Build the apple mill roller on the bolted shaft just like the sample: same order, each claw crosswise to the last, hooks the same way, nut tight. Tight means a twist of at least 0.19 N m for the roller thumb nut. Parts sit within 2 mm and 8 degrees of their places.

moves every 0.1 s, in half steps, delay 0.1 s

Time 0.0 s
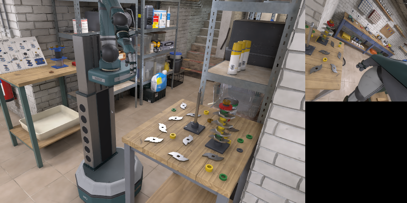C524 R473565504501600500540500408096t515488623i521606624m504606625e424485605

hold
Rm500498500
Ri498500500m500481499
Ri496500500m500456485
Ri495500500m501444462
Rm502458456
Ri498500500m502481468
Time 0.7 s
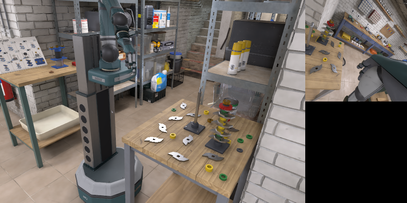C524 R473565504501600500540500408077t515488623i517605624m505554601e424485605

hold
Rm501498493
Rm500500495
R500494500
R500482500e500482500
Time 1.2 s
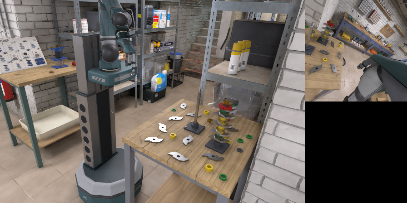C524 R473565504501600500540500408072t515488623i516605624m506543575e424485605

R500464500e500464500
R500452500e500454500
R500446500e499456504
R500450500e500458502
R500458500e500458500
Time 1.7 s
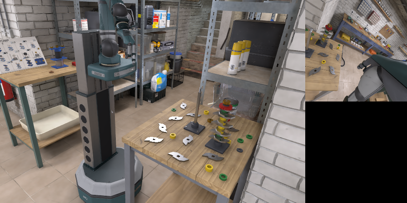C524 R473553504501600500540500408072t515488623i516605624m506544574e424476606

R500466500e501458496
R500480500e503464495
hold
hold
hold
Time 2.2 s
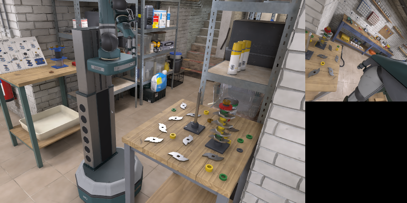C524 R473548504501600500540500408072t515488623i516605624m506544574e424467605

hold
R502500500t500501500i499499500
R515508505500498498500t500512501i499489501
R534518515501494496500t500512501
R560530526503488495500t500514499i500485496
R582540537504484493500t500511493i500487489
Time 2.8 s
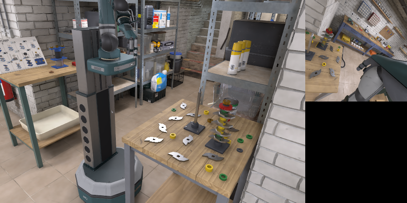C524 R477550505502600500542500409058t515497624i515596625m506544574e424467604

R600550542504482491500t500513486i501485483
R609554548506482491500t501511484i501492488
R607552548506484491500t500505491i501497493
R599546546506486491500t500503497i499500500
R578536538504490493500t500507499i501494499m500500498
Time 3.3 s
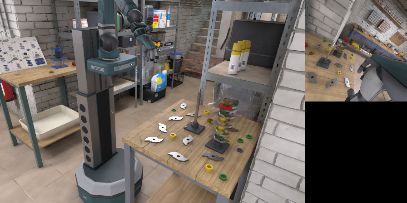C524 R503563516508599506556500417032t516514609i516578608m506544574e430466590

R554524527503494495500t500502499i500498499m500500499
R529512516501496496500t500506499i501494498m500500498
R513504509t500498498i500503499m500500501
Ri500503500
Rt500497499
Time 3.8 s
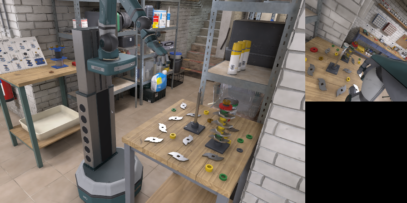C524 R513568521511599508560500420026t516519607i516575607m506544573e434466587

hold
hold
B500500498
B499500492
B498500482
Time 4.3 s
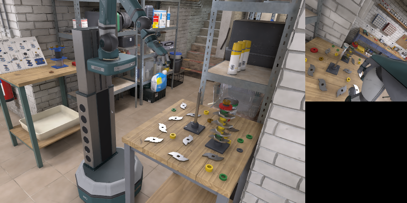C524 R513568520511599508559500420029t516517607i516577607m506544574e434466587

B497500472
B496500463
B494500454
R498500500 B493500446
B493500439
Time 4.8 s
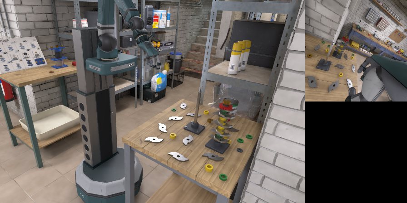C524 R500568510512599506549500413029t516517607i516577607m506544574e431466586

R498498498 B493500433
B492501427
B491501424
B490501421
B490501419
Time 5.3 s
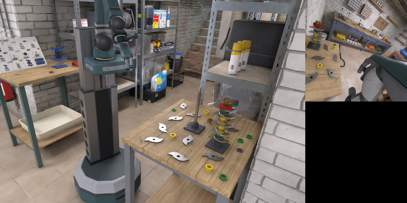C524 R471568494513599503524500403029t516517607i516577607m506544574e424466586

R500500500500502500500 B491501417
B491501417
B490501418
R498500502500500500500 B490501420
B491501425
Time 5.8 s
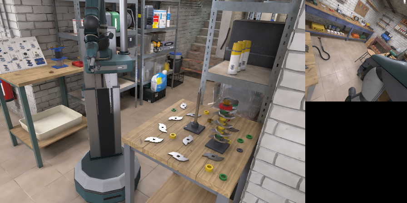C524 R433568487514599499493500400029t516517607i516577607m506544574e417466588

R500500500 B492501429
B493501435
B493501440
R500500500 B494501448
B495500456
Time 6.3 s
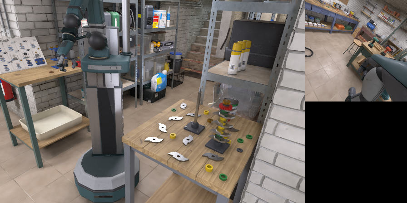C524 R400568490513599495467500406029t516517607i516577607m506544574e410466592

B496500465
B497500474
R500500500 B498500483
R502500500 B500500492
B505500494
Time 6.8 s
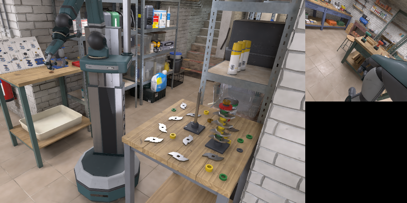C524 R390568492513599494459500409029t516517607i516577607m506544574e408466593

B514500489
B525500479
B536499469
R497502495 B545499459
B553498454
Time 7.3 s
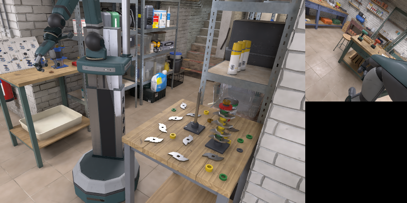C524 R381568482512599493453500412029t516517607i516577607m506544574e407466584

B560497448
B564497445
B567497444
B569496442
B568496441
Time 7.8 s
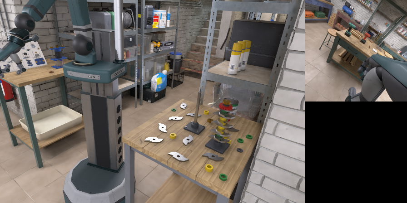C524 R351568457511599491437500422029t516517607i516577607m506544574e397466554

B565496445
B560497450
B554497456
B547498462
B537498470
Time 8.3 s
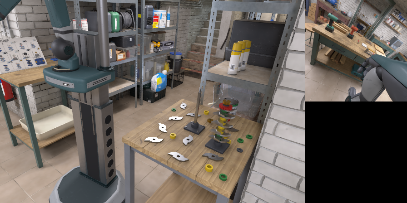C524 R318568439509599489423500436029t516517607i516577607m506544574e381466524

R502498502 B527499478
B516499488
R504498503 B507499496
B504499503
B506499510
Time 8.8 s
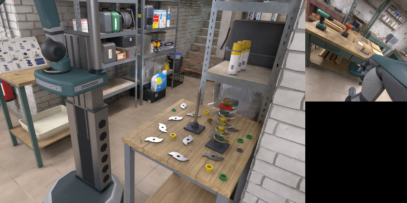C524 R307568434508599489420500440029t516517607i516577607m506544574e373466514

B512500517
B517500524
R500500498 B522500531
B525500537
B530501544
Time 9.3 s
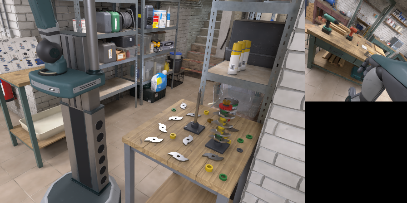C524 R311568422509599489424500434029t516517607i516577607m506544574e371466507

B534501550
B539502555
R500502498500498500500 B542502560
R502500498 B546503565
B549503569
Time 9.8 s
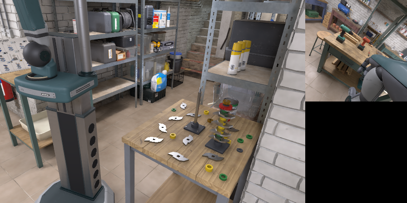C524 R324568392511599491439500421029t516517607i516577607m506544574e366466489

R500500498500500500500 B552504573
B555504576
B557504578
B559505580
B560505584
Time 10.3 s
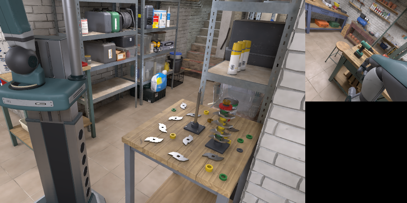C524 R355568351513599495466500406029t516517607i516577607m506544574e367466453

B562505584
R502500500 B563506585
B564506586
B564506585
B564506585
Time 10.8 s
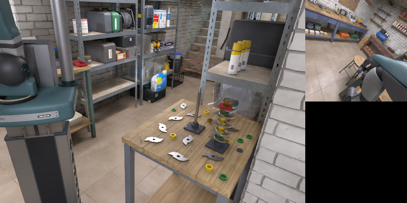C524 R400568320514599499497500400029t516517607i516577607m506544574e379466421

B563506584
B562506582
B562505581
B560505579
B558505577
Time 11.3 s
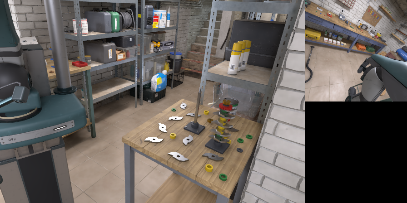C524 R446568306514599503525500403029t516517607i516577607m506544574e396466399

B557505576
B554504571
B550504567
B547504564
B544504559
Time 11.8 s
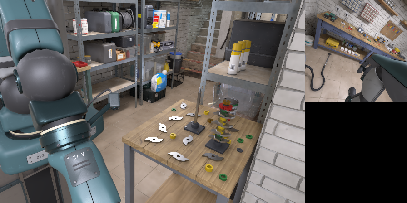C524 R494568305512599507551500414029t516517607i516577607m506544574e420466380

B541503552
R500500500 B537503546
B533502541
B529502535
R498498500 B525502529
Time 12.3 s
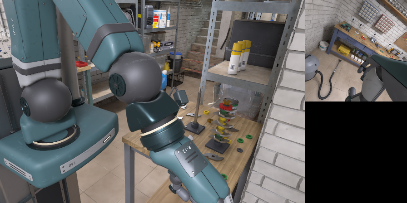C524 R528568313510599509568500426029t516517607i516577607m506544574e443466371

B520501523
B515501515
B511501511
B506501507
R498500500
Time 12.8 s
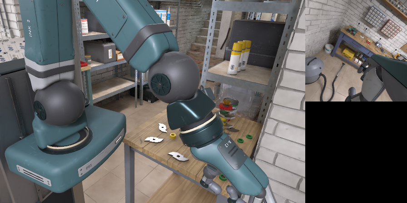C524 R539568316510599510572500431029t516517607i516577607m506544574e450466369

hold
hold
hold
hold
hold
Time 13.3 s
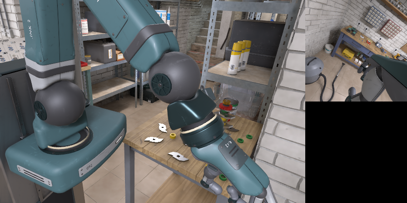C524 R539568316510599510572500430029t516517607i516577607m506544574e450466369

R500500500
hold
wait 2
B500500500
B500500503
B501500509
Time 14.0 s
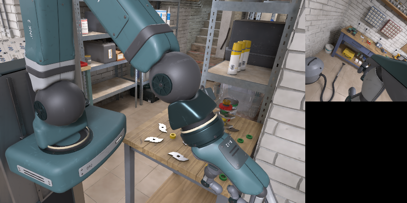C524 R539568317510599510572500431029t516517607i516577607m506544574e450466369

B502500517
B503500525
B504500532
R500500502 B505500539
B506500545
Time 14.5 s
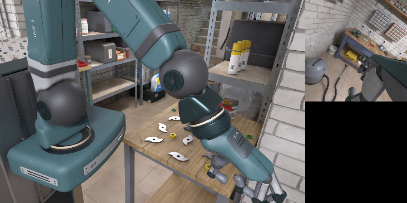C524 R545568326509599511578500437029t516517607i516577607m506544574e453466370

B506500552
R502500500 B507500559
B508500565
B508501569
B508501572
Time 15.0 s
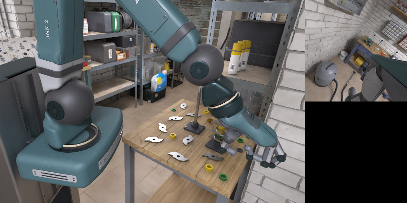C524 R556568347507599512588500453029t516517607i516577607m506544574e457466373

B509501577
B509501580
B509501583
R500500502 B509501584
B510501584
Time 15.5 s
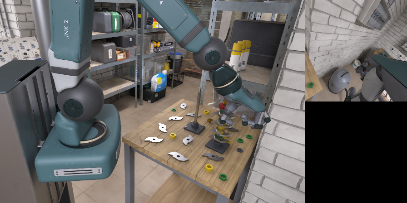C524 R565568383503599514598500481029t516517607i516577607m506544574e462466378

B510501585
B510501585
B509501583
B509501581
B509501578
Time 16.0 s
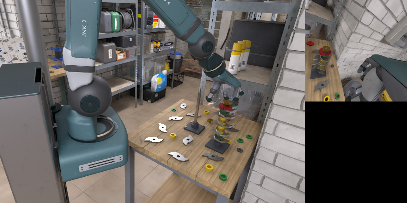C524 R562568422498599514599500512029t516517607i516577607m506544574e465466386

B508501575
B507501571
B507501566
B507501561
R502500500 B506501554
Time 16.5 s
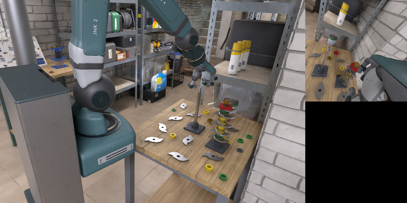C524 R548568456495599513592500540029t516517607i516577607m506544574e466466394

B505501548
B504501541
B504501534
R500500498 B503501527
B502501519
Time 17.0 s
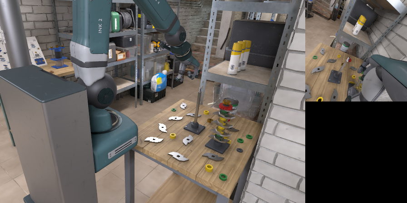C524 R537568472493599512584500554029t516517607i516577607m506544574e466466398

B501501511
hold
R502500500
hold
hold
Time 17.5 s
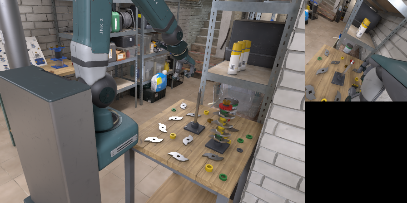C524 R535568475492599512583500556029t516517607i516577607m506544574e466466399

R506512491498502502500t499497503i499503504 B500500500
R514528482495504503500t500493511i499512516
R522548470493506505500t500486516i499516517
R531566457489508506500t500487513
R537582446488510508500t501491507
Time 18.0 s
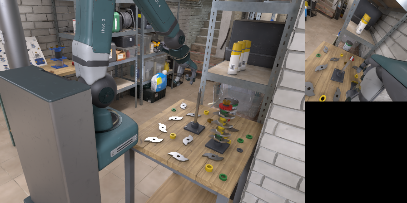C524 R538575470490599508585504553047t516507620i515593624m506544574e471467403

R541592437488512508500t501496503
R542594431488512508500t501498501
R541594429488514510500
R539594428488514510500t498499500
R540596431490514510500
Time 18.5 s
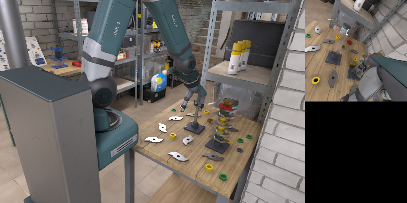C524 R547597455483599499589516543054t517500625i515594625m506544574e487471411

R544596433489512512500
R549594438489510512500
R551586451489504512500
R550574465490498510500
R536558481493496507500
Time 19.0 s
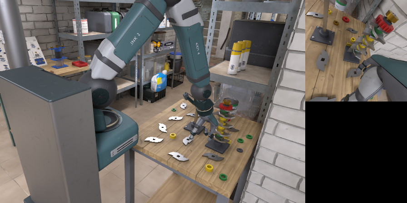C524 R557622440471595492590530533055t515499625i515594625m506544574e512484416

R522542492
R509520498
R502506498
R500500498500500500500
hold
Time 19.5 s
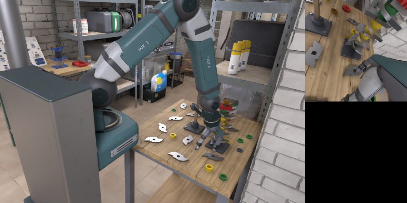C524 R563631437468594488588534533055t515499625i515594625m506544574e520492417

hold
R500514500
R502528500
R502532500
R500526500
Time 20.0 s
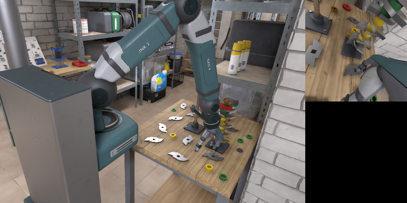C524 R563634437468594488588535533055t515499625i515594625m506544574e522494418

R485516495
R467506491
R459500490500498500500
R461500490
R476500495
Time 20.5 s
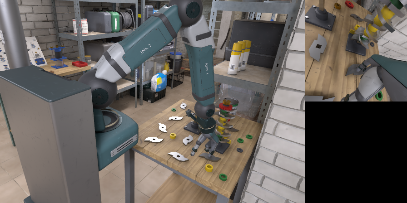C524 R558638436468594488588534533055t515499625i515595625m506544574e523495419

hold
hold
hold
R500486500500496498500t500505498i500491494
R500470502499492496500t500509492i500487488
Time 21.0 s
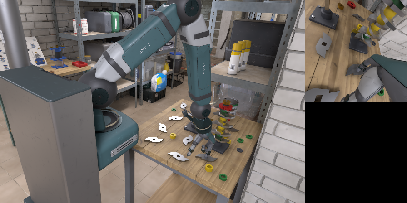C524 R555637435468594488588534534055t515499625i515594625m506544574e522495419

R501470504499480485500t500511488i501486483
R505482507499466475500t501511484i501495491
R509498508495452464500t500505491i501497494
R513512509489442453500t500502496i500501500
R513514505484438446500t499504500i500496499m500500499
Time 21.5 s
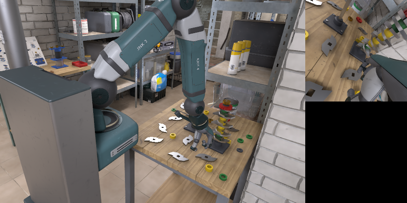C524 R557633436494598479579517558032t516514609i516578609m506544574e518491419

R514510501481440443500t501502497i500499498m500499500
R513508498480450447500t500505500i500495498m500500499
R510510500483460454500t501511498i502490496m500500497
R510518502486474469500t500500499i500501500m500500501
R509524504493486482500t500497498
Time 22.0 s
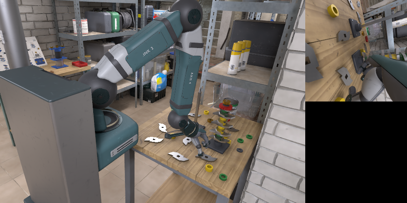C524 R562636436548583473549501587020t516522608i517571606m506544572e525500423

R505518503m500500502
R502506500
R500500500500500500500
hold
R502502500
R509518504
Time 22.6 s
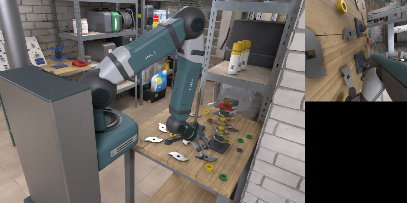C524 R564638437553580473545500589028t516517607i516577608m506544574e528506425

R517534507
R515540507
R509536504t501505500i501495500
R504522501
R500508500i501495500
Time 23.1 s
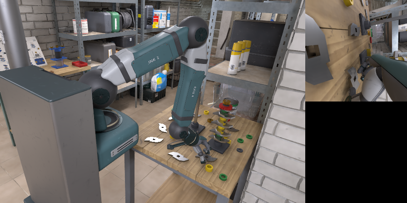C524 R567646438553580473546500589027t516517607i516576608m506544574e532513427

Rt501503500i500495500
hold
Rt501502500i501495500
Rt500497500
Ri500495500
Rt501502499i500497499m500500499
Rt501508498i501494498m500500497
R498504498500500502500t501511498i501492497
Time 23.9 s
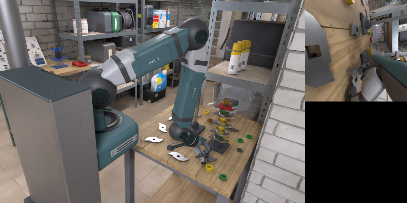C524 R567646438554580473546499589022t516520606i517570607m506544574e532514427

R498504498504508509500m500500497
R500504498510518520500t501510498i501491498m500500497
R500504498520532533500m500500497
R501504496527546538500m500500497
R503504496533556539500t503509497m500500497
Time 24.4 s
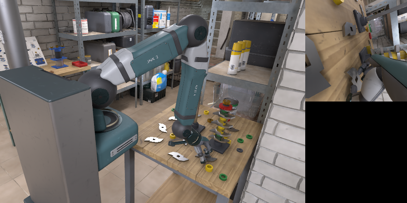C524 R566647438535590475560499580019t515523606i517570607m506544569e531509425

R503504496538564536500
R501504496541568531500m500500497
R501504496544568525500
R501504496545568519500
R499504496548568514500i502490497m500501498
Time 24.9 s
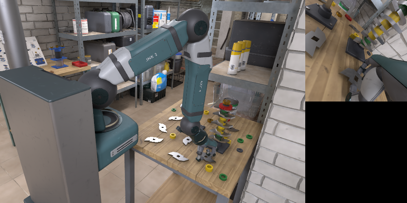C524 R565647439502600498592499539019t517523606i517570607m506544565e531507422

R499504496551566508500
R498504498553562502500
R498504498554556495500
R498504498553550490500
R498504498545536491500
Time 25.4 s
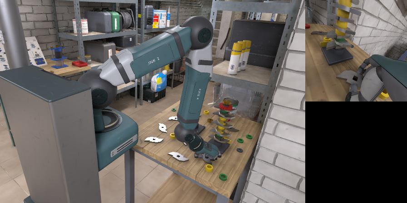C524 R565647440508590542598499482019t517524606i518570608m506545563e535513421

R498502498531524490500
R498490500518512493500
R497472504507504497500
R494448511500496498500t500507498i501491496
R485428522498492500500t499504499i500494498
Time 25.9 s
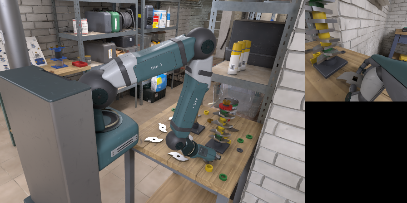C524 R566644441523577560593500464019t517524606i518570608m506545563e537519422

R478408536496486499500t499503499i500495498
R473394554495480497500t500504499i501494498
R469390565495476497500t501505498i501493497
R469392573495474497500t501506498
R474394580495474497500t501507497i502491496
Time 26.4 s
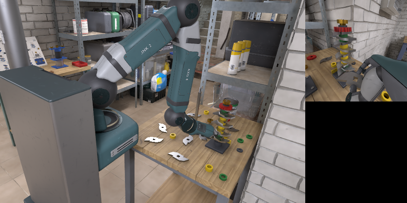C524 R560620452516579560597497477019t516523607i517570608m506545563e520494423

R479394585496474497500t501508497
R485398593496476499500t501509497i502490496
R495404597496478501500t500509497
R507412606495480503500
R517422609495480503500
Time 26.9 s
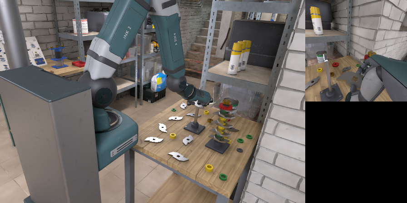C524 R555594474505581558600495499019t517523607i518570607m506545563e494475418

R521442608493484505500
R523464598493486505500
R520490575495490505500
R513508546497494504500
R506510520
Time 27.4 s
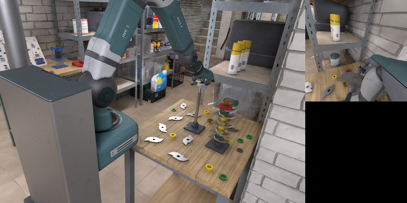C524 R561581499493585553599500513019t516523607i518570607m506545563e491475422

R503504507
R500500500
hold
R500500498
R501508494503506505500
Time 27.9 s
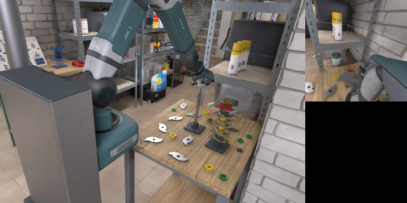C524 R562583501492585553599500514019t516523607i518570607m506545563e493477424

R502516492504510509500
R501526494503508507500
R501534496501504504500
R500536498
R500530498t501507498i501492497
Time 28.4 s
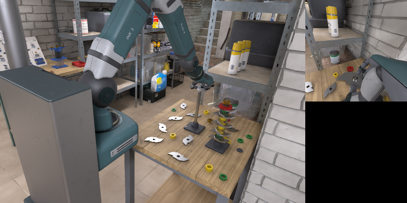C524 R562589500491583555599505509019t516523607i518570607m506545563e495479426

R500516498t500502499i500497499
R500504498t500499500i500501500
Rt499496500i500503500
Ri500503500
hold
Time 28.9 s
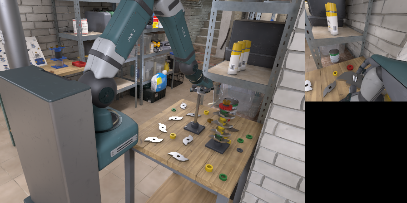C524 R562592500491583555600505509022t516521607i517572608m506545563e497480428

R500500498m500499503
R501498484502504498500i499501500m500500506
R502496470507506495500m500500506
R502500468511508494500m500500506
R500506471516512493500t501500500m500499505
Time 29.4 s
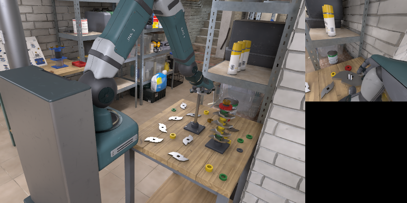C524 R562591496495581558600502506025t516519607i517574608m506544569e497479426

R499520484525516495500m500499504
R497528495531516498500m500500503
R489528502529512500500
R479518502520506500500m500500501
R475502501
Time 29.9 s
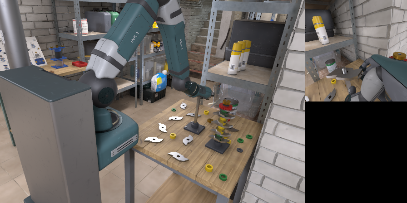C524 R561596494505566575600500494025t517519607i516574608m506544574e501483430

R475490501504498501500
R480482500
R482482498500498500500
R480490500500496500500
R479500502
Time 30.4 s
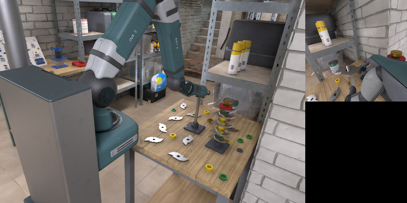C524 R555593494503564577600500496025t517519607i516574608m506544574e498481429

R481510504500496500500
R483516505
R489522504500498500500
R494524501
R498516500
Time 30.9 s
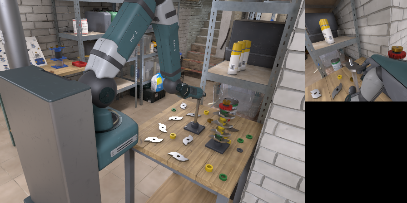C524 R551598495502564577600500498025t517519607i516574608m506544574e500484432

hold
hold
hold
hold
hold
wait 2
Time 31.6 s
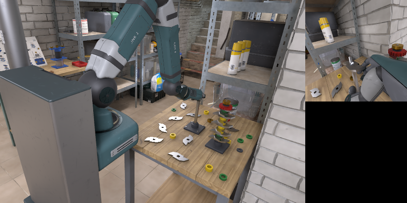C524 R551598495502564577600500498025t517519607i516574608m506544574e500484432

hold
hold
hold
R500516500
R500536500
R500556502
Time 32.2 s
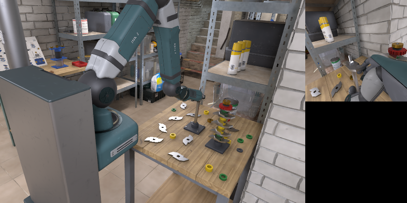C524 R551600495502564577600500498025t517519607i516574608m506544574e501485433

R500568500
R500574500
R500574498
R500572498
R500572498
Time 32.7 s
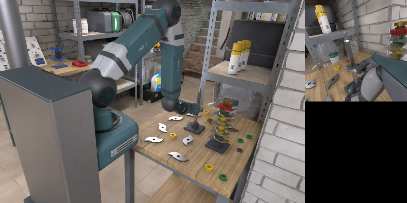C524 R551621495501564577600500498025t517519607i516574608m506544574e512502444

R500572500
R500570500
R500558498
R501542496
R498530491
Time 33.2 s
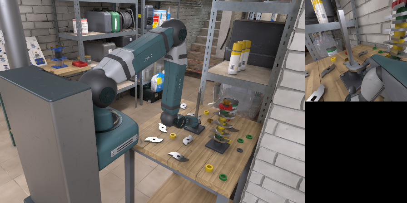C524 R551637495502564577600500498025t517519607i516574608m506544574e519518450

R495522487
R500512480500502500500
R505506476500504500500
R505502485
hold
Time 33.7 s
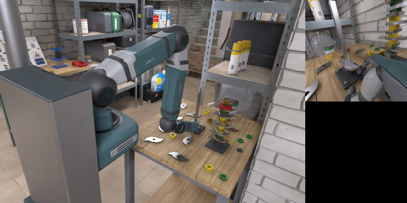C524 R551640490503564577600500496025t517519607i516574608m506544574e521521450

hold
hold
R511496488492500500500
R518490479484498501500
R519478477471492500500
R515468478465486499500
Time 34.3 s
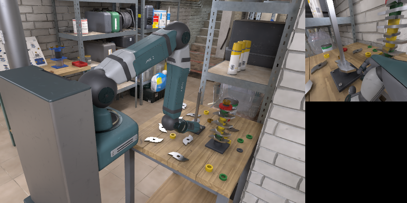C524 R554639487502573569600500498025t517519607i516574608m506544574e521515446

R510466482467486500500t500502499i501497499m500500499
R506470483476488499500t500501500i500499500m500501500
R496474471486494497500t500503499i500497499m500500499
R487480451493498495500t500501500i500501500m500500501
R484496425494502491500
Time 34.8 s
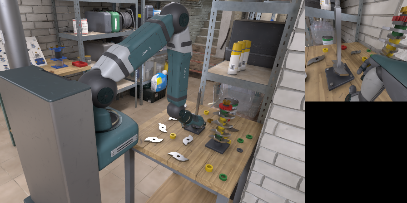C524 R553632478499584554600498506021t517521606i517572607m506544574e517502439

R488514406492506490500
R513522393491514494500
R539520385490522500500
R555512378491528504500
R562506376491530506500
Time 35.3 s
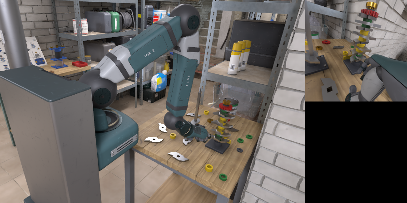C524 R557635454508588547600494495022t517521606i517573607m506544575e525504430

R559500371493532507500
R553494370493532507500
R544496374493530507500
R537502387495526505500
R529512416495520503500
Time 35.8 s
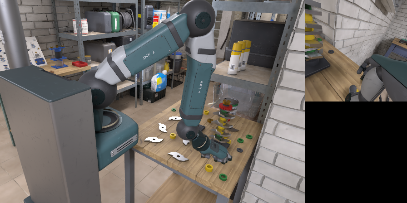C524 R570635422514591539595499468022t517521606i517573607m506544575e530501409

R521520447497512504500
R511514474
R504506489
hold
hold
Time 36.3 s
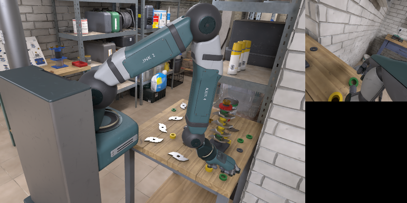C524 R573639412515592536592500461022t517521606i517573607m506544575e533503401

hold
hold
R506518499
R515536499
R515544499
R509538498t500505500i500496500
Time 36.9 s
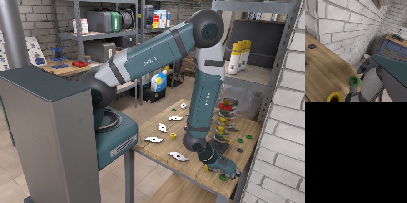C524 R575643412515592536592500461022t517521606i517573607m506544575e535507401

R502522498500500498500
Ri500496500
R500504498i500496501
Ri500496501
Rt500502501i501495501
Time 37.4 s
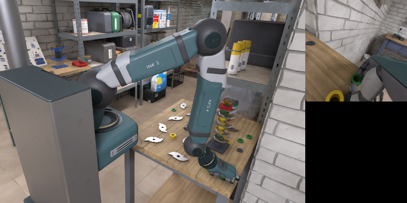C524 R576647412516592536592500461016t517525606i517568607m506544575e538512401

Rt499499500i500499500
Rt499501500i500498499m500500498
R500502502t499503499i500497498m500500497
R497490504m500500497
R497472505t500504499i501496499m500500497
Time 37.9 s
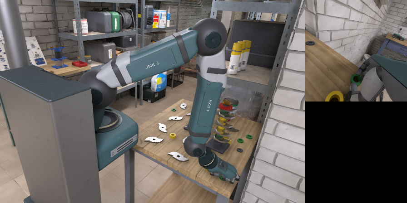C524 R576647412516592536592500461014t517526606i517566607m506544572e538511401

R490448518500494498500t501502499m500500497
R483430535499490496500t501501500i501498500m500500497
R471418562499482496500i500497499m500500497
R463414584501476496500
R458414598500474498500t500502499
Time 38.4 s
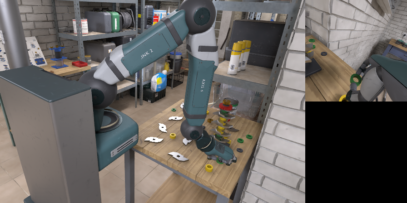C524 R572630421515592537595497470014t518527606i518566608m506544568e529499405

R457414604500472498500i501496499m500500499
R458412606502472500500m500500498
R462412609502472502500t500503499i501495498
R467412612499472504500m500501497
R473414615499472506500
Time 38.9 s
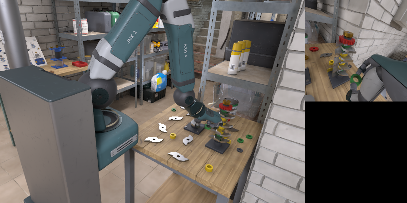C524 R561608447505592540600497494013t518527606i518566608m506544566e506480413

R480418620499474506500m500501498
R485424624499474504500
R494432629499476504500
R504442631500478502500
R511454629502480500500
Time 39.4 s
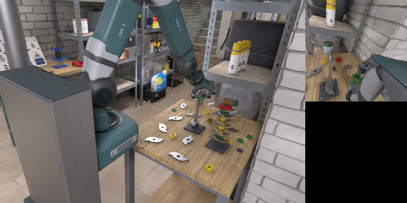C524 R559586481492592538598500519014t518527606i518566608m506545563e489473417

R514468615502484500500
R511486586502490500500
R509500557502494500500
R504504529
Rt500502499i500497499
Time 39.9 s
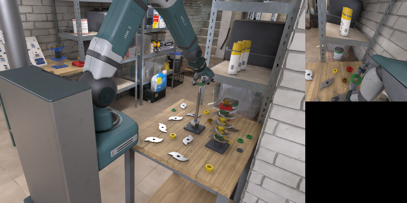C524 R562583500489592537596501527014t518527606i518566608m506545563e493476424

Rt500501499m500499502
Rm500499503
R500502502m500499503
R500514500m500500502
R500530498502502500500
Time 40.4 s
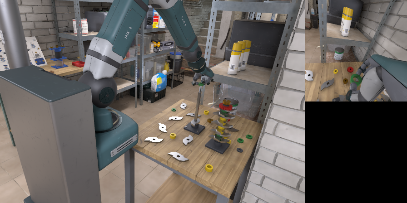C524 R561584501489592538596500527013t518527606i517566608m506544566e494477425

R500540498
R500544500
R500536500
R500528498
R500524498502502500500
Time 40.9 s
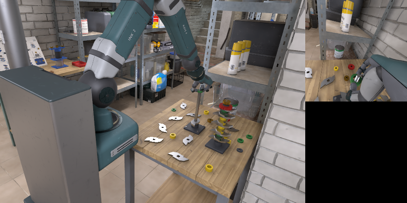C524 R561593501489592538596501527013t518527606i517566608m506544567e497480429

R500524500506504501500
R500530500510510502500
R500538498514514503500
R500542498512510502500
R500546500
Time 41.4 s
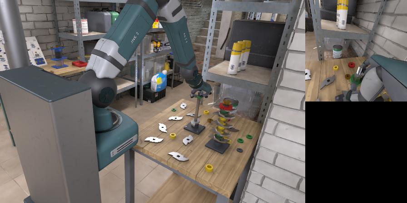C524 R562601501491588546598500519013t518527606i517566608m506544567e501484432

R500560500502502500500
R502576500
R502586500
R500588500
R500582500
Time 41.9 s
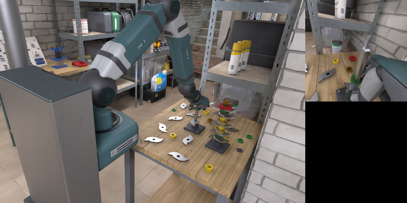C524 R562620501491587548598501518013t518527606i517566608m506544567e509495440

R500574498
R500556498
R500538498i501498499m500500501
R500516500t500501500i500499500
Rt500499500i500501500m500500499
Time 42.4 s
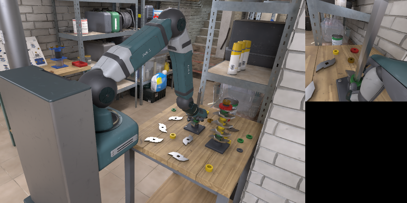C524 R562635501491587548598500518014t518527606i517567608m506544567e516508446

R500500500t499496500i499503500m500500499
Rt499494501i499505499
Rt499492500i499507499m500499504
Rt499496500i499507500m500499505
Ri500503500m500500506
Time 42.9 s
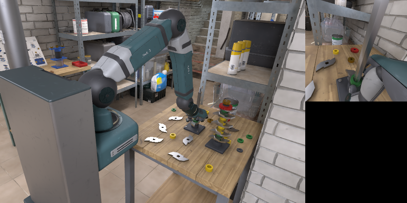C524 R562635501491587548598500518023t517520606i517573607m506543569e516508446

hold
Rt500501500i500498500
Rt500503499i500496499m500500499
Rt500504499i500495499m500500497
hold
R500498498t500498501i499503501m500500502
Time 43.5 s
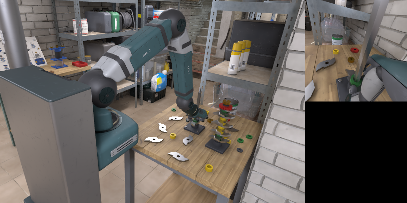C524 R561635501491587548598500518021t516522606i517571607m506544572e516508446

R501482494i499504501m500500504
R502462488500502500500t500494501i499508501
R507436475500504500500t499489510i498514514
R512416462500508502500t500484516i499519518
R522396462496512507500t500484516
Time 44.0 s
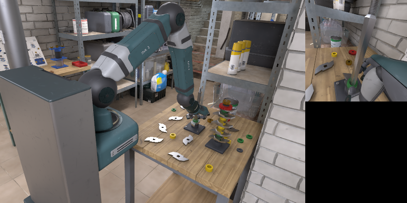C524 R562627498492587548599500517030t516517609i515579611m506544574e514502442

R533384470493514515500t501488509
R547390477491518525500t500496503i500501501
R564404478490524531500t500498500
R582436478487532536500t499499500
R597470477485536542500
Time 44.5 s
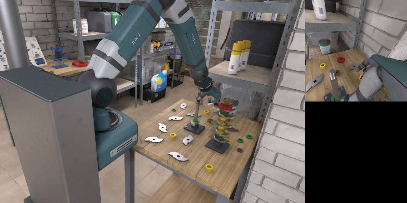C524 R572600490485588545599517500053t516501625i515594626m506544575e505484428

R600506471487542544500
R595536464487546542500
R582556455488550540500
R569568449491552537500
R555576442491554533500
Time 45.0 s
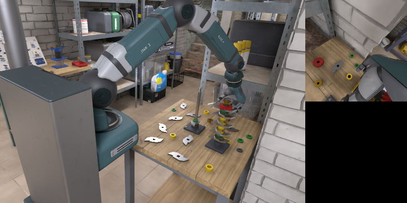C524 R595603482468584545577550461055t515499625i515594626m506544575e521499429

R539578438490556529500
R524578440491552525500
R515574446492546521500
R507560463493532513500
R502544478496518507500
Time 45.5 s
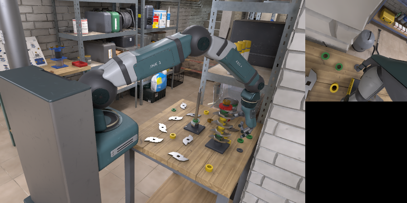C524 R605623467471580553535560428055t515499625i515594626m506544575e535520427

R500524490
R500508498500502500500
hold
hold
hold
hold
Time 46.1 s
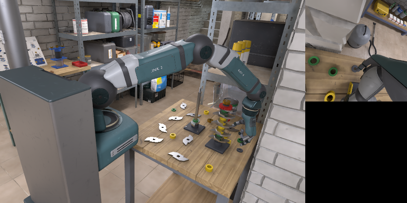C524 R605629464473580554527560425055t515499625i515594626m506544575e538525427

R500512500
R500526500
R500532500
R500526500
R498516500
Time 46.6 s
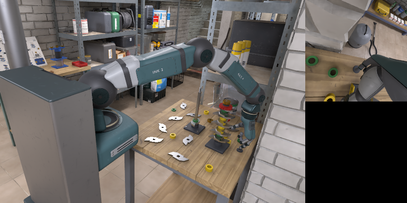C524 R605634464473580554527560425055t515499625i515594626m506544575e538528427

hold
R497500493500508498500
R495500487500514498500
R494500480500522498500
R491500476500526498500
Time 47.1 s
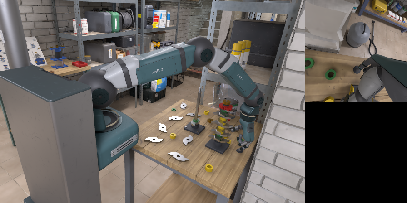C524 R605635461479580556520560422055t515499625i515594626m506544575e538526426

R488500469500530498500
R485498462501534496500
R484498460501534496500
R482500460501532496500
R478500459500528498500
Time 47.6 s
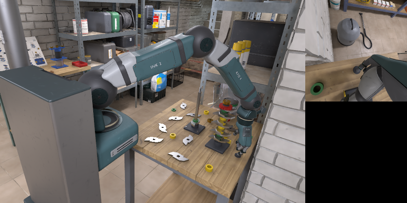C524 R601635452499580560499560420055t515499625i515594626m506544575e536517422

R474500456500526498500
R470500455501522496500
R464500456501516496500
R459498459501508496500
R456498463
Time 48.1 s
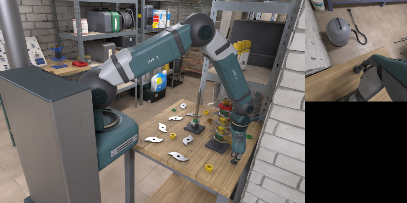C524 R594635442512579560487561422055t515499625i515594626m506544575e534510418

R453500468500494498500
R452500476500488498500
R450500486500484498500
R450500494500482500500
R448500504500480500500
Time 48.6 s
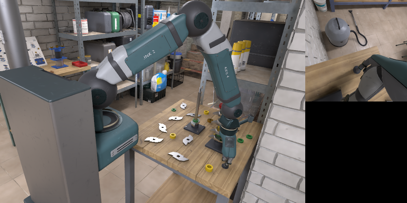C524 R581635435509579561496561421055t515499625i515594626m506544575e530502414

R448500514500480500500
R450500525500486502500
R453500531500490502500
R461500531500496502500
R472500527500502502500
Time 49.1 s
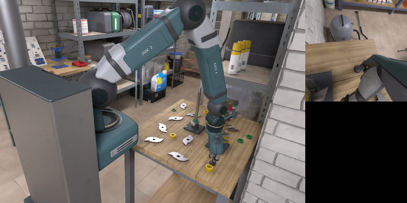C524 R568635441500579561506561421055t515499625i515594626m506544575e525498417

R486500518
hold
hold
hold
R495488503500490498500t500506498i500492495
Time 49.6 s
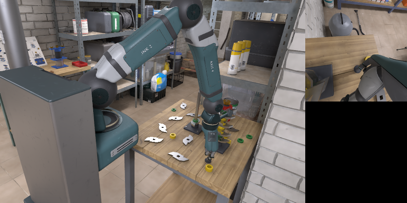C524 R566635444501579561504561421055t515499625i515594626m506544575e524497420

R490472510501478494500t500510492i500489489
R482450517502464488500t500512486i501487483
R475434524504450482500t500511484i501492486
R470422527502438478500t500504491i501497492
R469416531501434476500t500502497i500501500
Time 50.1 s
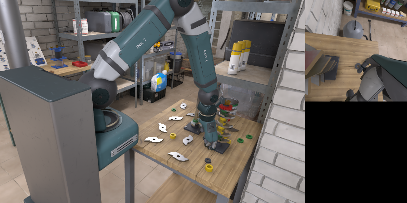C524 R560621448488579560540560430031t516515609i516578608m506544575e513486418

R469412534499430475500t500504498i500498500m500500498
R469414534497430473500t500501500i500498500m500500499
R470414537495430473500t500503500i501496498m500500498
R470414539494430470500t501504498i501496498m500500497
R470414539492430470500t500500499i500501500m500500501
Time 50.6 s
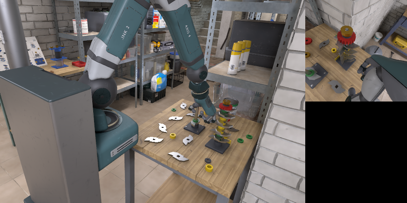C524 R552598456474586544587541471027t516518608i517575607m506544572e492473412

R470414539490430467500t500499499
R467414540488430467500
R467416542489432465500
R468422538488438467500
R471430535490444469500
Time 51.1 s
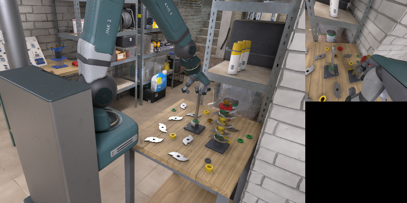C524 R545576464483597520596511527029t516517607i516577608m506544574e473467403

R476446528493458476500
R482462519495472483500
R489482512498486491500
hold
R499500504
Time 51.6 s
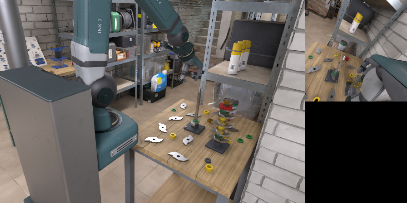C524 R542568468493599512587500549029t516517607i516577608m506544574e466466398

hold
R500500500500500500500
B499500504
B498500511
B497500520
B495500528
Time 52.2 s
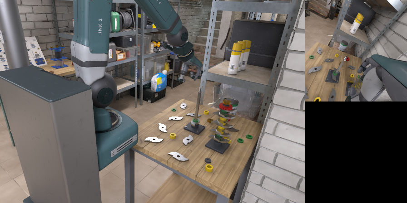C524 R540568470493599512586500550029t516517607i516577608m506544574e465466398

B493500535
R498500500 B492500543
B491500550
B490499557
B488499562
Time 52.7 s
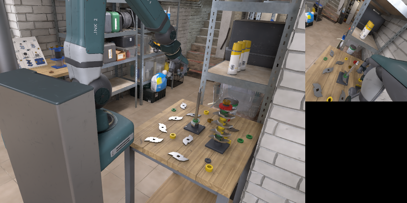C524 R526568477491599511579500561029t516517607i516577608m506544574e462466397

R500498500 B487499567
R498498500 B487499571
B486499577
B485499580
R500500500 B484499582
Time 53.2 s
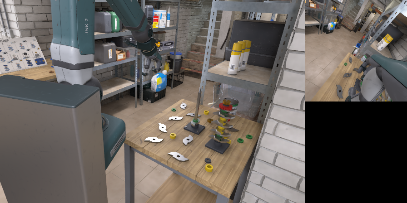C524 R496568486489599509561500579029t516517607i516577608m506544574e455466392

B484499584
B484499585
B485499585
B485499585
B484499584
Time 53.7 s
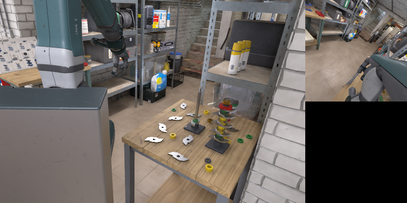C524 R455568486487599504531500595029t516517607i516577608m506544574e447466383

B484499581
B485499579
B487499575
B487499570
B488499565
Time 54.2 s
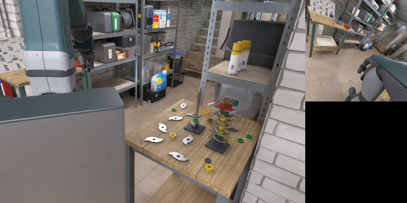C524 R425568477486599501505500600029t516517607i516577608m506544574e444466376

B489499560
B490499553
R500500502 B491499546
B493499539
B494499531
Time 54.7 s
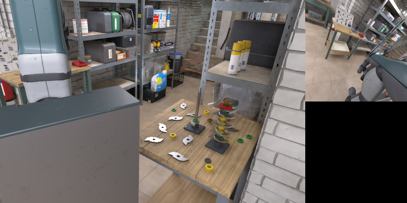C524 R403568463486599498483500599029t516517607i516577608m506544574e444466369

B495499524
B497499516
R502500500 B499499508
B503499502
B512499500
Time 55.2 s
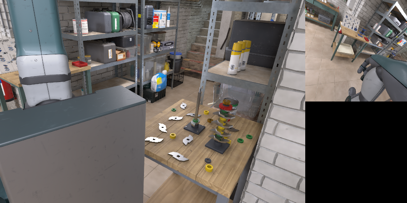C524 R396568457486599497476500597029t516517607i516577608m506544574e444466366

B523499500
B534500502
B544500505
B552500503
B558500502
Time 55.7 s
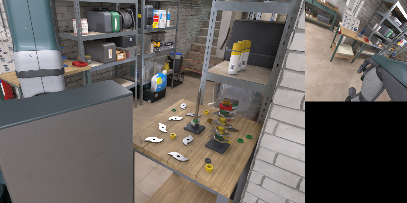C524 R388568468486599497476500597029t516517607i516577608m506544574e435466377

B564500502
B567500502
B569500502
B568500502
B566500501
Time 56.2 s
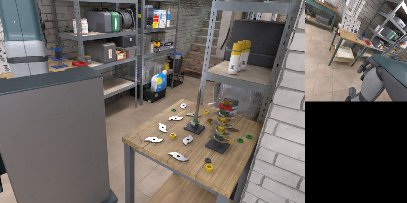C524 R366568494486599497476500597029t516517607i516577608m506544574e413466403

B561500501
B555501501
B547501502
B539500500
B529500499
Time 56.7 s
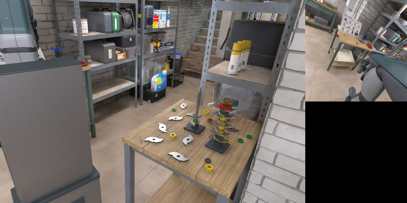C524 R345568518486599496476500597029t516517607i516577608m506544574e393466427

B518500500
hold
R503498496 B504500495
B508500487
B516500479
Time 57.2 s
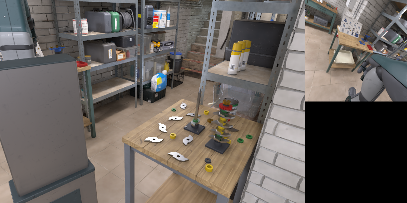C524 R340568525486599497476500597029t516517607i516577608m506544574e388466434

B523500473
R499502504 B529500467
B534499460
B540499452
B546498447
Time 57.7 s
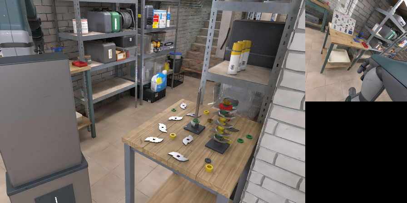C524 R345568543486599499488500599029t516517607i516577608m506544574e380466449

R500500502 B551498442
B555497436
B559497431
B563496427
R502502502 B566495424
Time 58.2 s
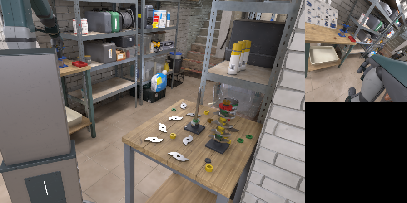C524 R358568573486599501509500600029t516517607i516577608m506544574e373466471

B569495420
R504500503 B571495419
B574494416
B575494414
B575494416
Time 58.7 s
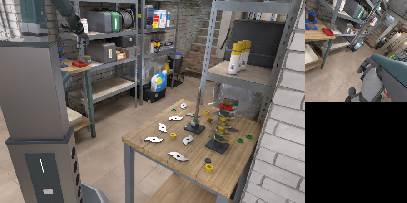C524 R390568613488599506541500591029t516517607i516577608m506544574e371466516

B574494416
B573494416
B572494417
B571494420
B568495423
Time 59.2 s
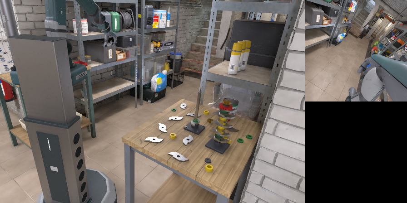C524 R431568640490599509567500574029t516517607i516577608m506544574e383466553

B565495427
B562495430
R500500498 B558496435
B554496440
B549497445
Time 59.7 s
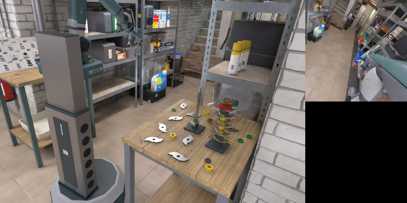C524 R468568652492599512583500555029t516517607i516577608m506544574e398466576

B543497452
B538498458
B532498464
B526498471
R498500500 B520499479
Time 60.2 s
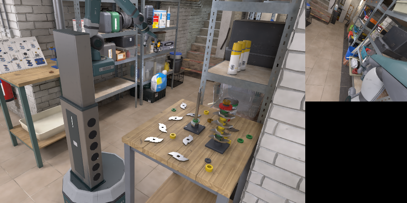C524 R496568654495599513592500539029t516517607i516577608m506544574e414466592

B514499488
B507499493
R498498500
hold
hold
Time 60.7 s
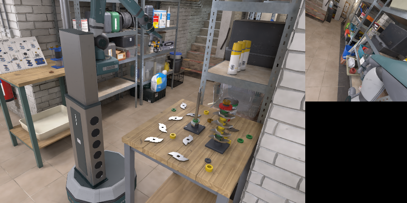C524 R504568655495599513594500535029t516517607i516577608m506544574e419466596

hold
hold
hold
hold
hold
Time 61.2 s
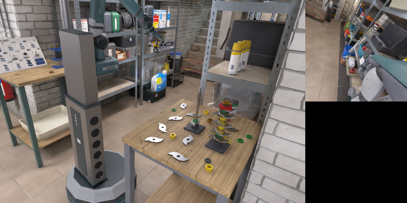C524 R504568654495599513594500535029t516517607i516577608m506544574e419466596

hold
B504500500
B516500500
B530500502
B537501508
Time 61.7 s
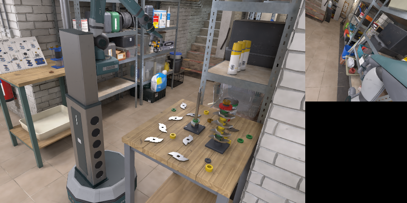C524 R506567654496599514594500534029t516517607i516577608m506544574e420466598

B532501510
B518501507
B505501500
B499501486
B500501470
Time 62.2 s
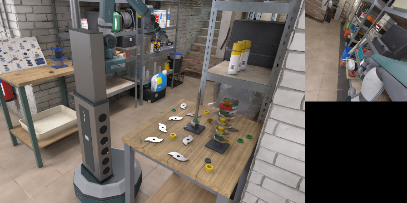C524 R514568665495599513594500535029t516517607i516577608m506544574e429466607

R504502501 B501501457
B502501447
B502501438
B502501431
R502500500 B502501426
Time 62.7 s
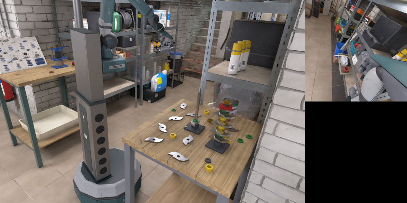C524 R525568648497599514598500520029t516517607i516577608m506544574e431466605

B503501422
R500500498 B503501421
B502501423
B502500426
B502500430
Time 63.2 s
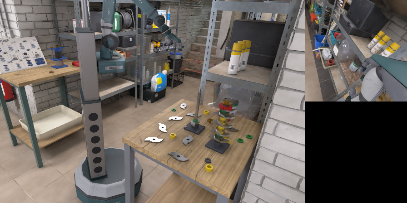C524 R538568613502599514599500489029t516517607i516577608m506544574e436466600

B502500438
B502500447
B501501457
R500500500 B501501468
B501501481
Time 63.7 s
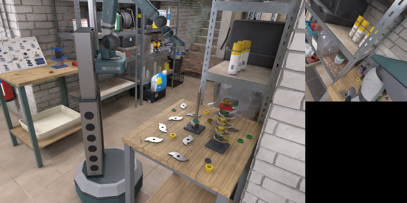C524 R540568590504599513595500470029t516517607i516577608m506544574e437466597

R500500502 B501501492
B503501491
B506500479
R502500498 B511500463
B515500450
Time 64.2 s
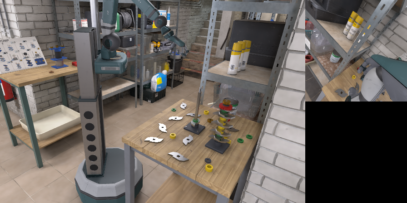C524 R540568583505599513593500464029t516517607i516577608m506544574e438466596

R502500498 B518500439
R500500498 B520499429
B522499423
B523499421
B523499421
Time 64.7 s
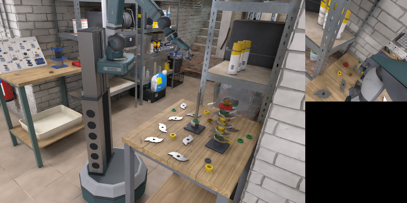C524 R544568556508599512583500445029t516517607i516577608m506544574e447466591

B522499423
B520499429
B517499438
B514499449
B511499463
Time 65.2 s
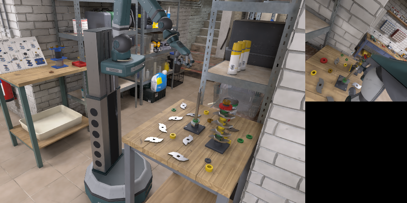C524 R541568523511599509565500424029t516517607i516577608m506544574e457466583

B507500478
R500500502
hold
hold
hold
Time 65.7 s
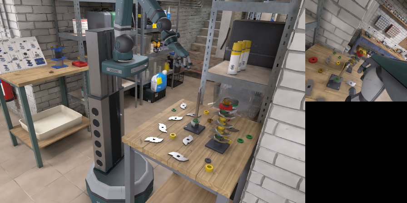C524 R538568516511599508561500421029t516517607i516577608m506544574e458466581

hold
hold
hold
R513512498498494502500t500495505i499507508
R529526496493486503500t499493508i499505508
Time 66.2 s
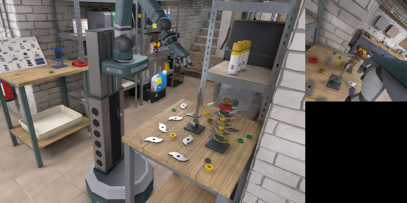C524 R539568517511599508561500421029t516517607i516577608m506544574e458466581

R553544492489476506500i499506507
R571558490484468507500
R586572489480462508500
R592580488478458508500t500499501
R594582488476460507500
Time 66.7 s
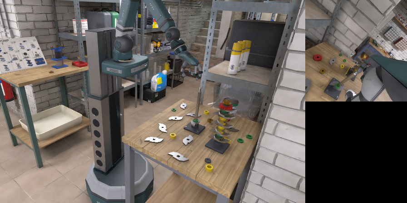C524 R553580514504600499578496437039t515510615i515585617m506544574e475469569

R594584488476460507500
R594586488478462508500
R593588486478464508500
R593588486476464507500
R592586488476464505500
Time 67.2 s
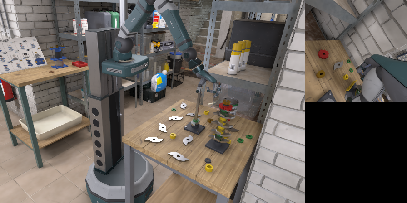C524 R577603509499598479595495469040t515509616i515585617m506544574e501485556

R594584490475466505500
R592582490475466505500
R586580491475468505500
R575574493479472504500
R554560497485482501500
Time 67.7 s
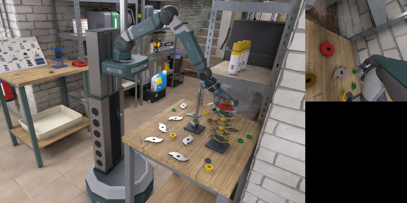C524 R601625504502591458600499501040t515509616i515585617m506544574e520509549

R533546498492490500500
R514524501
R504508503498498498500
hold
hold
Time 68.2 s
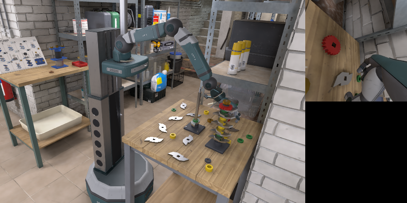C524 R609635503505588452599500510040t515509616i515585617m506544574e526521548

hold
hold
R509518496
R514536491
R514546493
R509540496502502500500
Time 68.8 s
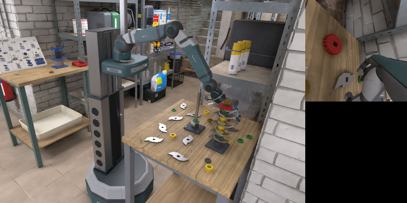C524 R611640502505588452599500510040t515509616i515585617m506544574e528527547

R502524498508508500500
R500506498516516499500
R501500496529530500500
R501498496539542498500
R501498494542548494500
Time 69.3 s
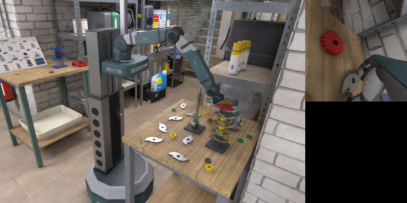C524 R611644502500593463600499498040t515509616i515585617m506544574e528530546

R501498494540552492500
R499500496539554487500
R497500495538554485500
R496500497535554480500
R496500497533554476500
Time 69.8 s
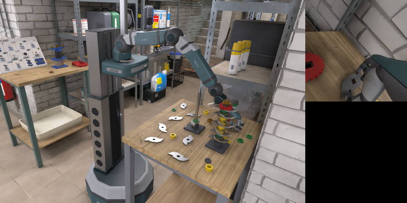C524 R611644502500600500587500452040t515509616i515585617m506544574e528532544

R495502497530552473500
R495502497528548473500
R496502497521536476500
R498498498514524482500
R498484500506512491500
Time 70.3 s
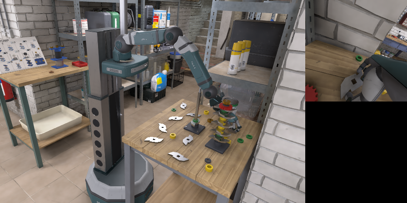C524 R611644502530593520556500417040t515509616i515585617m506544574e526530543

R498470500500502498500t501503496i501495493
R498472502491488504500t501505493
R500482502479474512500t501505493i501495493
R499492504467456520500t500504494i500497496
R499496504458444524500t500501501i500498500
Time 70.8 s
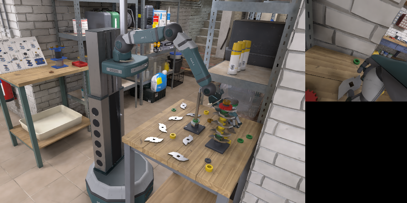C524 R611639502527595517561496421033t516514610i516579610m506544574e525526543

R499496506451436529500t500502498i500499499
R499498506449432529500
R499498504452434527500
R497500504456440526500
R497498504465454520500
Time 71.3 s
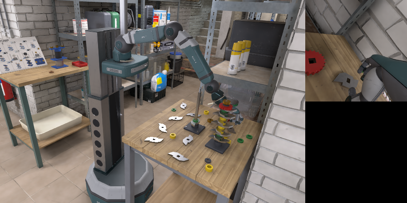C524 R610638502502598482595493470029t516517607i516577608m506544574e526525546

R499500504477468512500
R500500502489484506500
hold
hold
hold
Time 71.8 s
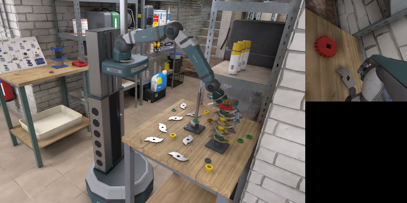C524 R609638502499593464600500496029t516517607i516577607m506544574e527524547

R506518499500500500500
R513538498
R511546498
R507538497t501505500i501495500
R502522498
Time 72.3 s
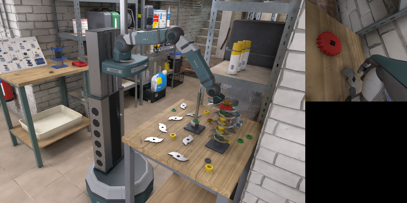C524 R611646501498593464600500496028t516518607i516576607m506544574e529532546

R500508500i501495500
Rt500503500i500495501
Rt499497500
Rt500497500i501495501
Rt500498500i500499500
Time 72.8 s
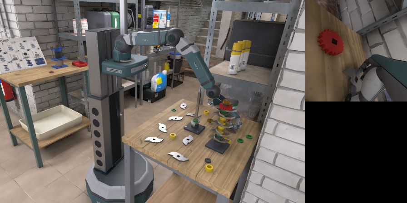C524 R612647501499593464600499496022t516520607i517571608m506544574e529533546

Rt501504499i501497499m500500499
Rt501508498i501494497m500500497
Rt501511497i502490496
Ri501491497m500500497
R498502500508508500500i502490497m500500497
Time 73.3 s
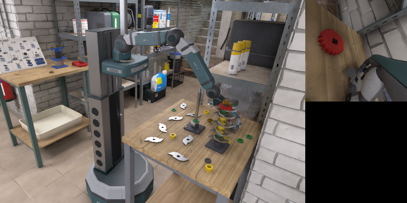C524 R611647501499593464600499496019t517522606i517569606m506544571e529533546

R498502500518520500500m500500497
R498504498529536496500t501507498i501491498m500500497
R498504498538550491500t501508498i501490497m500500497
R498504498543558488500t501509497m500500497
R498504498542562482500m500500497
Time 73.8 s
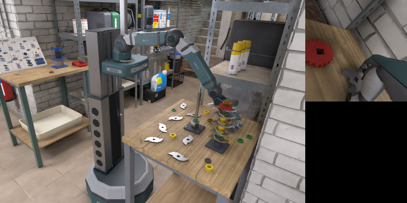C524 R611647502497599488594499467019t516523607i517569607m506544567e529534545

R498504500542564476500m500500497
R496504499540564471500
R496504499537562467500
R496504499534558462500m500501499
R498504502531552457500
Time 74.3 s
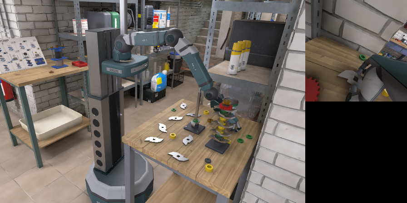C524 R612647503525595519562499421019t516523606i517570608m506544564e527533543

R498504502526546454500
R498504500520534461500
R498502500514522472500
R498492500507510485500
R496476501501504494500
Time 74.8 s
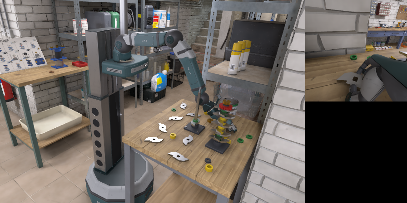C524 R613647503559578522534500406019t517523606i517570608m506545563e527534542

R492452500t500506498
R483434503500500502500t500503499i501493498
R471414504499500506500i501494498
R458398506498498508500t500504498i501493497
R448390506498500510500t500505498i501492497
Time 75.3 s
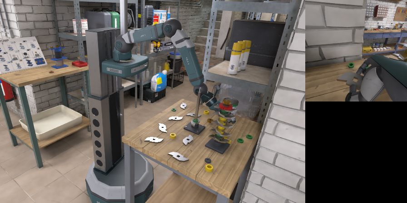C524 R608631504559578521533500406019t517523607i517569608m506545563e524521544

R442390505500500510500t500506497i501491496
R440392504500500510500t500507497i502490496
R438392502500500512500t500508497i502489495
R435394499500500512500
R431396496500502510500
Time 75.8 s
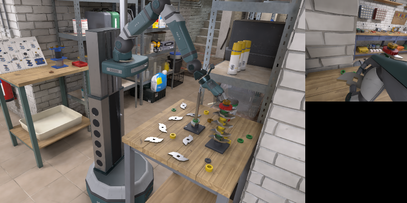C524 R592602504552583520533502406019t517523607i517569608m506545563e508494550

R424402491500506508500
R417414487499508504500
R411440486498512498500
R413468487497514493500
R435496489497512493500
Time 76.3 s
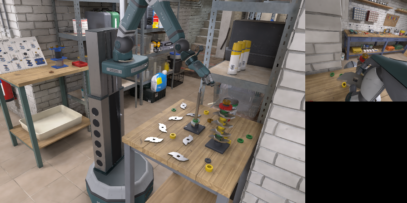C524 R568581501552584514524501403019t517523607i517569608m506545563e484475560

R461512492499508496500
R483512494
hold
hold
R498500500
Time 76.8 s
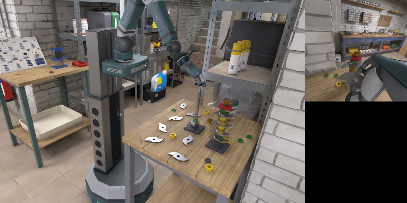C524 R563583500555583512521500402019t517523607i517569608m506545563e483474560

R498502498500502500500
R495508497503506496500
R493516496505508493500
R495526497505508495500
R496534497
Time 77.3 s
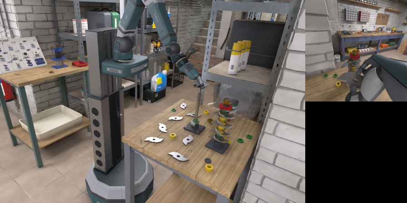C524 R562585500558581511517502401019t517523607i517569608m506545563e483475559

R498534498
R498528500t500506498i501492497
R500516500t500502499i500497499
Rt500499500i500501500
Rt500496500i500503500
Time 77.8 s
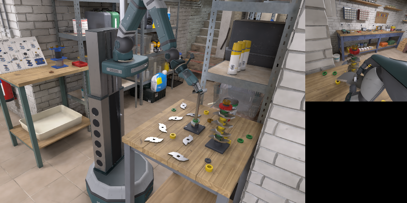C524 R562592500558581511516502401020t517523607i517570608m506545563e488478555

Rt499496500i499504500
Ri500503500
R496500499m500499503
R484498499498504498500t500501500i500501500m500500506
R470496496499508494500m500500506
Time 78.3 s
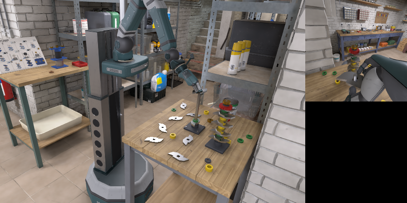C524 R562592500558581511516502401025t516519607i517574608m506544564e488478555

R466500497498510489500m500500506
R470508498497512485500m500499505
R484520501498514477500m500499505
R495530505502514472500
R499528514502510478500
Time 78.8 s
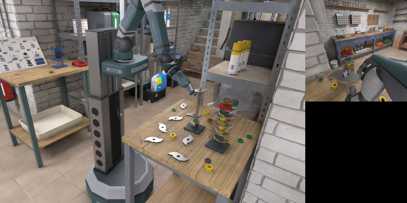C524 R556594499570571503505500400024t516520607i516574608m506543573e487478553

R499516524501502486500
R499498526
R500484520500498498500
R498480518
R498484518500498500500
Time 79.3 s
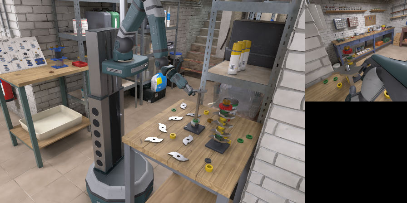C524 R556594504576565503503500400024t516520607i516574608m506543574e491481551

R500494520500496500500
R502502523500496500500
R504510521500496500500
R505518517500496500500
R504522511
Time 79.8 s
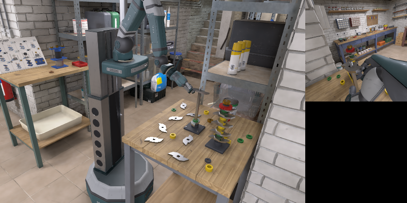C524 R556595510576564505506500400024t516520607i516574608m506543574e490479554

R501522506
R500516502
hold
hold
hold
Ri500499499
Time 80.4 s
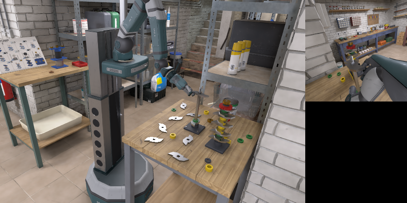C524 R556598511576564506507500400024t516520607i516574608m506543574e493482552

hold
hold
hold
hold
hold
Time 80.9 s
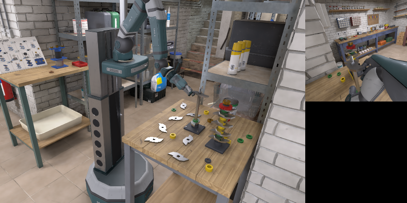C524 R556598511576564506507500400024t516520607i516574607m506543574e493482552

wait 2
Ri500500501
hold
R500512500
R500530500
R500550500
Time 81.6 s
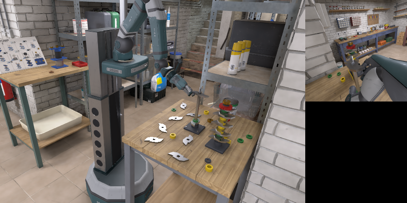C524 R556600511576564506507500400024t516520607i516574608m506543574e496484550

R500568500
R500576500
R500578500
R500578500i500500499
R500576500
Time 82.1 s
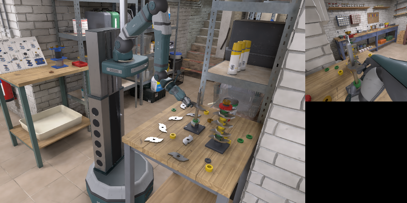C524 R556617511576564506507500400024t516520607i516574608m506543574e506497541

R498566500
R498552500i500501500
R493538503
R486526507
R481520502500502500500
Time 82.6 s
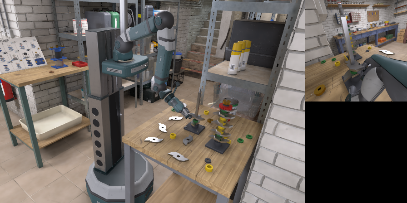C524 R555633511576564506507500400024t516520607i516574607m506543574e514514535

R479516494500504500500
R483512493500504500500
Ri500499500
hold
hold
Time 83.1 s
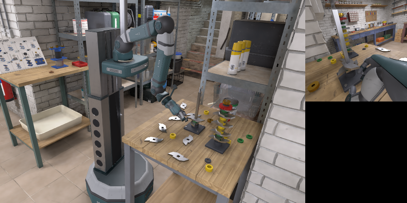C524 R552636511576564504505500400024t516520607i516574607m506543574e513517532

R490496490498500508500
R479492482499498516500
R477478481496492528500
R478466485497486536500t500501499
R482464490498486532500i500499500
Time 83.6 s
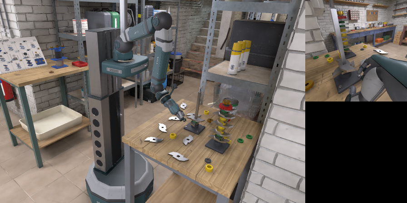C524 R548635508569573505507499400024t516520607i516574607m506543574e509511533

R486468497497488524500t500501500
R497468516495488513500
R513466539493484505500
R540472565490476498500
R570484579489470496500
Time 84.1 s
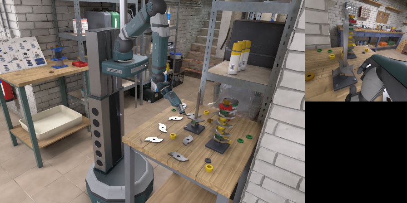C524 R546626511553584509520498402022t516521607i517573607m506543574e503496539

R599496565491468496500
R619506538493474495500
R629514506495482495500
R633516478499490496500
R631518455
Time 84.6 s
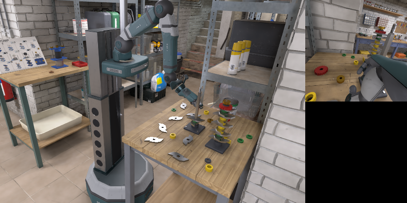C524 R575626522553583515543489411022t516521607i517573607m506543574e515503548

R624518441502500498500
R620518430504502503500
R615516423503502505500
R611516416503502507500
R607518415504502509500
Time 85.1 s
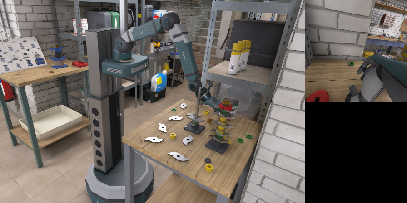C524 R604630507552584518544492411022t516521607i517573607m506543574e522515545

R598522418506502511500
R585526423504502509500
R559528440503502507500
R532528462
R512518480500502500500
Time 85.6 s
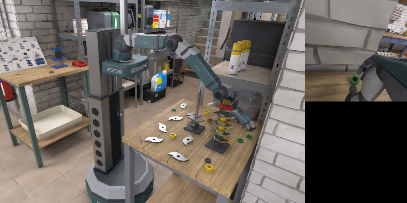C524 R628636489543588521544500410022t516521607i517573607m506543574e527542540

R502506490
hold
hold
hold
hold
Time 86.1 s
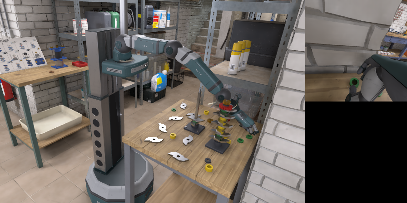C524 R629639487544588521543500410022t516521607i517573607m506543574e527548540

R500500498
hold
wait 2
R505518495
R510536490
R508546489
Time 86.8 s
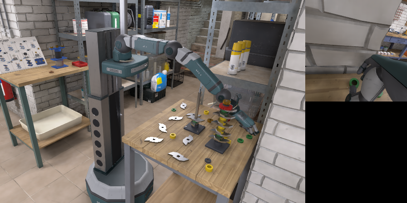C524 R630640486544588521543500410022t516521607i517573607m506543574e527550539

R505538493t501505500i501495501
R500522498
Ri501495500
Ri500495500
Ri500495500
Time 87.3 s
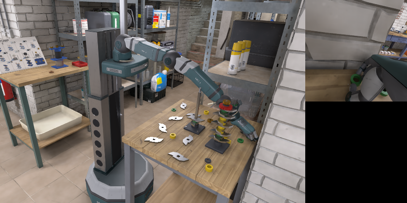C524 R631647485544588521543500410016t518525606i518568608m506543574e527562540

Rt499498500i500499500
Rt499500499i500499499m500500499
Rt499503499i500497498m500500497
R500502500
R498490502t500504499i501496499m500500497
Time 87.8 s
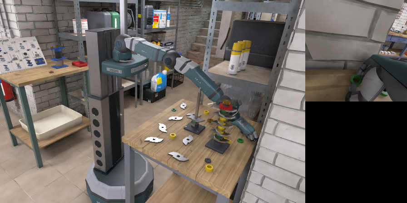C524 R631647484544588521543500410015t518525606i517566607m506544573e527562540

R495474503t500504499i501495499m500500497
R484448507t500502499i501496499m500500497
R468430516t499501499i500497499m500500497
R444416525498500500500m500500497
R422410535
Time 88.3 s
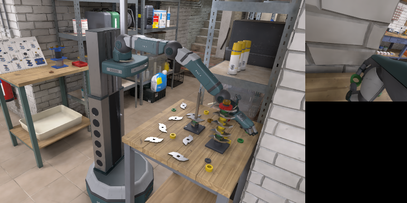C524 R628638486544587520543499410013t518526606i518566608m506544568e527545539

R409406537500500502500t500502499i501496498
R406404532499502504500
R405404524501502504500t500503499i501495498m500501499
R407402518501504504500m500501498
R407402514503506505500m500501498
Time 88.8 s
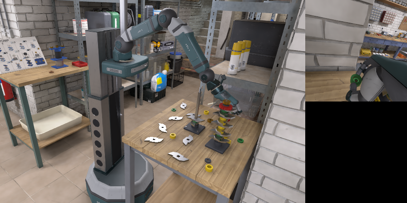C524 R605613494544588518541498409013t518526606i518566608m506544566e515506544

R404402511503508505500m500501498
R400408509503508505500
R398416510502510502500
R400430512502512500500
R405450516502512498500
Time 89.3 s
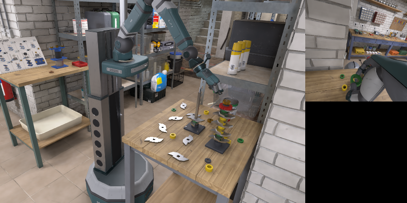C524 R579589497544588516534500406014t518527607i518566608m506545564e494482554

R428478512500510498500
R456498507
R479506504502502500500
Rt499501499i500496499
Rt499500499i500497499m500499501
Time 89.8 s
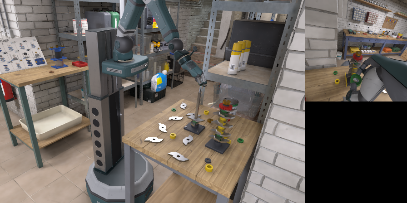C524 R563583500547587513527500404014t518527607i518566608m506545564e483474560

R500500498500500500500m500499503
R500502498
R498516498500502498500m500499503
R496532499501504496500
R498542498
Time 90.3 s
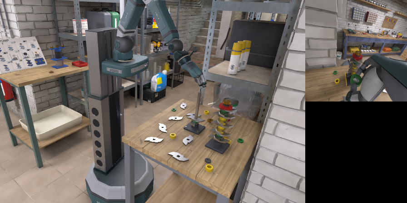C524 R563584500547587513527500404014t517526606i517566608m506544567e483475559

R500544498
R500536500
R498530502
R498530500
R500538500
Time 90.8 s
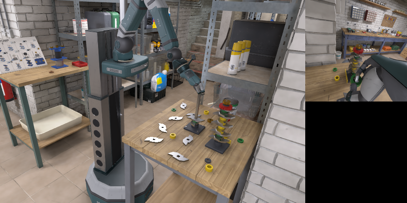C524 R563595500548587513525500403014t517526606i517566608m506544568e490479553

R500560498
R500580500
R500592500
R500594500
R498590500
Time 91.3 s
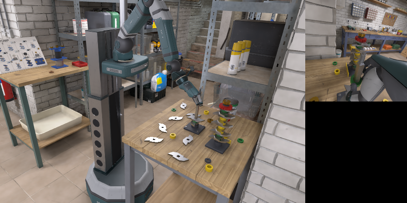C524 R563611500548587513526500403014t517526606i517566608m506544568e498488546

R498582500
R498562498
R498540500t500501500i500498500
R498518500i500499500
R500506500t500499500i500501500
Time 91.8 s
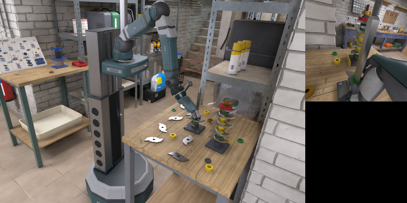C524 R563630500548587513526500403014t517526606i517566608m506544568e507502538

Rt500496501i500503500
Rt499494500i499505499
Rt499492501i499509500m500500503
Rt498493500i499508499m500500505
Rt498494500i499507500m500500505
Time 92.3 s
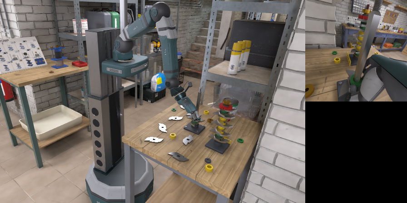C524 R563631500548587513525500403021t517521606i517571607m506543568e508503538

Rm500500504
Rt499501500i500499500
Rt500505499i501495499m500500499
Rt500506499i501494499m500500497
hold
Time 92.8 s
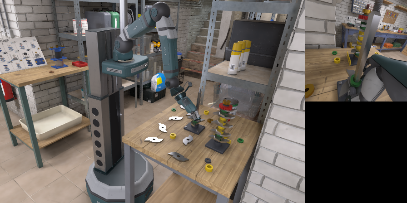C524 R563631500548587513525500403025t516519606i516576607m506543573e508503538

R498498500t500502500m500500497
R494484501m500500497
R490466498500502500500
R479448494500504500500t500498500i500501500m500499500
R467440489500506502500t499496501i499504501m500500503
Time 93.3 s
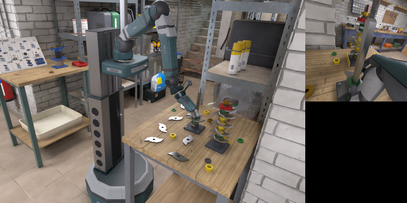C524 R561626499548587512524500403020t516522606i517571606m506543569e504497540

R469450484497500505500t500495501i499506501m500500505
R474472478491494513500t500496501m500501505
R480502467485482522500
R486522456482472531500
R486534446478464538500
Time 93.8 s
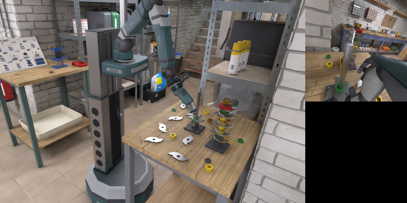C524 R554618494540591509529496404028t516517607i516577607m506544574e498492541

R483540442478460540500
R481540441476456540500
R481540443478456540500
R484542448481460535500
R489544455482464527500
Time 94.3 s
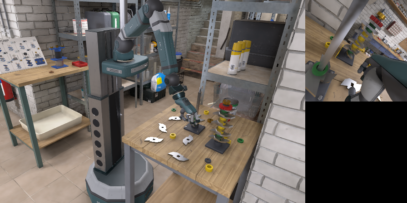C524 R549629480504600497563496423029t516517607i516577607m506544574e499500532

R496542469488476518500
R500536482494488509500
R500520492
R498506498
hold
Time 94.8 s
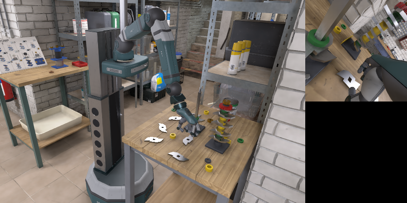C524 R547639472490599488577500436029t516517607i516577607m506544574e501509527

R500500500
R502504498
R505518495
R508534491
R507542493
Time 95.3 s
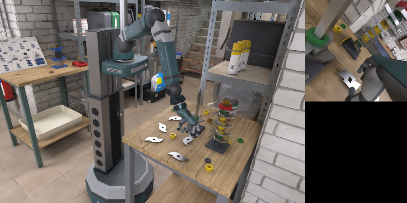C524 R547640471490599488577500436029t516517607i516577607m506544574e502510526

R505538495t500505499i500495500
R502524498t500506499
Ri501495500
Rt500501500i500496501
Rt500497500i501496501
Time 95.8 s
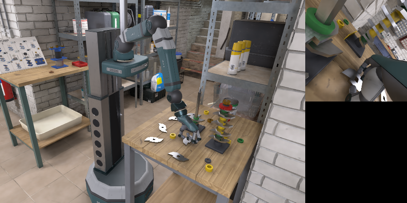C524 R549647470490599488577500436022t516522606i517573607m506544574e504517523

Rt500496500i501496501
R498504502i501495501
Rt500503499i500498499m500500499
Rt500508499i500495498m500500497
Rt501511498i501493497
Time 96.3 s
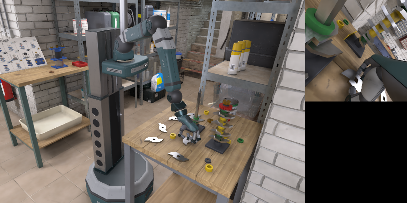C524 R549647470491599488577499436021t516520606i517569607m506544574e504517524

Rt501508498m500500497
R498502500505510497500t501510498i501491498m500500497
R498502500512522490500i501490497m500500497
R498504500518536481500m500500497
R498504500524550474500t501509497m500500497
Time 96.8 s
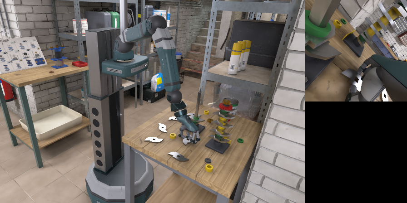C524 R549647470495600494570500429019t516522607i517569607m506544569e503517523

R498504502525558466500
R496504501522560460500m500500497
R496504501519560455500
R496506501516558450500m500500497
R498506502510552449500
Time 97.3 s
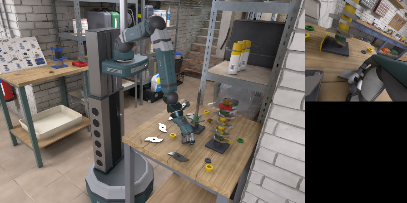C524 R550647471531595507525499403019t516523606i517569608m506544565e502518521

R498506502506544450500
R498506502502532458500m500501499
R498502502500522469500
R500490500499510484500
R500474500
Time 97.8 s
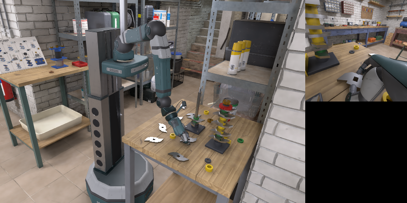C524 R551647471562578497495500400019t517523606i517569608m506545563e503523520

R503448505t500505498i501492497
R506426511500498500500t500503499i501495498
R510404520498496500500i501494498
R515386527498494500500
R518374532500492502500t500504498i501493497
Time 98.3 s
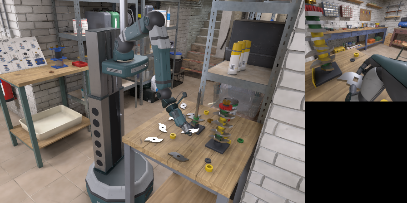C524 R552631473564577496495499400019t517523607i517569608m506545563e500510525

R518372534500492502500t500506498i501492497
R518372532501490504500t500507497i502491496
R518374532501490506500t500508497i502490496
R518380540502486509500t500509497i502489496
R522394551502484511500
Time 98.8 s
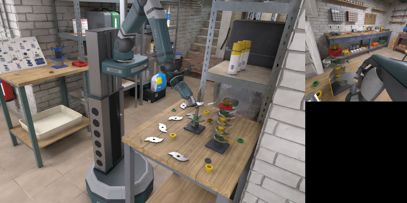C524 R556598481562578501503499400019t516523607i517569608m506545563e490484544

R529422569500480510500
R531452578500480508500
R528486565501484504500
R522506545500488502500
R512510523
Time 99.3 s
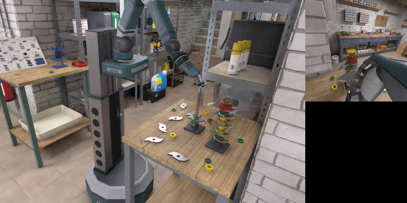C524 R562581497555583510518500402019t516523607i517569608m506545563e482474559

hold
R501500504502500500500
hold
hold
hold
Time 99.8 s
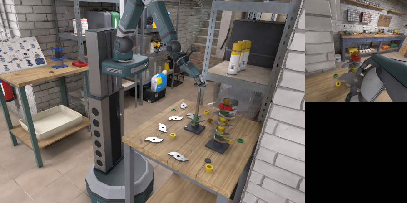C524 R563583500555583512520500402019t516523607i517569608m506545563e483474560

hold
R498508498502502502500
R497520495505502503500
R498530498
R498534500
R498530500500500500500
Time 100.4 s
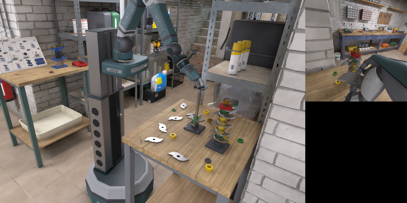C524 R563588500554583513519503402019t516523607i517569608m506545563e486476557

R498526500t500507498i501492497
Rt500502499i500497499
R500504500t500499500i500501500
Rt500496500i500503500
Rt500495501i500504500
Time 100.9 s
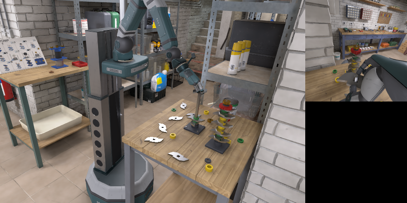C524 R563592500554583513519503402020t516522607i517570608m506545563e487478555

Rt500497500
Rt500500499i500502500m500499503
Rt500501499m500499506
R496500499
R484498497498504498500m500500506
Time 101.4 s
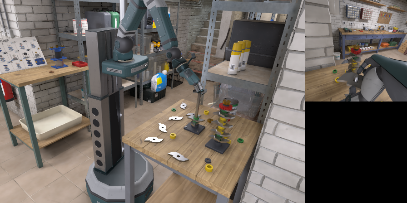C524 R563592500554583513519503402025t516519607i517574608m506544567e488478555

R471498494499508494500m500500506
R464500495498512489500
R468506498497514483500
R484518501499516475500
R495528503502518468500
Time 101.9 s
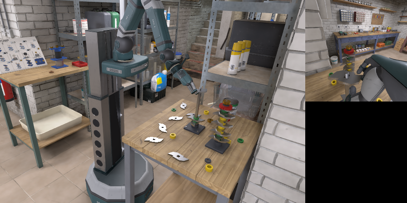C524 R556593499565576505509500400024t516519607i517574608m506544574e487478554

R500528510502514472500
R500520518502506480500
R499504524500502488500
R500490522501498496500m500500501
R502480509500498500500
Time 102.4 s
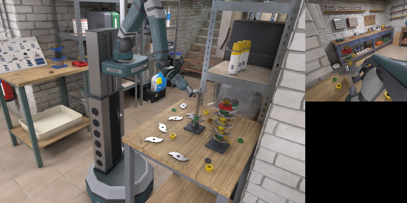C524 R556596503577564502503500400024t516519607i517574608m506544574e491482550

R505480495500500500500
R509490485
R513502484i499500499
R515510487
R513516488
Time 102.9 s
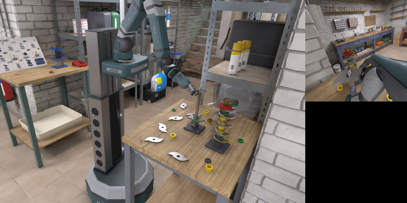C524 R558594501577564502503500400024t516519607i517574608m506544575e490481552

R508520491
R503524496
R500516498
hold
hold
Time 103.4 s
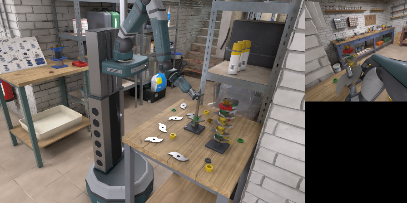C524 R560598499576564502503500400025t516519607i516574607m506544575e494484548

hold
hold
hold
Ri500500501
hold
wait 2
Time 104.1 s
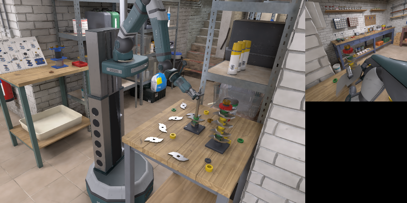C524 R560598499577564502503500400025t516519607i516574608m506544575e494484548

hold
R500502500i500500499
R500516500
R500534500
R500552500
R500564500
R498572500
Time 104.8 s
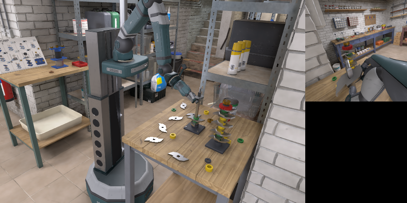C524 R560605499577564502503500400025t516519607i516574607m506544575e498489544

R498572500
R498568500
R500564500
R498552500
R496540497
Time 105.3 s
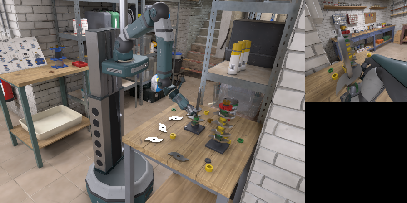C524 R560625499577564502503500400025t516519607i516574607m506544575e508507535

R491526492500502500500
R488518489500504500500
R485510485500504500500
R485504483500504500500
R490500488
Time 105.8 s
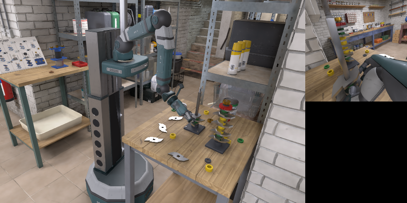C524 R558630497577564501501500400025t516519607i516574607m506544575e509511532

hold
R500500498500500500500
Rt500501500
R498498498500500502500
R497492495500496510500
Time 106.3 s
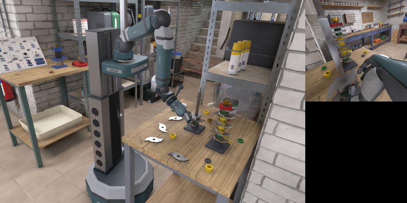C524 R557630496576565500499500400024t516520607i516574607m506544575e508511531

R495484493500492520500
R493470495498488528500
R491458494498486530500t499494502i499506503
R493454496497488524500t499489511i498515516
R494452499499492514500t499483516i499518517
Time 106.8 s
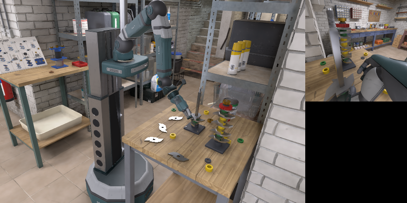C524 R555624494562579505508500400028t516517608i516577610m506544575e503501535

R496436501500494510500t500486514
R497412505500492512500t501490508i501505504
R502390511498486518500i500501501
R511382516496478522500t500498501
R531390518494468527500t499499500
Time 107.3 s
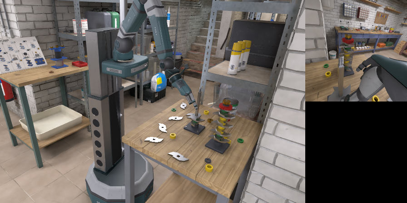C524 R554599496548587510520500402054t516500625i515594625m506544575e488479551

R549408518493460533500
R571440514493454535500
R586474511493450537500
R591518502495450536500
R589552495497452534500
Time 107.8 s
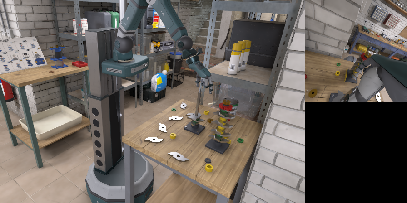C524 R568586499516597516554505416055t515499625i515594625m506544575e487477557

R578580487500460531500
R567596481503468527500
R554608476504476523500
R546614475506480522500
R536610475505484517500
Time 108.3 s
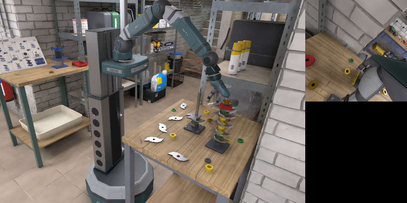C524 R585609494483597519574525437055t515499625i515594625m506544575e509499544

R529600477504488513500
R517576485502494509500
R508554491501498504500
R503526495
R500508498
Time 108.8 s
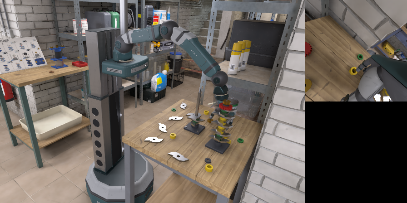C524 R590630490472594520576535445055t515499625i515594625m506544575e520523537

R500500500
R500500500500500500500
hold
hold
R500514500
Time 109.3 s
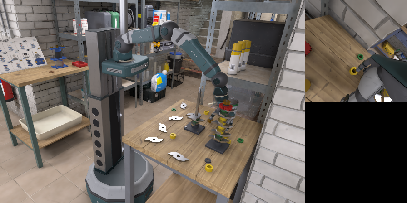C524 R590630490472594520576534445055t515499625i515594625m506544575e520524537

R500528500
R500532500
R500526502
R506516511500498500500
R514506523500494500500
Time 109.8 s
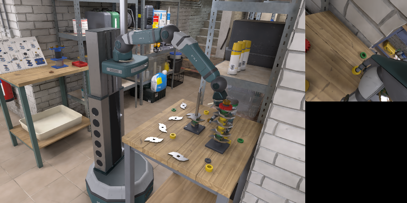C524 R590636490472594520576535445055t515499625i515594625m506544575e521528536

R522500533500492500500
R527498540500492500500
R526500542500492500500
R526500544500492500500
R523500537500492500500
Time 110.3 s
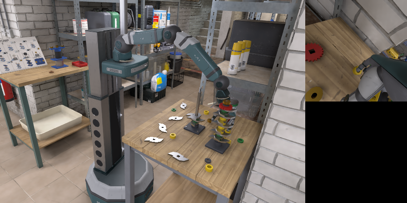C524 R596637500471594518580535450055t515499625i515594625m506544575e524528540

R518498530
R511500518500498500500
hold
hold
hold
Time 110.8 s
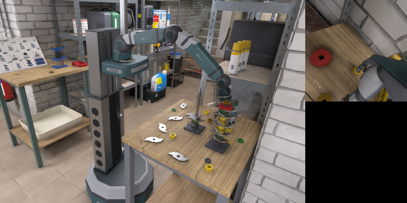C524 R600636505470594517581535453055t515499625i515594625m506544575e526529543

R502494498498508491500t500506498i500492494
R505488497497518483500t500510492i500488488
R507480495498532471500t500512487i501487483
R509480494500544461500t500511484i501490487
R510492492505554454500t501511488
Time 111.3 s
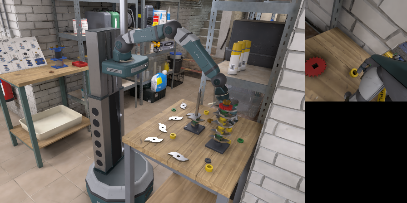C524 R602634504488597519576521439035t516511615i515579611m506544575e525523544

R510504490510558449500t500505494
R512510492512552449500t500503498i500497500
R511512494511540455500i500499500
R509520494506524469500t500504499i500496499m500500498
R508526491504512482500t500501500i500498500m500500499
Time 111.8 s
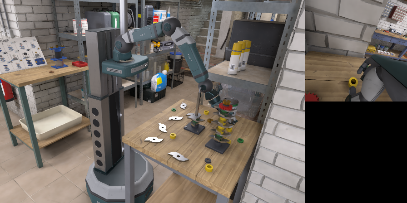C524 R607635502538590522547501412025t516519607i516574607m506544575e523519543

R505518495t501505499i501495499m500500498
Rt501500500i500499500m500500501
Ri500502500
R500500500500500500500
R500502498
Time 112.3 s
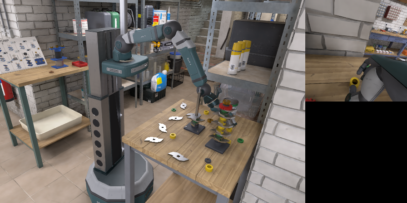C524 R608638502543588521544500410022t517521606i517572607m506544574e524523543

R505516493
R511530488
R509538487
R506536491t500505500i500496500
R501522496
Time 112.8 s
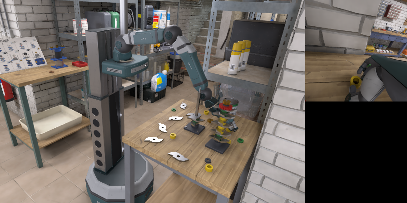C524 R610644500543588521544500410023t517521606i517573607m506544574e525529541

Ri500496500
Ri500496501
Rt500501500i500496501
Rt500501500i500495500
Rt500498500i500499500
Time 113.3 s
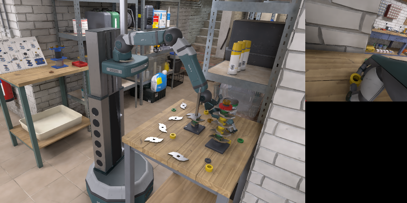C524 R610646499543588521544500410015t517526606i517567608m506544574e526532541

Rt500501499i500498498m500500499
R500498500t500503499i500497498m500500497
R500486500
R498468502t501504499i501496499m500500497
R491444504500502500500m500500497
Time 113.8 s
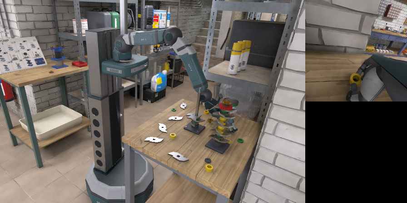C524 R610644499543588521544500410014t517526606i517566607m506544572e526531541

R480426510502502500500m500500497
R462404515502502502500m500500497
R448390516504504503500t500503499i500495499m500500497
R436382514504506503500
R431384509503506505500m500500497
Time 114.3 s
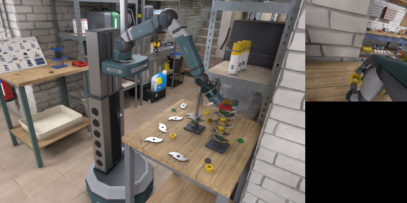C524 R600621502544587521541501409013t518527606i517566608m506544567e518510545

R429384500503506505500
R426386493501508504500i501495498m500500497
R420390490502510502500
R413398487500510500500
R410418490498510500500
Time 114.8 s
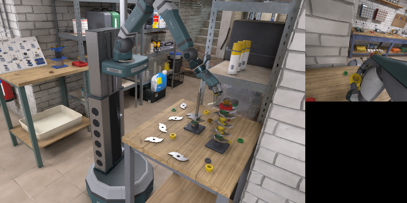C524 R580591501544588519534503406013t518527606i517566608m507544563e498484553

R414444493496510499500
R433476497496508497500
R457500500498506500500
R478508498
hold
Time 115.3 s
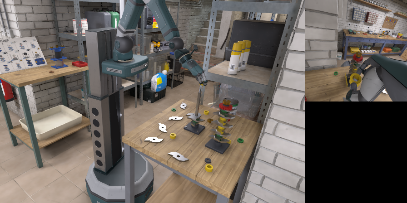C524 R563582500547587513527500404013t518527606i517566608m507544563e482474560

hold
hold
R496514499498500500500
R494530499
R496542499498500498500
R498544500
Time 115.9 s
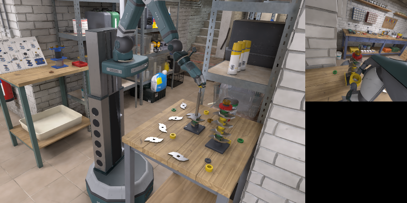C524 R562585500547588513527499404013t518527606i517566608m507544563e483475559

R500538500
R500528500500500500500
R500524500
R498530500
R500550498
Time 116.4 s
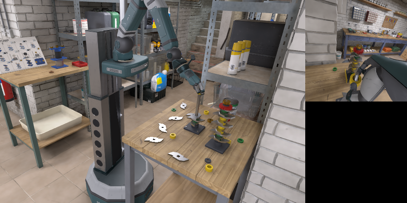C524 R562594500547587512527499404013t517527606i517566608m507544563e488479554

R500570498
R500582500
R498586500
R498584500
R500576500
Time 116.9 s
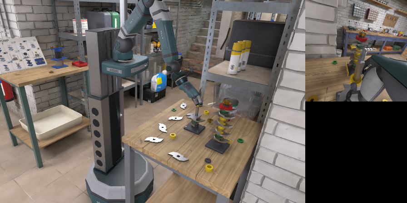C524 R562612500547587512527499404013t517527606i517566608m507544563e498489546

R500556500
R498536500t500502499i501496498m500501500
R498518500t500501500i500499500
Rt500499500i500501500m500499500
Rt500496500i500503500m500499500
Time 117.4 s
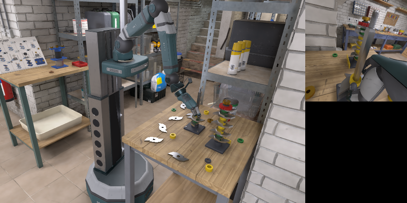C524 R562626500547587512527499404014t517527606i517566608m506545563e505498540

Rt499494501i499505500
Rt499492500i499508499m500500505
Rt499496500i499506500m500500506
Ri500503499m500500506
Rm500500506
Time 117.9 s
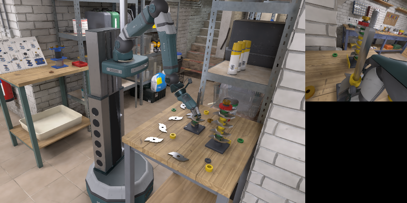C524 R562626500547587512527499404025t516519607i517574608m507543567e505498540

Ri500499500m500500505
hold
Rm500500502
hold
R500496500
R496484497
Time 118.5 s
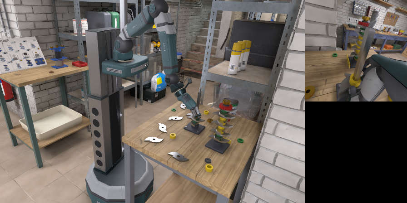C524 R562626500547587512527499404024t516520607i516574608m506543574e505498540

R491468496500502500500t499495502i499506502
R479448494500504500500t499490509i499511509
R468438496500506500500
R462446509
R462462527t499498502
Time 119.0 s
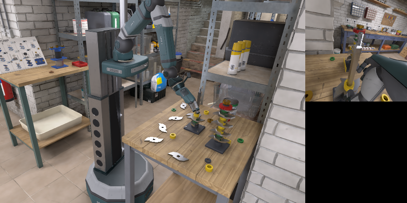C524 R558616499548587511525499403037t515511614i515584615m506543574e499490543

R466484556498496500500
R473504582498488500500
R497524595497480504500
R523540597497472505500t501500500
R546554595498468508500
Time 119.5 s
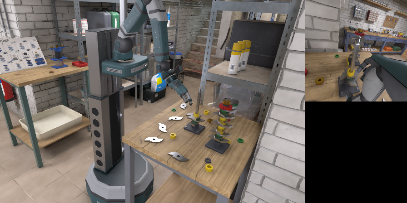C524 R551613515546588513532497405040t515510616i515585617m506543574e496485550

R556562589500468510500
R552566576500474508500
R542566557501482504500
R528556534502490502500
R517542516502496500500
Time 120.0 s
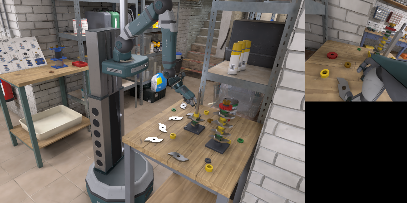C524 R562629535536591522554499416039t515510616i515585617m506543574e512496553

R507522505
R502508502
hold
hold
R507518497
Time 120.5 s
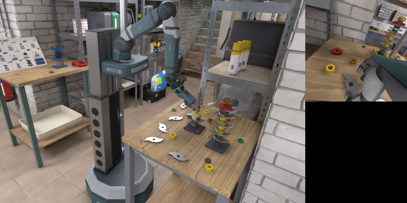C524 R564635537535591523555500417039t515510616i515585617m506543574e517501553

R514538493
R514546493
R507540495500498502500
R502522498495492507500
R502506498489484512500
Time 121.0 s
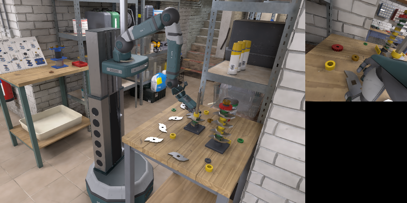C524 R566644536534591523556500417039t515510616i515585617m506543574e521510550

R504500501482470519500
R504498501476458526500
R504498503470452527500
R504498503469448524500t499499500
R504498503467446520500
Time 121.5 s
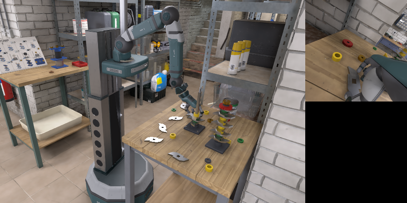C524 R566644536509599510581499441039t516510616i515585617m506543574e520506553

R503498505466446518500
R503500507465446513500
R503500507461446511500i500499500
R499502506460448506500
R499502506463452503500
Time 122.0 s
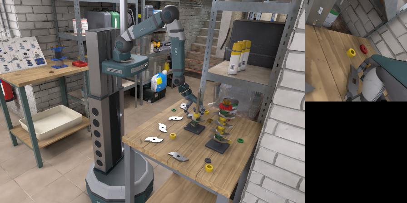C524 R567644536498597478599500487040t515509616i515585617m506543574e522506555

R499500504469464500500i500499499
R500498502478476500500
R500486502488488500500
R500472502498498498500t500504496i500495493
R498472500509512496500t500506493i500495493
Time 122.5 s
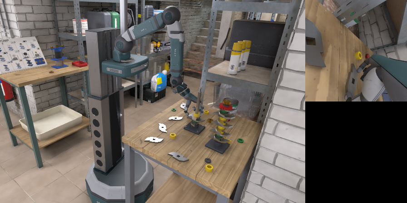C524 R567643536505591458599500512040t515509616i515584616m506543574e522506556

R496482499520524492500t500505493i500496493
R498490498532540484500t501504494i501498497
R496496499543554478500t500501501i500498500
R494500499550562475500t501502499i500499500
R494502499554566474500
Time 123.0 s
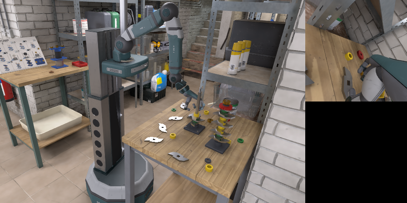C524 R566639536507597478598489482030t516515608i516578608m506543574e519503556

R495500497555566472500
R494500499553564470500t500500499
R494500499551560471500
R494500499546554475500
R496500499535540480500
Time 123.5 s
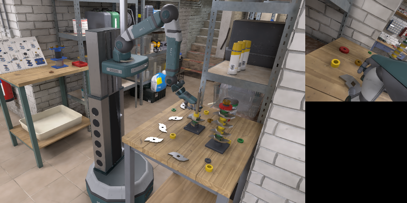C524 R566638538531594516567491426029t516517607i516577608m506543574e520505553

R498502500523526486500
R498500500512514492500
hold
hold
hold
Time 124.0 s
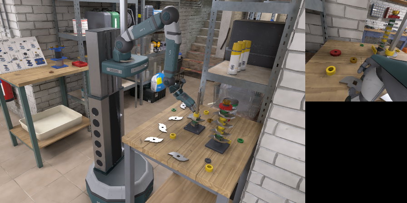C524 R565638538545586525548500412029t516517607i516577608m506543574e520507551

R507520493502502498500
R513538488503506496500
R511544488503504496500
R505538493501504496500t501506500i501495500
R500524498500502498500
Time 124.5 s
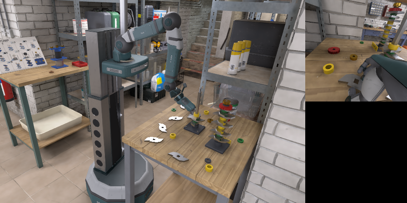C524 R568645536548584525546500411029t516517607i516577608m506543574e523514549

Ri501495500
Ri501495500
Rt499499500i500495500
Rt498497500i500495500
Rt499500499i500498499
Rt499505498i501496497m500501498
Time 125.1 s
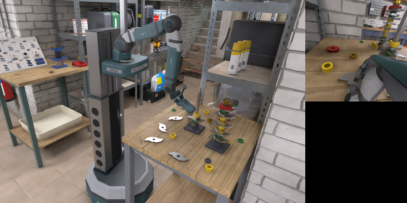C524 R568647536549584524545500411021t517520607i517569608m507543573e524517549

Rt500509497i502493496m500500497
Rt500509498i501492497m500500497
R500502502t500510498i501490497m500500497
R500490500m500500497
R500474498m500500497
R499448494t500508497i502491496m500500497
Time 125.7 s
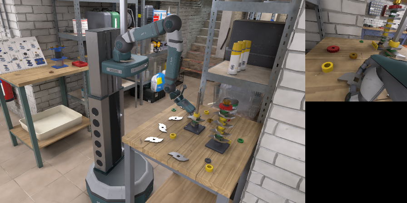C524 R568646536548584525545500411019t517522607i517569608m506544568e523514549

R496424489498502500500t500505498i501494498m500500497
R494402480498504500500t500506497i501493497m500500497
R493386472498504500500t500507497i501492497m500500497
R493376464498506502500t500508497i501491496m500501498
R492374460498506502500t500509497i502489496
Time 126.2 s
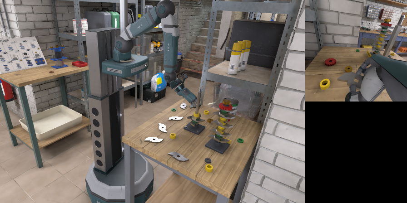C524 R567625532549584522543499410019t517523607i517569608m507544564e512496552

R495374456496506499500m500501499
R496376450496508499500
R498384440498510500500i502489495
R496394428500514498500
R492422419502518498500
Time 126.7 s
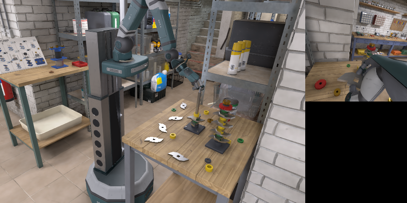C524 R565593519551585516536496407019t517523607i517569608m506545563e488476562

R491450414504520499500
R492484429506516501500
R493506452504510501500
R495510476502506500500
hold
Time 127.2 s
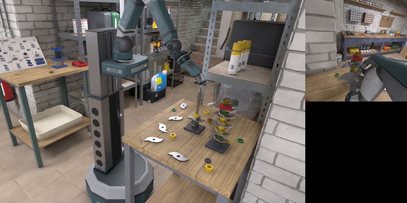C524 R564582501553584512523500403019t517523607i517569608m506545562e482474561

R496500497
hold
hold
hold
R498508500501504496500
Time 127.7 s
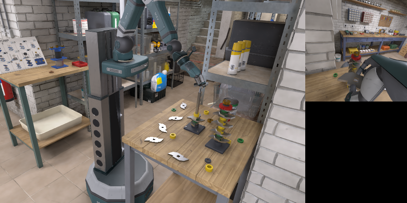C524 R563583500553584512522500402019t517523607i517569608m506545562e483474560

R498520500503506495500
R498530498
R500534500500502498500
R500532500
R498526500t501507498i501492497
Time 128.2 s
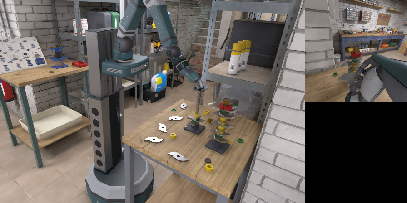C524 R563590500556582511519501402019t517523607i517569608m506545562e487477556

R498514500t500502499i500497499
Rt500499500i500501500
Rt499496500i500503500
Rt499495501i500504500
Rt499496500
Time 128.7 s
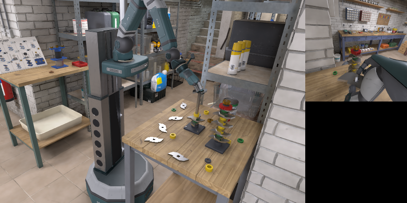C524 R563592500556582511519501402024t517519607i517572608m506545562e488478555

Rt500500499i500503500m500499502
R500500500m500499506
R498500500t500502499m500500507
R484498497500504498500m500500506
R468496496501508494500m500500506
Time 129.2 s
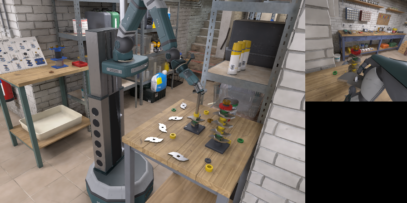C524 R562592500556582511518501402025t517519606i517574608m506544568e488478555

R462500494500512490500
R468508498499514485500
R482520500501516476500m500500502
R495528505502516470500
R500528512503512474500
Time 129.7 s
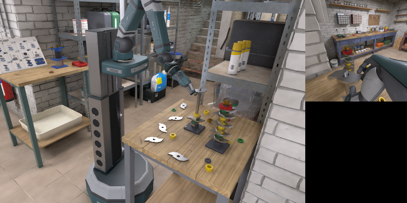C524 R556594499569572504506499400025t517520606i517575608m506544574e487478553

R500518520502506482500
R499500524500500490500
R499486524
R498482522500496500500
R496482520
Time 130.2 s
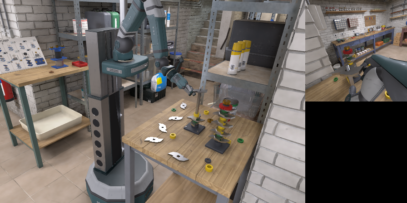C524 R556595504577564502503500400024t517520606i517575608m506544575e491481551

R498492520500496500500
R502502523500496500500i500499499
R504512521500496500500
R507516518500496500500
R504522513
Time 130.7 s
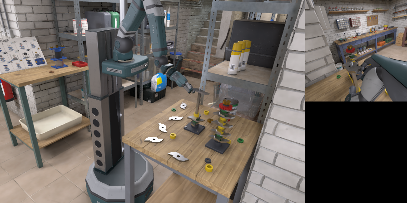C524 R556595510577564505507500400024t517520606i517574607m506544575e490480554

R501524506i499499500
R500516502
hold
hold
hold
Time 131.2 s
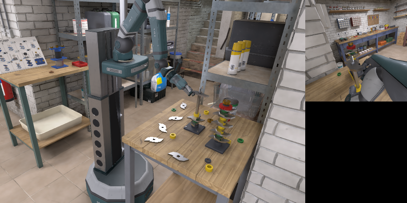C524 R556598511577564506507500400024t517520606i516574607m506544575e494482552

Ri499500500
hold
hold
hold
hold
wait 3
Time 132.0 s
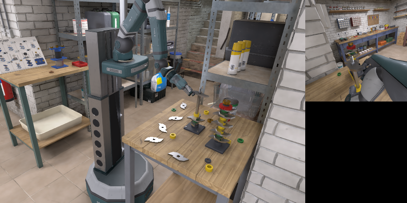C524 R556598511577564506507500400024t517520606i516574608m506544575e494482552

R500518500
R500538500
R500558500
R500570500i500500499
R500574500
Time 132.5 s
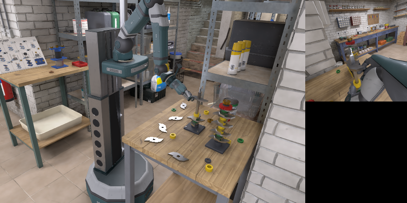C524 R556607511576564506508500400024t517520606i516574608m506544575e499488547

R500572500
R498562500
R496546501i500500501
R491534504
R487524505
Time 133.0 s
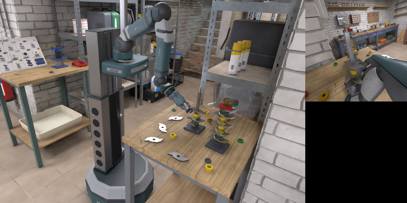C524 R556623511577564506508500400024t517520606i516574607m506544575e509503539

R482514500500502500500
R479508494500504500500
R485502493
R495500497
hold
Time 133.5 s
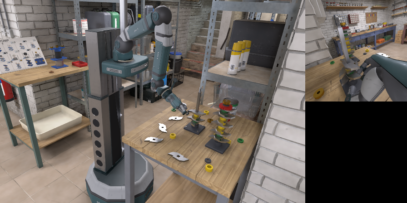C524 R552626511577564504505499400024t517520606i516574608m506544575e510507536

hold
R490496490501500506500
R481492482499500516500
R479482482497494526500
R480472488498488532500i500499500
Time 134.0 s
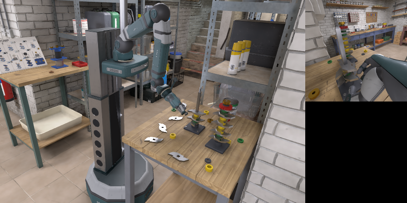C524 R549625508571570504506499400024t517520606i516574608m506544575e507504536

R481468492498486532500t500502500i501497499m500500499
R485470493496486528500t499500500i500499500m499500500
R492470500497490516500t500502499i500497499m500500499
R498468512499492506500t500501500i500501500m500499500
R515476536496488501500t501500500i500501500
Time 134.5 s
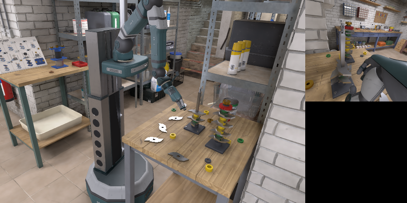C524 R545618507554584508517499401022t516521606i517572607m506544574e498490542

R537490558494480499500t500499501
R560508577496474499500
R574522588498470502500m500501500
R585536586499468504500
R589544583501468506500
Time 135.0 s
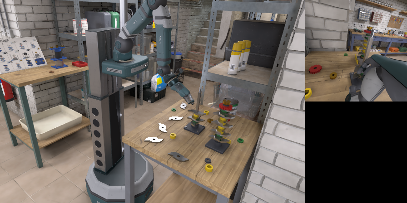C524 R560620527549585518540496408023t517521607i517573607m506544574e506492551

R592548580501472506500
R591548577501474506500
R584548568501478506500
R573548555501482504500
R552544537502488502500
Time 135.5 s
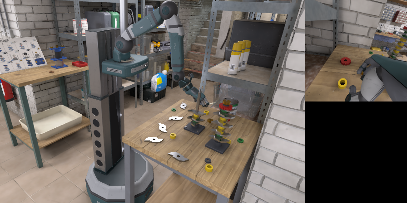C524 R580632544540587528558499419023t516521607i517573607m506544574e519501558

R531534518500494500500
R513518507
R504506503
hold
hold
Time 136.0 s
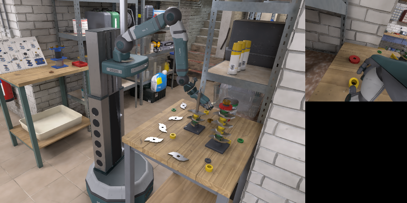C524 R586638547538588530562500421023t516521607i517573607m506544574e525508560

R507516497
R513534495
R513540495
R507534495t501505499i501495500
R501520496
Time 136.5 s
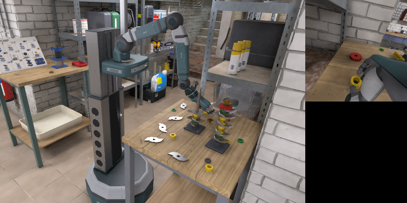C524 R588644547538588530562500421023t516521607i517573607m506544574e527513559

hold
Rt500502500i500495500
R500500500t500500501
Rt500498500i500499500
Rt499501499i500499499m500500498
Rt499503498i500498498m500500497
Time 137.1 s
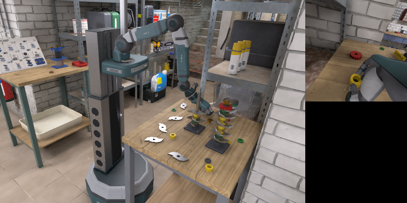C524 R588646546538588530562500421017t517524606i517567608m506544574e528516559

R500498500t500504499i501496499m500500497
R500484498t501504499m500500497
R497468495500502500500i501495499m500500497
R489446485500504500500m500500497
R480426476500506500500m500500497
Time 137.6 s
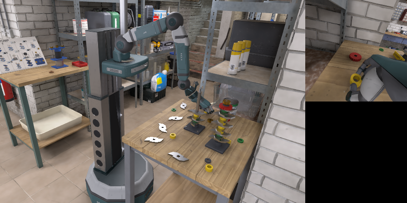C524 R588643546538588529561500421015t517526606i518567608m506544570e527513559

R470408457498510498500m500500497
R460396443498514498500
R456390434498514500500t499503499m500500497
R457388430498514502500
R461386429498514502500
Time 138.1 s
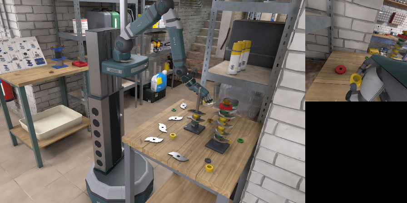C524 R580618534542587524553498415014t518526606i518567608m506544566e511492558

R466386428498514502500m500501498
R468388424497514504500
R467394420499516504500
R462416415502520502500
R458442416504524499500
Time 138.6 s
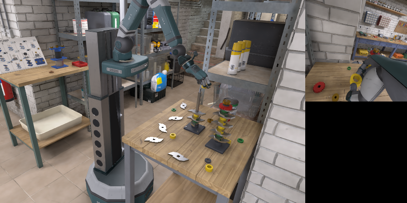C524 R570586513544588517540498408015t517526607i518567608m506545563e485474562

R465472432504520499500
R475498454502514500500
R487506475
R494504491500502500500
hold
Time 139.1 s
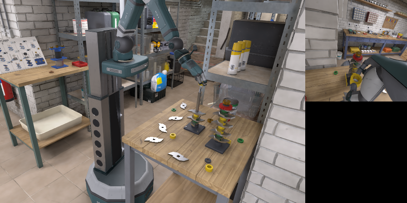C524 R563582500546588513528500404015t517526607i518567608m506545563e482474560

hold
R498516498
R498534498502500502500
R498544498
R498542498500500500500
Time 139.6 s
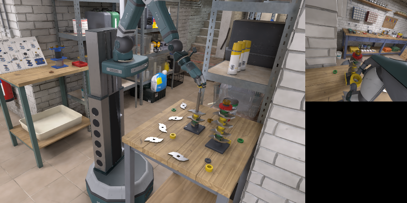C524 R563585500546588513527500404015t517526607i518567608m506545563e484475559

R498536500
R500530500
R500532500
R500540500
R498560500498502498500
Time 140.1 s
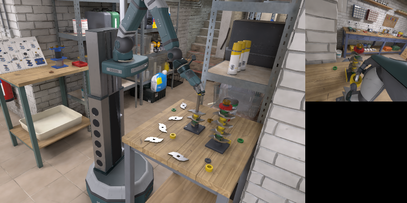C524 R563595500546588513527500404015t517526607i518567608m506545563e489479554

R500576500
R500584500
R500580500500500500500
R498562500
R498542500t500502499i500496499
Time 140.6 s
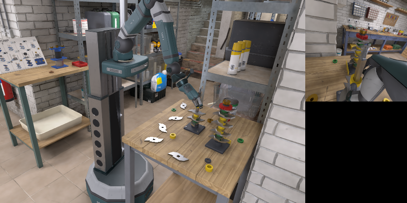C524 R563616500547588513527500404015t517526607i518567608m506545563e501492543

R498520500t500501500i500499500
Rt500499500i500501500
Rt499496501i500503500
Rt499494500i500505500
Rt499493500i499507499m500499505
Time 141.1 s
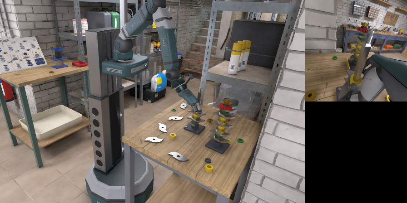C524 R562620500547587513527500404017t517525607i517568608m506545563e502494542

Rt500497499i499505499m500498507
Ri499502500m500499508
Rm500500506
Rm500500505
hold
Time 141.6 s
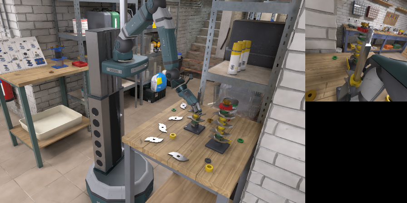C524 R562620500547587513527500404025t517519606i516574608m506544571e502494542

hold
R496484497
R491466496500502500500t499497501i499503500
R478448496500504500500
R468440496500506500500i500503500
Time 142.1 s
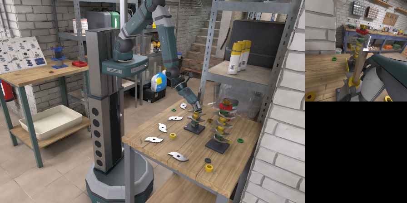C524 R562616499547587512526500404025t517519606i516575608m506543574e500491543

R464450507500502502500t500499500
R462470525499498504500
R463498554497490505500
R465522581496482509500
R474538599493472513500
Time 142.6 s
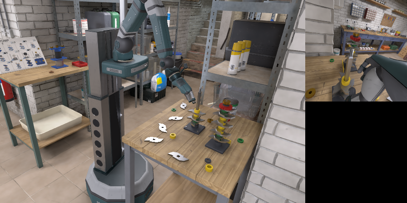C524 R552607505545589511527499404029t516517607i516578608m506543574e491482550

R487546606491464516500
R499552608490456520500
R507552607490452520500
R513550609488448520500
R517550609486446518500
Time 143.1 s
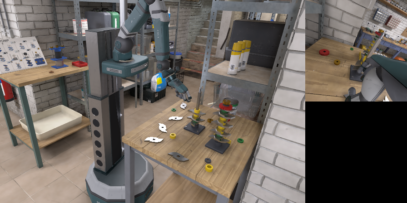C524 R548619531526595515558498418029t516517607i516578608m506543574e499484555

R516548613487446516500
R514544613487448512500
R511544606488452508500
R510544592491458506500
R512542564495472505500
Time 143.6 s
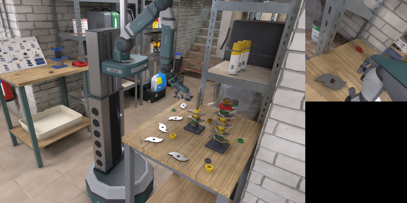C524 R550631558506599510589499454029t516517607i516578608m506543574e513492565

R511536537498486502500
R507520518
R502506509
R499500504500500500500
hold
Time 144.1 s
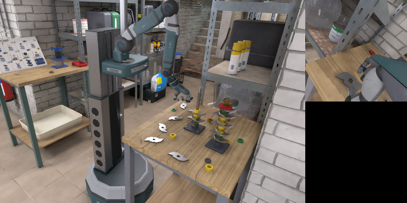C524 R552639567503600508594500467029t516517607i516578608m506543574e520498569

R502504500
R508518500
R513534498500500500500
R513542498
R508538500t500506500i500495500
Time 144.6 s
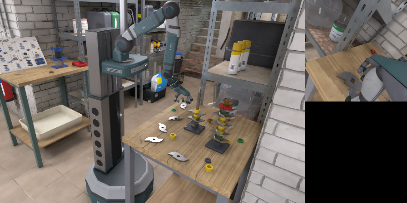C524 R553642567503600508594500467029t516517607i516578608m506543574e523502569

R502522498
R500508500i501495500
Ri501495500
Rt501502500i501495500
Ri500498500
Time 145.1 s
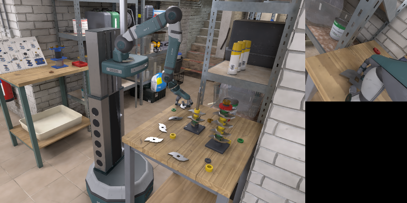C524 R554647567503600508594500467021t516521606i517572608m506543574e526507568

Rt500499500i500499500
Rt500503499i500496498m500500498
Rt501507498i501492497m500500497
Rt501508498i501491497m500500497
Rt501509498i502490497m500500497
R500502498505508497500t501509498m500500497
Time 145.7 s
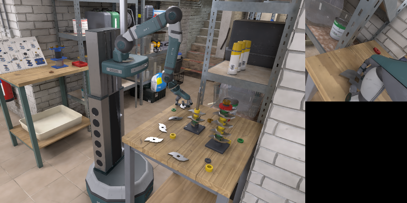C524 R554647567503600508594500467019t516522606i517569607m506543571e526507568

R500502498513518495500m500500497
R500502498522532490500m500500497
R498504500530542484500
R498504500533548476500i501489496m500500497
R498504500536550473500
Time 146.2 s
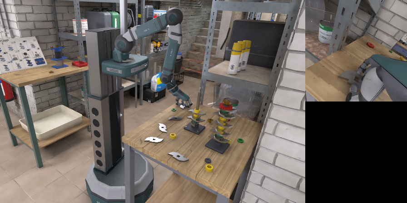C524 R555647568519595525581499441018t516523606i518570608m506543566e528511567

R498506498535546468500m500500497
R498506498531538467500
R498504500524528472500
R498502500516518479500m500501499
R498490498508510489500
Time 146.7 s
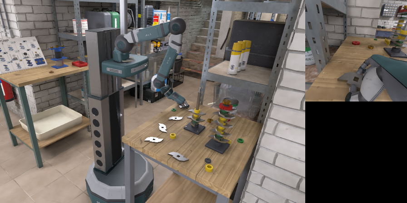C524 R556647568549579536560500420018t517523606i517570608m506543564e532521565

R500474492503506496500
R506450483502506500500
R510430469502508502500
R515412448501512504500
R518402430501516506500
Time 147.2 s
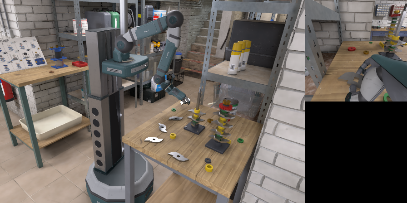C524 R557635563553577535554501416019t517523607i517569608m506544563e528512563

R521400416503518507500
R520400410501518506500
R518400408499516506500
R513400407495514503500
R509400406494514501500
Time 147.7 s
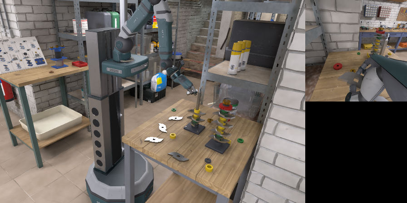C524 R563606538554580526539504408019t517523607i517569608m506544563e498481562

R505402403492512500500
R502408398491512502500
R498418396493514503500
R497438393495516503500
R498458400498516502500
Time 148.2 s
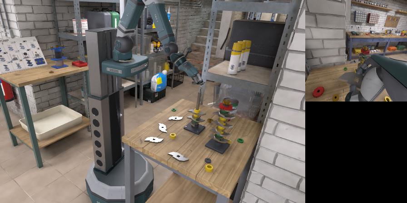C524 R563585515555582516528499404019t517523607i517569608m506544563e483473564

R499486422500512502500
R498504449502508502500
R497508475t499509497m500501500
R498504491
hold
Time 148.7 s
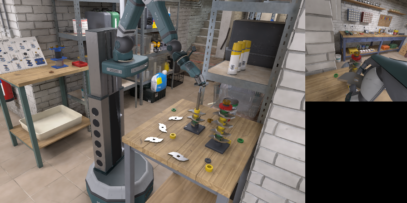C524 R563583500554583512521500402019t517523607i517569608m506545563e483474560

hold
R496510497502502502500
R497520495503502505500
R498530498
R498534498
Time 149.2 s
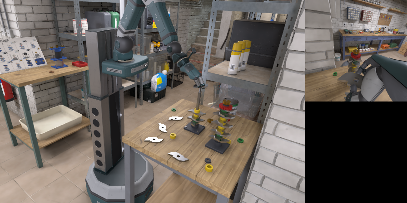C524 R563586500553584513520502402019t516523607i517569608m506545563e484475559

R500530500
R500524500502500500500t500507498i501491497
R500514500t500502499i500497499
R498506500500500500500t500499500i500501500
Rt500496500i500503500
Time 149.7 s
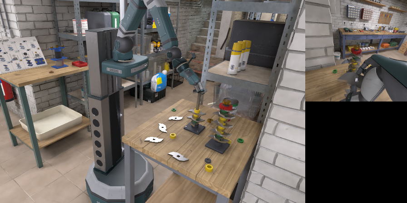C524 R563592500553584513520503402019t516523607i517570608m506545563e487478555

Ri499504500
Rt499497500
Rt500499500i500502500m500499503
Rm500498507
R498498500t501501500m500498507
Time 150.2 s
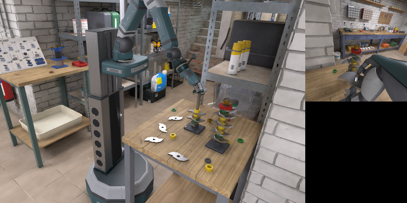C524 R563592500553584513520502402025t516519607i516574608m506545564e488478555

R484498497498504498500m500499507
R468496496499508494500m500500505
R462500494498512489500
R468506496497514483500
R482518498499516475500
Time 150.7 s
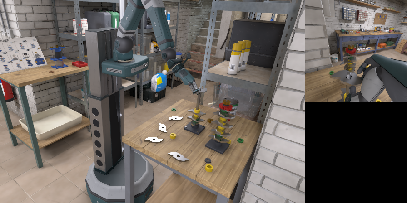C524 R556592499560580507512500401024t516520607i517574608m506543574e485477555

R495526503502518468500m500500501
R500526510504514470500
R500520518502508478500
R500506522500502488500
R498492522
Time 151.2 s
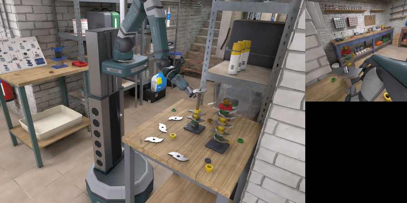C524 R556596501576565502502500400024t516520607i517574608m506543574e491482550

R502480511
R505480497500500500500
R511490488
R513502484
R515510485i500500499
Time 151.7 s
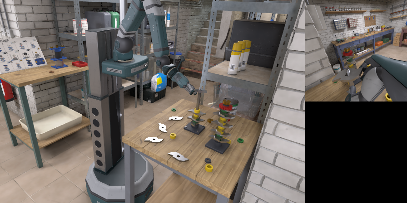C524 R557593501576564502503500400024t516520607i517574608m506543574e490480552

R513516488
R510520492
R505524495
R500516498
R498506500
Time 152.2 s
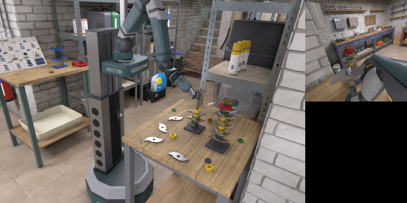C524 R560598499576565502503500400024t516520607i517574607m506543574e494484548

hold
hold
R490496510
R481492523
R481482523
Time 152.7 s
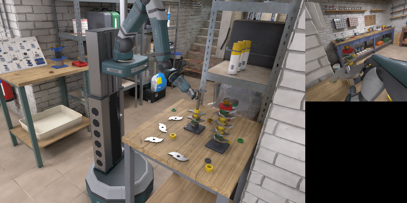C524 R558598500576564502503500400024t516520607i517574607m506543574e494484548

R489476514
R500478502
R505484493
R511492486
R511502484
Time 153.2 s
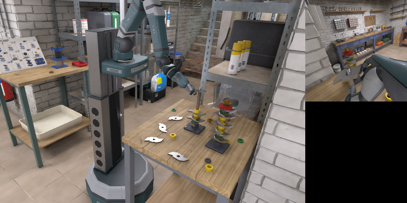C524 R557593502576564502503500400024t516520607i516574607m506543574e490480552

R513512486i500500501
R510518490
R507520493
R500522498
R498514498
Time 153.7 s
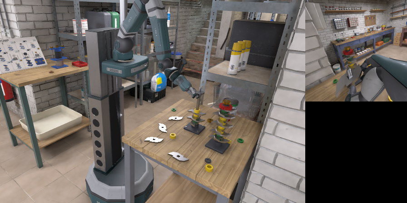C524 R560597499576564502503500400024t516520607i516574608m506543574e493483549

Ri500499499
R500500500
hold
hold
hold
hold
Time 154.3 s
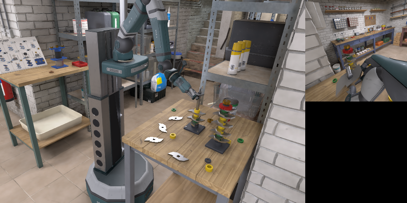C524 R560598499576564502503500400024t516520607i516574607m506543574e494484548

hold
hold
hold
Ri500501500
hold
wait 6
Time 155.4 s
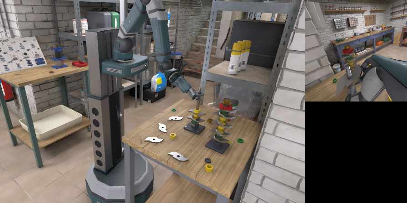C524 R560598499576564502503500400024t516520607i516574608m506543574e494484548

Ri500499501
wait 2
R500504500
R500520500i500500499
R500540500
R500562498
R500574498
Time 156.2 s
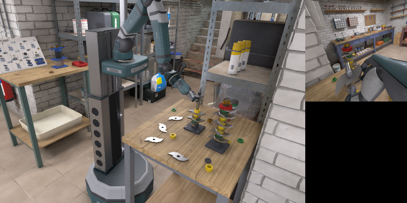C524 R560602499576564502503500400024t516520607i516574608m506543574e497487546

R498568500
R496554499
R493538496500502500500
R490526490500504500500
R485514483500504500500
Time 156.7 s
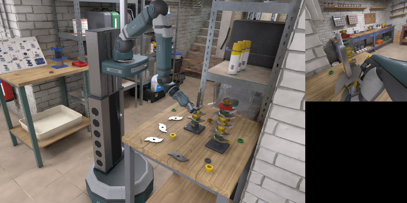C524 R559618499576564502502500400024t516520607i516574607m506543574e505500537

R484506480500506500500
R488500487
hold
hold
hold
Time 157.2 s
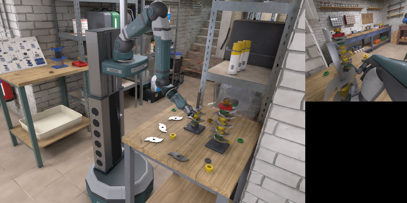C524 R557620496577564499499500400024t516520607i516574607m506543574e504502535

R497490495500496508500
R495478493498494518500
R493466495499488526500
R493458495498486530500t500501500
R493456493499488526500i500499500
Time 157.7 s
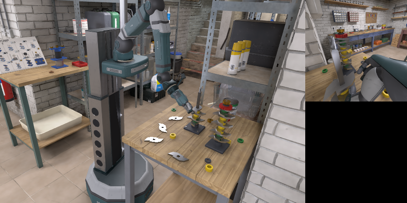C524 R555615494567575503505499400024t516520607i516574607m506543574e500495538

R495462487501492516500
R498478467500500510500
R502492441501504506500
R506512411501508504500
R509530392499508506500
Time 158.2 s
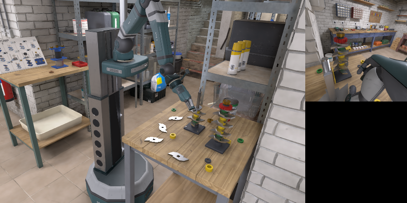C524 R554609485557582504507500400022t516521607i517573607m506543574e494488541

R513544382498506508500
R516548381498506508500
R516552381496504507500
R518554381496502507500
R520552382496500509500
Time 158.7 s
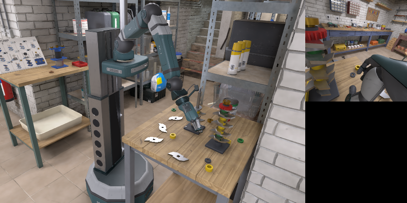C524 R559622455551586501503500400022t517521607i517573607m506543574e497505527

R520550382496500507500
R518546391499502506500
R513544405499502504500
R507540432500502502500
R504534462
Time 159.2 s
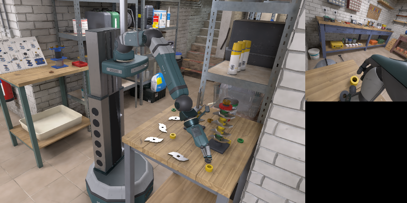C524 R564634428545589501502500400022t517521607i517573607m506543574e499531514

R500520482
hold
hold
hold
R504516493501504496500
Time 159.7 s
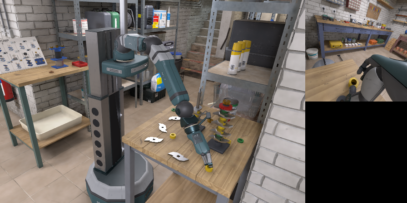C524 R564638424545589501502500400022t517521607i517573607m506543574e499539513

R507532487499506494500
R504542489
R502536492498502498500t501505499i501495500
R500522498500502498500
Rt501504500i501495500
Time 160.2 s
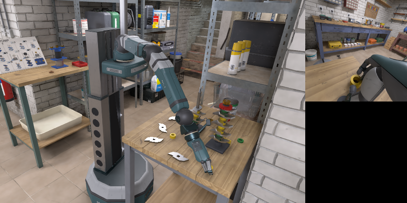C524 R565645422548588499499500400019t517523606i517571607m506543574e500548512

Rt500502500i500495500
Ri500495500
Rt499498500i500499500
Rt500501499i501499499m500500498
Rt500502499i500498498m500500497
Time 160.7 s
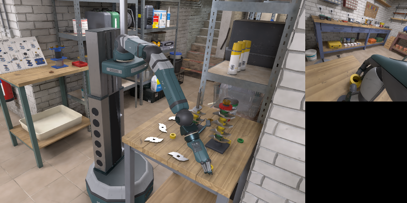C524 R565646422548588499498500400016t517524606i517566608m506543574e500549512

R500498500t500503499m500500497
R500488502t500504499i500496499m500500497
R499472504m500500497
R497454516i501495499m500500497
R496440530500498500500m500500497
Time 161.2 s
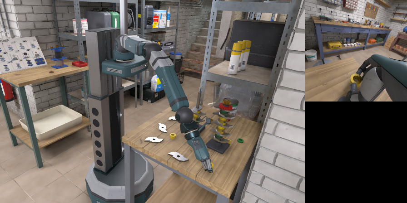C524 R565640423548587499498500400014t517526606i517566608m506543569e500543512

R495426554500498498500m500500497
R493418574502496498500
R492416588502494500500m500500497
R493416596504494501500
R495416597505494503500
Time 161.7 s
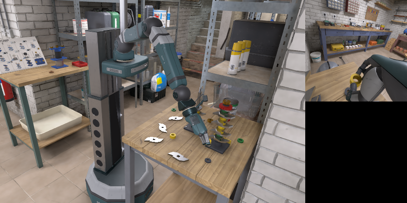C524 R563622440549587501501500400013t517526606i518566608m506543565e499519519

R497414597507492504500m500501498
R497414597507490505500
R499414598505490505500
R501416598505488505500
R502420600505488505500
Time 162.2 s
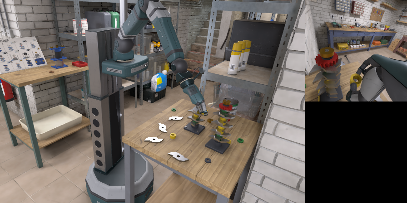C524 R561597467547588508510504401014t517527606i518566608m506544563e491488539

R505426607502486502500
R506434611498484500500
R509448606496482497500
R510466594495484497500
R510486571496486497500
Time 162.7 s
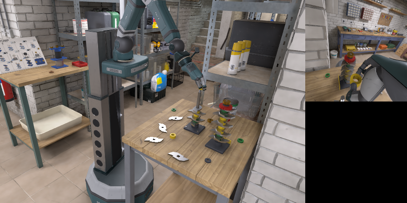C524 R561581494546588512523501403014t517527606i518566608m506544563e482475558

R509502547498490498500
R507506524
R504504511500498500500
hold
hold
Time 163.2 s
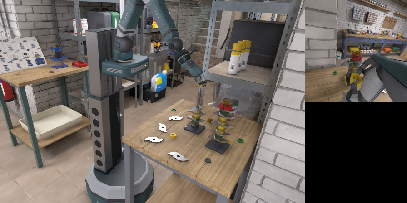C524 R563582500546588513527500404014t517527606i518566608m506544563e482474560

hold
hold
hold
R502500500
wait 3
R498514500500502498500
R496528499501504496500
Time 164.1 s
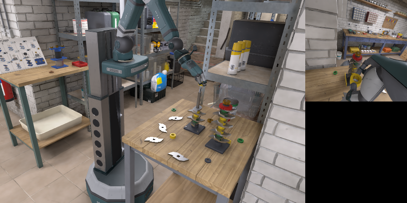C524 R563582500547588513527500404014t517527606i518566608m506544563e482474560

R496540499
R498542500
R498536500
R500528500
R500524500
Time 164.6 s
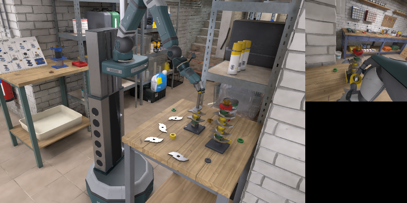C524 R562592500548587513526500403014t517527606i518566608m506544563e487477556

R500528500
R500544498
R500562498
R500572500
R498570500
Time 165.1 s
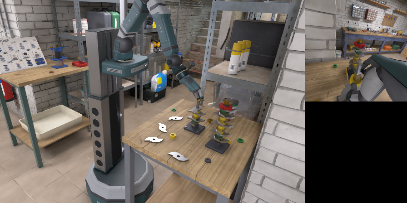C524 R563604500548587513526500403014t517527606i518566608m506544563e493482551

R498554500
R498534500t500502499i500496499
R498516500t500501500i500499500
Rt500499500i500501500
Rt499496500i500503500
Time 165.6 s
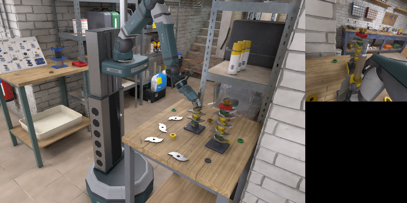C524 R562614500548587513526500403014t518526607i517567608m506544563e499490545

Rt499494501i500505500
Rt499493500i499508500m500499505
Rt499496500i499505500m500500506
Rm500501507
Rm500500506
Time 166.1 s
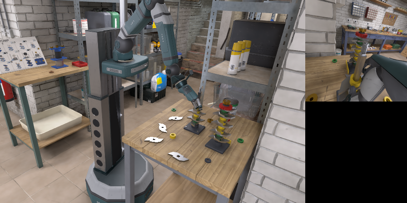C524 R562614500548587513526500403025t516519607i517574608m506544568e499490545

Rt500501500m500499505
hold
Rm500500502
hold
R500498500
R496482499500502500500
R488462498t500497500i500503499
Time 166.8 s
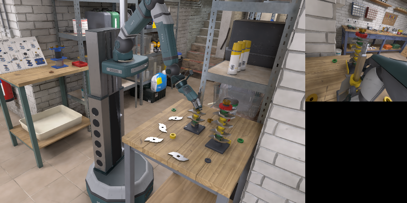C524 R562614500548587513526500403024t516520607i516574608m506544574e499490545

R475446493500504500500
R465442491498504502500
R461460492491496506500
R456486493483486515500
R453518493471474523500
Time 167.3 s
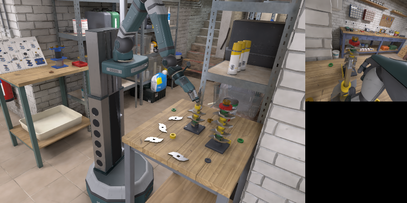C524 R555602498547588509525497403028t516517607i516577607m506544574e490481550

R448538494462464529500
R443552499456458534500
R445556501454458536500
R445558501454458538500
R442556503453458540500
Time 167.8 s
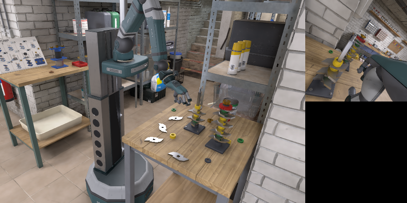C524 R541612497522597488557477421028t516517607i516577607m506544574e491484545

R442554505453458540500
R442552507453460542500
R442552507453460544500
R444550505453460544500
R450550504455464542500
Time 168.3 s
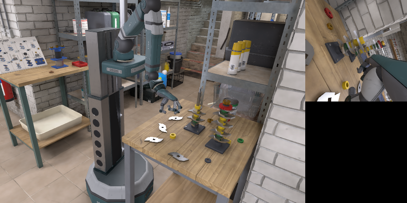C524 R523627497496585447591482464028t516517607i516577607m506544574e497499532

R459550502460468537500
R474546499470478527500
R487538493483488515500
R495522495493494507500
hold
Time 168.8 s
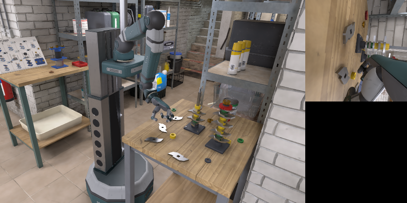C524 R516637496491566425599499486028t516517607i516577607m506544574e501513524

R500500500
R500500500502500500500
hold
R500500500500500500500
hold
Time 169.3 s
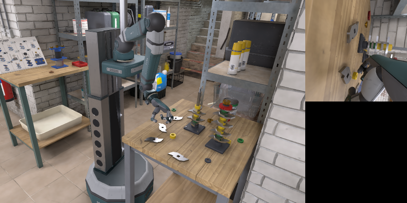C524 R515638496490565425599500487028t516517607i516577607m506544574e502514523

hold
R506516491
R511532486
R511538488
R507534493t500505500i500495501
R502522498t500506500
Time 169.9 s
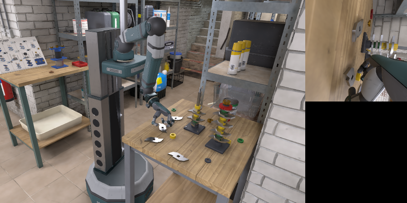C524 R517644494490565425599500487028t516517607i516577607m506544574e503519522

R502508500i500495500
Ri501495500
R500504500t501499500i501495500
Rt501497500i501495500
Ri500499500
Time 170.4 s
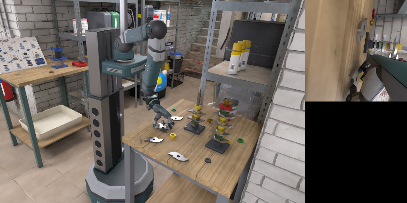C524 R518646493491565425599499487022t516520606i517572608m506544574e504522521

Rt501502499i501496498m500500499
Rt501507498i501493497m500500497
Rt502510498i502490496
R498504502502500500500t501508498m500500497
R498502500512506500500t501508499i502489497m500500497
R498502500525514497500m500500497
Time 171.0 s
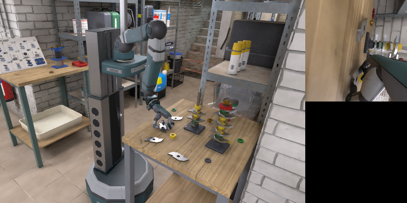C524 R518646493491566425599499487019t516523605i517571607m506544571e504522521

R498502500538524491500m500500497
R496504497549536487500t501508498m500500497
R496504497555548482500
R496504497555556478500t502509498m500500497
R496504499550560473500
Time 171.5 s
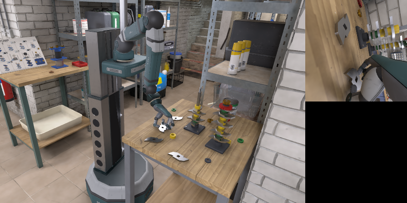C524 R517647494483588456592498462019t516523606i517570607m506544567e499511524

R496502499543564470500
R496504499537566467500m500501498
R496504499534568464500
R496502499528568461500
R496502499521566457500
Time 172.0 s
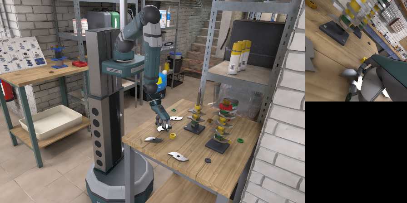C524 R518647496503600501551499414019t516523606i518570607m506545563e495507523

R498504500516564452500
R498504502513562447500
R498504502507556446500
R498506502502548447500
R496504501498534457500
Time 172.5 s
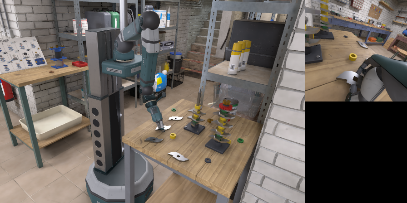C524 R519647496548588499499500400019t517523606i517570607m506545563e496516518

R498502502496522469500
R500490500497512483500
R504472501499504494500
R514444503498498498500t500508497i501491497
R525424505498492500500t500504498i501495498m500500499
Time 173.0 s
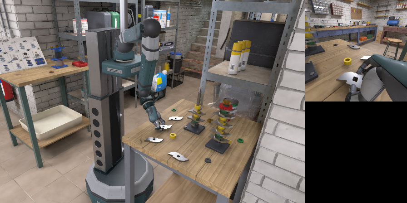C524 R520644496563577490485500401019t517523607i517569607m506545563e496519517

R545404509498486502500t500503498
R561388512497482504500t500504498i500495498
R565380511495482503500t500505498i500494498
R564376509495482503500t500506498i501493498
R558374506495484503500t500507497i501492497
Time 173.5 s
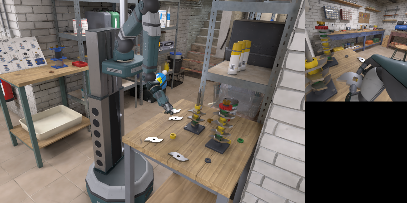C524 R533615498562578496498496400019t517523607i517570608m506545562e490487540

R554372505497486504500t500508497i501491496
R557378501499486504500t501509497i502490496
R567390501499486506500
R583422504503484507500
R590454508507484507500t500509497
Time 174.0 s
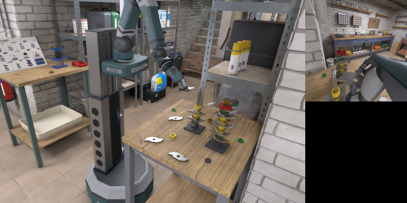C524 R547586498560580502511495401019t517523607i517570608m506545562e478473559

R576488509507488507500
R552508506503492505500
R525510505502496502500
hold
hold
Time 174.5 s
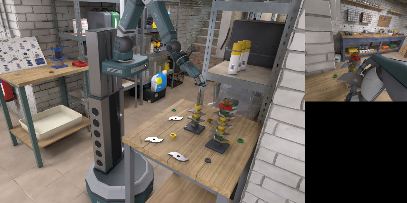C524 R563583500554583511521500402019t516523607i518570608m506545562e482474560

hold
R498508500503506495500
R494518499506510489500
R494528499504510491500
R496534497503506495500
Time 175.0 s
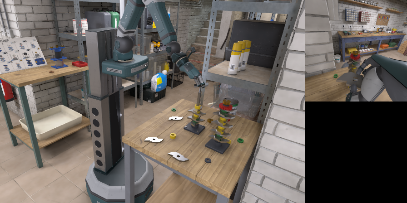C524 R563585500559580511516502401019t516523607i518570608m506545562e484475558

R498534498
R498530500t501507497i501492497
R498518500t500502499i500497499
Rt500499500i500501500
R500502500t499496500i500503500
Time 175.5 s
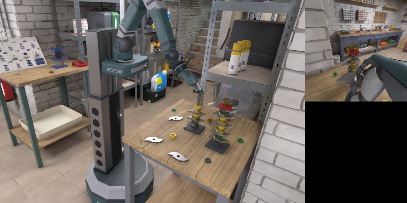C524 R562592500560579511514502401019t516523607i518570608m506545562e488478555

Ri500503500
hold
R498500500i499502500m500499503
R482498496499504496500m500498507
R468498496498508491500t501500500m500499509
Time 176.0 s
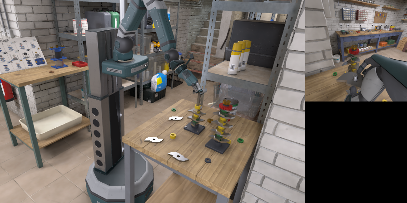C524 R562592500560579511514502401025t515519607i517573608m506545563e488478555

R466504497499512485500m500499507
R476516499500512482500m500501505
R487528504500512478500
R496530509501510476500
R498518522502504482500
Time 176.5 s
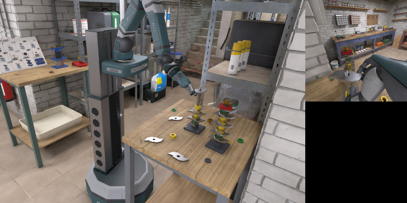C524 R556594499571570503505500400025t516519607i517574608m506544573e489480552

R498500530500498492500
R496484528
R498478522
R500484520500496500500
R499498524
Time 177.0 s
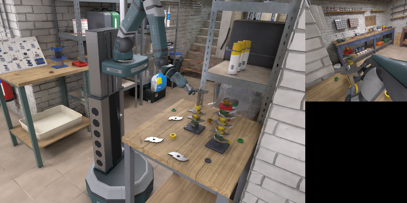C524 R556594505577564503504500400025t516519607i517574608m506544573e490480553

R504510523500496500500
R506516522500496500500
R505522513
R501524506
R500518502
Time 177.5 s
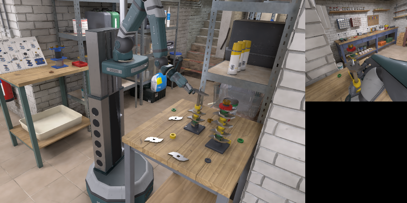C524 R556597511577564506507500400025t516519607i517574608m506544573e493482552

hold
R500500502
hold
hold
R500500500500500502500
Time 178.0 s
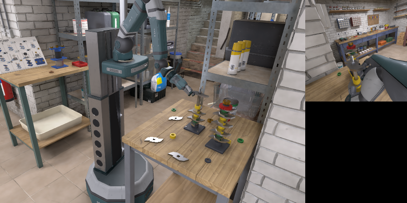C524 R556598511577564506507500400025t516519607i516575608m506544573e494482552

Ri500499499
R500500500500500500500
hold
Ri500499500
hold
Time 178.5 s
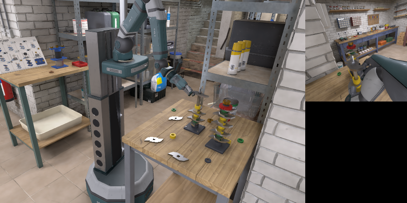C524 R556599511576564506508500400025t516519607i516574607m506544573e494482552

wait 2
R500514500
R500532500
R500548498
R500554500
R498550500
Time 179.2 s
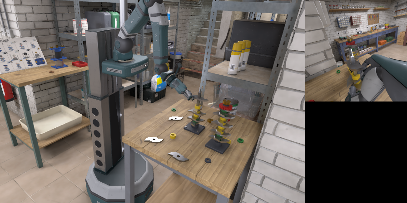C524 R556606511576564506508500400025t516519607i516574607m506544573e498487548

R496540501
R491528504
R487518505i500500501
R480510500500502500500
R479506494500504500500
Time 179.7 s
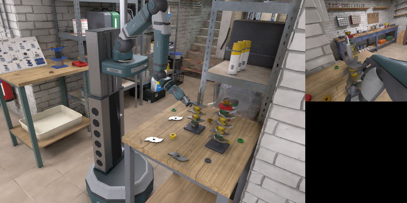C524 R554614512576564505507500400025t516519607i516574608m506544573e504495543

R487502493
R495500497
Ri500500499m500500501
hold
R500500500
hold
R495498495499500504500
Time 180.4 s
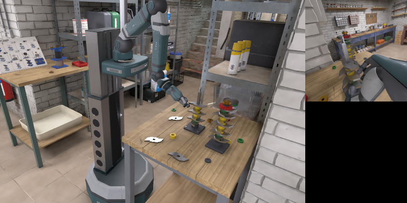C524 R552615511576565504505500400025t516519607i516573607m506544574e503496541

R485494485500500510500
R479486482498496520500
R477474483496488532500
R480466488497486536500t500501500i500499500
R483468493498486530500t500504499i500496499m500500498
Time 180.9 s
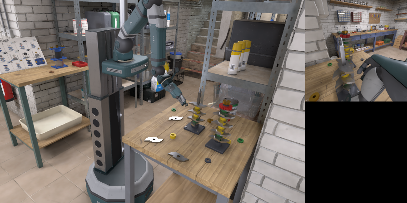C524 R547611507564577506510499401025t516519607i516574607m506544574e497489544

R484476489498492520500t500501500i500498500m500499500
R480486480498500510500t500504499i500496499m500500498
R476508467499506504500t500499501i500502501m500500501
R473542454499508504500t500499500
R469570439499510506500
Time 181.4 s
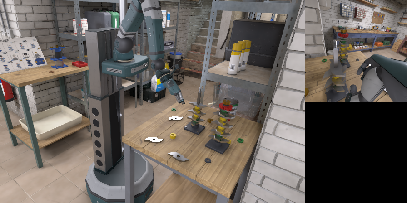C524 R541609502553585506512499401020t516522606i517571607m506544573e489482548

R462584425499514506500
R455586420499516506500
R456584424501514504500
R467572438499512504500
R482556460
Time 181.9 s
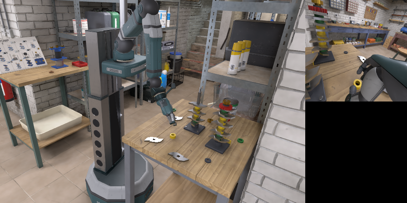C524 R532631484549587501501500400023t516521606i517573608m506544574e493499528

R490534478
R496514491
R496502497
hold
R498500500
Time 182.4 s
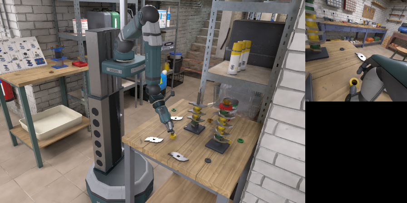C524 R530638479548587499499499400023t516521606i517573608m506544574e494507523

hold
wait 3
R502516492
R505534487
R507540487502500500500
R504536493t501505500i500495500
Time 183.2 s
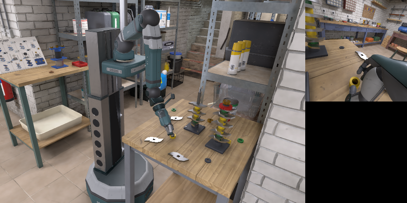C524 R531642478548588499499500400023t516521606i517573608m506544574e494510521

R500520498
R498508500i501495500
Ri500495500
Rt500501500i501495500
Rt500502500i500499500
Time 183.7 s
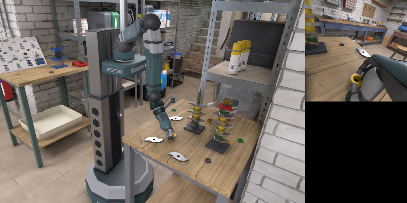C524 R531646477548588499499500400015t517526606i517567608m506544574e496515519

R500500500t499499500i500499499
Rt500502499i501497498m500500497
R500498500
R500486500t501504499i501495499m500500497
R502470500m500500497
R509450506500498500500m500500497
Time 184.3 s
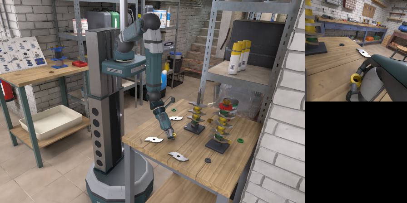C524 R531645477548588499499500400013t517526606i518565608m506544571e495514519

R516432513500494500500i500495498m500500497
R530410522500490502500m500500497
R541396529500486502500
R549386532500486502500t499503498m500500497
R553384531500486502500
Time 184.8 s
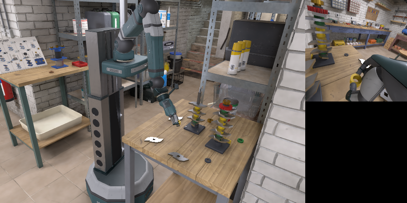C524 R537625481547588502505499400013t518527607i517565608m507544567e492496531

R551382529498486500500m500500497
R550382526498488500500
R553382531498488498500
R556390536498488498500i501494498m500501499
R558416546502486498500
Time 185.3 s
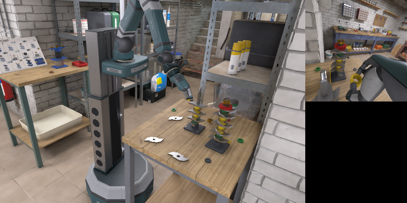C524 R550594488547588506517498401013t518527606i517566608m507544563e484478551

R559444553504486499500
R548476544504490499500
R530500533504492501500
R517506518
hold
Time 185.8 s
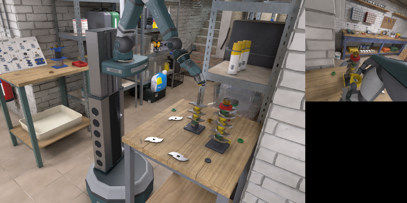C524 R562581499546588513527500404013t518527606i517566608m507545563e481474560

hold
hold
R500514502498498500500
R500528500496496501500
R500540500496496501500
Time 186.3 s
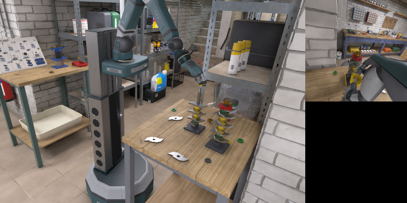C524 R563583500546588513528500404013t518527606i517566608m507545563e482474560

R500542500
R500538500
R498528500
R498522500
R500524500
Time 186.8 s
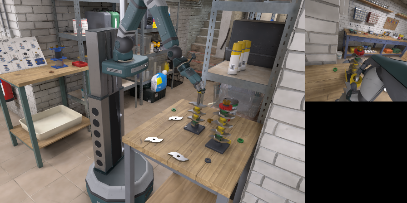C524 R563592500545588512529498404013t518527606i517566608m507545563e488478555

R500532500502502498500
R500542500504504499500
R500548500504504499500
R500548500
R498542500
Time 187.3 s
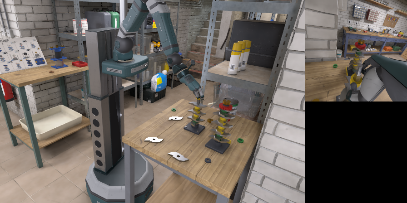C524 R563602500546588513527500404013t518527606i517566608m507545563e493482551

R498532500t499502499i501495498
R498516500t500501500i500498500
R500504500t500499500i500501500
Rt500497500i500503500
Rt499494501i499505500
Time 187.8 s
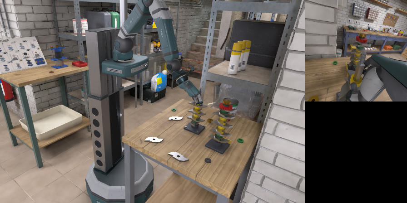C524 R563608500547588513527500404014t518526607i517567609m507545563e496486548

Rt499491500i499509499m500499505
Rt499495500i499506499m500499506
Rm500500506
Rm500500506
Rt500501500i500499500m500500506
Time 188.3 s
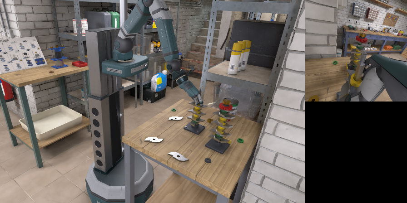C524 R563609500546588513527500404025t516519607i516575608m507544568e497486547

hold
hold
R494484499
R488464498500502500500t500497500i500504500
R479446494500504500500
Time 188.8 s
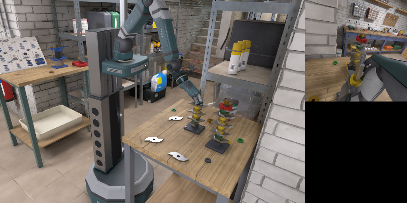C524 R562606500546588513527500404024t517520607i516574608m507544574e494484549

R467442489500506500500
R460460484500508500500
R453488478500510502500
R443524468500512502500
R431554460500514502500
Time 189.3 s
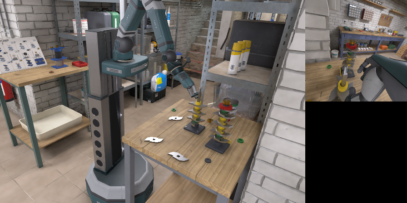C524 R553597497547588510521500402029t517517607i516578608m507544574e486478553

R422574454499516504500
R415580448500520502500
R409578447498522502500
R404576448498522502500
R400574447500524502500
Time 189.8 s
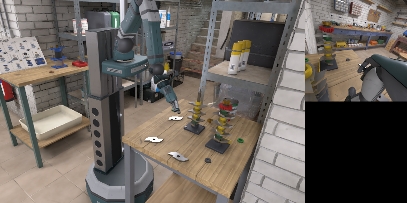C524 R533615485547588502505500400029t517517607i516578608m507544574e487487538

R400570447500524502500
R410566451500522502500
R425562458500520502500
R449552469500514500500
R472540478
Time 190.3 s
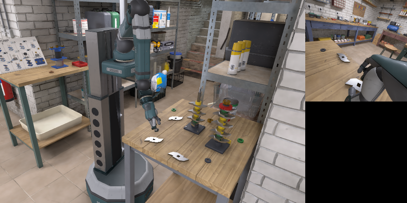C524 R511633473545589493485500401029t517517607i516578608m507544574e482501520

R488522489500502502500
hold
R496500499
hold
R500504498
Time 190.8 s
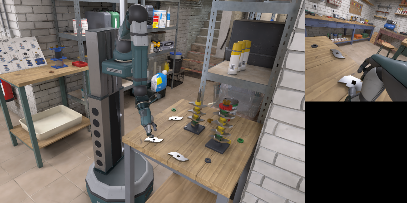C524 R507639470544589492482500402029t517517607i516578608m507544574e481506516

R502518492
R503534486
R503542486
R502538492t500505500i500495500
R501522496
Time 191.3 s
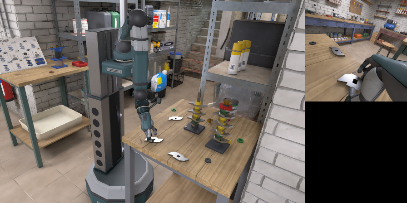C524 R507645468544589492482500402029t517517607i516578608m507544574e482512513

R500508498t500505500i500495500
Ri501495500
Ri501495500
Ri500495500
Rt499503500i499500500
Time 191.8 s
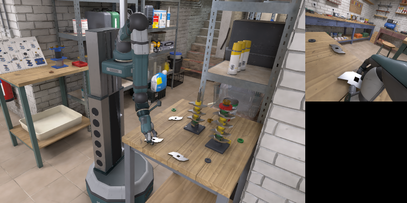C524 R508647467544589492482500402021t518521606i517570607m507544574e482515512

Rt499502499i500498499
Rt499506499i501494498m500500497
Rt500508498i502490497
R498500500t499508498m500500497
R500490500t500510497i502489496m500500497
R504474503t499510497m500500497
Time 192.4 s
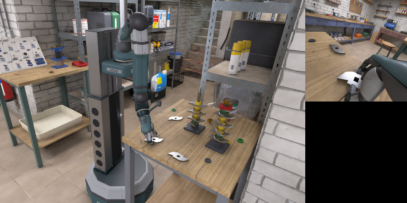C524 R508647467544589492482500402019t518522606i518569608m507544571e482515512

R513448509498498498500t500507498i501492497m500500497
R522426515496496497500t499504499i500494498m500500497
R540410524495490497500t500505498i501493497m500500497
R556398534495486497500t500506498i501492497m500500497
R565394540495486495500t500507497i501491496m500500497
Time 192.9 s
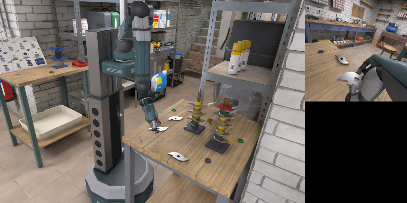C524 R514630471546588491487497401019t517523607i517569608m507544566e482502520

R571394545497484495500t500508497i501490496
R573394545501484496500t500509497i502489496m500501498
R574394546503484496500i502489495
R576394546504482499500
R578396546506480501500t501510496
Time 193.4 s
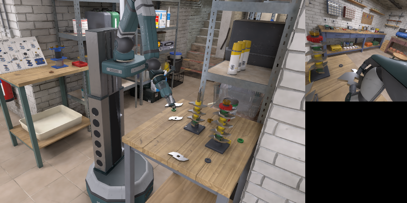C524 R534599483550587498503497400019t517523607i517569608m507545563e480478547

R586404550507478504500
R593418553505476505500
R597442554503474505500
R595468554501474504500
R573496541499478504500
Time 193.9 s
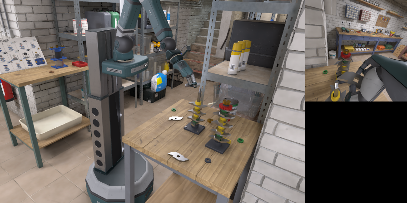C524 R556581496545589511524500403019t518523607i517569608m507545563e479473561

R550512526498486502500
R525512515
R509504506500498500500
hold
hold
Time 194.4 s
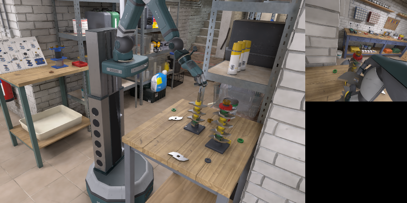C524 R562583500543589513530500405019t518523607i517569608m507545563e482474560

R502508500503506495500
R502516500506510489500
R500526500504510491500
R500532500
R498534500500502498500
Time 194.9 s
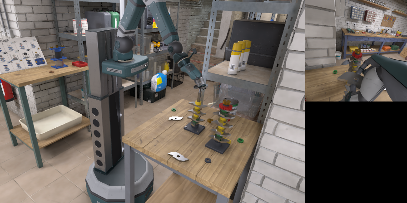C524 R563588500549586513525501403019t518523607i517569608m507545563e485476557

R500530500t500507498i502491497
R500518500t500502499i501497499
R500506500t500499500i500501500
R498502500t499496500i499503500
Rt499495501i499504500
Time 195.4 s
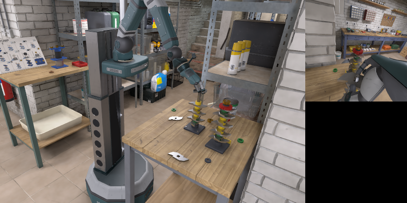C524 R563592500549586513524501403021t518521607i517570608m507545563e488478555

Rt499497500
Rt500500499i500503500m500499503
Rt500501499m500499507
R498500500m500498507
R484498497500504498500t499501500m500500506
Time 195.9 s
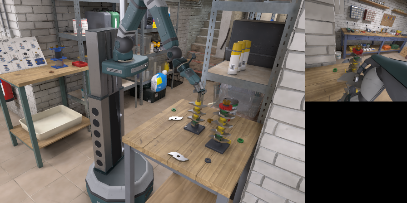C524 R563592500549586513524501403025t517519607i517574608m507544569e487478555

R469496494501510494500m500500504
R463500493500514488500
R469506494499516484500
R484518499501520474500
R497528504503522464500m500500501
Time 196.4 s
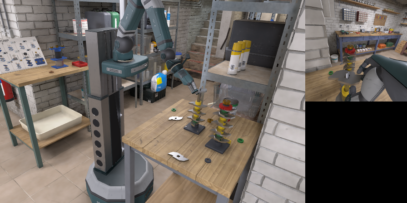C524 R556592499559580507514499401024t516520607i517575608m507544572e485477555

R500528508503518466500
R499520514503512474500m500500501
R498508522503504484500
R499494526501498494500m500500501
R501482515
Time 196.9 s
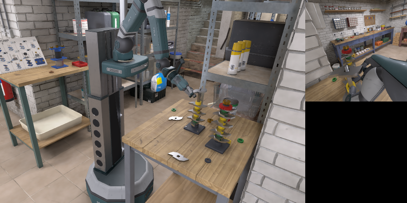C524 R556596502576565502503500400024t516520607i517575608m507544573e492482550

R504478499
R509486487500500500500
R513500484
R515510485i500499499
R515518489
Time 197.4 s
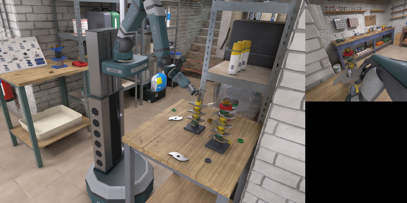C524 R559594501576565502503500400024t516520607i517575608m507543574e490481552

R508522491
R501524496
R498516498
hold
hold
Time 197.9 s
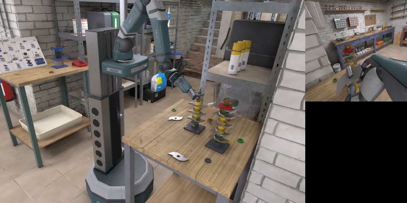C524 R560599499576565502503500400024t516520607i517574607m507544574e494485548

R500498500
hold
hold
hold
Ri499500501
hold
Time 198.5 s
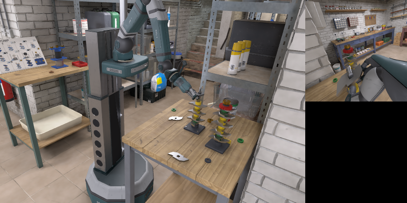C524 R560598499576565502503500400024t516520607i517574607m507544574e494485548

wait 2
R500500500
Ri500500499
hold
R500508500
R500524500
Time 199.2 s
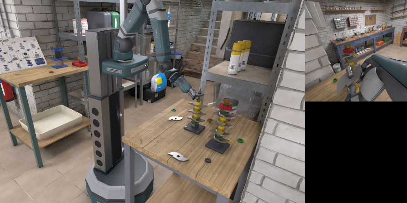C524 R560598499576565502503500400024t516520607i516574608m507544574e494485548

R500536498
R500540498500500500500
R495534497
R489526494500502500500
R486516487500504500500
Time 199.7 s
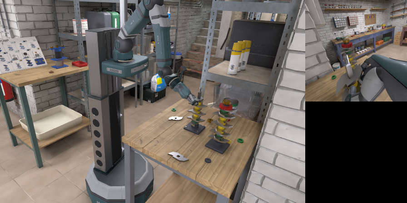C524 R560607499576565502503500400024t516520607i516574607m507544574e499491543

R485508483500506500500
R487502483
hold
hold
hold
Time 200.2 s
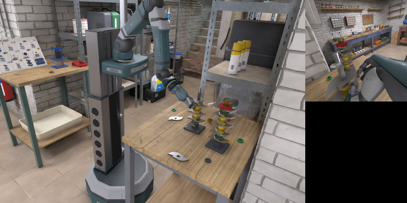C524 R557609496576565500500500400024t517520607i516574607m507544574e499492541

R497488495500496508500
R493476493498492518500t499500499
R493462493498488528500
R491454494498484532500t500501500
R488454498498486528500t501504500i501497499m500500499
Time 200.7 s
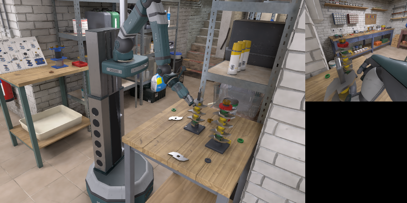C524 R556603495566575504506500400024t516520606i516574607m507544574e492484547

R483464503498488522500t500500501i500499500m499500500
R469480514497484526500t500502499i500496499m500500499
R454494527495474536500t500499500i500500501m500500501
R443506538493464545500
R440518543494454552500i500502501
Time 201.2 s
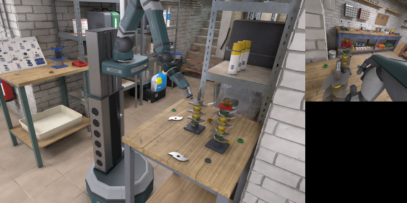C524 R548598498545589509521500402020t516522606i517571607m506544574e484477553

R444528544497446555500
R450532545499440555500
R460532547502432553500
R472532547504428550500
R483534545507422548500
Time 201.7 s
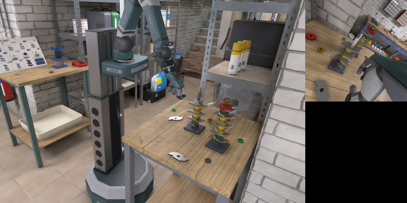C524 R531606511486598515567520429022t516521606i517573608m506544575e483475556

R491536545511416545500
R499534547514412544500
R505532548517410538500
R509534547519406536500
R513534546524404533500
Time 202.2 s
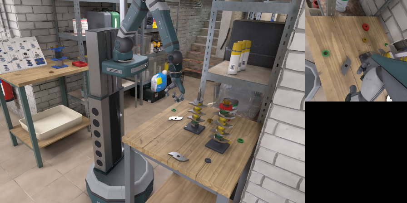C524 R528614523444583496583556498022t516521606i517573608m506544575e496483553

R516532542527406530500
R516532542529406528500
R516532542534406525500
R516530540538408524500
R517530538542410523500
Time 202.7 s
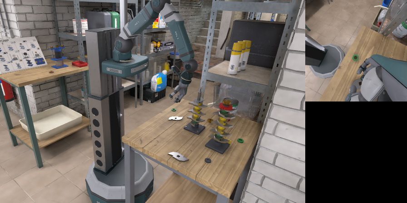C524 R532622534442573464534562571022t516521606i517573608m506544575e513496554

R516530540545412521500
R516532540549416520500
R514532540551420520500
R513536537551430518500
R510538533548440516500
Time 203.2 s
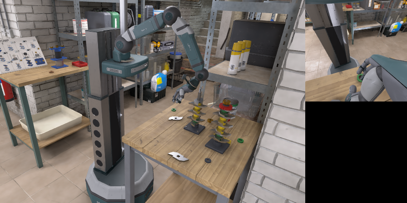C524 R537630543458581459466528590022t516521606i517573608m506544575e524509558

R503536525535460511500
R499530516521476506500
R496518507510490502500
hold
R500500500500500500500
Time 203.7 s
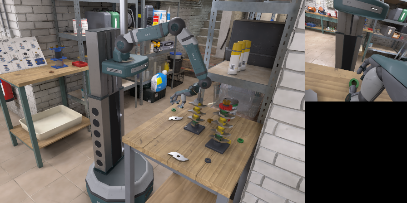C524 R538639550463588469436500577022t516521606i517573608m506544575e531521561

hold
R500502500
R494518501
R489536504
R491542504
R495538503t501505500i501495500
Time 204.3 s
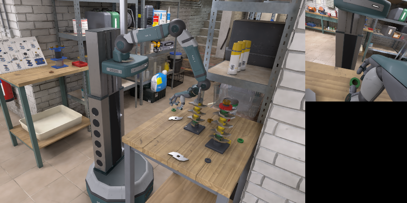C524 R537642550463587469436500577022t516521606i517573608m506544575e532523560

R498524502
Ri500495500
Ri500495500
Ri500495500
Rt499502500
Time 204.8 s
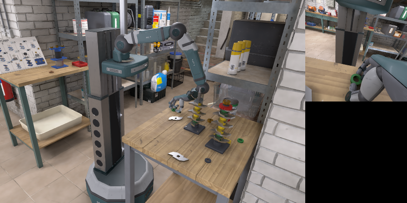C524 R536647550463587469436500576015t518525606i517568607m506544575e533527560

Rt499499500i500499500m500500499
Rt499501499i500498499m500500497
R500502498t499502499i500497499
R500488498t499504500i500496499m500500497
R501474496496504497500m500500497
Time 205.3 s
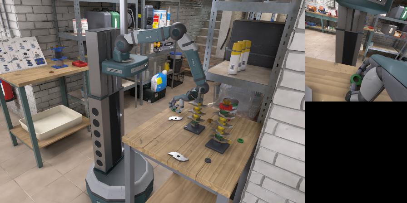C524 R536647550463588469436500577014t518526606i517566607m506544572e533526560

R502458490485516493500m500500497
R506448481473528491500t500501499i500497499m500500497
R510446469462546484500m500500497
R514448462453560480500
R518450461449570478500t500502499
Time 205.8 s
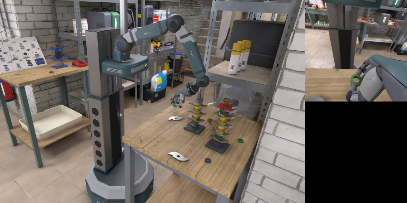C524 R538637546462584461453519586013t517526606i517566608m506544568e528515559

R518452461451574478500m500501499
R520452463456576477500t500503499i500496499m500501498
R520448463460578476500i501495498
R521444467464580476500m500500498
R521442467468580475500m500500498
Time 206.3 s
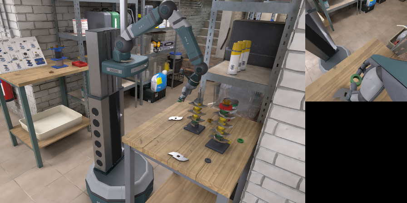C524 R542623536449575457521559578014t518527606i517566608m506545565e516498557

R521442467473580472500
R521440467477580471500
R520440469482582470500
R520440469486582469500
R519440467488582467500
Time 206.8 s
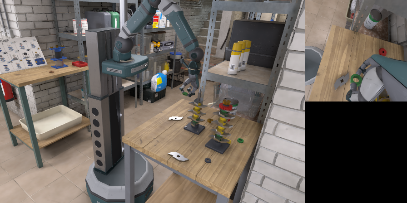C524 R548606527445582484580557517014t518527606i517566608m506545563e499483559

R519440465493580464500
R520442463495580462500
R520444461498578459500
R518448459500578457500
R517452456503576454500
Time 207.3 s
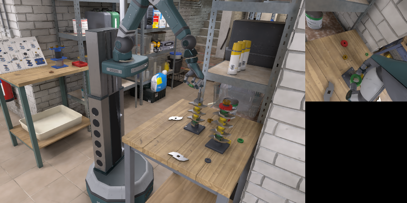C524 R554592520471595509585530456014t518527606i517566608m506545563e488476562

R516458450506574450500
R515466446508570449500
R513476444510564449500
R511488445509556453500
R509502457507540463500
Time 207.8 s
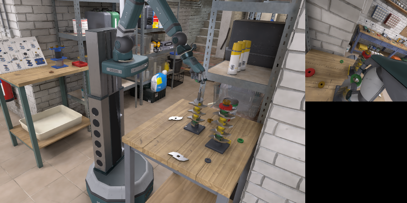C524 R561582507525595517546504411014t518527606i517566608m506545563e481472563

R504512470505524476500
R501510484500510488500t500502499
Rt500501499i500497499m500500501
R498502498m500500502
R498502500500500500500m500499503
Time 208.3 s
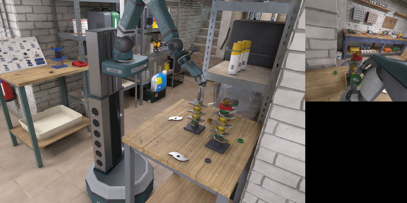C524 R563583500547588513527500404014t518527606i517566608m506545563e482474560

Rm500499503
R498512498500502498500
R498528498501504496500
R498540498
R498544500
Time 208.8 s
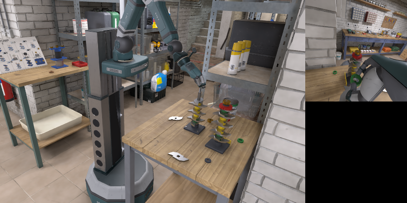C524 R563585500548587512526499403013t518527606i517566608m506544567e484475559

R498538500
R500528500
R500522500
R500522500
R500532500
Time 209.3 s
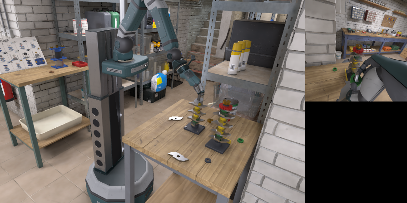C524 R562594500548587512526500403013t518527606i517566608m506544567e489479554

R500540500
R500538500
R498528500i501498499m500500501
R498516500t500500499i500499500
Rt500499500i500501500m500500499
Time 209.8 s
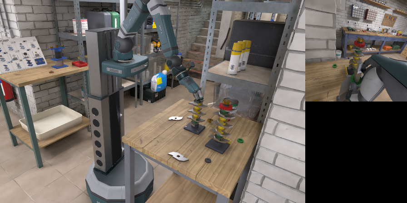C524 R563603500548587512526500403013t518527606i517566608m506544567e494483550

Rt499496501i499503500m500500499
Rt499494502i499506500
Rt498492500i499509500m500500503
Rt498493500i499508500m500500505
Rt498494500i499506500m500500506
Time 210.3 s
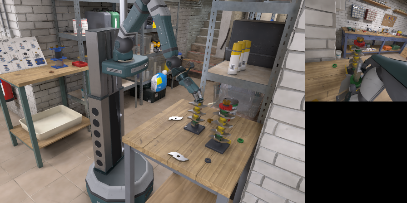C524 R562604500548587512526499403021t518522607i517571607m506544567e494484549

Rt499496500i499504500
Rt499500500i500499500m500500503
Rt500504499i501495499m500500499
Rt500505499i501494499m500500497
hold
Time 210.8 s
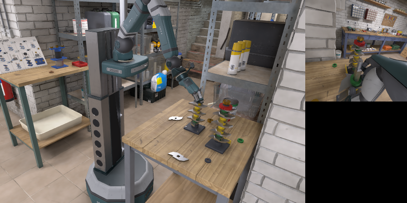C524 R562604500548587512526500403027t516518606i516576607m506543573e494484549

R500498500m500500497
R496482499500502500500m500500497
R488464498t500502500i500496499m500500498
R475446493500504500500t500499500i500501500m500500501
R464438487500506500500t499493504i498510506m500500504
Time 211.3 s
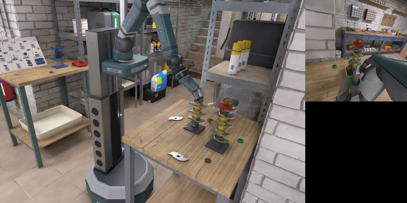C524 R561600500548587512525500403021t516521606i517572606m506544568e491481551

R459456471499508504500t499489509i499510509m500500505
R456482453496508507500t499491508i499508507
R455518430496508509500i500504504m500500502
R453544411495508513500t499497502i500502502
R455564399497506514500
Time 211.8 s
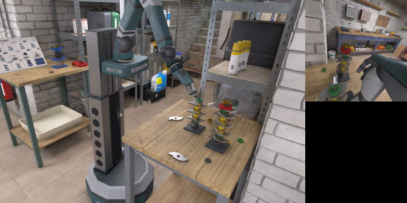C524 R551593490546589507518499402037t515511614i515583615m506543573e484477552

R458574396497506514500t500499501
R461580398498506512500
R463580399498504512500
R464580397498504512500
R463580399498502512500
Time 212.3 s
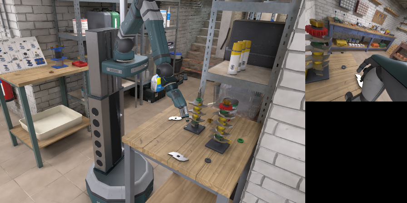C524 R540612464535594504513499401039t515509616i515584617m506543574e488492532

R467578408498502512500
R473572421498500510500
R481558443499500506500
R490544467
R495524485
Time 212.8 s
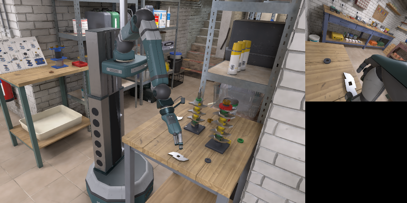C524 R533632442526597504513500401039t515509616i515584617m506543574e489512517

hold
R498500500500500500500
hold
hold
R503520495
R506540489
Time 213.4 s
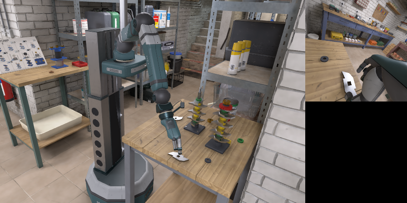C524 R533635440525597503512500401039t515509616i515584617m506543574e489515515

R506548489
R505542493500498500500
R502524498497492505500
R502506498495482513500
R502498498493468523500
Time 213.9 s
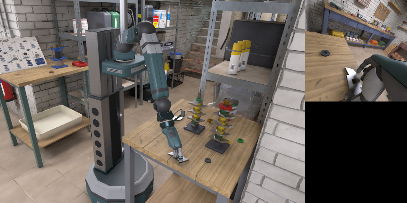C524 R534644438524597503515500401040t515509616i515584617m506543574e490523512

R504500501492458531500
R504500501487450534500
R504498501483448533500
R504498503479448533500
R505500505475448532500
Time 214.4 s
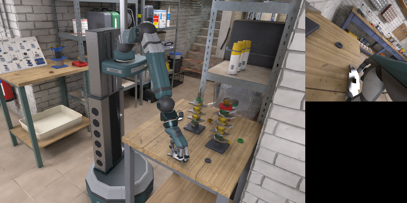C524 R534644438496600497551500414040t515509616i515584617m506543574e492524512

R505502505474450529500
R503502505473454525500
R501500504476464520500
R500498502481476513500
R500484502491488506500
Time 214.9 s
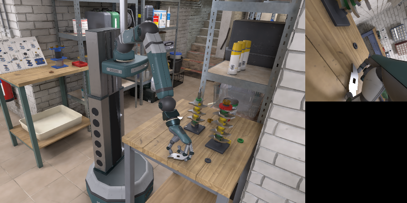C524 R534644438478592467583500445040t515509616i515584617m506543574e494523514

R500470500498498500500t500503496i500495493
R500472500504512491500t501505493i500500499
R498482502510524480500t501505493
R498492502516540469500t501505495
R496498501521552457500t499501502i500495497
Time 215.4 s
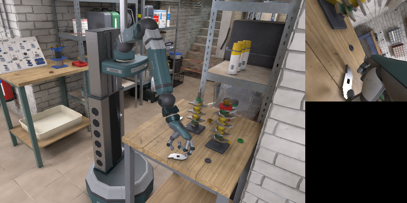C524 R534639438482593468580496440035t516514610i515583615m506543574e493519515

R496500501524560450500t500502498i500495493
R495500503525564446500i500495493
R495500503526566444500t500499500i500501500
R493500503526564444500t500503499i500497499m500500499
R493500503523560447500t500500499i500499498m500500501
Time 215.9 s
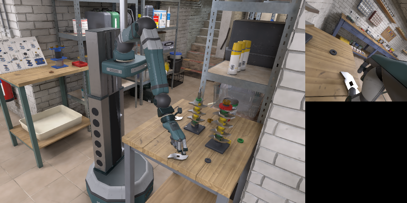C524 R534639440516598491532486406030t516517607i516579609m506543574e491518514

R495500503522552453500
R498500502516540462500m500500501
R498500500511526476500t500499500
R498502502507514487500
hold
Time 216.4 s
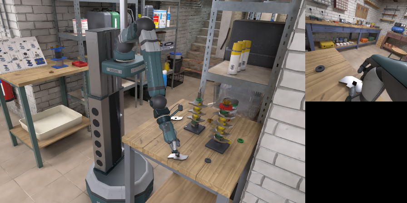C524 R534638440549587493488499401029t516517607i516578607m506543574e489519513

hold
hold
R502518492
R505536485
R505544487
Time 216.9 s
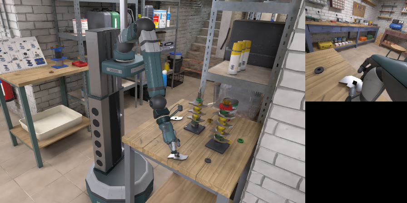C524 R534640440551586493485500401029t516516607i516578607m506543574e490520513

R502538490t501505500i501495501
R499522496
Ri501495500
Rt500503500i500495500
R500504502500500500500i500495500
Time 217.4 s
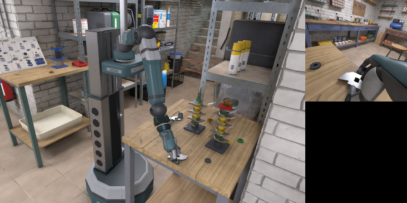C524 R535647438551586492485500401023t517520607i517573608m506543574e491527510

Rt499498500i500495500
Ri500499500
Rt499502499i500497499m500500499
Rt500507498i501494497m500500497
Rt500510498i502491496
R500500502t500508498m500500497
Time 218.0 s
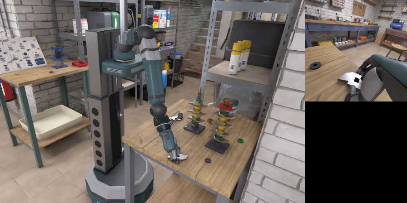C524 R535647438551586492485500401019t517522606i517568607m506543572e491527510

R502488502t500510497i502489496m500500497
R503472507t500508498i501491497m500500497
R507450518498498500500t500505498i501493498m500500497
R512432533498496500500t500503499i501494498m500500497
R522416553496492499500t500504498i501493497m500500497
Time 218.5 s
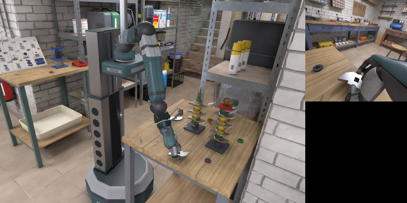C524 R536640440551586492486499401019t517523607i517569608m506543568e490518514

R530406573496488499500t500505498i501492497m500500497
R536404585496486499500t500506498i501491497m500500497
R538404587498486498500t500507497i502490496m500501498
R540402586498486498500t500509497i502489496m500501498
R542398584498484500500i502489495m500501499
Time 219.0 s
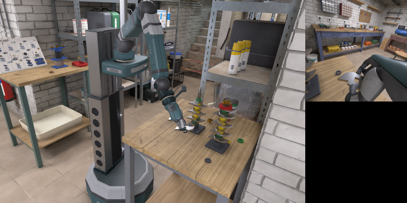C524 R544615460553585495497496400019t517523607i517569608m506544564e490495530

R545396582500484500500m500501499
R545394580500484500500
R547400583502484500500
R547410589504482503500
R546432595505480503500
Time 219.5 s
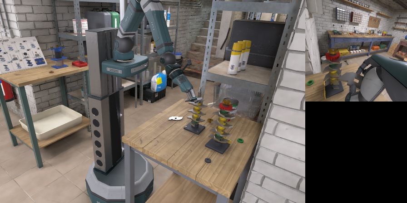C524 R554589481553585502511496401019t517523607i518569608m506545563e484478552

R544456595505480503500
R534486576505486503500
R523504549504490503500
R513508527
R508504512502498500500
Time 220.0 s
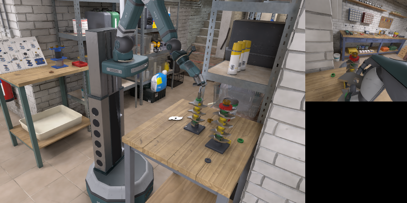C524 R562582499550586512524499403019t517523607i518569608m506545563e482474560

hold
hold
hold
hold
R500506500503504496500
R500516498507510493500
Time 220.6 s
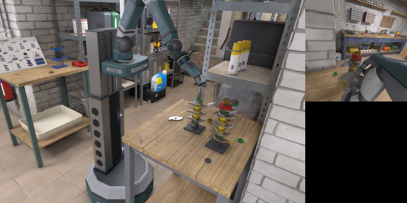C524 R563583500550586512524500403019t517523607i518569608m506545563e482474560

R500526498505508493500
R500532498503504496500
R498534500
R498530500t501507497i501491497
R500516500t500502499i500497499
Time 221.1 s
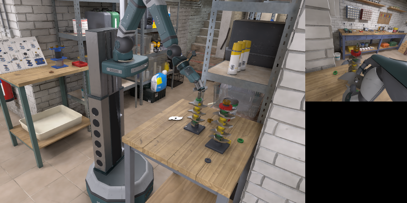C524 R563590500554583513519503402019t517523607i518569608m506545563e486477556

R500506500t500499500i500501500
Rt499496500i500503500
Rt499495501i500504500
Rt499496500
Rt500500499i500503500m500499502
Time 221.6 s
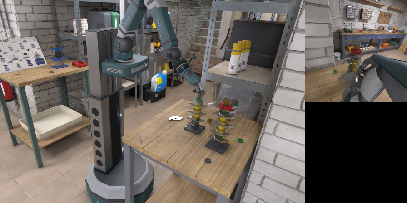C524 R563592500554583513519503402025t517519608i517572608m506545563e488478555

Rm500499506
R496498499i499501499m500498507
R482498498499504496500m500499507
R468496496497508493500m500500506
R462500496498510489500
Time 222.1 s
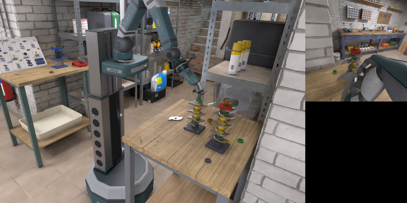C524 R562592500555583512518502402025t517519606i517574608m506543570e487477555

R466506497499514485500
R482520500501516476500m500500501
R495528503502518468500m500500501
R500528510502512472500
R500520520502506480500
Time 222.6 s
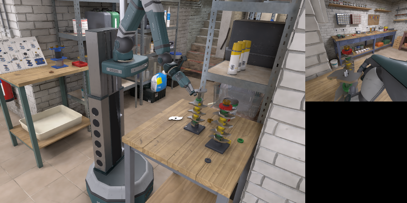C524 R556594499570571503505500400025t517519606i516574607m506544574e488479552

R499504526
R499488526501498496500
R498480522
R496482520500498500500
R498492520500496500500
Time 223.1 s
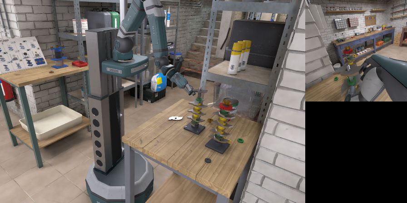C524 R556594505576564503504500400025t517519606i516574607m506544574e490480552

R502500521500496500500i500499500
R504510521500496500500
R504516519500496500500
R504522513
R503524507500498500500
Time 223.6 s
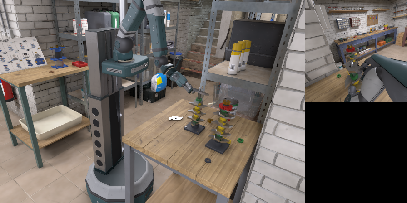C524 R556595510576564505507500400025t517519606i516574607m506544574e491480554

R500518502
hold
hold
hold
hold
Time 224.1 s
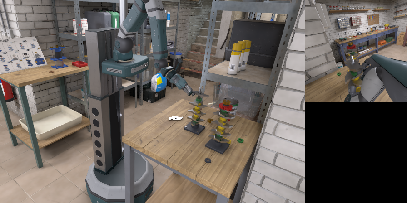C524 R556598511576564506508500400025t517519606i516574607m506544574e493482552

hold
hold
hold
hold
hold
hold
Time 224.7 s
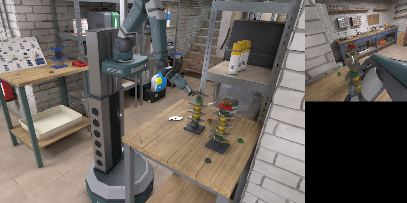C524 R556598511576564506508500400025t517519606i516574607m506544574e493482552

hold
R500512500
R498522502
R493522505
R484518507
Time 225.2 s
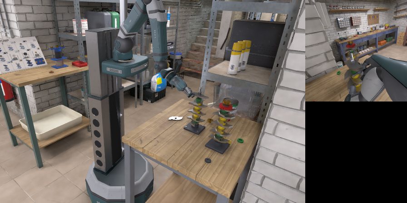C524 R556601511576565506508500400025t517519606i516574607m506544574e495484550

R480516500500502500500
R479516494500504500500
R487510493
hold
hold
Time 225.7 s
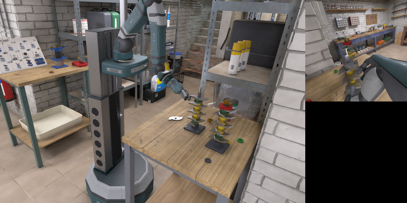C524 R552605511576565504505500400025t517519606i516574607m506544574e497486547

hold
R492496490499500506500
R482492480499500514500
R477480481497494526500
R478470485495486534500t499495503i499506503
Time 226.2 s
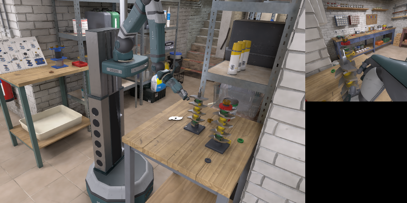C524 R549603508569572504507499400024t517519606i516574607m506544574e492482549

R482468490497486534500t499490511i499515516
R487470491499488526500t499484516i499517517
R496464487499492516500t499485514
R512454480500494510500t501490507i500506503
R543452470500490512500t500497502
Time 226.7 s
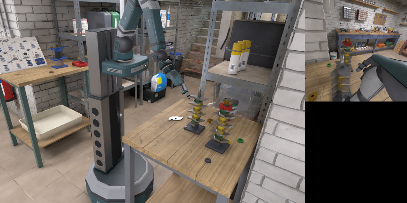C524 R546595506553584509516500401051t516502623i515592625m506544574e483475557

R575454462496482518500t499498501
R597468462495472524500
R606480468493464527500t499499500
R609494475490458529500
R606506478488454530500
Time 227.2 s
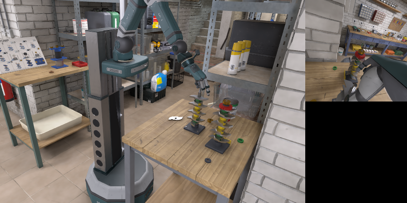C524 R567587497532593515539502408055t515499624i515594625m506544574e486477557

R602522480485452532500
R596534478486450530500
R586548478486450530500
R578562479486450528500
R566576475487452526500
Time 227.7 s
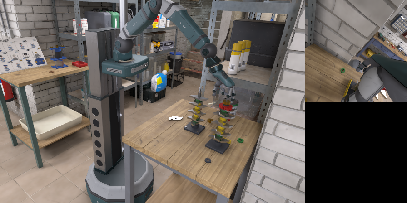C524 R590595490497599511574509434054t515500624i515594625m506544574e505493547

R557586471487454522500
R545594468488458520500
R537600467488462518500
R529598469491468515500
R520590473492474511500
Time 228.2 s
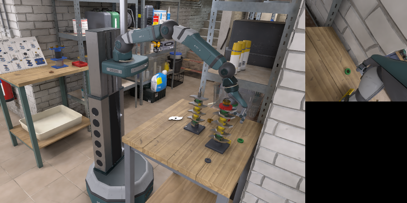C524 R602619482475597495591522465054t515500624i515594625m506544574e521523538

R510570482495482507500
R506548489497490504500
R503524495
hold
hold
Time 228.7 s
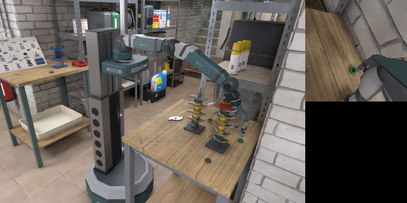C524 R605632478471595490593526475054t515500624i515594625m506544574e524544535

hold
R500500500
R500504500
R502514500
R502526498
R502532498
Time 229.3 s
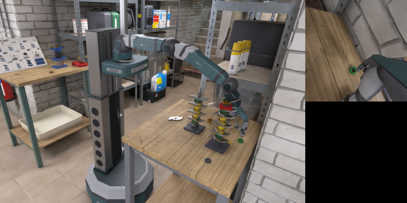C524 R605633478471595489593526475054t515500624i515594625m506544574e524545535

R502530502500498500500
R500516518
R501504535498496500500
R500498549498492500500
R499500557500492500500
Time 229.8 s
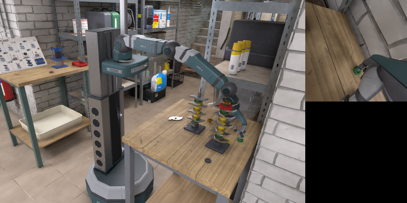C524 R605639481471595489594526477054t515500624i515594625m506544574e525546536

R500500561500492500500
R500500561500492500500
R500498561500492500500
R500498561502492500500
R502500562502492500500
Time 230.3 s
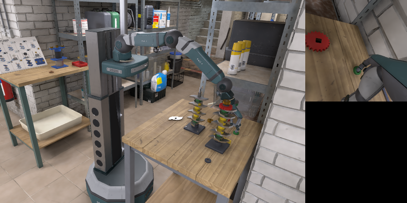C524 R605639497473595486596525484054t515500624i515594625m506544574e527534542

R500500559500492500500
R501500555500492500500
R499500545500492502500
R501500527
hold
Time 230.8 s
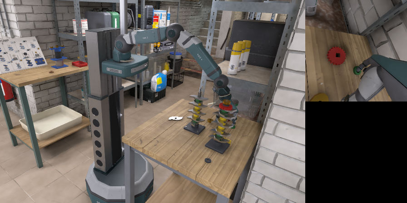C524 R605639511474595484596525491054t515500624i515594625m506544574e529527549

R502500502
hold
hold
hold
hold
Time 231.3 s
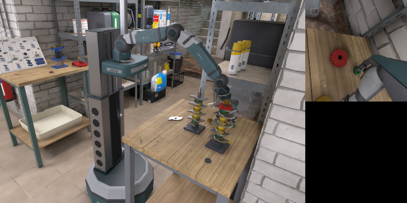C524 R606639512473595484596526492054t515500624i515594625m506544574e529527549

R500484500500504498500t501506498i500490493
R500470500503510496500t501511491i500486486
R502468498506524489500t500513485i501486484
R504478499512540480500t500510485i501490489
R513492498518556471500t501510490i501497495
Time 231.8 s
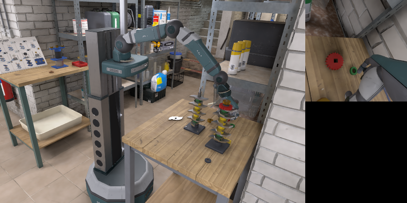C524 R606634512478597491596520480033t516513614i516578610m506544574e527523549

R515506499524566464500t501505495i501498498
R516508499529570459500i500498499
R516504499531568457500i500499500
R515504499531560459500t500503499i500496499m500500499
R513510498526548462500t500501500i500498500m499500500
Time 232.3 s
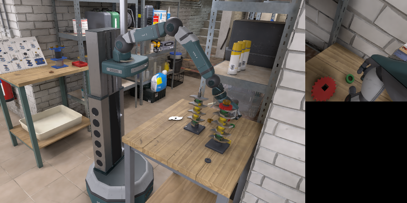C524 R612635513519596519568501427024t517519606i516574607m506544574e526520549

R513520498517532475500t500505499i501495499m500500498
R511526496511516486500t500500501i500499500m500500501
R507518497i500501501
R500506498500502498500m500500501
Rt500499500
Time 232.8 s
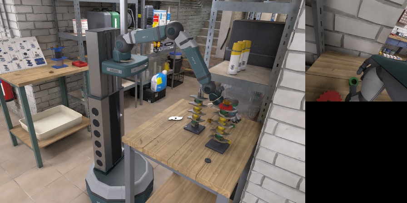C524 R615639513535591523556500417022t516521607i517572607m506544574e527524548

hold
R500504498
R507518495503506496500
R512532490506510491500
R512542490506510491500
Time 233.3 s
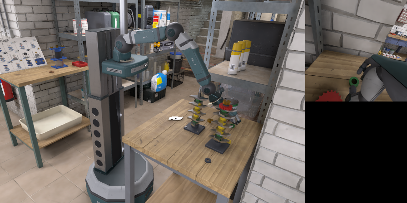C524 R616642512539589524553500415023t516521607i517572608m506544574e528529547

R507542493503506495500t501505500i501495500
R503526496
R498508498500502498500i500495500
Ri500495500
Rt499502500i500495500
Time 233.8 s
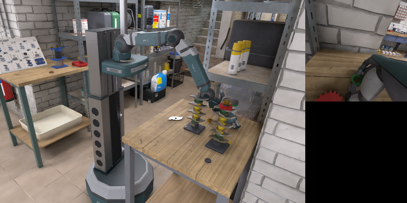C524 R617647511542587524550500414016t518524606i517567608m506544574e529534546

Rt499498500i500499500
Rt499501499i500498499m500500498
Rt499503499i500497498m500500497
R498502502m500500497
R498490502t500504499i501496499m500500497
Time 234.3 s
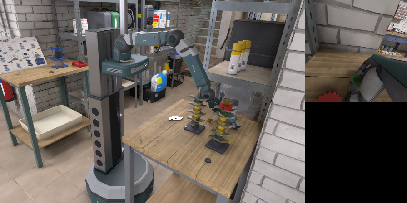C524 R617647511542587524550500414015t518525606i517566607m506544572e529534546

R496476499i501495499m500500497
R488454500m500500497
R476436499502502500500t499500500i500496499m500500497
R458418498502506500500i500497499m500500497
R440408494502506500500i500496499m500500499
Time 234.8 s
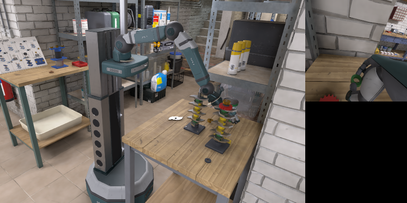C524 R614636511542587524549500413014t518526606i517566608m506544567e527525547

R428402494504508503500t500502499
R424400493504510503500i501496498m500500499
R424400491504510503500t500503499i501495498m500501498
R425398487502510502500
R426398483501510504500m500501498
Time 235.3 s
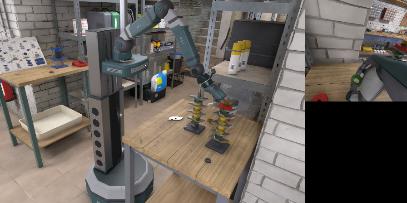C524 R595610509544587522541502409014t518526606i518566608m506544565e513499550

R426400481501510504500
R421404476500510502500m500500498
R417410475498510502500
R417430475498512502500
R421456478498510500500
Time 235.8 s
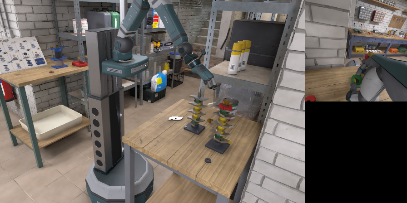C524 R574585503545587517533502405014t518526607i517566608m506545563e491479557

R440484484496508499500
R461504490498504500500
R481508494t500502499
Rt500500499i500497498m500500501
R498500498500500500500m500500503
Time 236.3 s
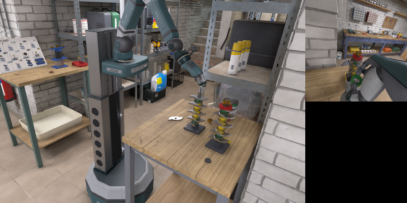C524 R563583500547588513527500404014t518526607i517566608m506545563e482474560

Rm500499504
R498502498i500497499
R500514498
R500530498
R502540498
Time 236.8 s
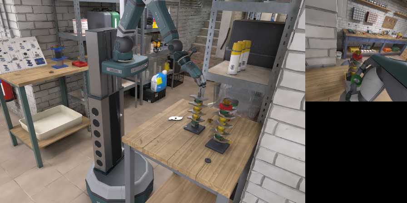C524 R563585500547588513527500404014t518526606i517566608m506544567e483474559

R500544498
R500536498498500498500
R498528500
R498524500
R500524500
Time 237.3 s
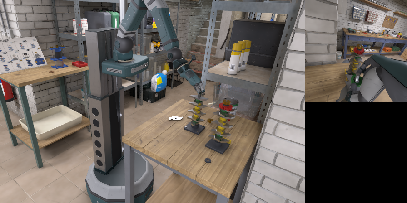C524 R563594500547587512527499404014t518526606i517566608m506544567e488478555

R500526500
R500524500i500498499m500500501
R498516500i500499500
Rt500499500i500501500m500500499
Rt500496501i500503500m500500499
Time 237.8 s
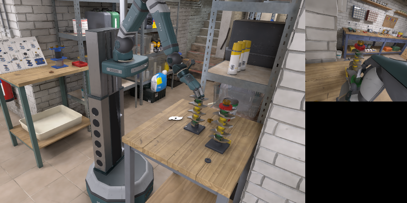C524 R563599500547587512527499404014t518526606i517566608m506544567e492481552

Rt499494501i499505500
Rt498493501i499508499m500500504
Rt498493500i499508500m500500506
Rt498495500i499507500m500500506
Ri500502500m500500504
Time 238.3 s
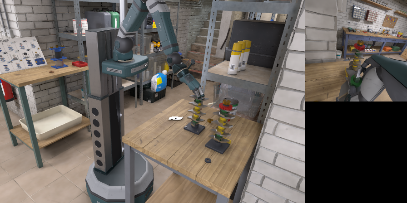C524 R563599500547587512527499404026t517518607i516575607m506544571e492481552

Rt499501500i500499500
Rt500504499i501495499m500500499
Rt500506499i501494499m500500497
Rt500504499i501496499
Rt500503500i500497500m500500497
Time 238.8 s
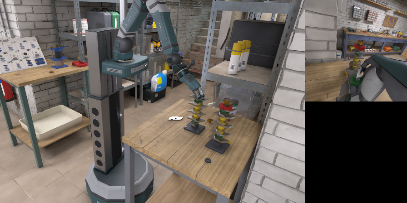C524 R563599500547587512527499404022t517521606i517572607m506544571e492481552

R500498500t500498501i499503501m500500503
R496482497500502500500m500500504
R489462496t499494501i499506501
R475444495500504500500
R463440493500508500500
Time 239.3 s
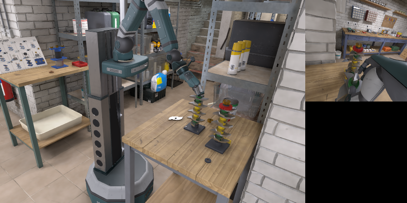C524 R561594499547587512526499403026t517518607i516575608m506543574e489479554

R452466496502510498500
R442502505503512496500
R435548518502514492500
R435584530500514490500
R448608545498508489500
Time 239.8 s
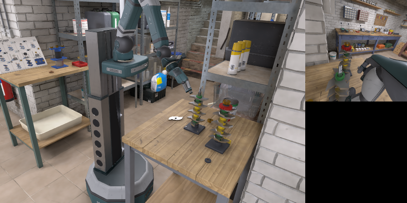C524 R547594501552585508516499401029t516516607i516577608m506544574e481474557

R464616558498500489500
R480616571498494491500
R487612577497492493500
R483606574503492496500
R481594564507496497500
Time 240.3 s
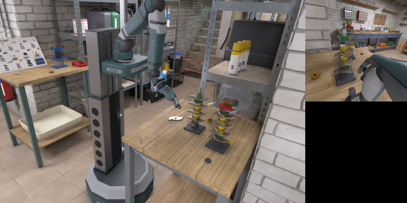C524 R539627520558581508518497402029t516516607i516577608m506544574e505499539

R488574540
R496552518504500499500
R499528506502500500500
hold
hold
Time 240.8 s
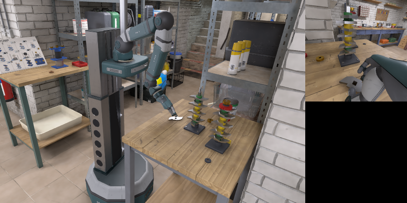C524 R537639526559580511519500402029t516516607i516577608m506544574e513513535

hold
R507518493
R515536489
R512542490
R507538493t501505500i501495500
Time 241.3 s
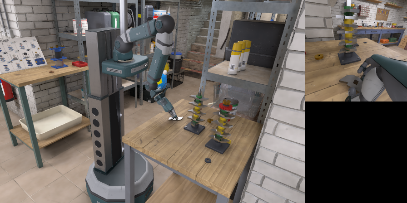C524 R539643524559580511519500402029t516516607i516577608m506544574e514516534

R503522496
Ri501495500
Rt500503500i500495500
Rt499498500i500495500
Ri500495500
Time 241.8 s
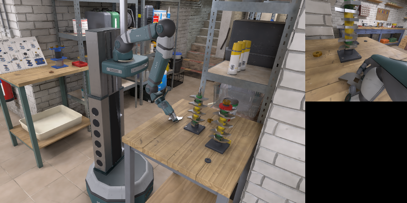C524 R539647523559580511519499402021t517521607i517570608m506543573e515521532

Rt499499499i500499499
R501506504t500504498i501497498m500501500
Rt500509498i501494497m500500498
Rt501511498i502491497m500500497
R501502504t500509498m500500497
R503490505t500510497i501490496m500500497
R507472505500498500500m500500497
R513444509498496500500t501508497i501490496m500500497
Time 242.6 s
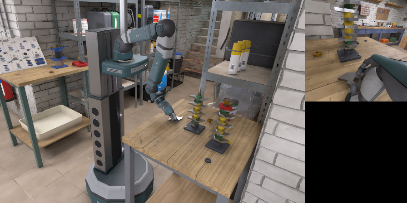C524 R540645523559580511519500402019t517522607i517569608m506544568e515518533

R520420514496492499500t500504498i501493498m500500497
R533396519494486499500t500505498i501492497m500500497
R546380526494484499500t500506498i501491497
R552374525494484499500t501507497i502490496m500501498
R552372517493486496500t501509497i502489495
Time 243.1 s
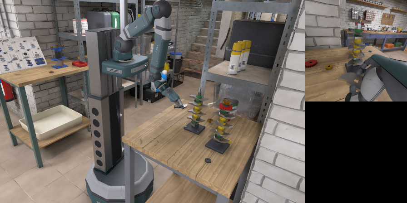C524 R546624527558580513528496404019t517522607i517569608m506544564e507496545

R547372497495492495500
R544374474497500493500
R536386444504510493500
R529404416507518495500
R524432399508520502500
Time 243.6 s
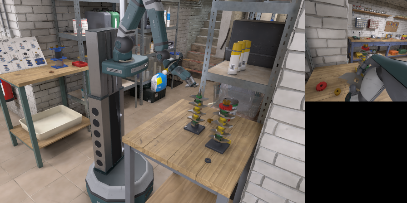C524 R558591523561578513530492405019t517522607i517569608m506545563e485474563

R521458396509518506500
R515486417507512507500
R507506444505508507500
R502510472
hold
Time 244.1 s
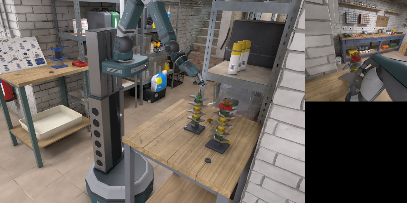C524 R563582501559580510518500402019t517522607i517569608m506545563e482474560

hold
hold
R498506498496494507500
R501514496493488515500
R500522498493488513500
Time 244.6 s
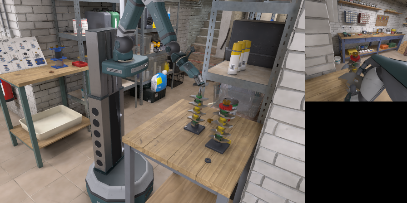C524 R563583500556582511520499402020t517522607i517569608m506545563e483475559

R500530498496492509500
R500534500
R500532500t500507498i501491497
R498522500t500502499i500497499
Rt500499500i500501500
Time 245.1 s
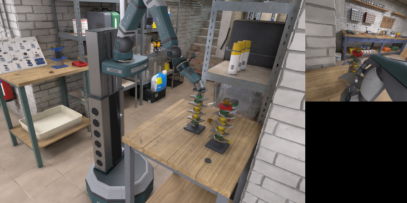C524 R563591500550586511525498403020t517522607i517569608m506545563e487477556

Rt499497500i499503500
Rt499495500i500504500
hold
hold
Rt500501500i500501500m500499505
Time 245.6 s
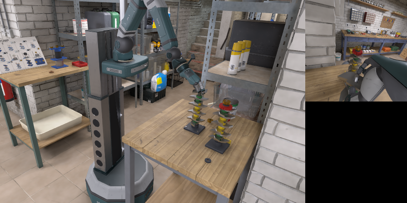C524 R563592499550586511525498403026t517518607i517573608m506545563e488478555

R498498500t500502499m500498507
R484498499500504498500i500501499m500498508
R465498499503510496500m500500506
R457500500504514491500m500501504
R462504498505518487500
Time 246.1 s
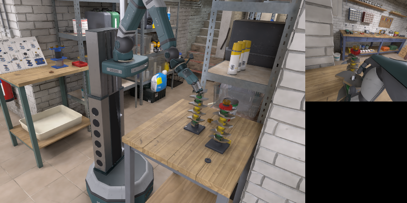C524 R559592499552585510522499402024t517519606i517574607m506543571e486477556

R478516500505520475500
R495526503503522466500m500500501
R502528509503518466500
R504522513504512472500
R502508523501504484500
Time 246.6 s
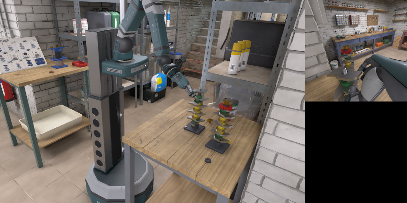C524 R555595500571570503505499400025t517519606i517574607m506544574e489480551

R501494527501498494500
R502482513500498498500
R505478497
R511488486500500500500
R514502480
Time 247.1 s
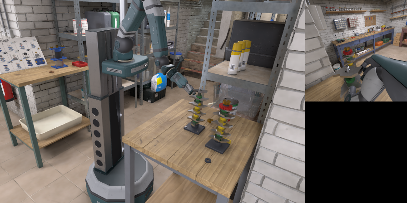C524 R556593503576564502503500400025t517519606i517574607m506544574e490480552

R516510483
R515516485500500500500
R510520492
R503524495
R498516498
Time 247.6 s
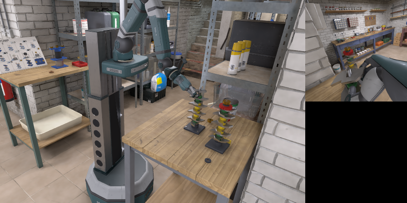C524 R560596499576565502503500400025t517519606i517574607m506544574e493483549

hold
hold
R500500500
R500500502
R492498511
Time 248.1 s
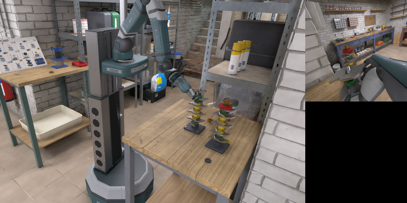C524 R560598499576565502503500400025t517519606i517574607m506544574e494484548

R482492521
R482482521
R489476514
R500476502
R505484493
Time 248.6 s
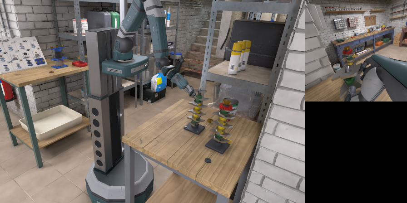C524 R556594503576564502503500400025t517519606i517574607m506544574e491481551

R511494486
R511502486i500499500
R513510488
R510518490
R505522493
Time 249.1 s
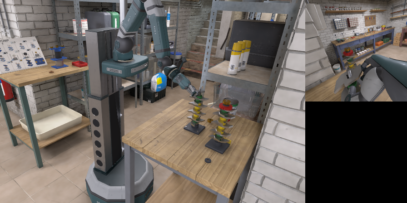C524 R559595500576565502503500400024t517519606i517574607m506544574e492482550

R501522496
R500514498
hold
hold
Ri500501500
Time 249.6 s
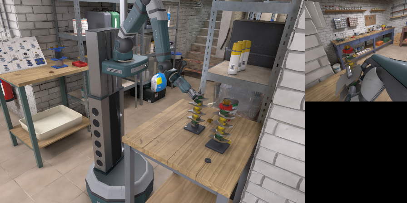C524 R560598499576565502503500400024t517519606i517573607m506544574e494484548

hold
hold
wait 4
Ri500500501
hold
hold
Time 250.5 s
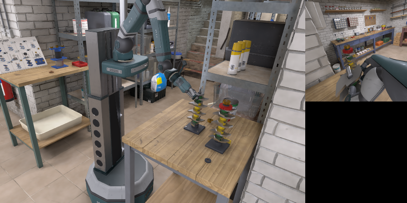C524 R560598499576565502503500400025t517519606i516574608m506544574e494484548

Ri500499500
hold
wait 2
Ri500500499
hold
hold
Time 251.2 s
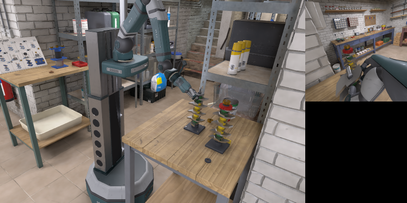C524 R560598499576565502503500400025t517519606i516574608m506544574e494484548

R491502494500502500500
R484502487500504500500
R485502483500506500500
R487500483
R492500488
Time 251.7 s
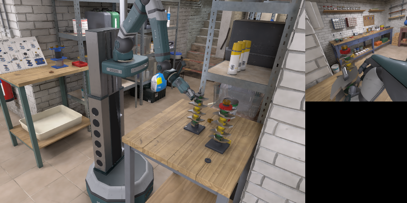C524 R557599497576564500500500400025t517519606i516574607m506544574e493485547

hold
hold
hold
R496494497500498508500
R493484493500492520500
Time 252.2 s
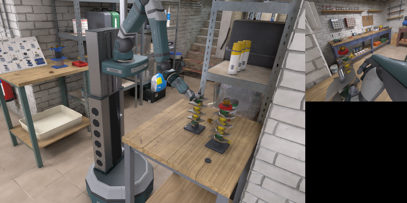C524 R556599495576565500500500400025t517519606i516574607m506544574e493485546

R493470493498488528500
R493458495498484530500t499494503i499507503
R496454497499486524500t498490509i498510509
R504456501499490516500
R528458512498486512500i500505505
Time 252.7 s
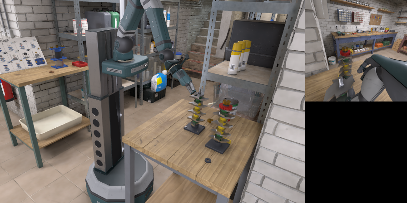C524 R555590494559580506510500401035t516512612i515582614m506544574e485477554

R556462526496478511500
R586482540493470513500
R602508549493464515500
R606540552493464515500
R600564553493468513500
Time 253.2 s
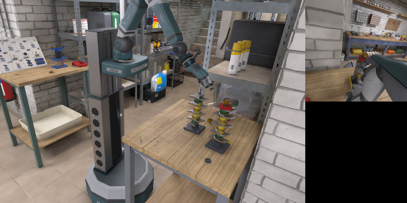C524 R573586503546588515534497406040t515509615i515585616m506544574e488477558

R589580555496472509500
R581590555496474509500
R574596556496474509500
R570598557494474509500
R567598560495474507500
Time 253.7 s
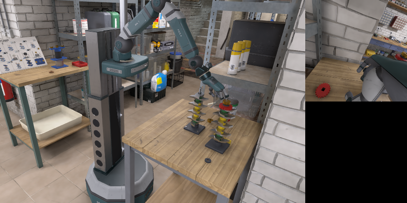C524 R594609517531593521557499418040t515509615i515585616m506544574e508491554

R563596562495476507500
R556592554495478507500
R548584544495482505500
R533568529497488504500
R519548516498494502500
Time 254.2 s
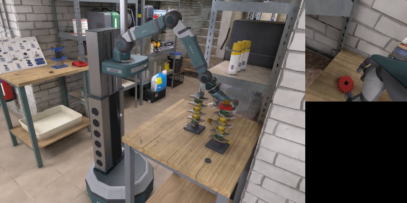C524 R609632530520596522573500431040t515509615i515585616m506544574e525511556

R507526505
R502510502
hold
hold
R505516495
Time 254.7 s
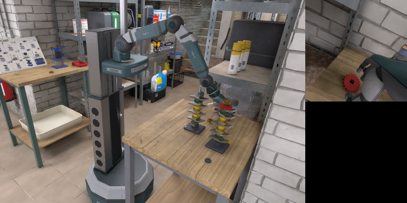C524 R611637531520596521574500433040t515509615i515585616m506544574e528517556

R510530490
R510538490
R505534495t500503496i500497496
R502526498t500503500i500496500
R502518500t500502498i500496495
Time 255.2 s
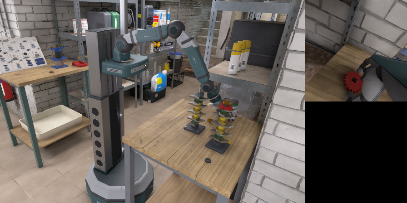C524 R613645529520596521574500432037t515511613i515582614m506544574e530525554

R502516502t500502500i500499500
R502518502t500505500i500496499m500500498
Rt501508500i501493500m500500497
Rt501511499i501490497m500500497
R500516498m500500497
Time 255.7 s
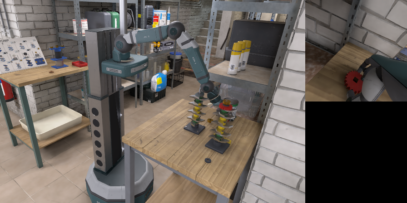C524 R613646530519596522574500432032t515513611i516577613m506544572e531525555

R500514498498498500500m500500497
R500514498493490505500t500510499m500500497
R500512498486480509500i501494498m500500497
R502512498477466514500m500500497
R502510498468452518500
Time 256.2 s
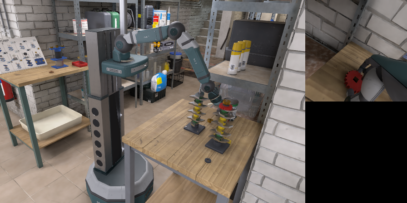C524 R613646530513598517580500440031t518514610i516576611m506544567e531526555

R500510498460442518500t496509499i501493498m500500497
R498510500456438516500
R498510502457438512500
R497510504458444508500m500501498
R499510506467456504500
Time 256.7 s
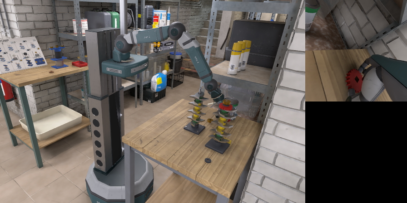C524 R613646528499598482599499488030t515516609i516578610m506544564e532526556

R497508504475470503500
R496496501487484502500
R494480499
R489454494500502500500
R476432487502506498500
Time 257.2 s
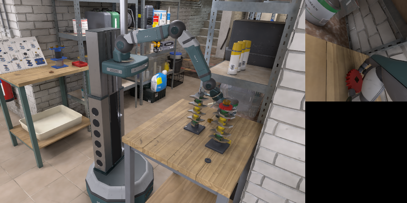C524 R612644528502595468600500506030t514516610i515578611m506545563e531524557

R460412478504512499500
R443402468508518500500
R434398462508522500500
R428398461508522500500
R428396461508522502500t501508498
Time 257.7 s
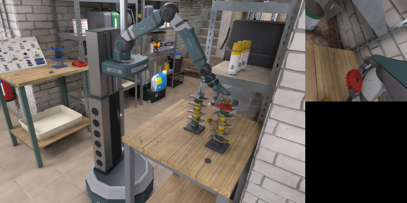C524 R599620521500596473600498492030t514516610i516578611m506545563e520503557

R428396463508520502500
R428394463507520504500
R426394461507520504500
R424400454507522504500
R421408447507524504500
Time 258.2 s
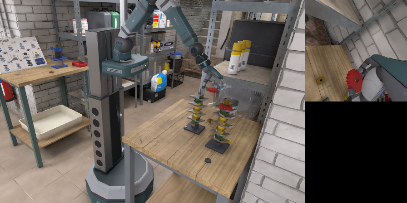C524 R580593513495598480597499474030t515516610i515578611m506545563e499483559

R422430443506524501500
R428454443504524499500
R444486452502520498500
R464506466502514498500
R482508480
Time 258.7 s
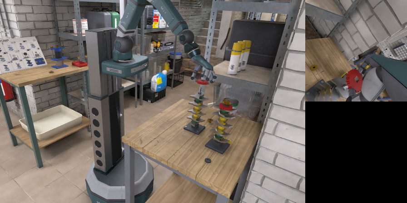C524 R562581500493599486589500455030t515516609i515578611m506545563e484474561

hold
hold
hold
hold
R500500500
R500506500498498500500
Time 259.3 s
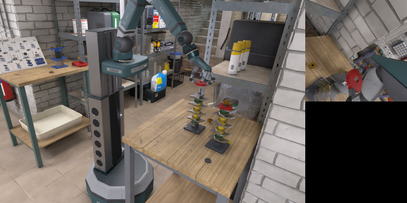C524 R561582499493599486589500454030t515516609i515578611m506545563e484474560

R502516502496496497500
R502530502495496497500
R500540502
R500542500500500500500
R500532500
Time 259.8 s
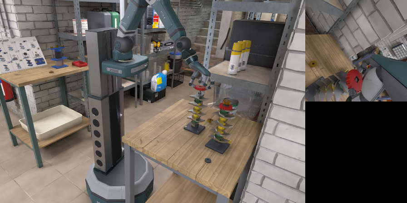C524 R561589499494598483590498456030t515516609i515578611m506545563e487476559

R500524500
R500518502
R500514500t501504500i501496499
Rt500501500i500501500
Rt499499504i500502504
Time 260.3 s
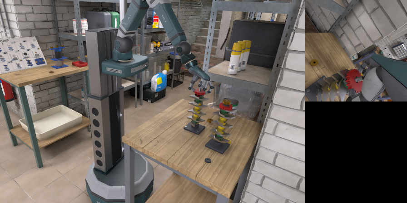C524 R562593499494598483589497455031t515515610i516578611m506546561e490478556

R498510502t499498506i500503506
hold
Rt499499503i500501503
Rt501499501
R498510502m500499503
Rt501500500
hold
Rm500499503
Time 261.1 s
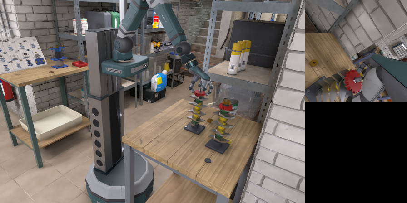C524 R562593499495598483589497455036t515512616i516581618m506545561e490478556

Rm500499504
hold
R498502502
R497486504m501500504
R499464506500498502500t502507492i501492490m500500513
R501440506t502509490m500500510
R498438500500500498500t502508492i501493492
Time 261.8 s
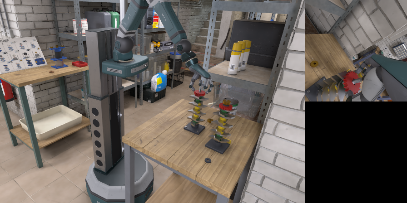C524 R562590500494598484590498456032t515514615i516579616m506544567e488477558

R495458485502508498500t500498499i500503500m500500501
R491484464507516497500t500501499i500499499
R486510438509526494500t500500499i501496499
R480532416512534492500t500505498i501491497m500500497
R477550403512538490500t500501500i500499500m500500501
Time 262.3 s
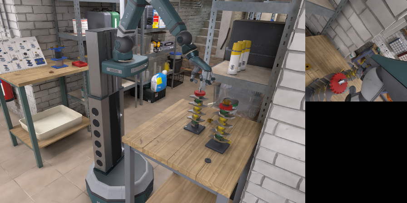C524 R560581494496599488584497446023t516521607i517572608m506544574e484475558

R477562400510536490500
R483572401510534492500t500499500i499504501m500500502
R489578404510530492500
R493586405508528491500i500501500
R500590408506526491500
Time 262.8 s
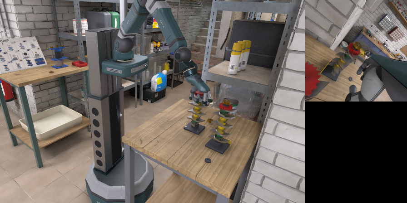C524 R556598469501600500563499422021t516522606i517572608m506543574e492488540

R507592414506524491500
R514594419506524489500
R521594425507524487500
R526590432505524485500
R526584442503522484500
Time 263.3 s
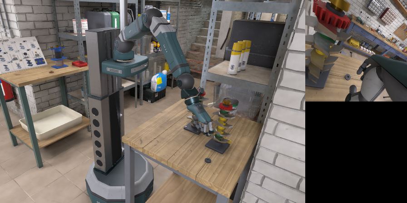C524 R559622447511599506544501410021t516521606i517572608m506543574e499512523

R523570458503518486500
R515552475500510490500
R509532485499504496500
R503514495498502498500
hold
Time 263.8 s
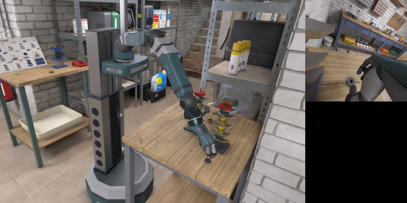C524 R565638437521598507532500405021t516521606i517572608m506543574e502532516

hold
R505520495
R509538487
R508546489
R505540493t501505500i501495500
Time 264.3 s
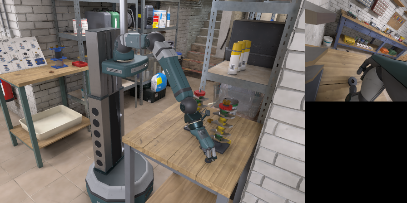C524 R566642436521597507531500405021t516521606i517572608m506543574e503537515

R502524498
hold
Ri500495500
Ri500495500
Rt500502500i500495500
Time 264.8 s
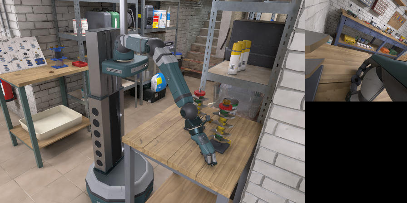C524 R567647435521597507531500405014t517526606i518566608m506543574e503542515

Rt500499500i500499500
Rt500503499i501497498m500500499
Rt500506498i501494497m500500497
Rt500508498i501492497
R500502500i501491496m500500497
R500490500t500508497i502490496m500500497
R496474499m500500497
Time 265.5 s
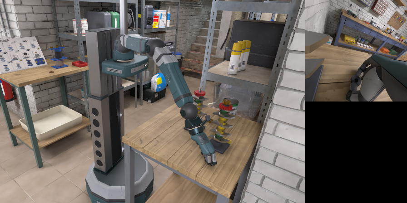C524 R566647435521597507531500405013t518527607i517565608m506544571e503542515

R485448503500502500500t500507497i502491496m500500497
R471430514502504498500t500504498i501494497m500500497
R460412535502506498500t499503498i500494498m500500497
R458402555t500504498i501493497m500500497
R469396571502498500500t500505498m500500497
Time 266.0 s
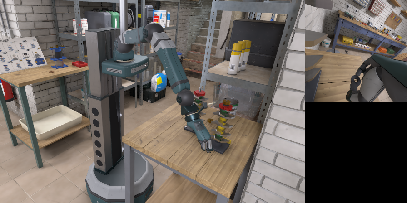C524 R560630440523597507528500404013t518527607i517565608m506544566e500525517

R485394583502492502500t500506497i502492496m500501498
R500396592501488504500t500507497i502491496m500501498
R507400595501486504500t500508496i501490495
R511404598502486502500
R514408603502484502500
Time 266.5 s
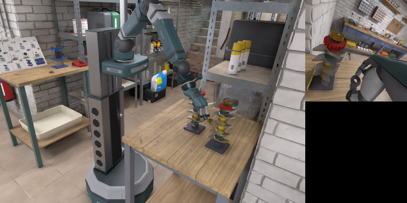C524 R558603463521597508536500407013t518527607i518565608m506545563e494495533

R517416609502482502500
R516424613502482502500
R512438611502484500500
R512456602500484500500
R509480579502488500500
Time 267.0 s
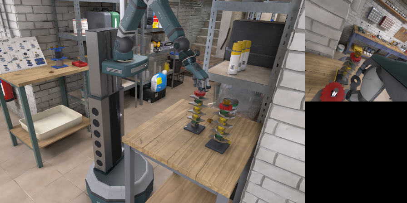C524 R561584490519598510549499413013t518527607i517565608m506545563e486478553

R507500555502492500500
R506506530t499506496i501491496
Rt499504498i501494498
Rt499503498i501495498
hold
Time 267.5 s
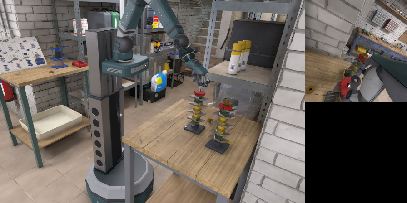C524 R562583500519598512554500416013t518527607i517565609m506545563e483474560

hold
Rm500500501
R502506500
R504518501500498500500
R504526501
R502528500
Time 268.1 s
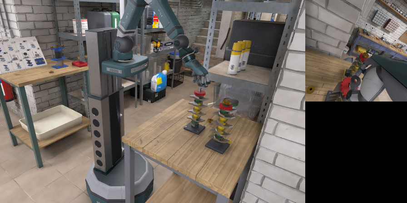C524 R562585500519598512554500416013t518527607i517565609m506545564e484475559

R500526500
R500526502
R500520500t499501499i500497499
R500510500t501500500i500499500
Rt500498500i500502500
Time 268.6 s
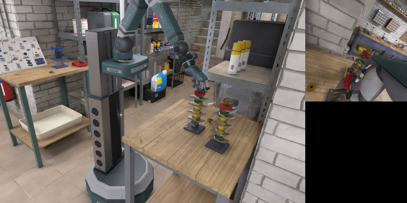C524 R562591500518598512554500416013t517527607i517565609m506545564e488477556

Rt500495500i500505500
Rt499494500
Rt499497500i499505500m500499503
Ri499502499m500499506
Rt500501500m500500506
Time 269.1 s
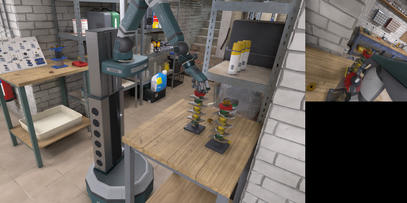C524 R562592500518598512554500416021t517522607i517571609m506544565e488478556

Ri500500499m500500506
Rm500500505
hold
Rm500500502
hold
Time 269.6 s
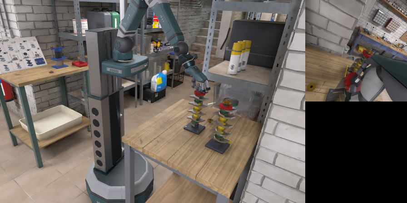C524 R562592500518598512554500416020t517522607i517571608m506544574e488478556

R500492500
R500474500
R500460500t499496500i499504500
R503452505500496502500
R511466515497490504500i500503500
R525490527493480507500i500501500
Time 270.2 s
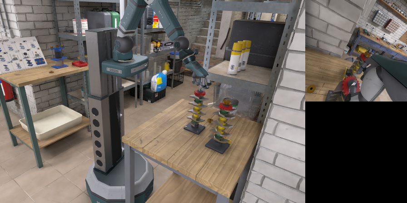C524 R563584500518598512555500417024t516520607i516574608m506544574e484475559

R541520539488468510500
R553548551485458513500
R554570554483454515500
R551586551480452516500
R543594541479454514500
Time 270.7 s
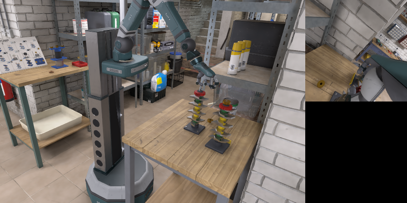C524 R573592510505600504578499437026t516519607i516575608m506544574e492479559

R534602533479458512500
R529608526478460510500
R524610523476460507500
R518606520476462505500
R517596518479468504500
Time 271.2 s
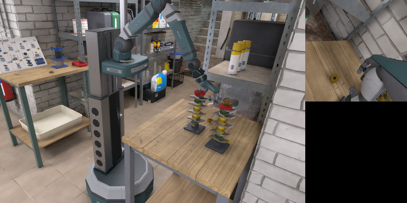C524 R581619517495599484596500473026t516519607i516575608m506544574e511494554

R516578513484476501500
R513558507490486500500
R509536504
R504516503498498500500
hold
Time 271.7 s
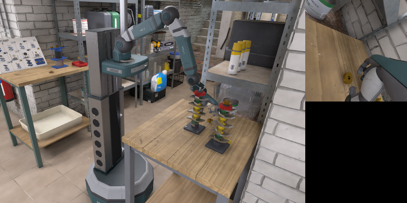C524 R585638519497596471600500491026t516519607i516575608m506544574e521508552

R500498500500500500500
R500498500
hold
R504510499
R511526496
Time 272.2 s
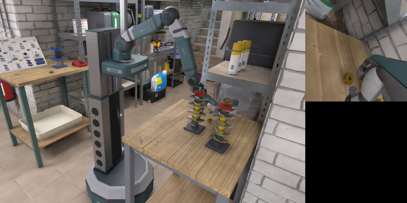C524 R585638519498596471600500491026t516519607i516575608m506544574e521508552

R513536495
R511538496
R506530499t501505500i501495500
hold
Ri501495500
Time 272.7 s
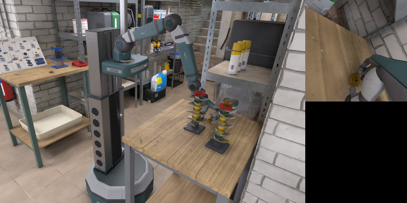C524 R588646518497596471600500491025t516519607i517574608m506544574e524515550

Ri500495500
R500500500t500499500i500495500
Rt499498499i500499499
Rt500502498i501497498m500500498
Rt500506498i501495497m500500497
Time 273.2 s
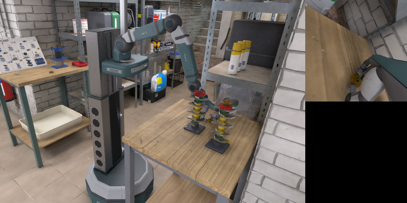C524 R588646519498596471600500491019t517521607i517568608m506544574e525516550

R500492500m500500497
R498478500t500507498i501493498m500500497
R496460501m500500497
R492440500i501492498m500500497
R488416500500502498500m500500497
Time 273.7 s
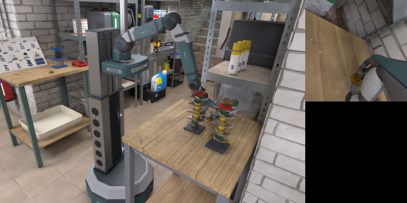C524 R587640519498596471600500491016t517525606i517568608m506544569e522509551

R480392500500504498500t500505499m500500497
R472378496500504498500
R465374493500504498500m500500497
R462376488500506500500
R459378480502508502500
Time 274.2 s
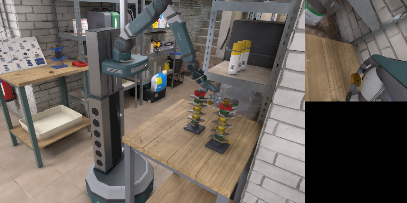C524 R580610518499595470599497488016t517525607i517568608m506544565e504486558

R453384468501510504500m500501498
R448390453501512506500
R445408438501514504500
R443436427502518502500
R452470433500516502500
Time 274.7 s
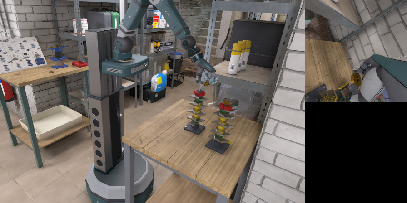C524 R569585509494596471598500479017t517525607i517568608m506545562e488475563

R467496449500512500500
R480508467
hold
R495502495498500500500
hold
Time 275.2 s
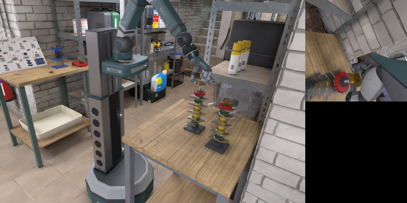C524 R561582499491596472595500470017t517525607i517568608m506545562e484474561

hold
R500508498498500498500
R502516498497500495500
R502520500497500495500
R500518502
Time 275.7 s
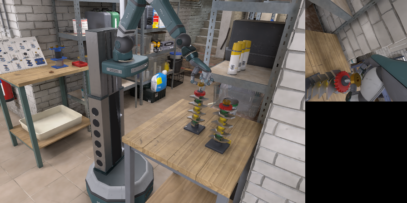C524 R562584498494595470595497470017t517525607i517568608m506545562e485475560

R500516500
R500514500502502500500
R500508500510510500500
R500502498518518500500
R498500498523526496500
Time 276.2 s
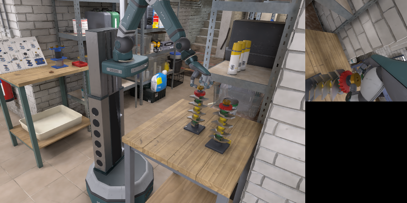C524 R562588499493596473595498467017t517525607i517568608m506545562e487476559

R498500498524530493500
R498500500520530490500
R498500500516524491500
R500500500509514496500
hold
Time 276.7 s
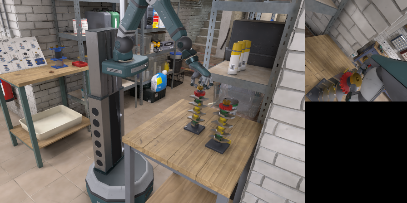C524 R562588499495600493584500445017t517524607i517568608m506545562e487477558

hold
Rt500504498i501494497
Rt500501499i500498499
Rt500499500i500501500
Rt500496500i500503500
Rt499495500i499504500
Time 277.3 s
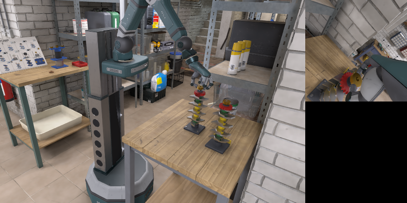C524 R562588499496600494583500444019t517523607i517569608m506545562e487477558

hold
Rt500499500i500503500m500499502
Rm500499506
R498500500i500501500m500500507
R494504501m500500506
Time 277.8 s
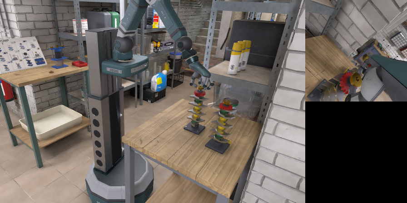C524 R561588499496600494583500444024t517520607i517574608m506544567e487477558

R487506504500502500500m500500506
R476504497500504500500
R470500486500506500500m500500503
R481500472500506500500i500498499
R503500466500506500500i500497499
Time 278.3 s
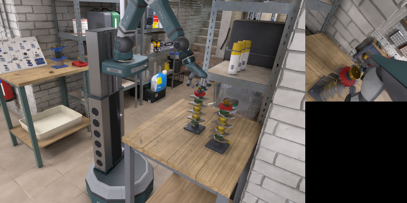C524 R557589497496600494580500441024t517520607i516574608m506544574e485476557

R526500475500500500500
R536500493500496500500i500499500
R527500518500494500500i500501500
R514500533498492500500i500501500m500500501
R520500533498492498500t503501499
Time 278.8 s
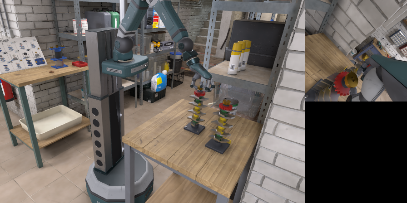C524 R562589496495600495582501442024t514519607i517573607m506544574e488478555

R531500527500494500500
R521500529500494500500t503502498
R498500530500494500500
R473500523500500500500
R464498509500504500500t499500500
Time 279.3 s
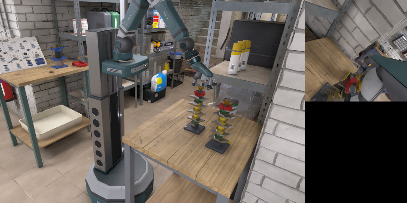C524 R565589504496600494585500447023t517520606i517574607m506544574e489477559

R473500482500506500500t499500501
R485502464500508500500
R478502465502508500500
R469500473502508500500i500498500
R480500469500508500500i500497500
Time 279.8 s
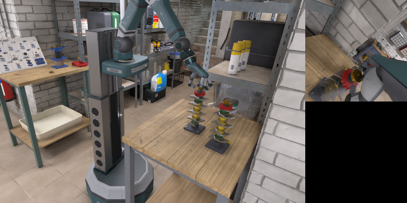C524 R558589499496600494582500442024t517520606i517576608m506544574e486476558

R501500465
R526502475500500500500
R538500493500496500500i499500500
R527500518500494500500i500501500
R514498533500494500500
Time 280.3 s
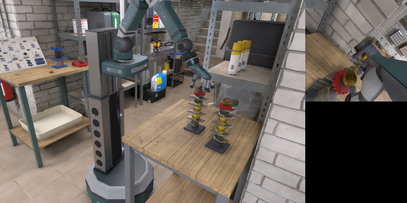C524 R562589495496600494581500442023t514520607i517573608m506544574e488478555

R522498533500492500500
R532500525498492500500t504501499
R521500527500494500500
R498500530500496500500
R473500523500500500500
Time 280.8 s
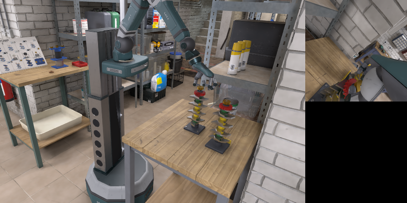C524 R566589502496600494585500447023t517520606i517574608m506544574e489478558

R462500509500504500500
R473500484500506500500t499500500
R486502467500508500500
R481502464500508500500
R467500471500508500500i499498500
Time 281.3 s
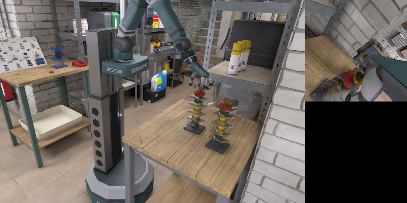C524 R560589500496600494582499443024t517521606i517575608m506544575e486476559

R478500469500508500500
R503500466i500497499
R527502475
R536500493500496500500
R525498517500494500500i500501500
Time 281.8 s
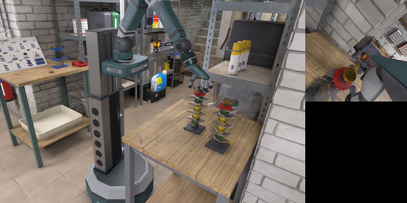C524 R561589494496600494581500441023t516520606i517573607m506544575e488478555

R510498531500494500500
R505498525500496500500
Rt504501500
R502500500
Rt503501500
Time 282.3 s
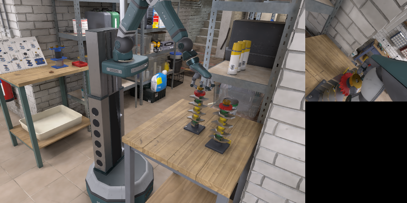C524 R562589498496600494582500443024t516520607i517574607m506544575e488478557

hold
R504500501
R517500507500496500500t502502499
R527500516500494500500
R519500526500494500500
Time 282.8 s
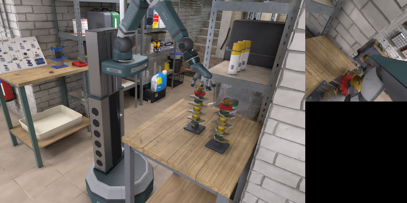C524 R564589500496600494583500445025t518519607i517574607m506544575e489478557

R500502533500494500500t500503499
R475500524500498500500t499501500
R460498506500504500500t498500500
R471500482500508500500
R486502467500508500500t499499500
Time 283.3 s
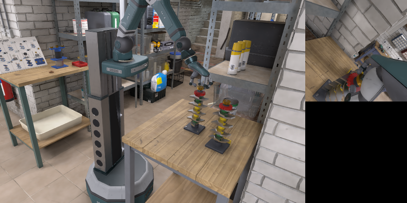C524 R561589504496600494584500446023t517521606i517574607m506544574e487476559

R480502465500508500500i499498500
R467502471500508500500
R478500469500508500500i500497500
R503500466
R527502475i500499500
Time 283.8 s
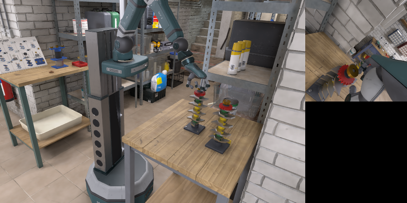C524 R557589495496600494580499440023t517520606i517573608m506544575e486477556

R538500493500496500500
R527498518500494500500
R514498533500492500500
R520500533500492500500
R532500525500492500500t504501500
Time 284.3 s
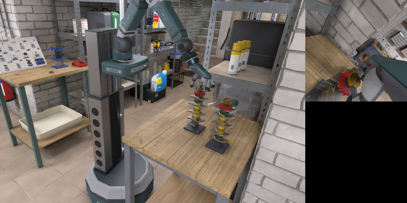C524 R563589498496600494583500444024t514519607i517573608m506544575e489478556

R521500527500494500500
R498500530500496500500t502503499
R473500523500500500500t500501499
R462498509500504500500t499500500
R473500484500506500500
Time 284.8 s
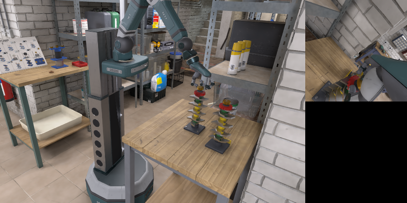C524 R563589504496600494584500447023t518521606i517573608m506544575e488477559

R486502467500508500500
R479502463500508500500
R467502471502508500500
R478500469502508500500
R503500466500506500500
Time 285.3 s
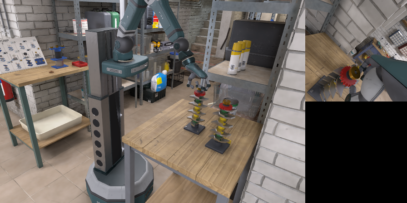C524 R556589497496600494580500440023t517520607i516574608m506544575e486476557

R527502475500500500500
R536500493500496500500
R525500517500494500500
R514498533498492500500
R522498535498492500500
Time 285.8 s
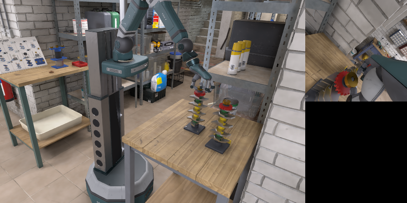C524 R562590496496600495582500442024t514520607i516573608m506544575e489478555

R531500527500492500500t504501499
R521500527500494500500
R498500530500496500500
R473500523500500500500
R462498509500504500500t499500500
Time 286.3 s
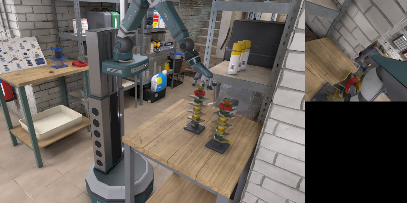C524 R565590504496600494585500447023t517520606i516573608m506544575e489477558

R473500482500506500500
R486502467500508500500
R478502465502508500500
R467502471502508500500
R478500469500508500500
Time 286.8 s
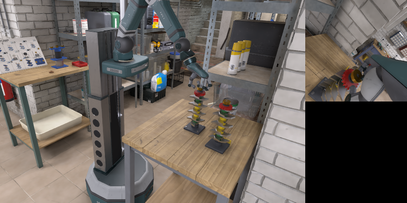C524 R558590499496600494582500442024t517520606i516575608m506544575e486476558

R503500466
R527502475500500500500
R536502493500496500500
R525500517500494500500
R510498531500494500500
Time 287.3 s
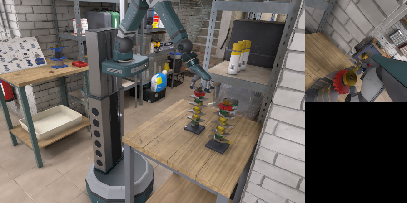C524 R562590494496600494581500441023t515520606i516573608m506544575e489478555

R505498525
Rt503501500
Rt503501500
Rt503501500
R504500501500498500500
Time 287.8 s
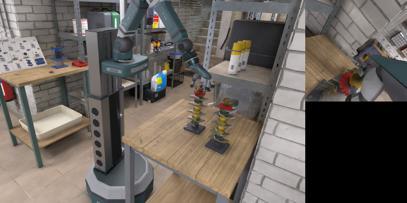C524 R562590498496600494582500443024t516519607i516573608m506544575e489478556

R519500508500496500500t502502499
R527500516500494500500t502502499
R518500524500494500500
R498500530500496500500
R474498525t499501500
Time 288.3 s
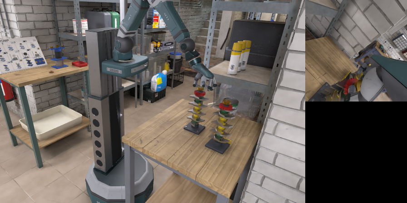C524 R566590502496600494585500447023t518521606i516573608m506544575e490478557

R462498509500504500500
R473500482500506500500t498499500
R488502467500508500500
R478502465500508500500
R467502471500508500500
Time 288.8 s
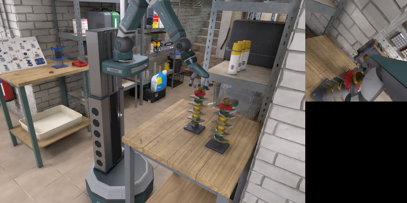C524 R559590500496600494582500443024t516520606i517575608m506544575e486476558

R478500469500508500500
R503500466500506500500
R527502475500500500500
R536502493500496500500
R525500517500494500500
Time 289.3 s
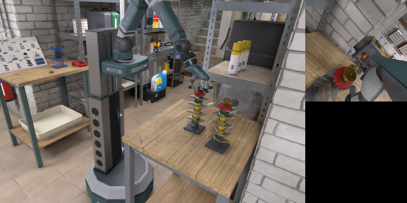C524 R560590494496600494580500441023t516520606i516573608m506544575e487478555

R514498533500494500500
R522498533500492500500t503501500
R532500525500492500500t504501500
R519500526500494500500
R498500530500496500500t502503499
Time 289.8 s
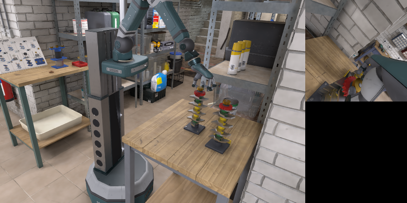C524 R566590501496600494584500446025t517519607i516573608m506544575e490478557

R475498524t500501500
R464498509500504500500t499500500
R473500484500506500500
R484502466500508500500
R479502463500508500500
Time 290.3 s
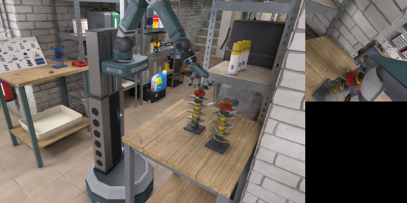C524 R561590503496600494583500445024t517520607i517575608m506544575e487476559

R467502471500508500500
R478500469500508500500
R503500466
R527502475
R538502493500496500500
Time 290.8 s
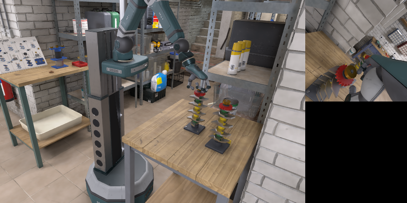C524 R558590494496600494580500440023t517520607i516573608m506544575e487477556

R527500518500494500500
R510498533500494500500
R505498525
R504498509t504501499
R502498500500500500500
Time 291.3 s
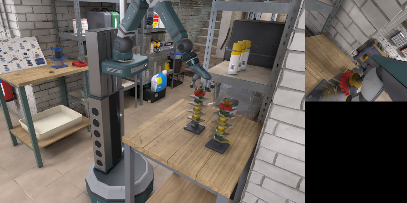C524 R563590498496600494582500443024t515519607i516573608m506544575e489478556

hold
hold
R517500507500496500500
R529500516500494500500t501502499
R520498524500494500500
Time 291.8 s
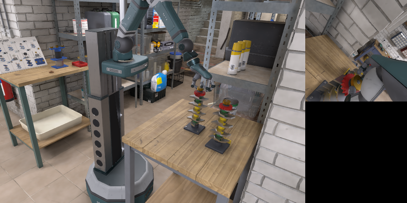C524 R564590500496600494583500445024t517519607i516573608m506544575e489478556

R498500530500494500500
R475500524500498500500
R462498507500504500500t499500500
R471500484500508500500
R486502469500508500500
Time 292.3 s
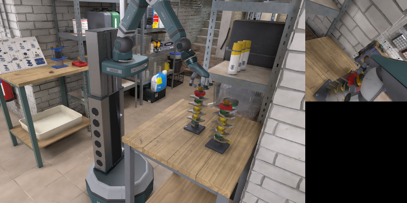C524 R561590504496600494584500446023t517521606i517574608m506544575e487476559

R478502465500508500500
R467502471500508500500
R478500469500508500500
R503500466500506500500i500497499
R527502475500500500500i500499500
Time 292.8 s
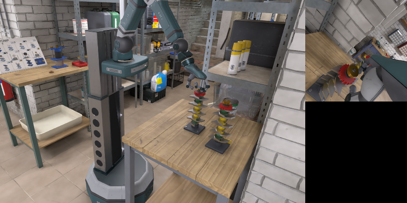C524 R557590496496600494580499440023t517521606i516573608m506544575e486477557

R538500491500496500500t500499500
R525498515500494500500i500501500
R514498533500492500500
R520500535500492500500
R531500531500492500500
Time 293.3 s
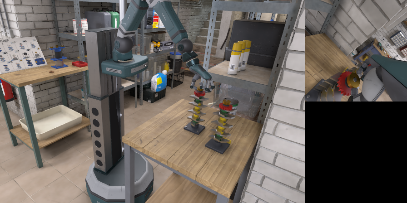C524 R563590498496600494583500444025t513519607i517573607m506544575e489478556

R521500529500494500500t506502500
R502498529500496500500
R473500521500500500500t501501500
R460498506500504500500t499500500
R471500484500506500500
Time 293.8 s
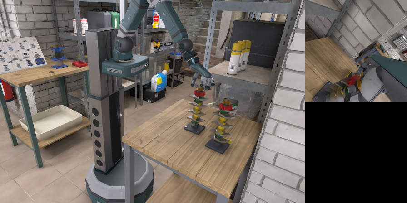C524 R561590504496600494584500446023t518521606i517574607m506544575e487476559

R490500467498504502500
R500500467486482507500
R502498478471458514500
R505496493462448515500
R505498503463452513500t500505500i500495500
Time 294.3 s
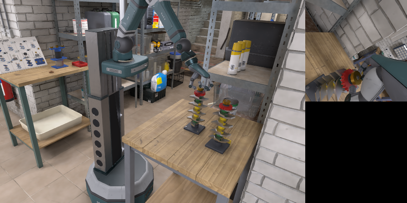C524 R561590498492596474594499467023t517520607i517574607m506544575e488477558

R502500502476470507500
hold
Ri500495500
R502500500500500500500t500502499i501496499m500500499
Rt500507497i501491496m500500497
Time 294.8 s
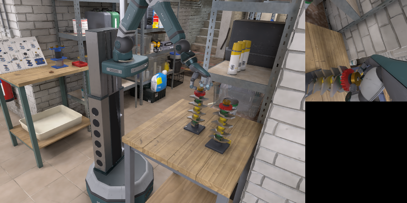C524 R561589498492593463598500479017t517524607i517569608m506544574e488477558

Rt500512495i502488494
Rm500500497
Rt501513496i502487495m500500497
Rm500500497
Rm500500497
Rm500500497
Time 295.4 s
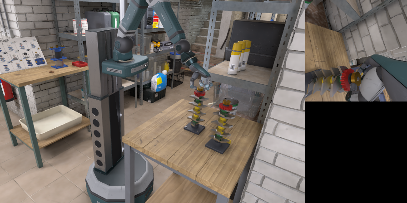C524 R561590498492593463598500479015t518526606i517567607m506544569e488477558

hold
Rm500500497
R502500502
Rm500500497
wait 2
R502500502509510498500m500501499
R502500500519522496500
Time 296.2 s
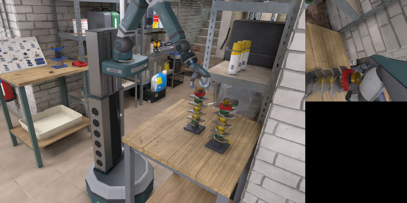C524 R561590498492593463598500479015t518526606i517567607m506544564e488477558

R502498500526532491500
R500498500531540488500
R500500498531544486500
R498500498530546484500
R498500498528548481500
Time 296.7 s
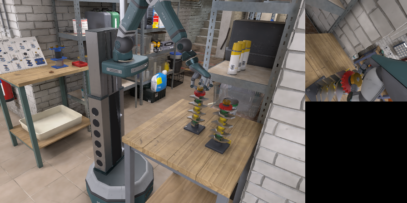C524 R562590499494599488587500451015t514526607i517566607m506545563e488477557

R498500498527548479500
R496498497525548476500
R497500495524548474500
R495500495520546471500t508513495
R495500497518544469500
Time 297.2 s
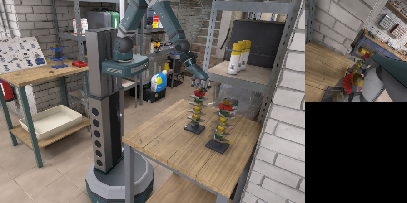C524 R562590500514599510560500420014t511526606i517566607m506545563e487477557

R495500497516538473500
R495500495511528478500
R495500495507516487500
hold
hold
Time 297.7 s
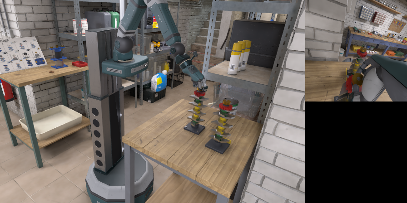C524 R564589501538591514536500407014t515527606i517567608m506545563e487477557

R491498494500502500500
Rt502508497i501491496
Rt500503499i500497499
Rt499499500i500501500
R493500495t499497500i500503500
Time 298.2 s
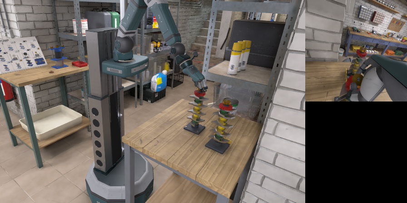C524 R563590500538591514535500406015t518527607i517567608m506545563e486477557

Rt499495499i500504499
R496500497t498494500i499506499m500499505
Rt498495500m500499506
R500500502t498496500m500500506
R502500502500498502500t499500500i500500501m500500506
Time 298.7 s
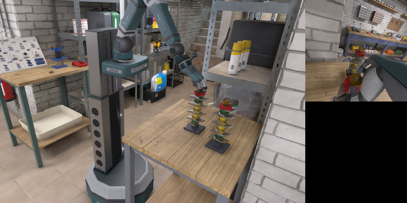C524 R562590500538591514534500406025t516519607i517574607m506544568e486477557

R502500500496490509500t500501500m500500505
R502500500490478518500t501502500m500499504
R502500500482462529500m500500502
R502498500476446538500
R502498500470438539500
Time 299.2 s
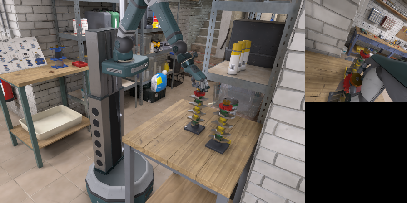C524 R562590500520597511553499415023t517520607i517573608m506543574e487477557

R502498500466434536500
R502500500461434531500
R502500502460436525500
R500500502468450518500
R500500502475466511500t500503500i500495500
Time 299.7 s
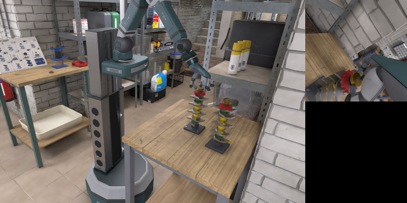C524 R562590499492598481592499460023t517520606i517573608m506544574e488477557

R500500502487484504500
Rt501505500i501495500
R500500500500500500500i500499500
Rt500500499i501497499
Rt500505498i501492497m500500498
Rt500510496i502487494m500500497
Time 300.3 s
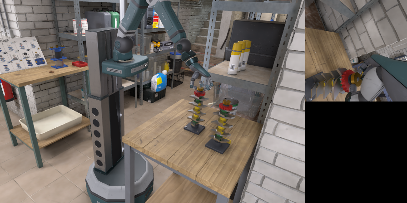C524 R561590499492596472595500470018t517523606i517569608m506544574e488477558

Rt501512496i502487494m500500497
R500498500t501513496i502487494m500500497
Rt501513496m500500497
Rt502513496m500500497
Rm500500497
hold
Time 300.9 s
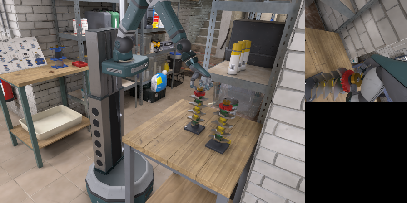C524 R562590499491596472595500470016t516525606i517567607m506544568e488477558

Rm500500497
R500498498507510497500
R500498498515520495500t502513495m500500497
R498498498522530490500
R498500498525538487500
R499500496527542485500i502487495m500501499
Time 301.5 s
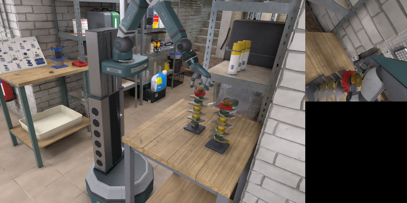C524 R562590499492598482591500458015t516525607i517567607m506544564e488477558

R497498495526544483500
R497498495524544480500
R496500497522544480500
R496500497521542478500
R496500497519540477500
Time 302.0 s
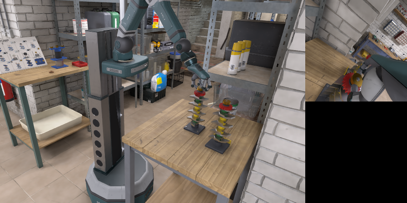C524 R562590500507600506568500427014t514526606i517566607m506545563e488477557

R496498497515534478500
R496500497511526484500
R496500497506514491500t508511496
R495500495503506496500
hold
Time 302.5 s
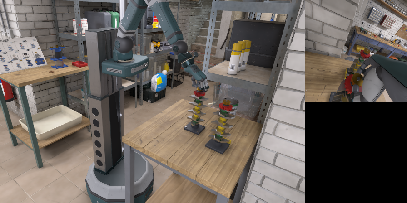C524 R563590501526596514547500412014t511527606i517566608m506545563e487477557

hold
hold
Rt510511496
hold
R492500490
R492500490500504500500
R492500490
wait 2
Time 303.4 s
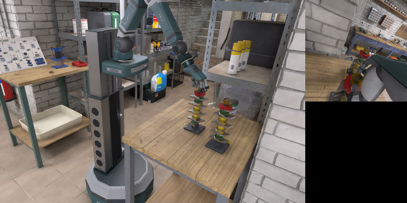C524 R562590500525596513547500412015t514526606i518567608m506545563e487477557

Rt506510496i501489495
Rt503504499i501495499
Rt500499500i500501500
Rt500497500i500502500
Rt499495501i499504499
Rt500494500i499506499m500499504
Rt501495500m500499506
R500500500500500500500t502499499i499502500m500500506
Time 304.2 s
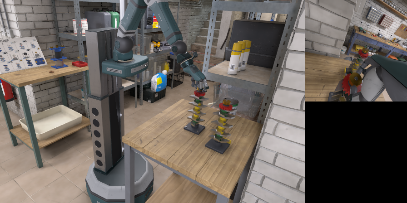C524 R562590499526596513546500411023t514520607i517573608m506544565e486477557

Rm500500506
R500488500m500500505
R498472500t501498501i500504500m500499504
R491456504t500491509i499513513m500500503
R480446510498498502500t500486516i499518517
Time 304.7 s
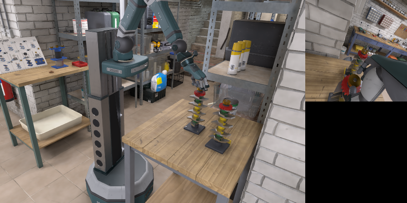C524 R561586499526596513546500411026t516519607i516576608m506543573e483475559

R454448524497494505500t500485516i499513514
R431452537494492509500t502490509
R417450547494492509500t500495503
R410446551496490511500t500499501
R414450550495490513500
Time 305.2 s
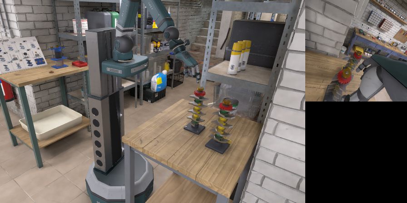C524 R546572508520597510551498414050t517502624i515592625m506544574e465467575

R425456546496490511500t498500500
R444468534496492509500t499500500
R461478523498494508500
R479488512
R493496505
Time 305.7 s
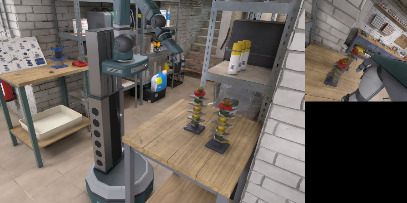C524 R530563517512599507557499418051t515502625i515591625m506544574e451466589

hold
hold
hold
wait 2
R502500502
hold
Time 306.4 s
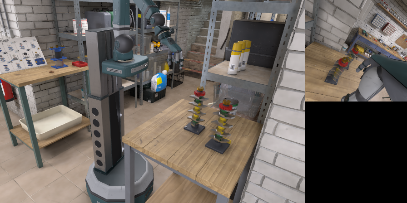C524 R530563518511599508557500418051t515502625i515591625m506544574e451466589

R502498502
hold
hold
hold
hold
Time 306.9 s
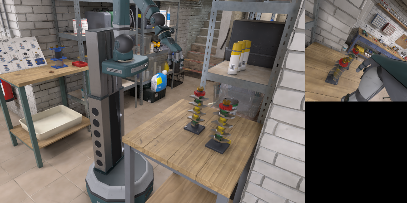C524 R530563518511599508557500418051t515502625i515591625m506544574e450466589

hold
hold
hold
hold
hold
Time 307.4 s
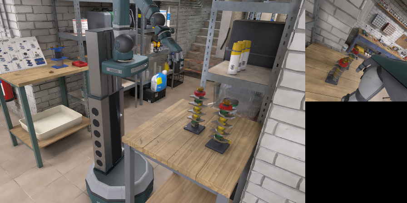C524 R530563518511599508557500418051t515502625i515591625m506544574e450466589

done
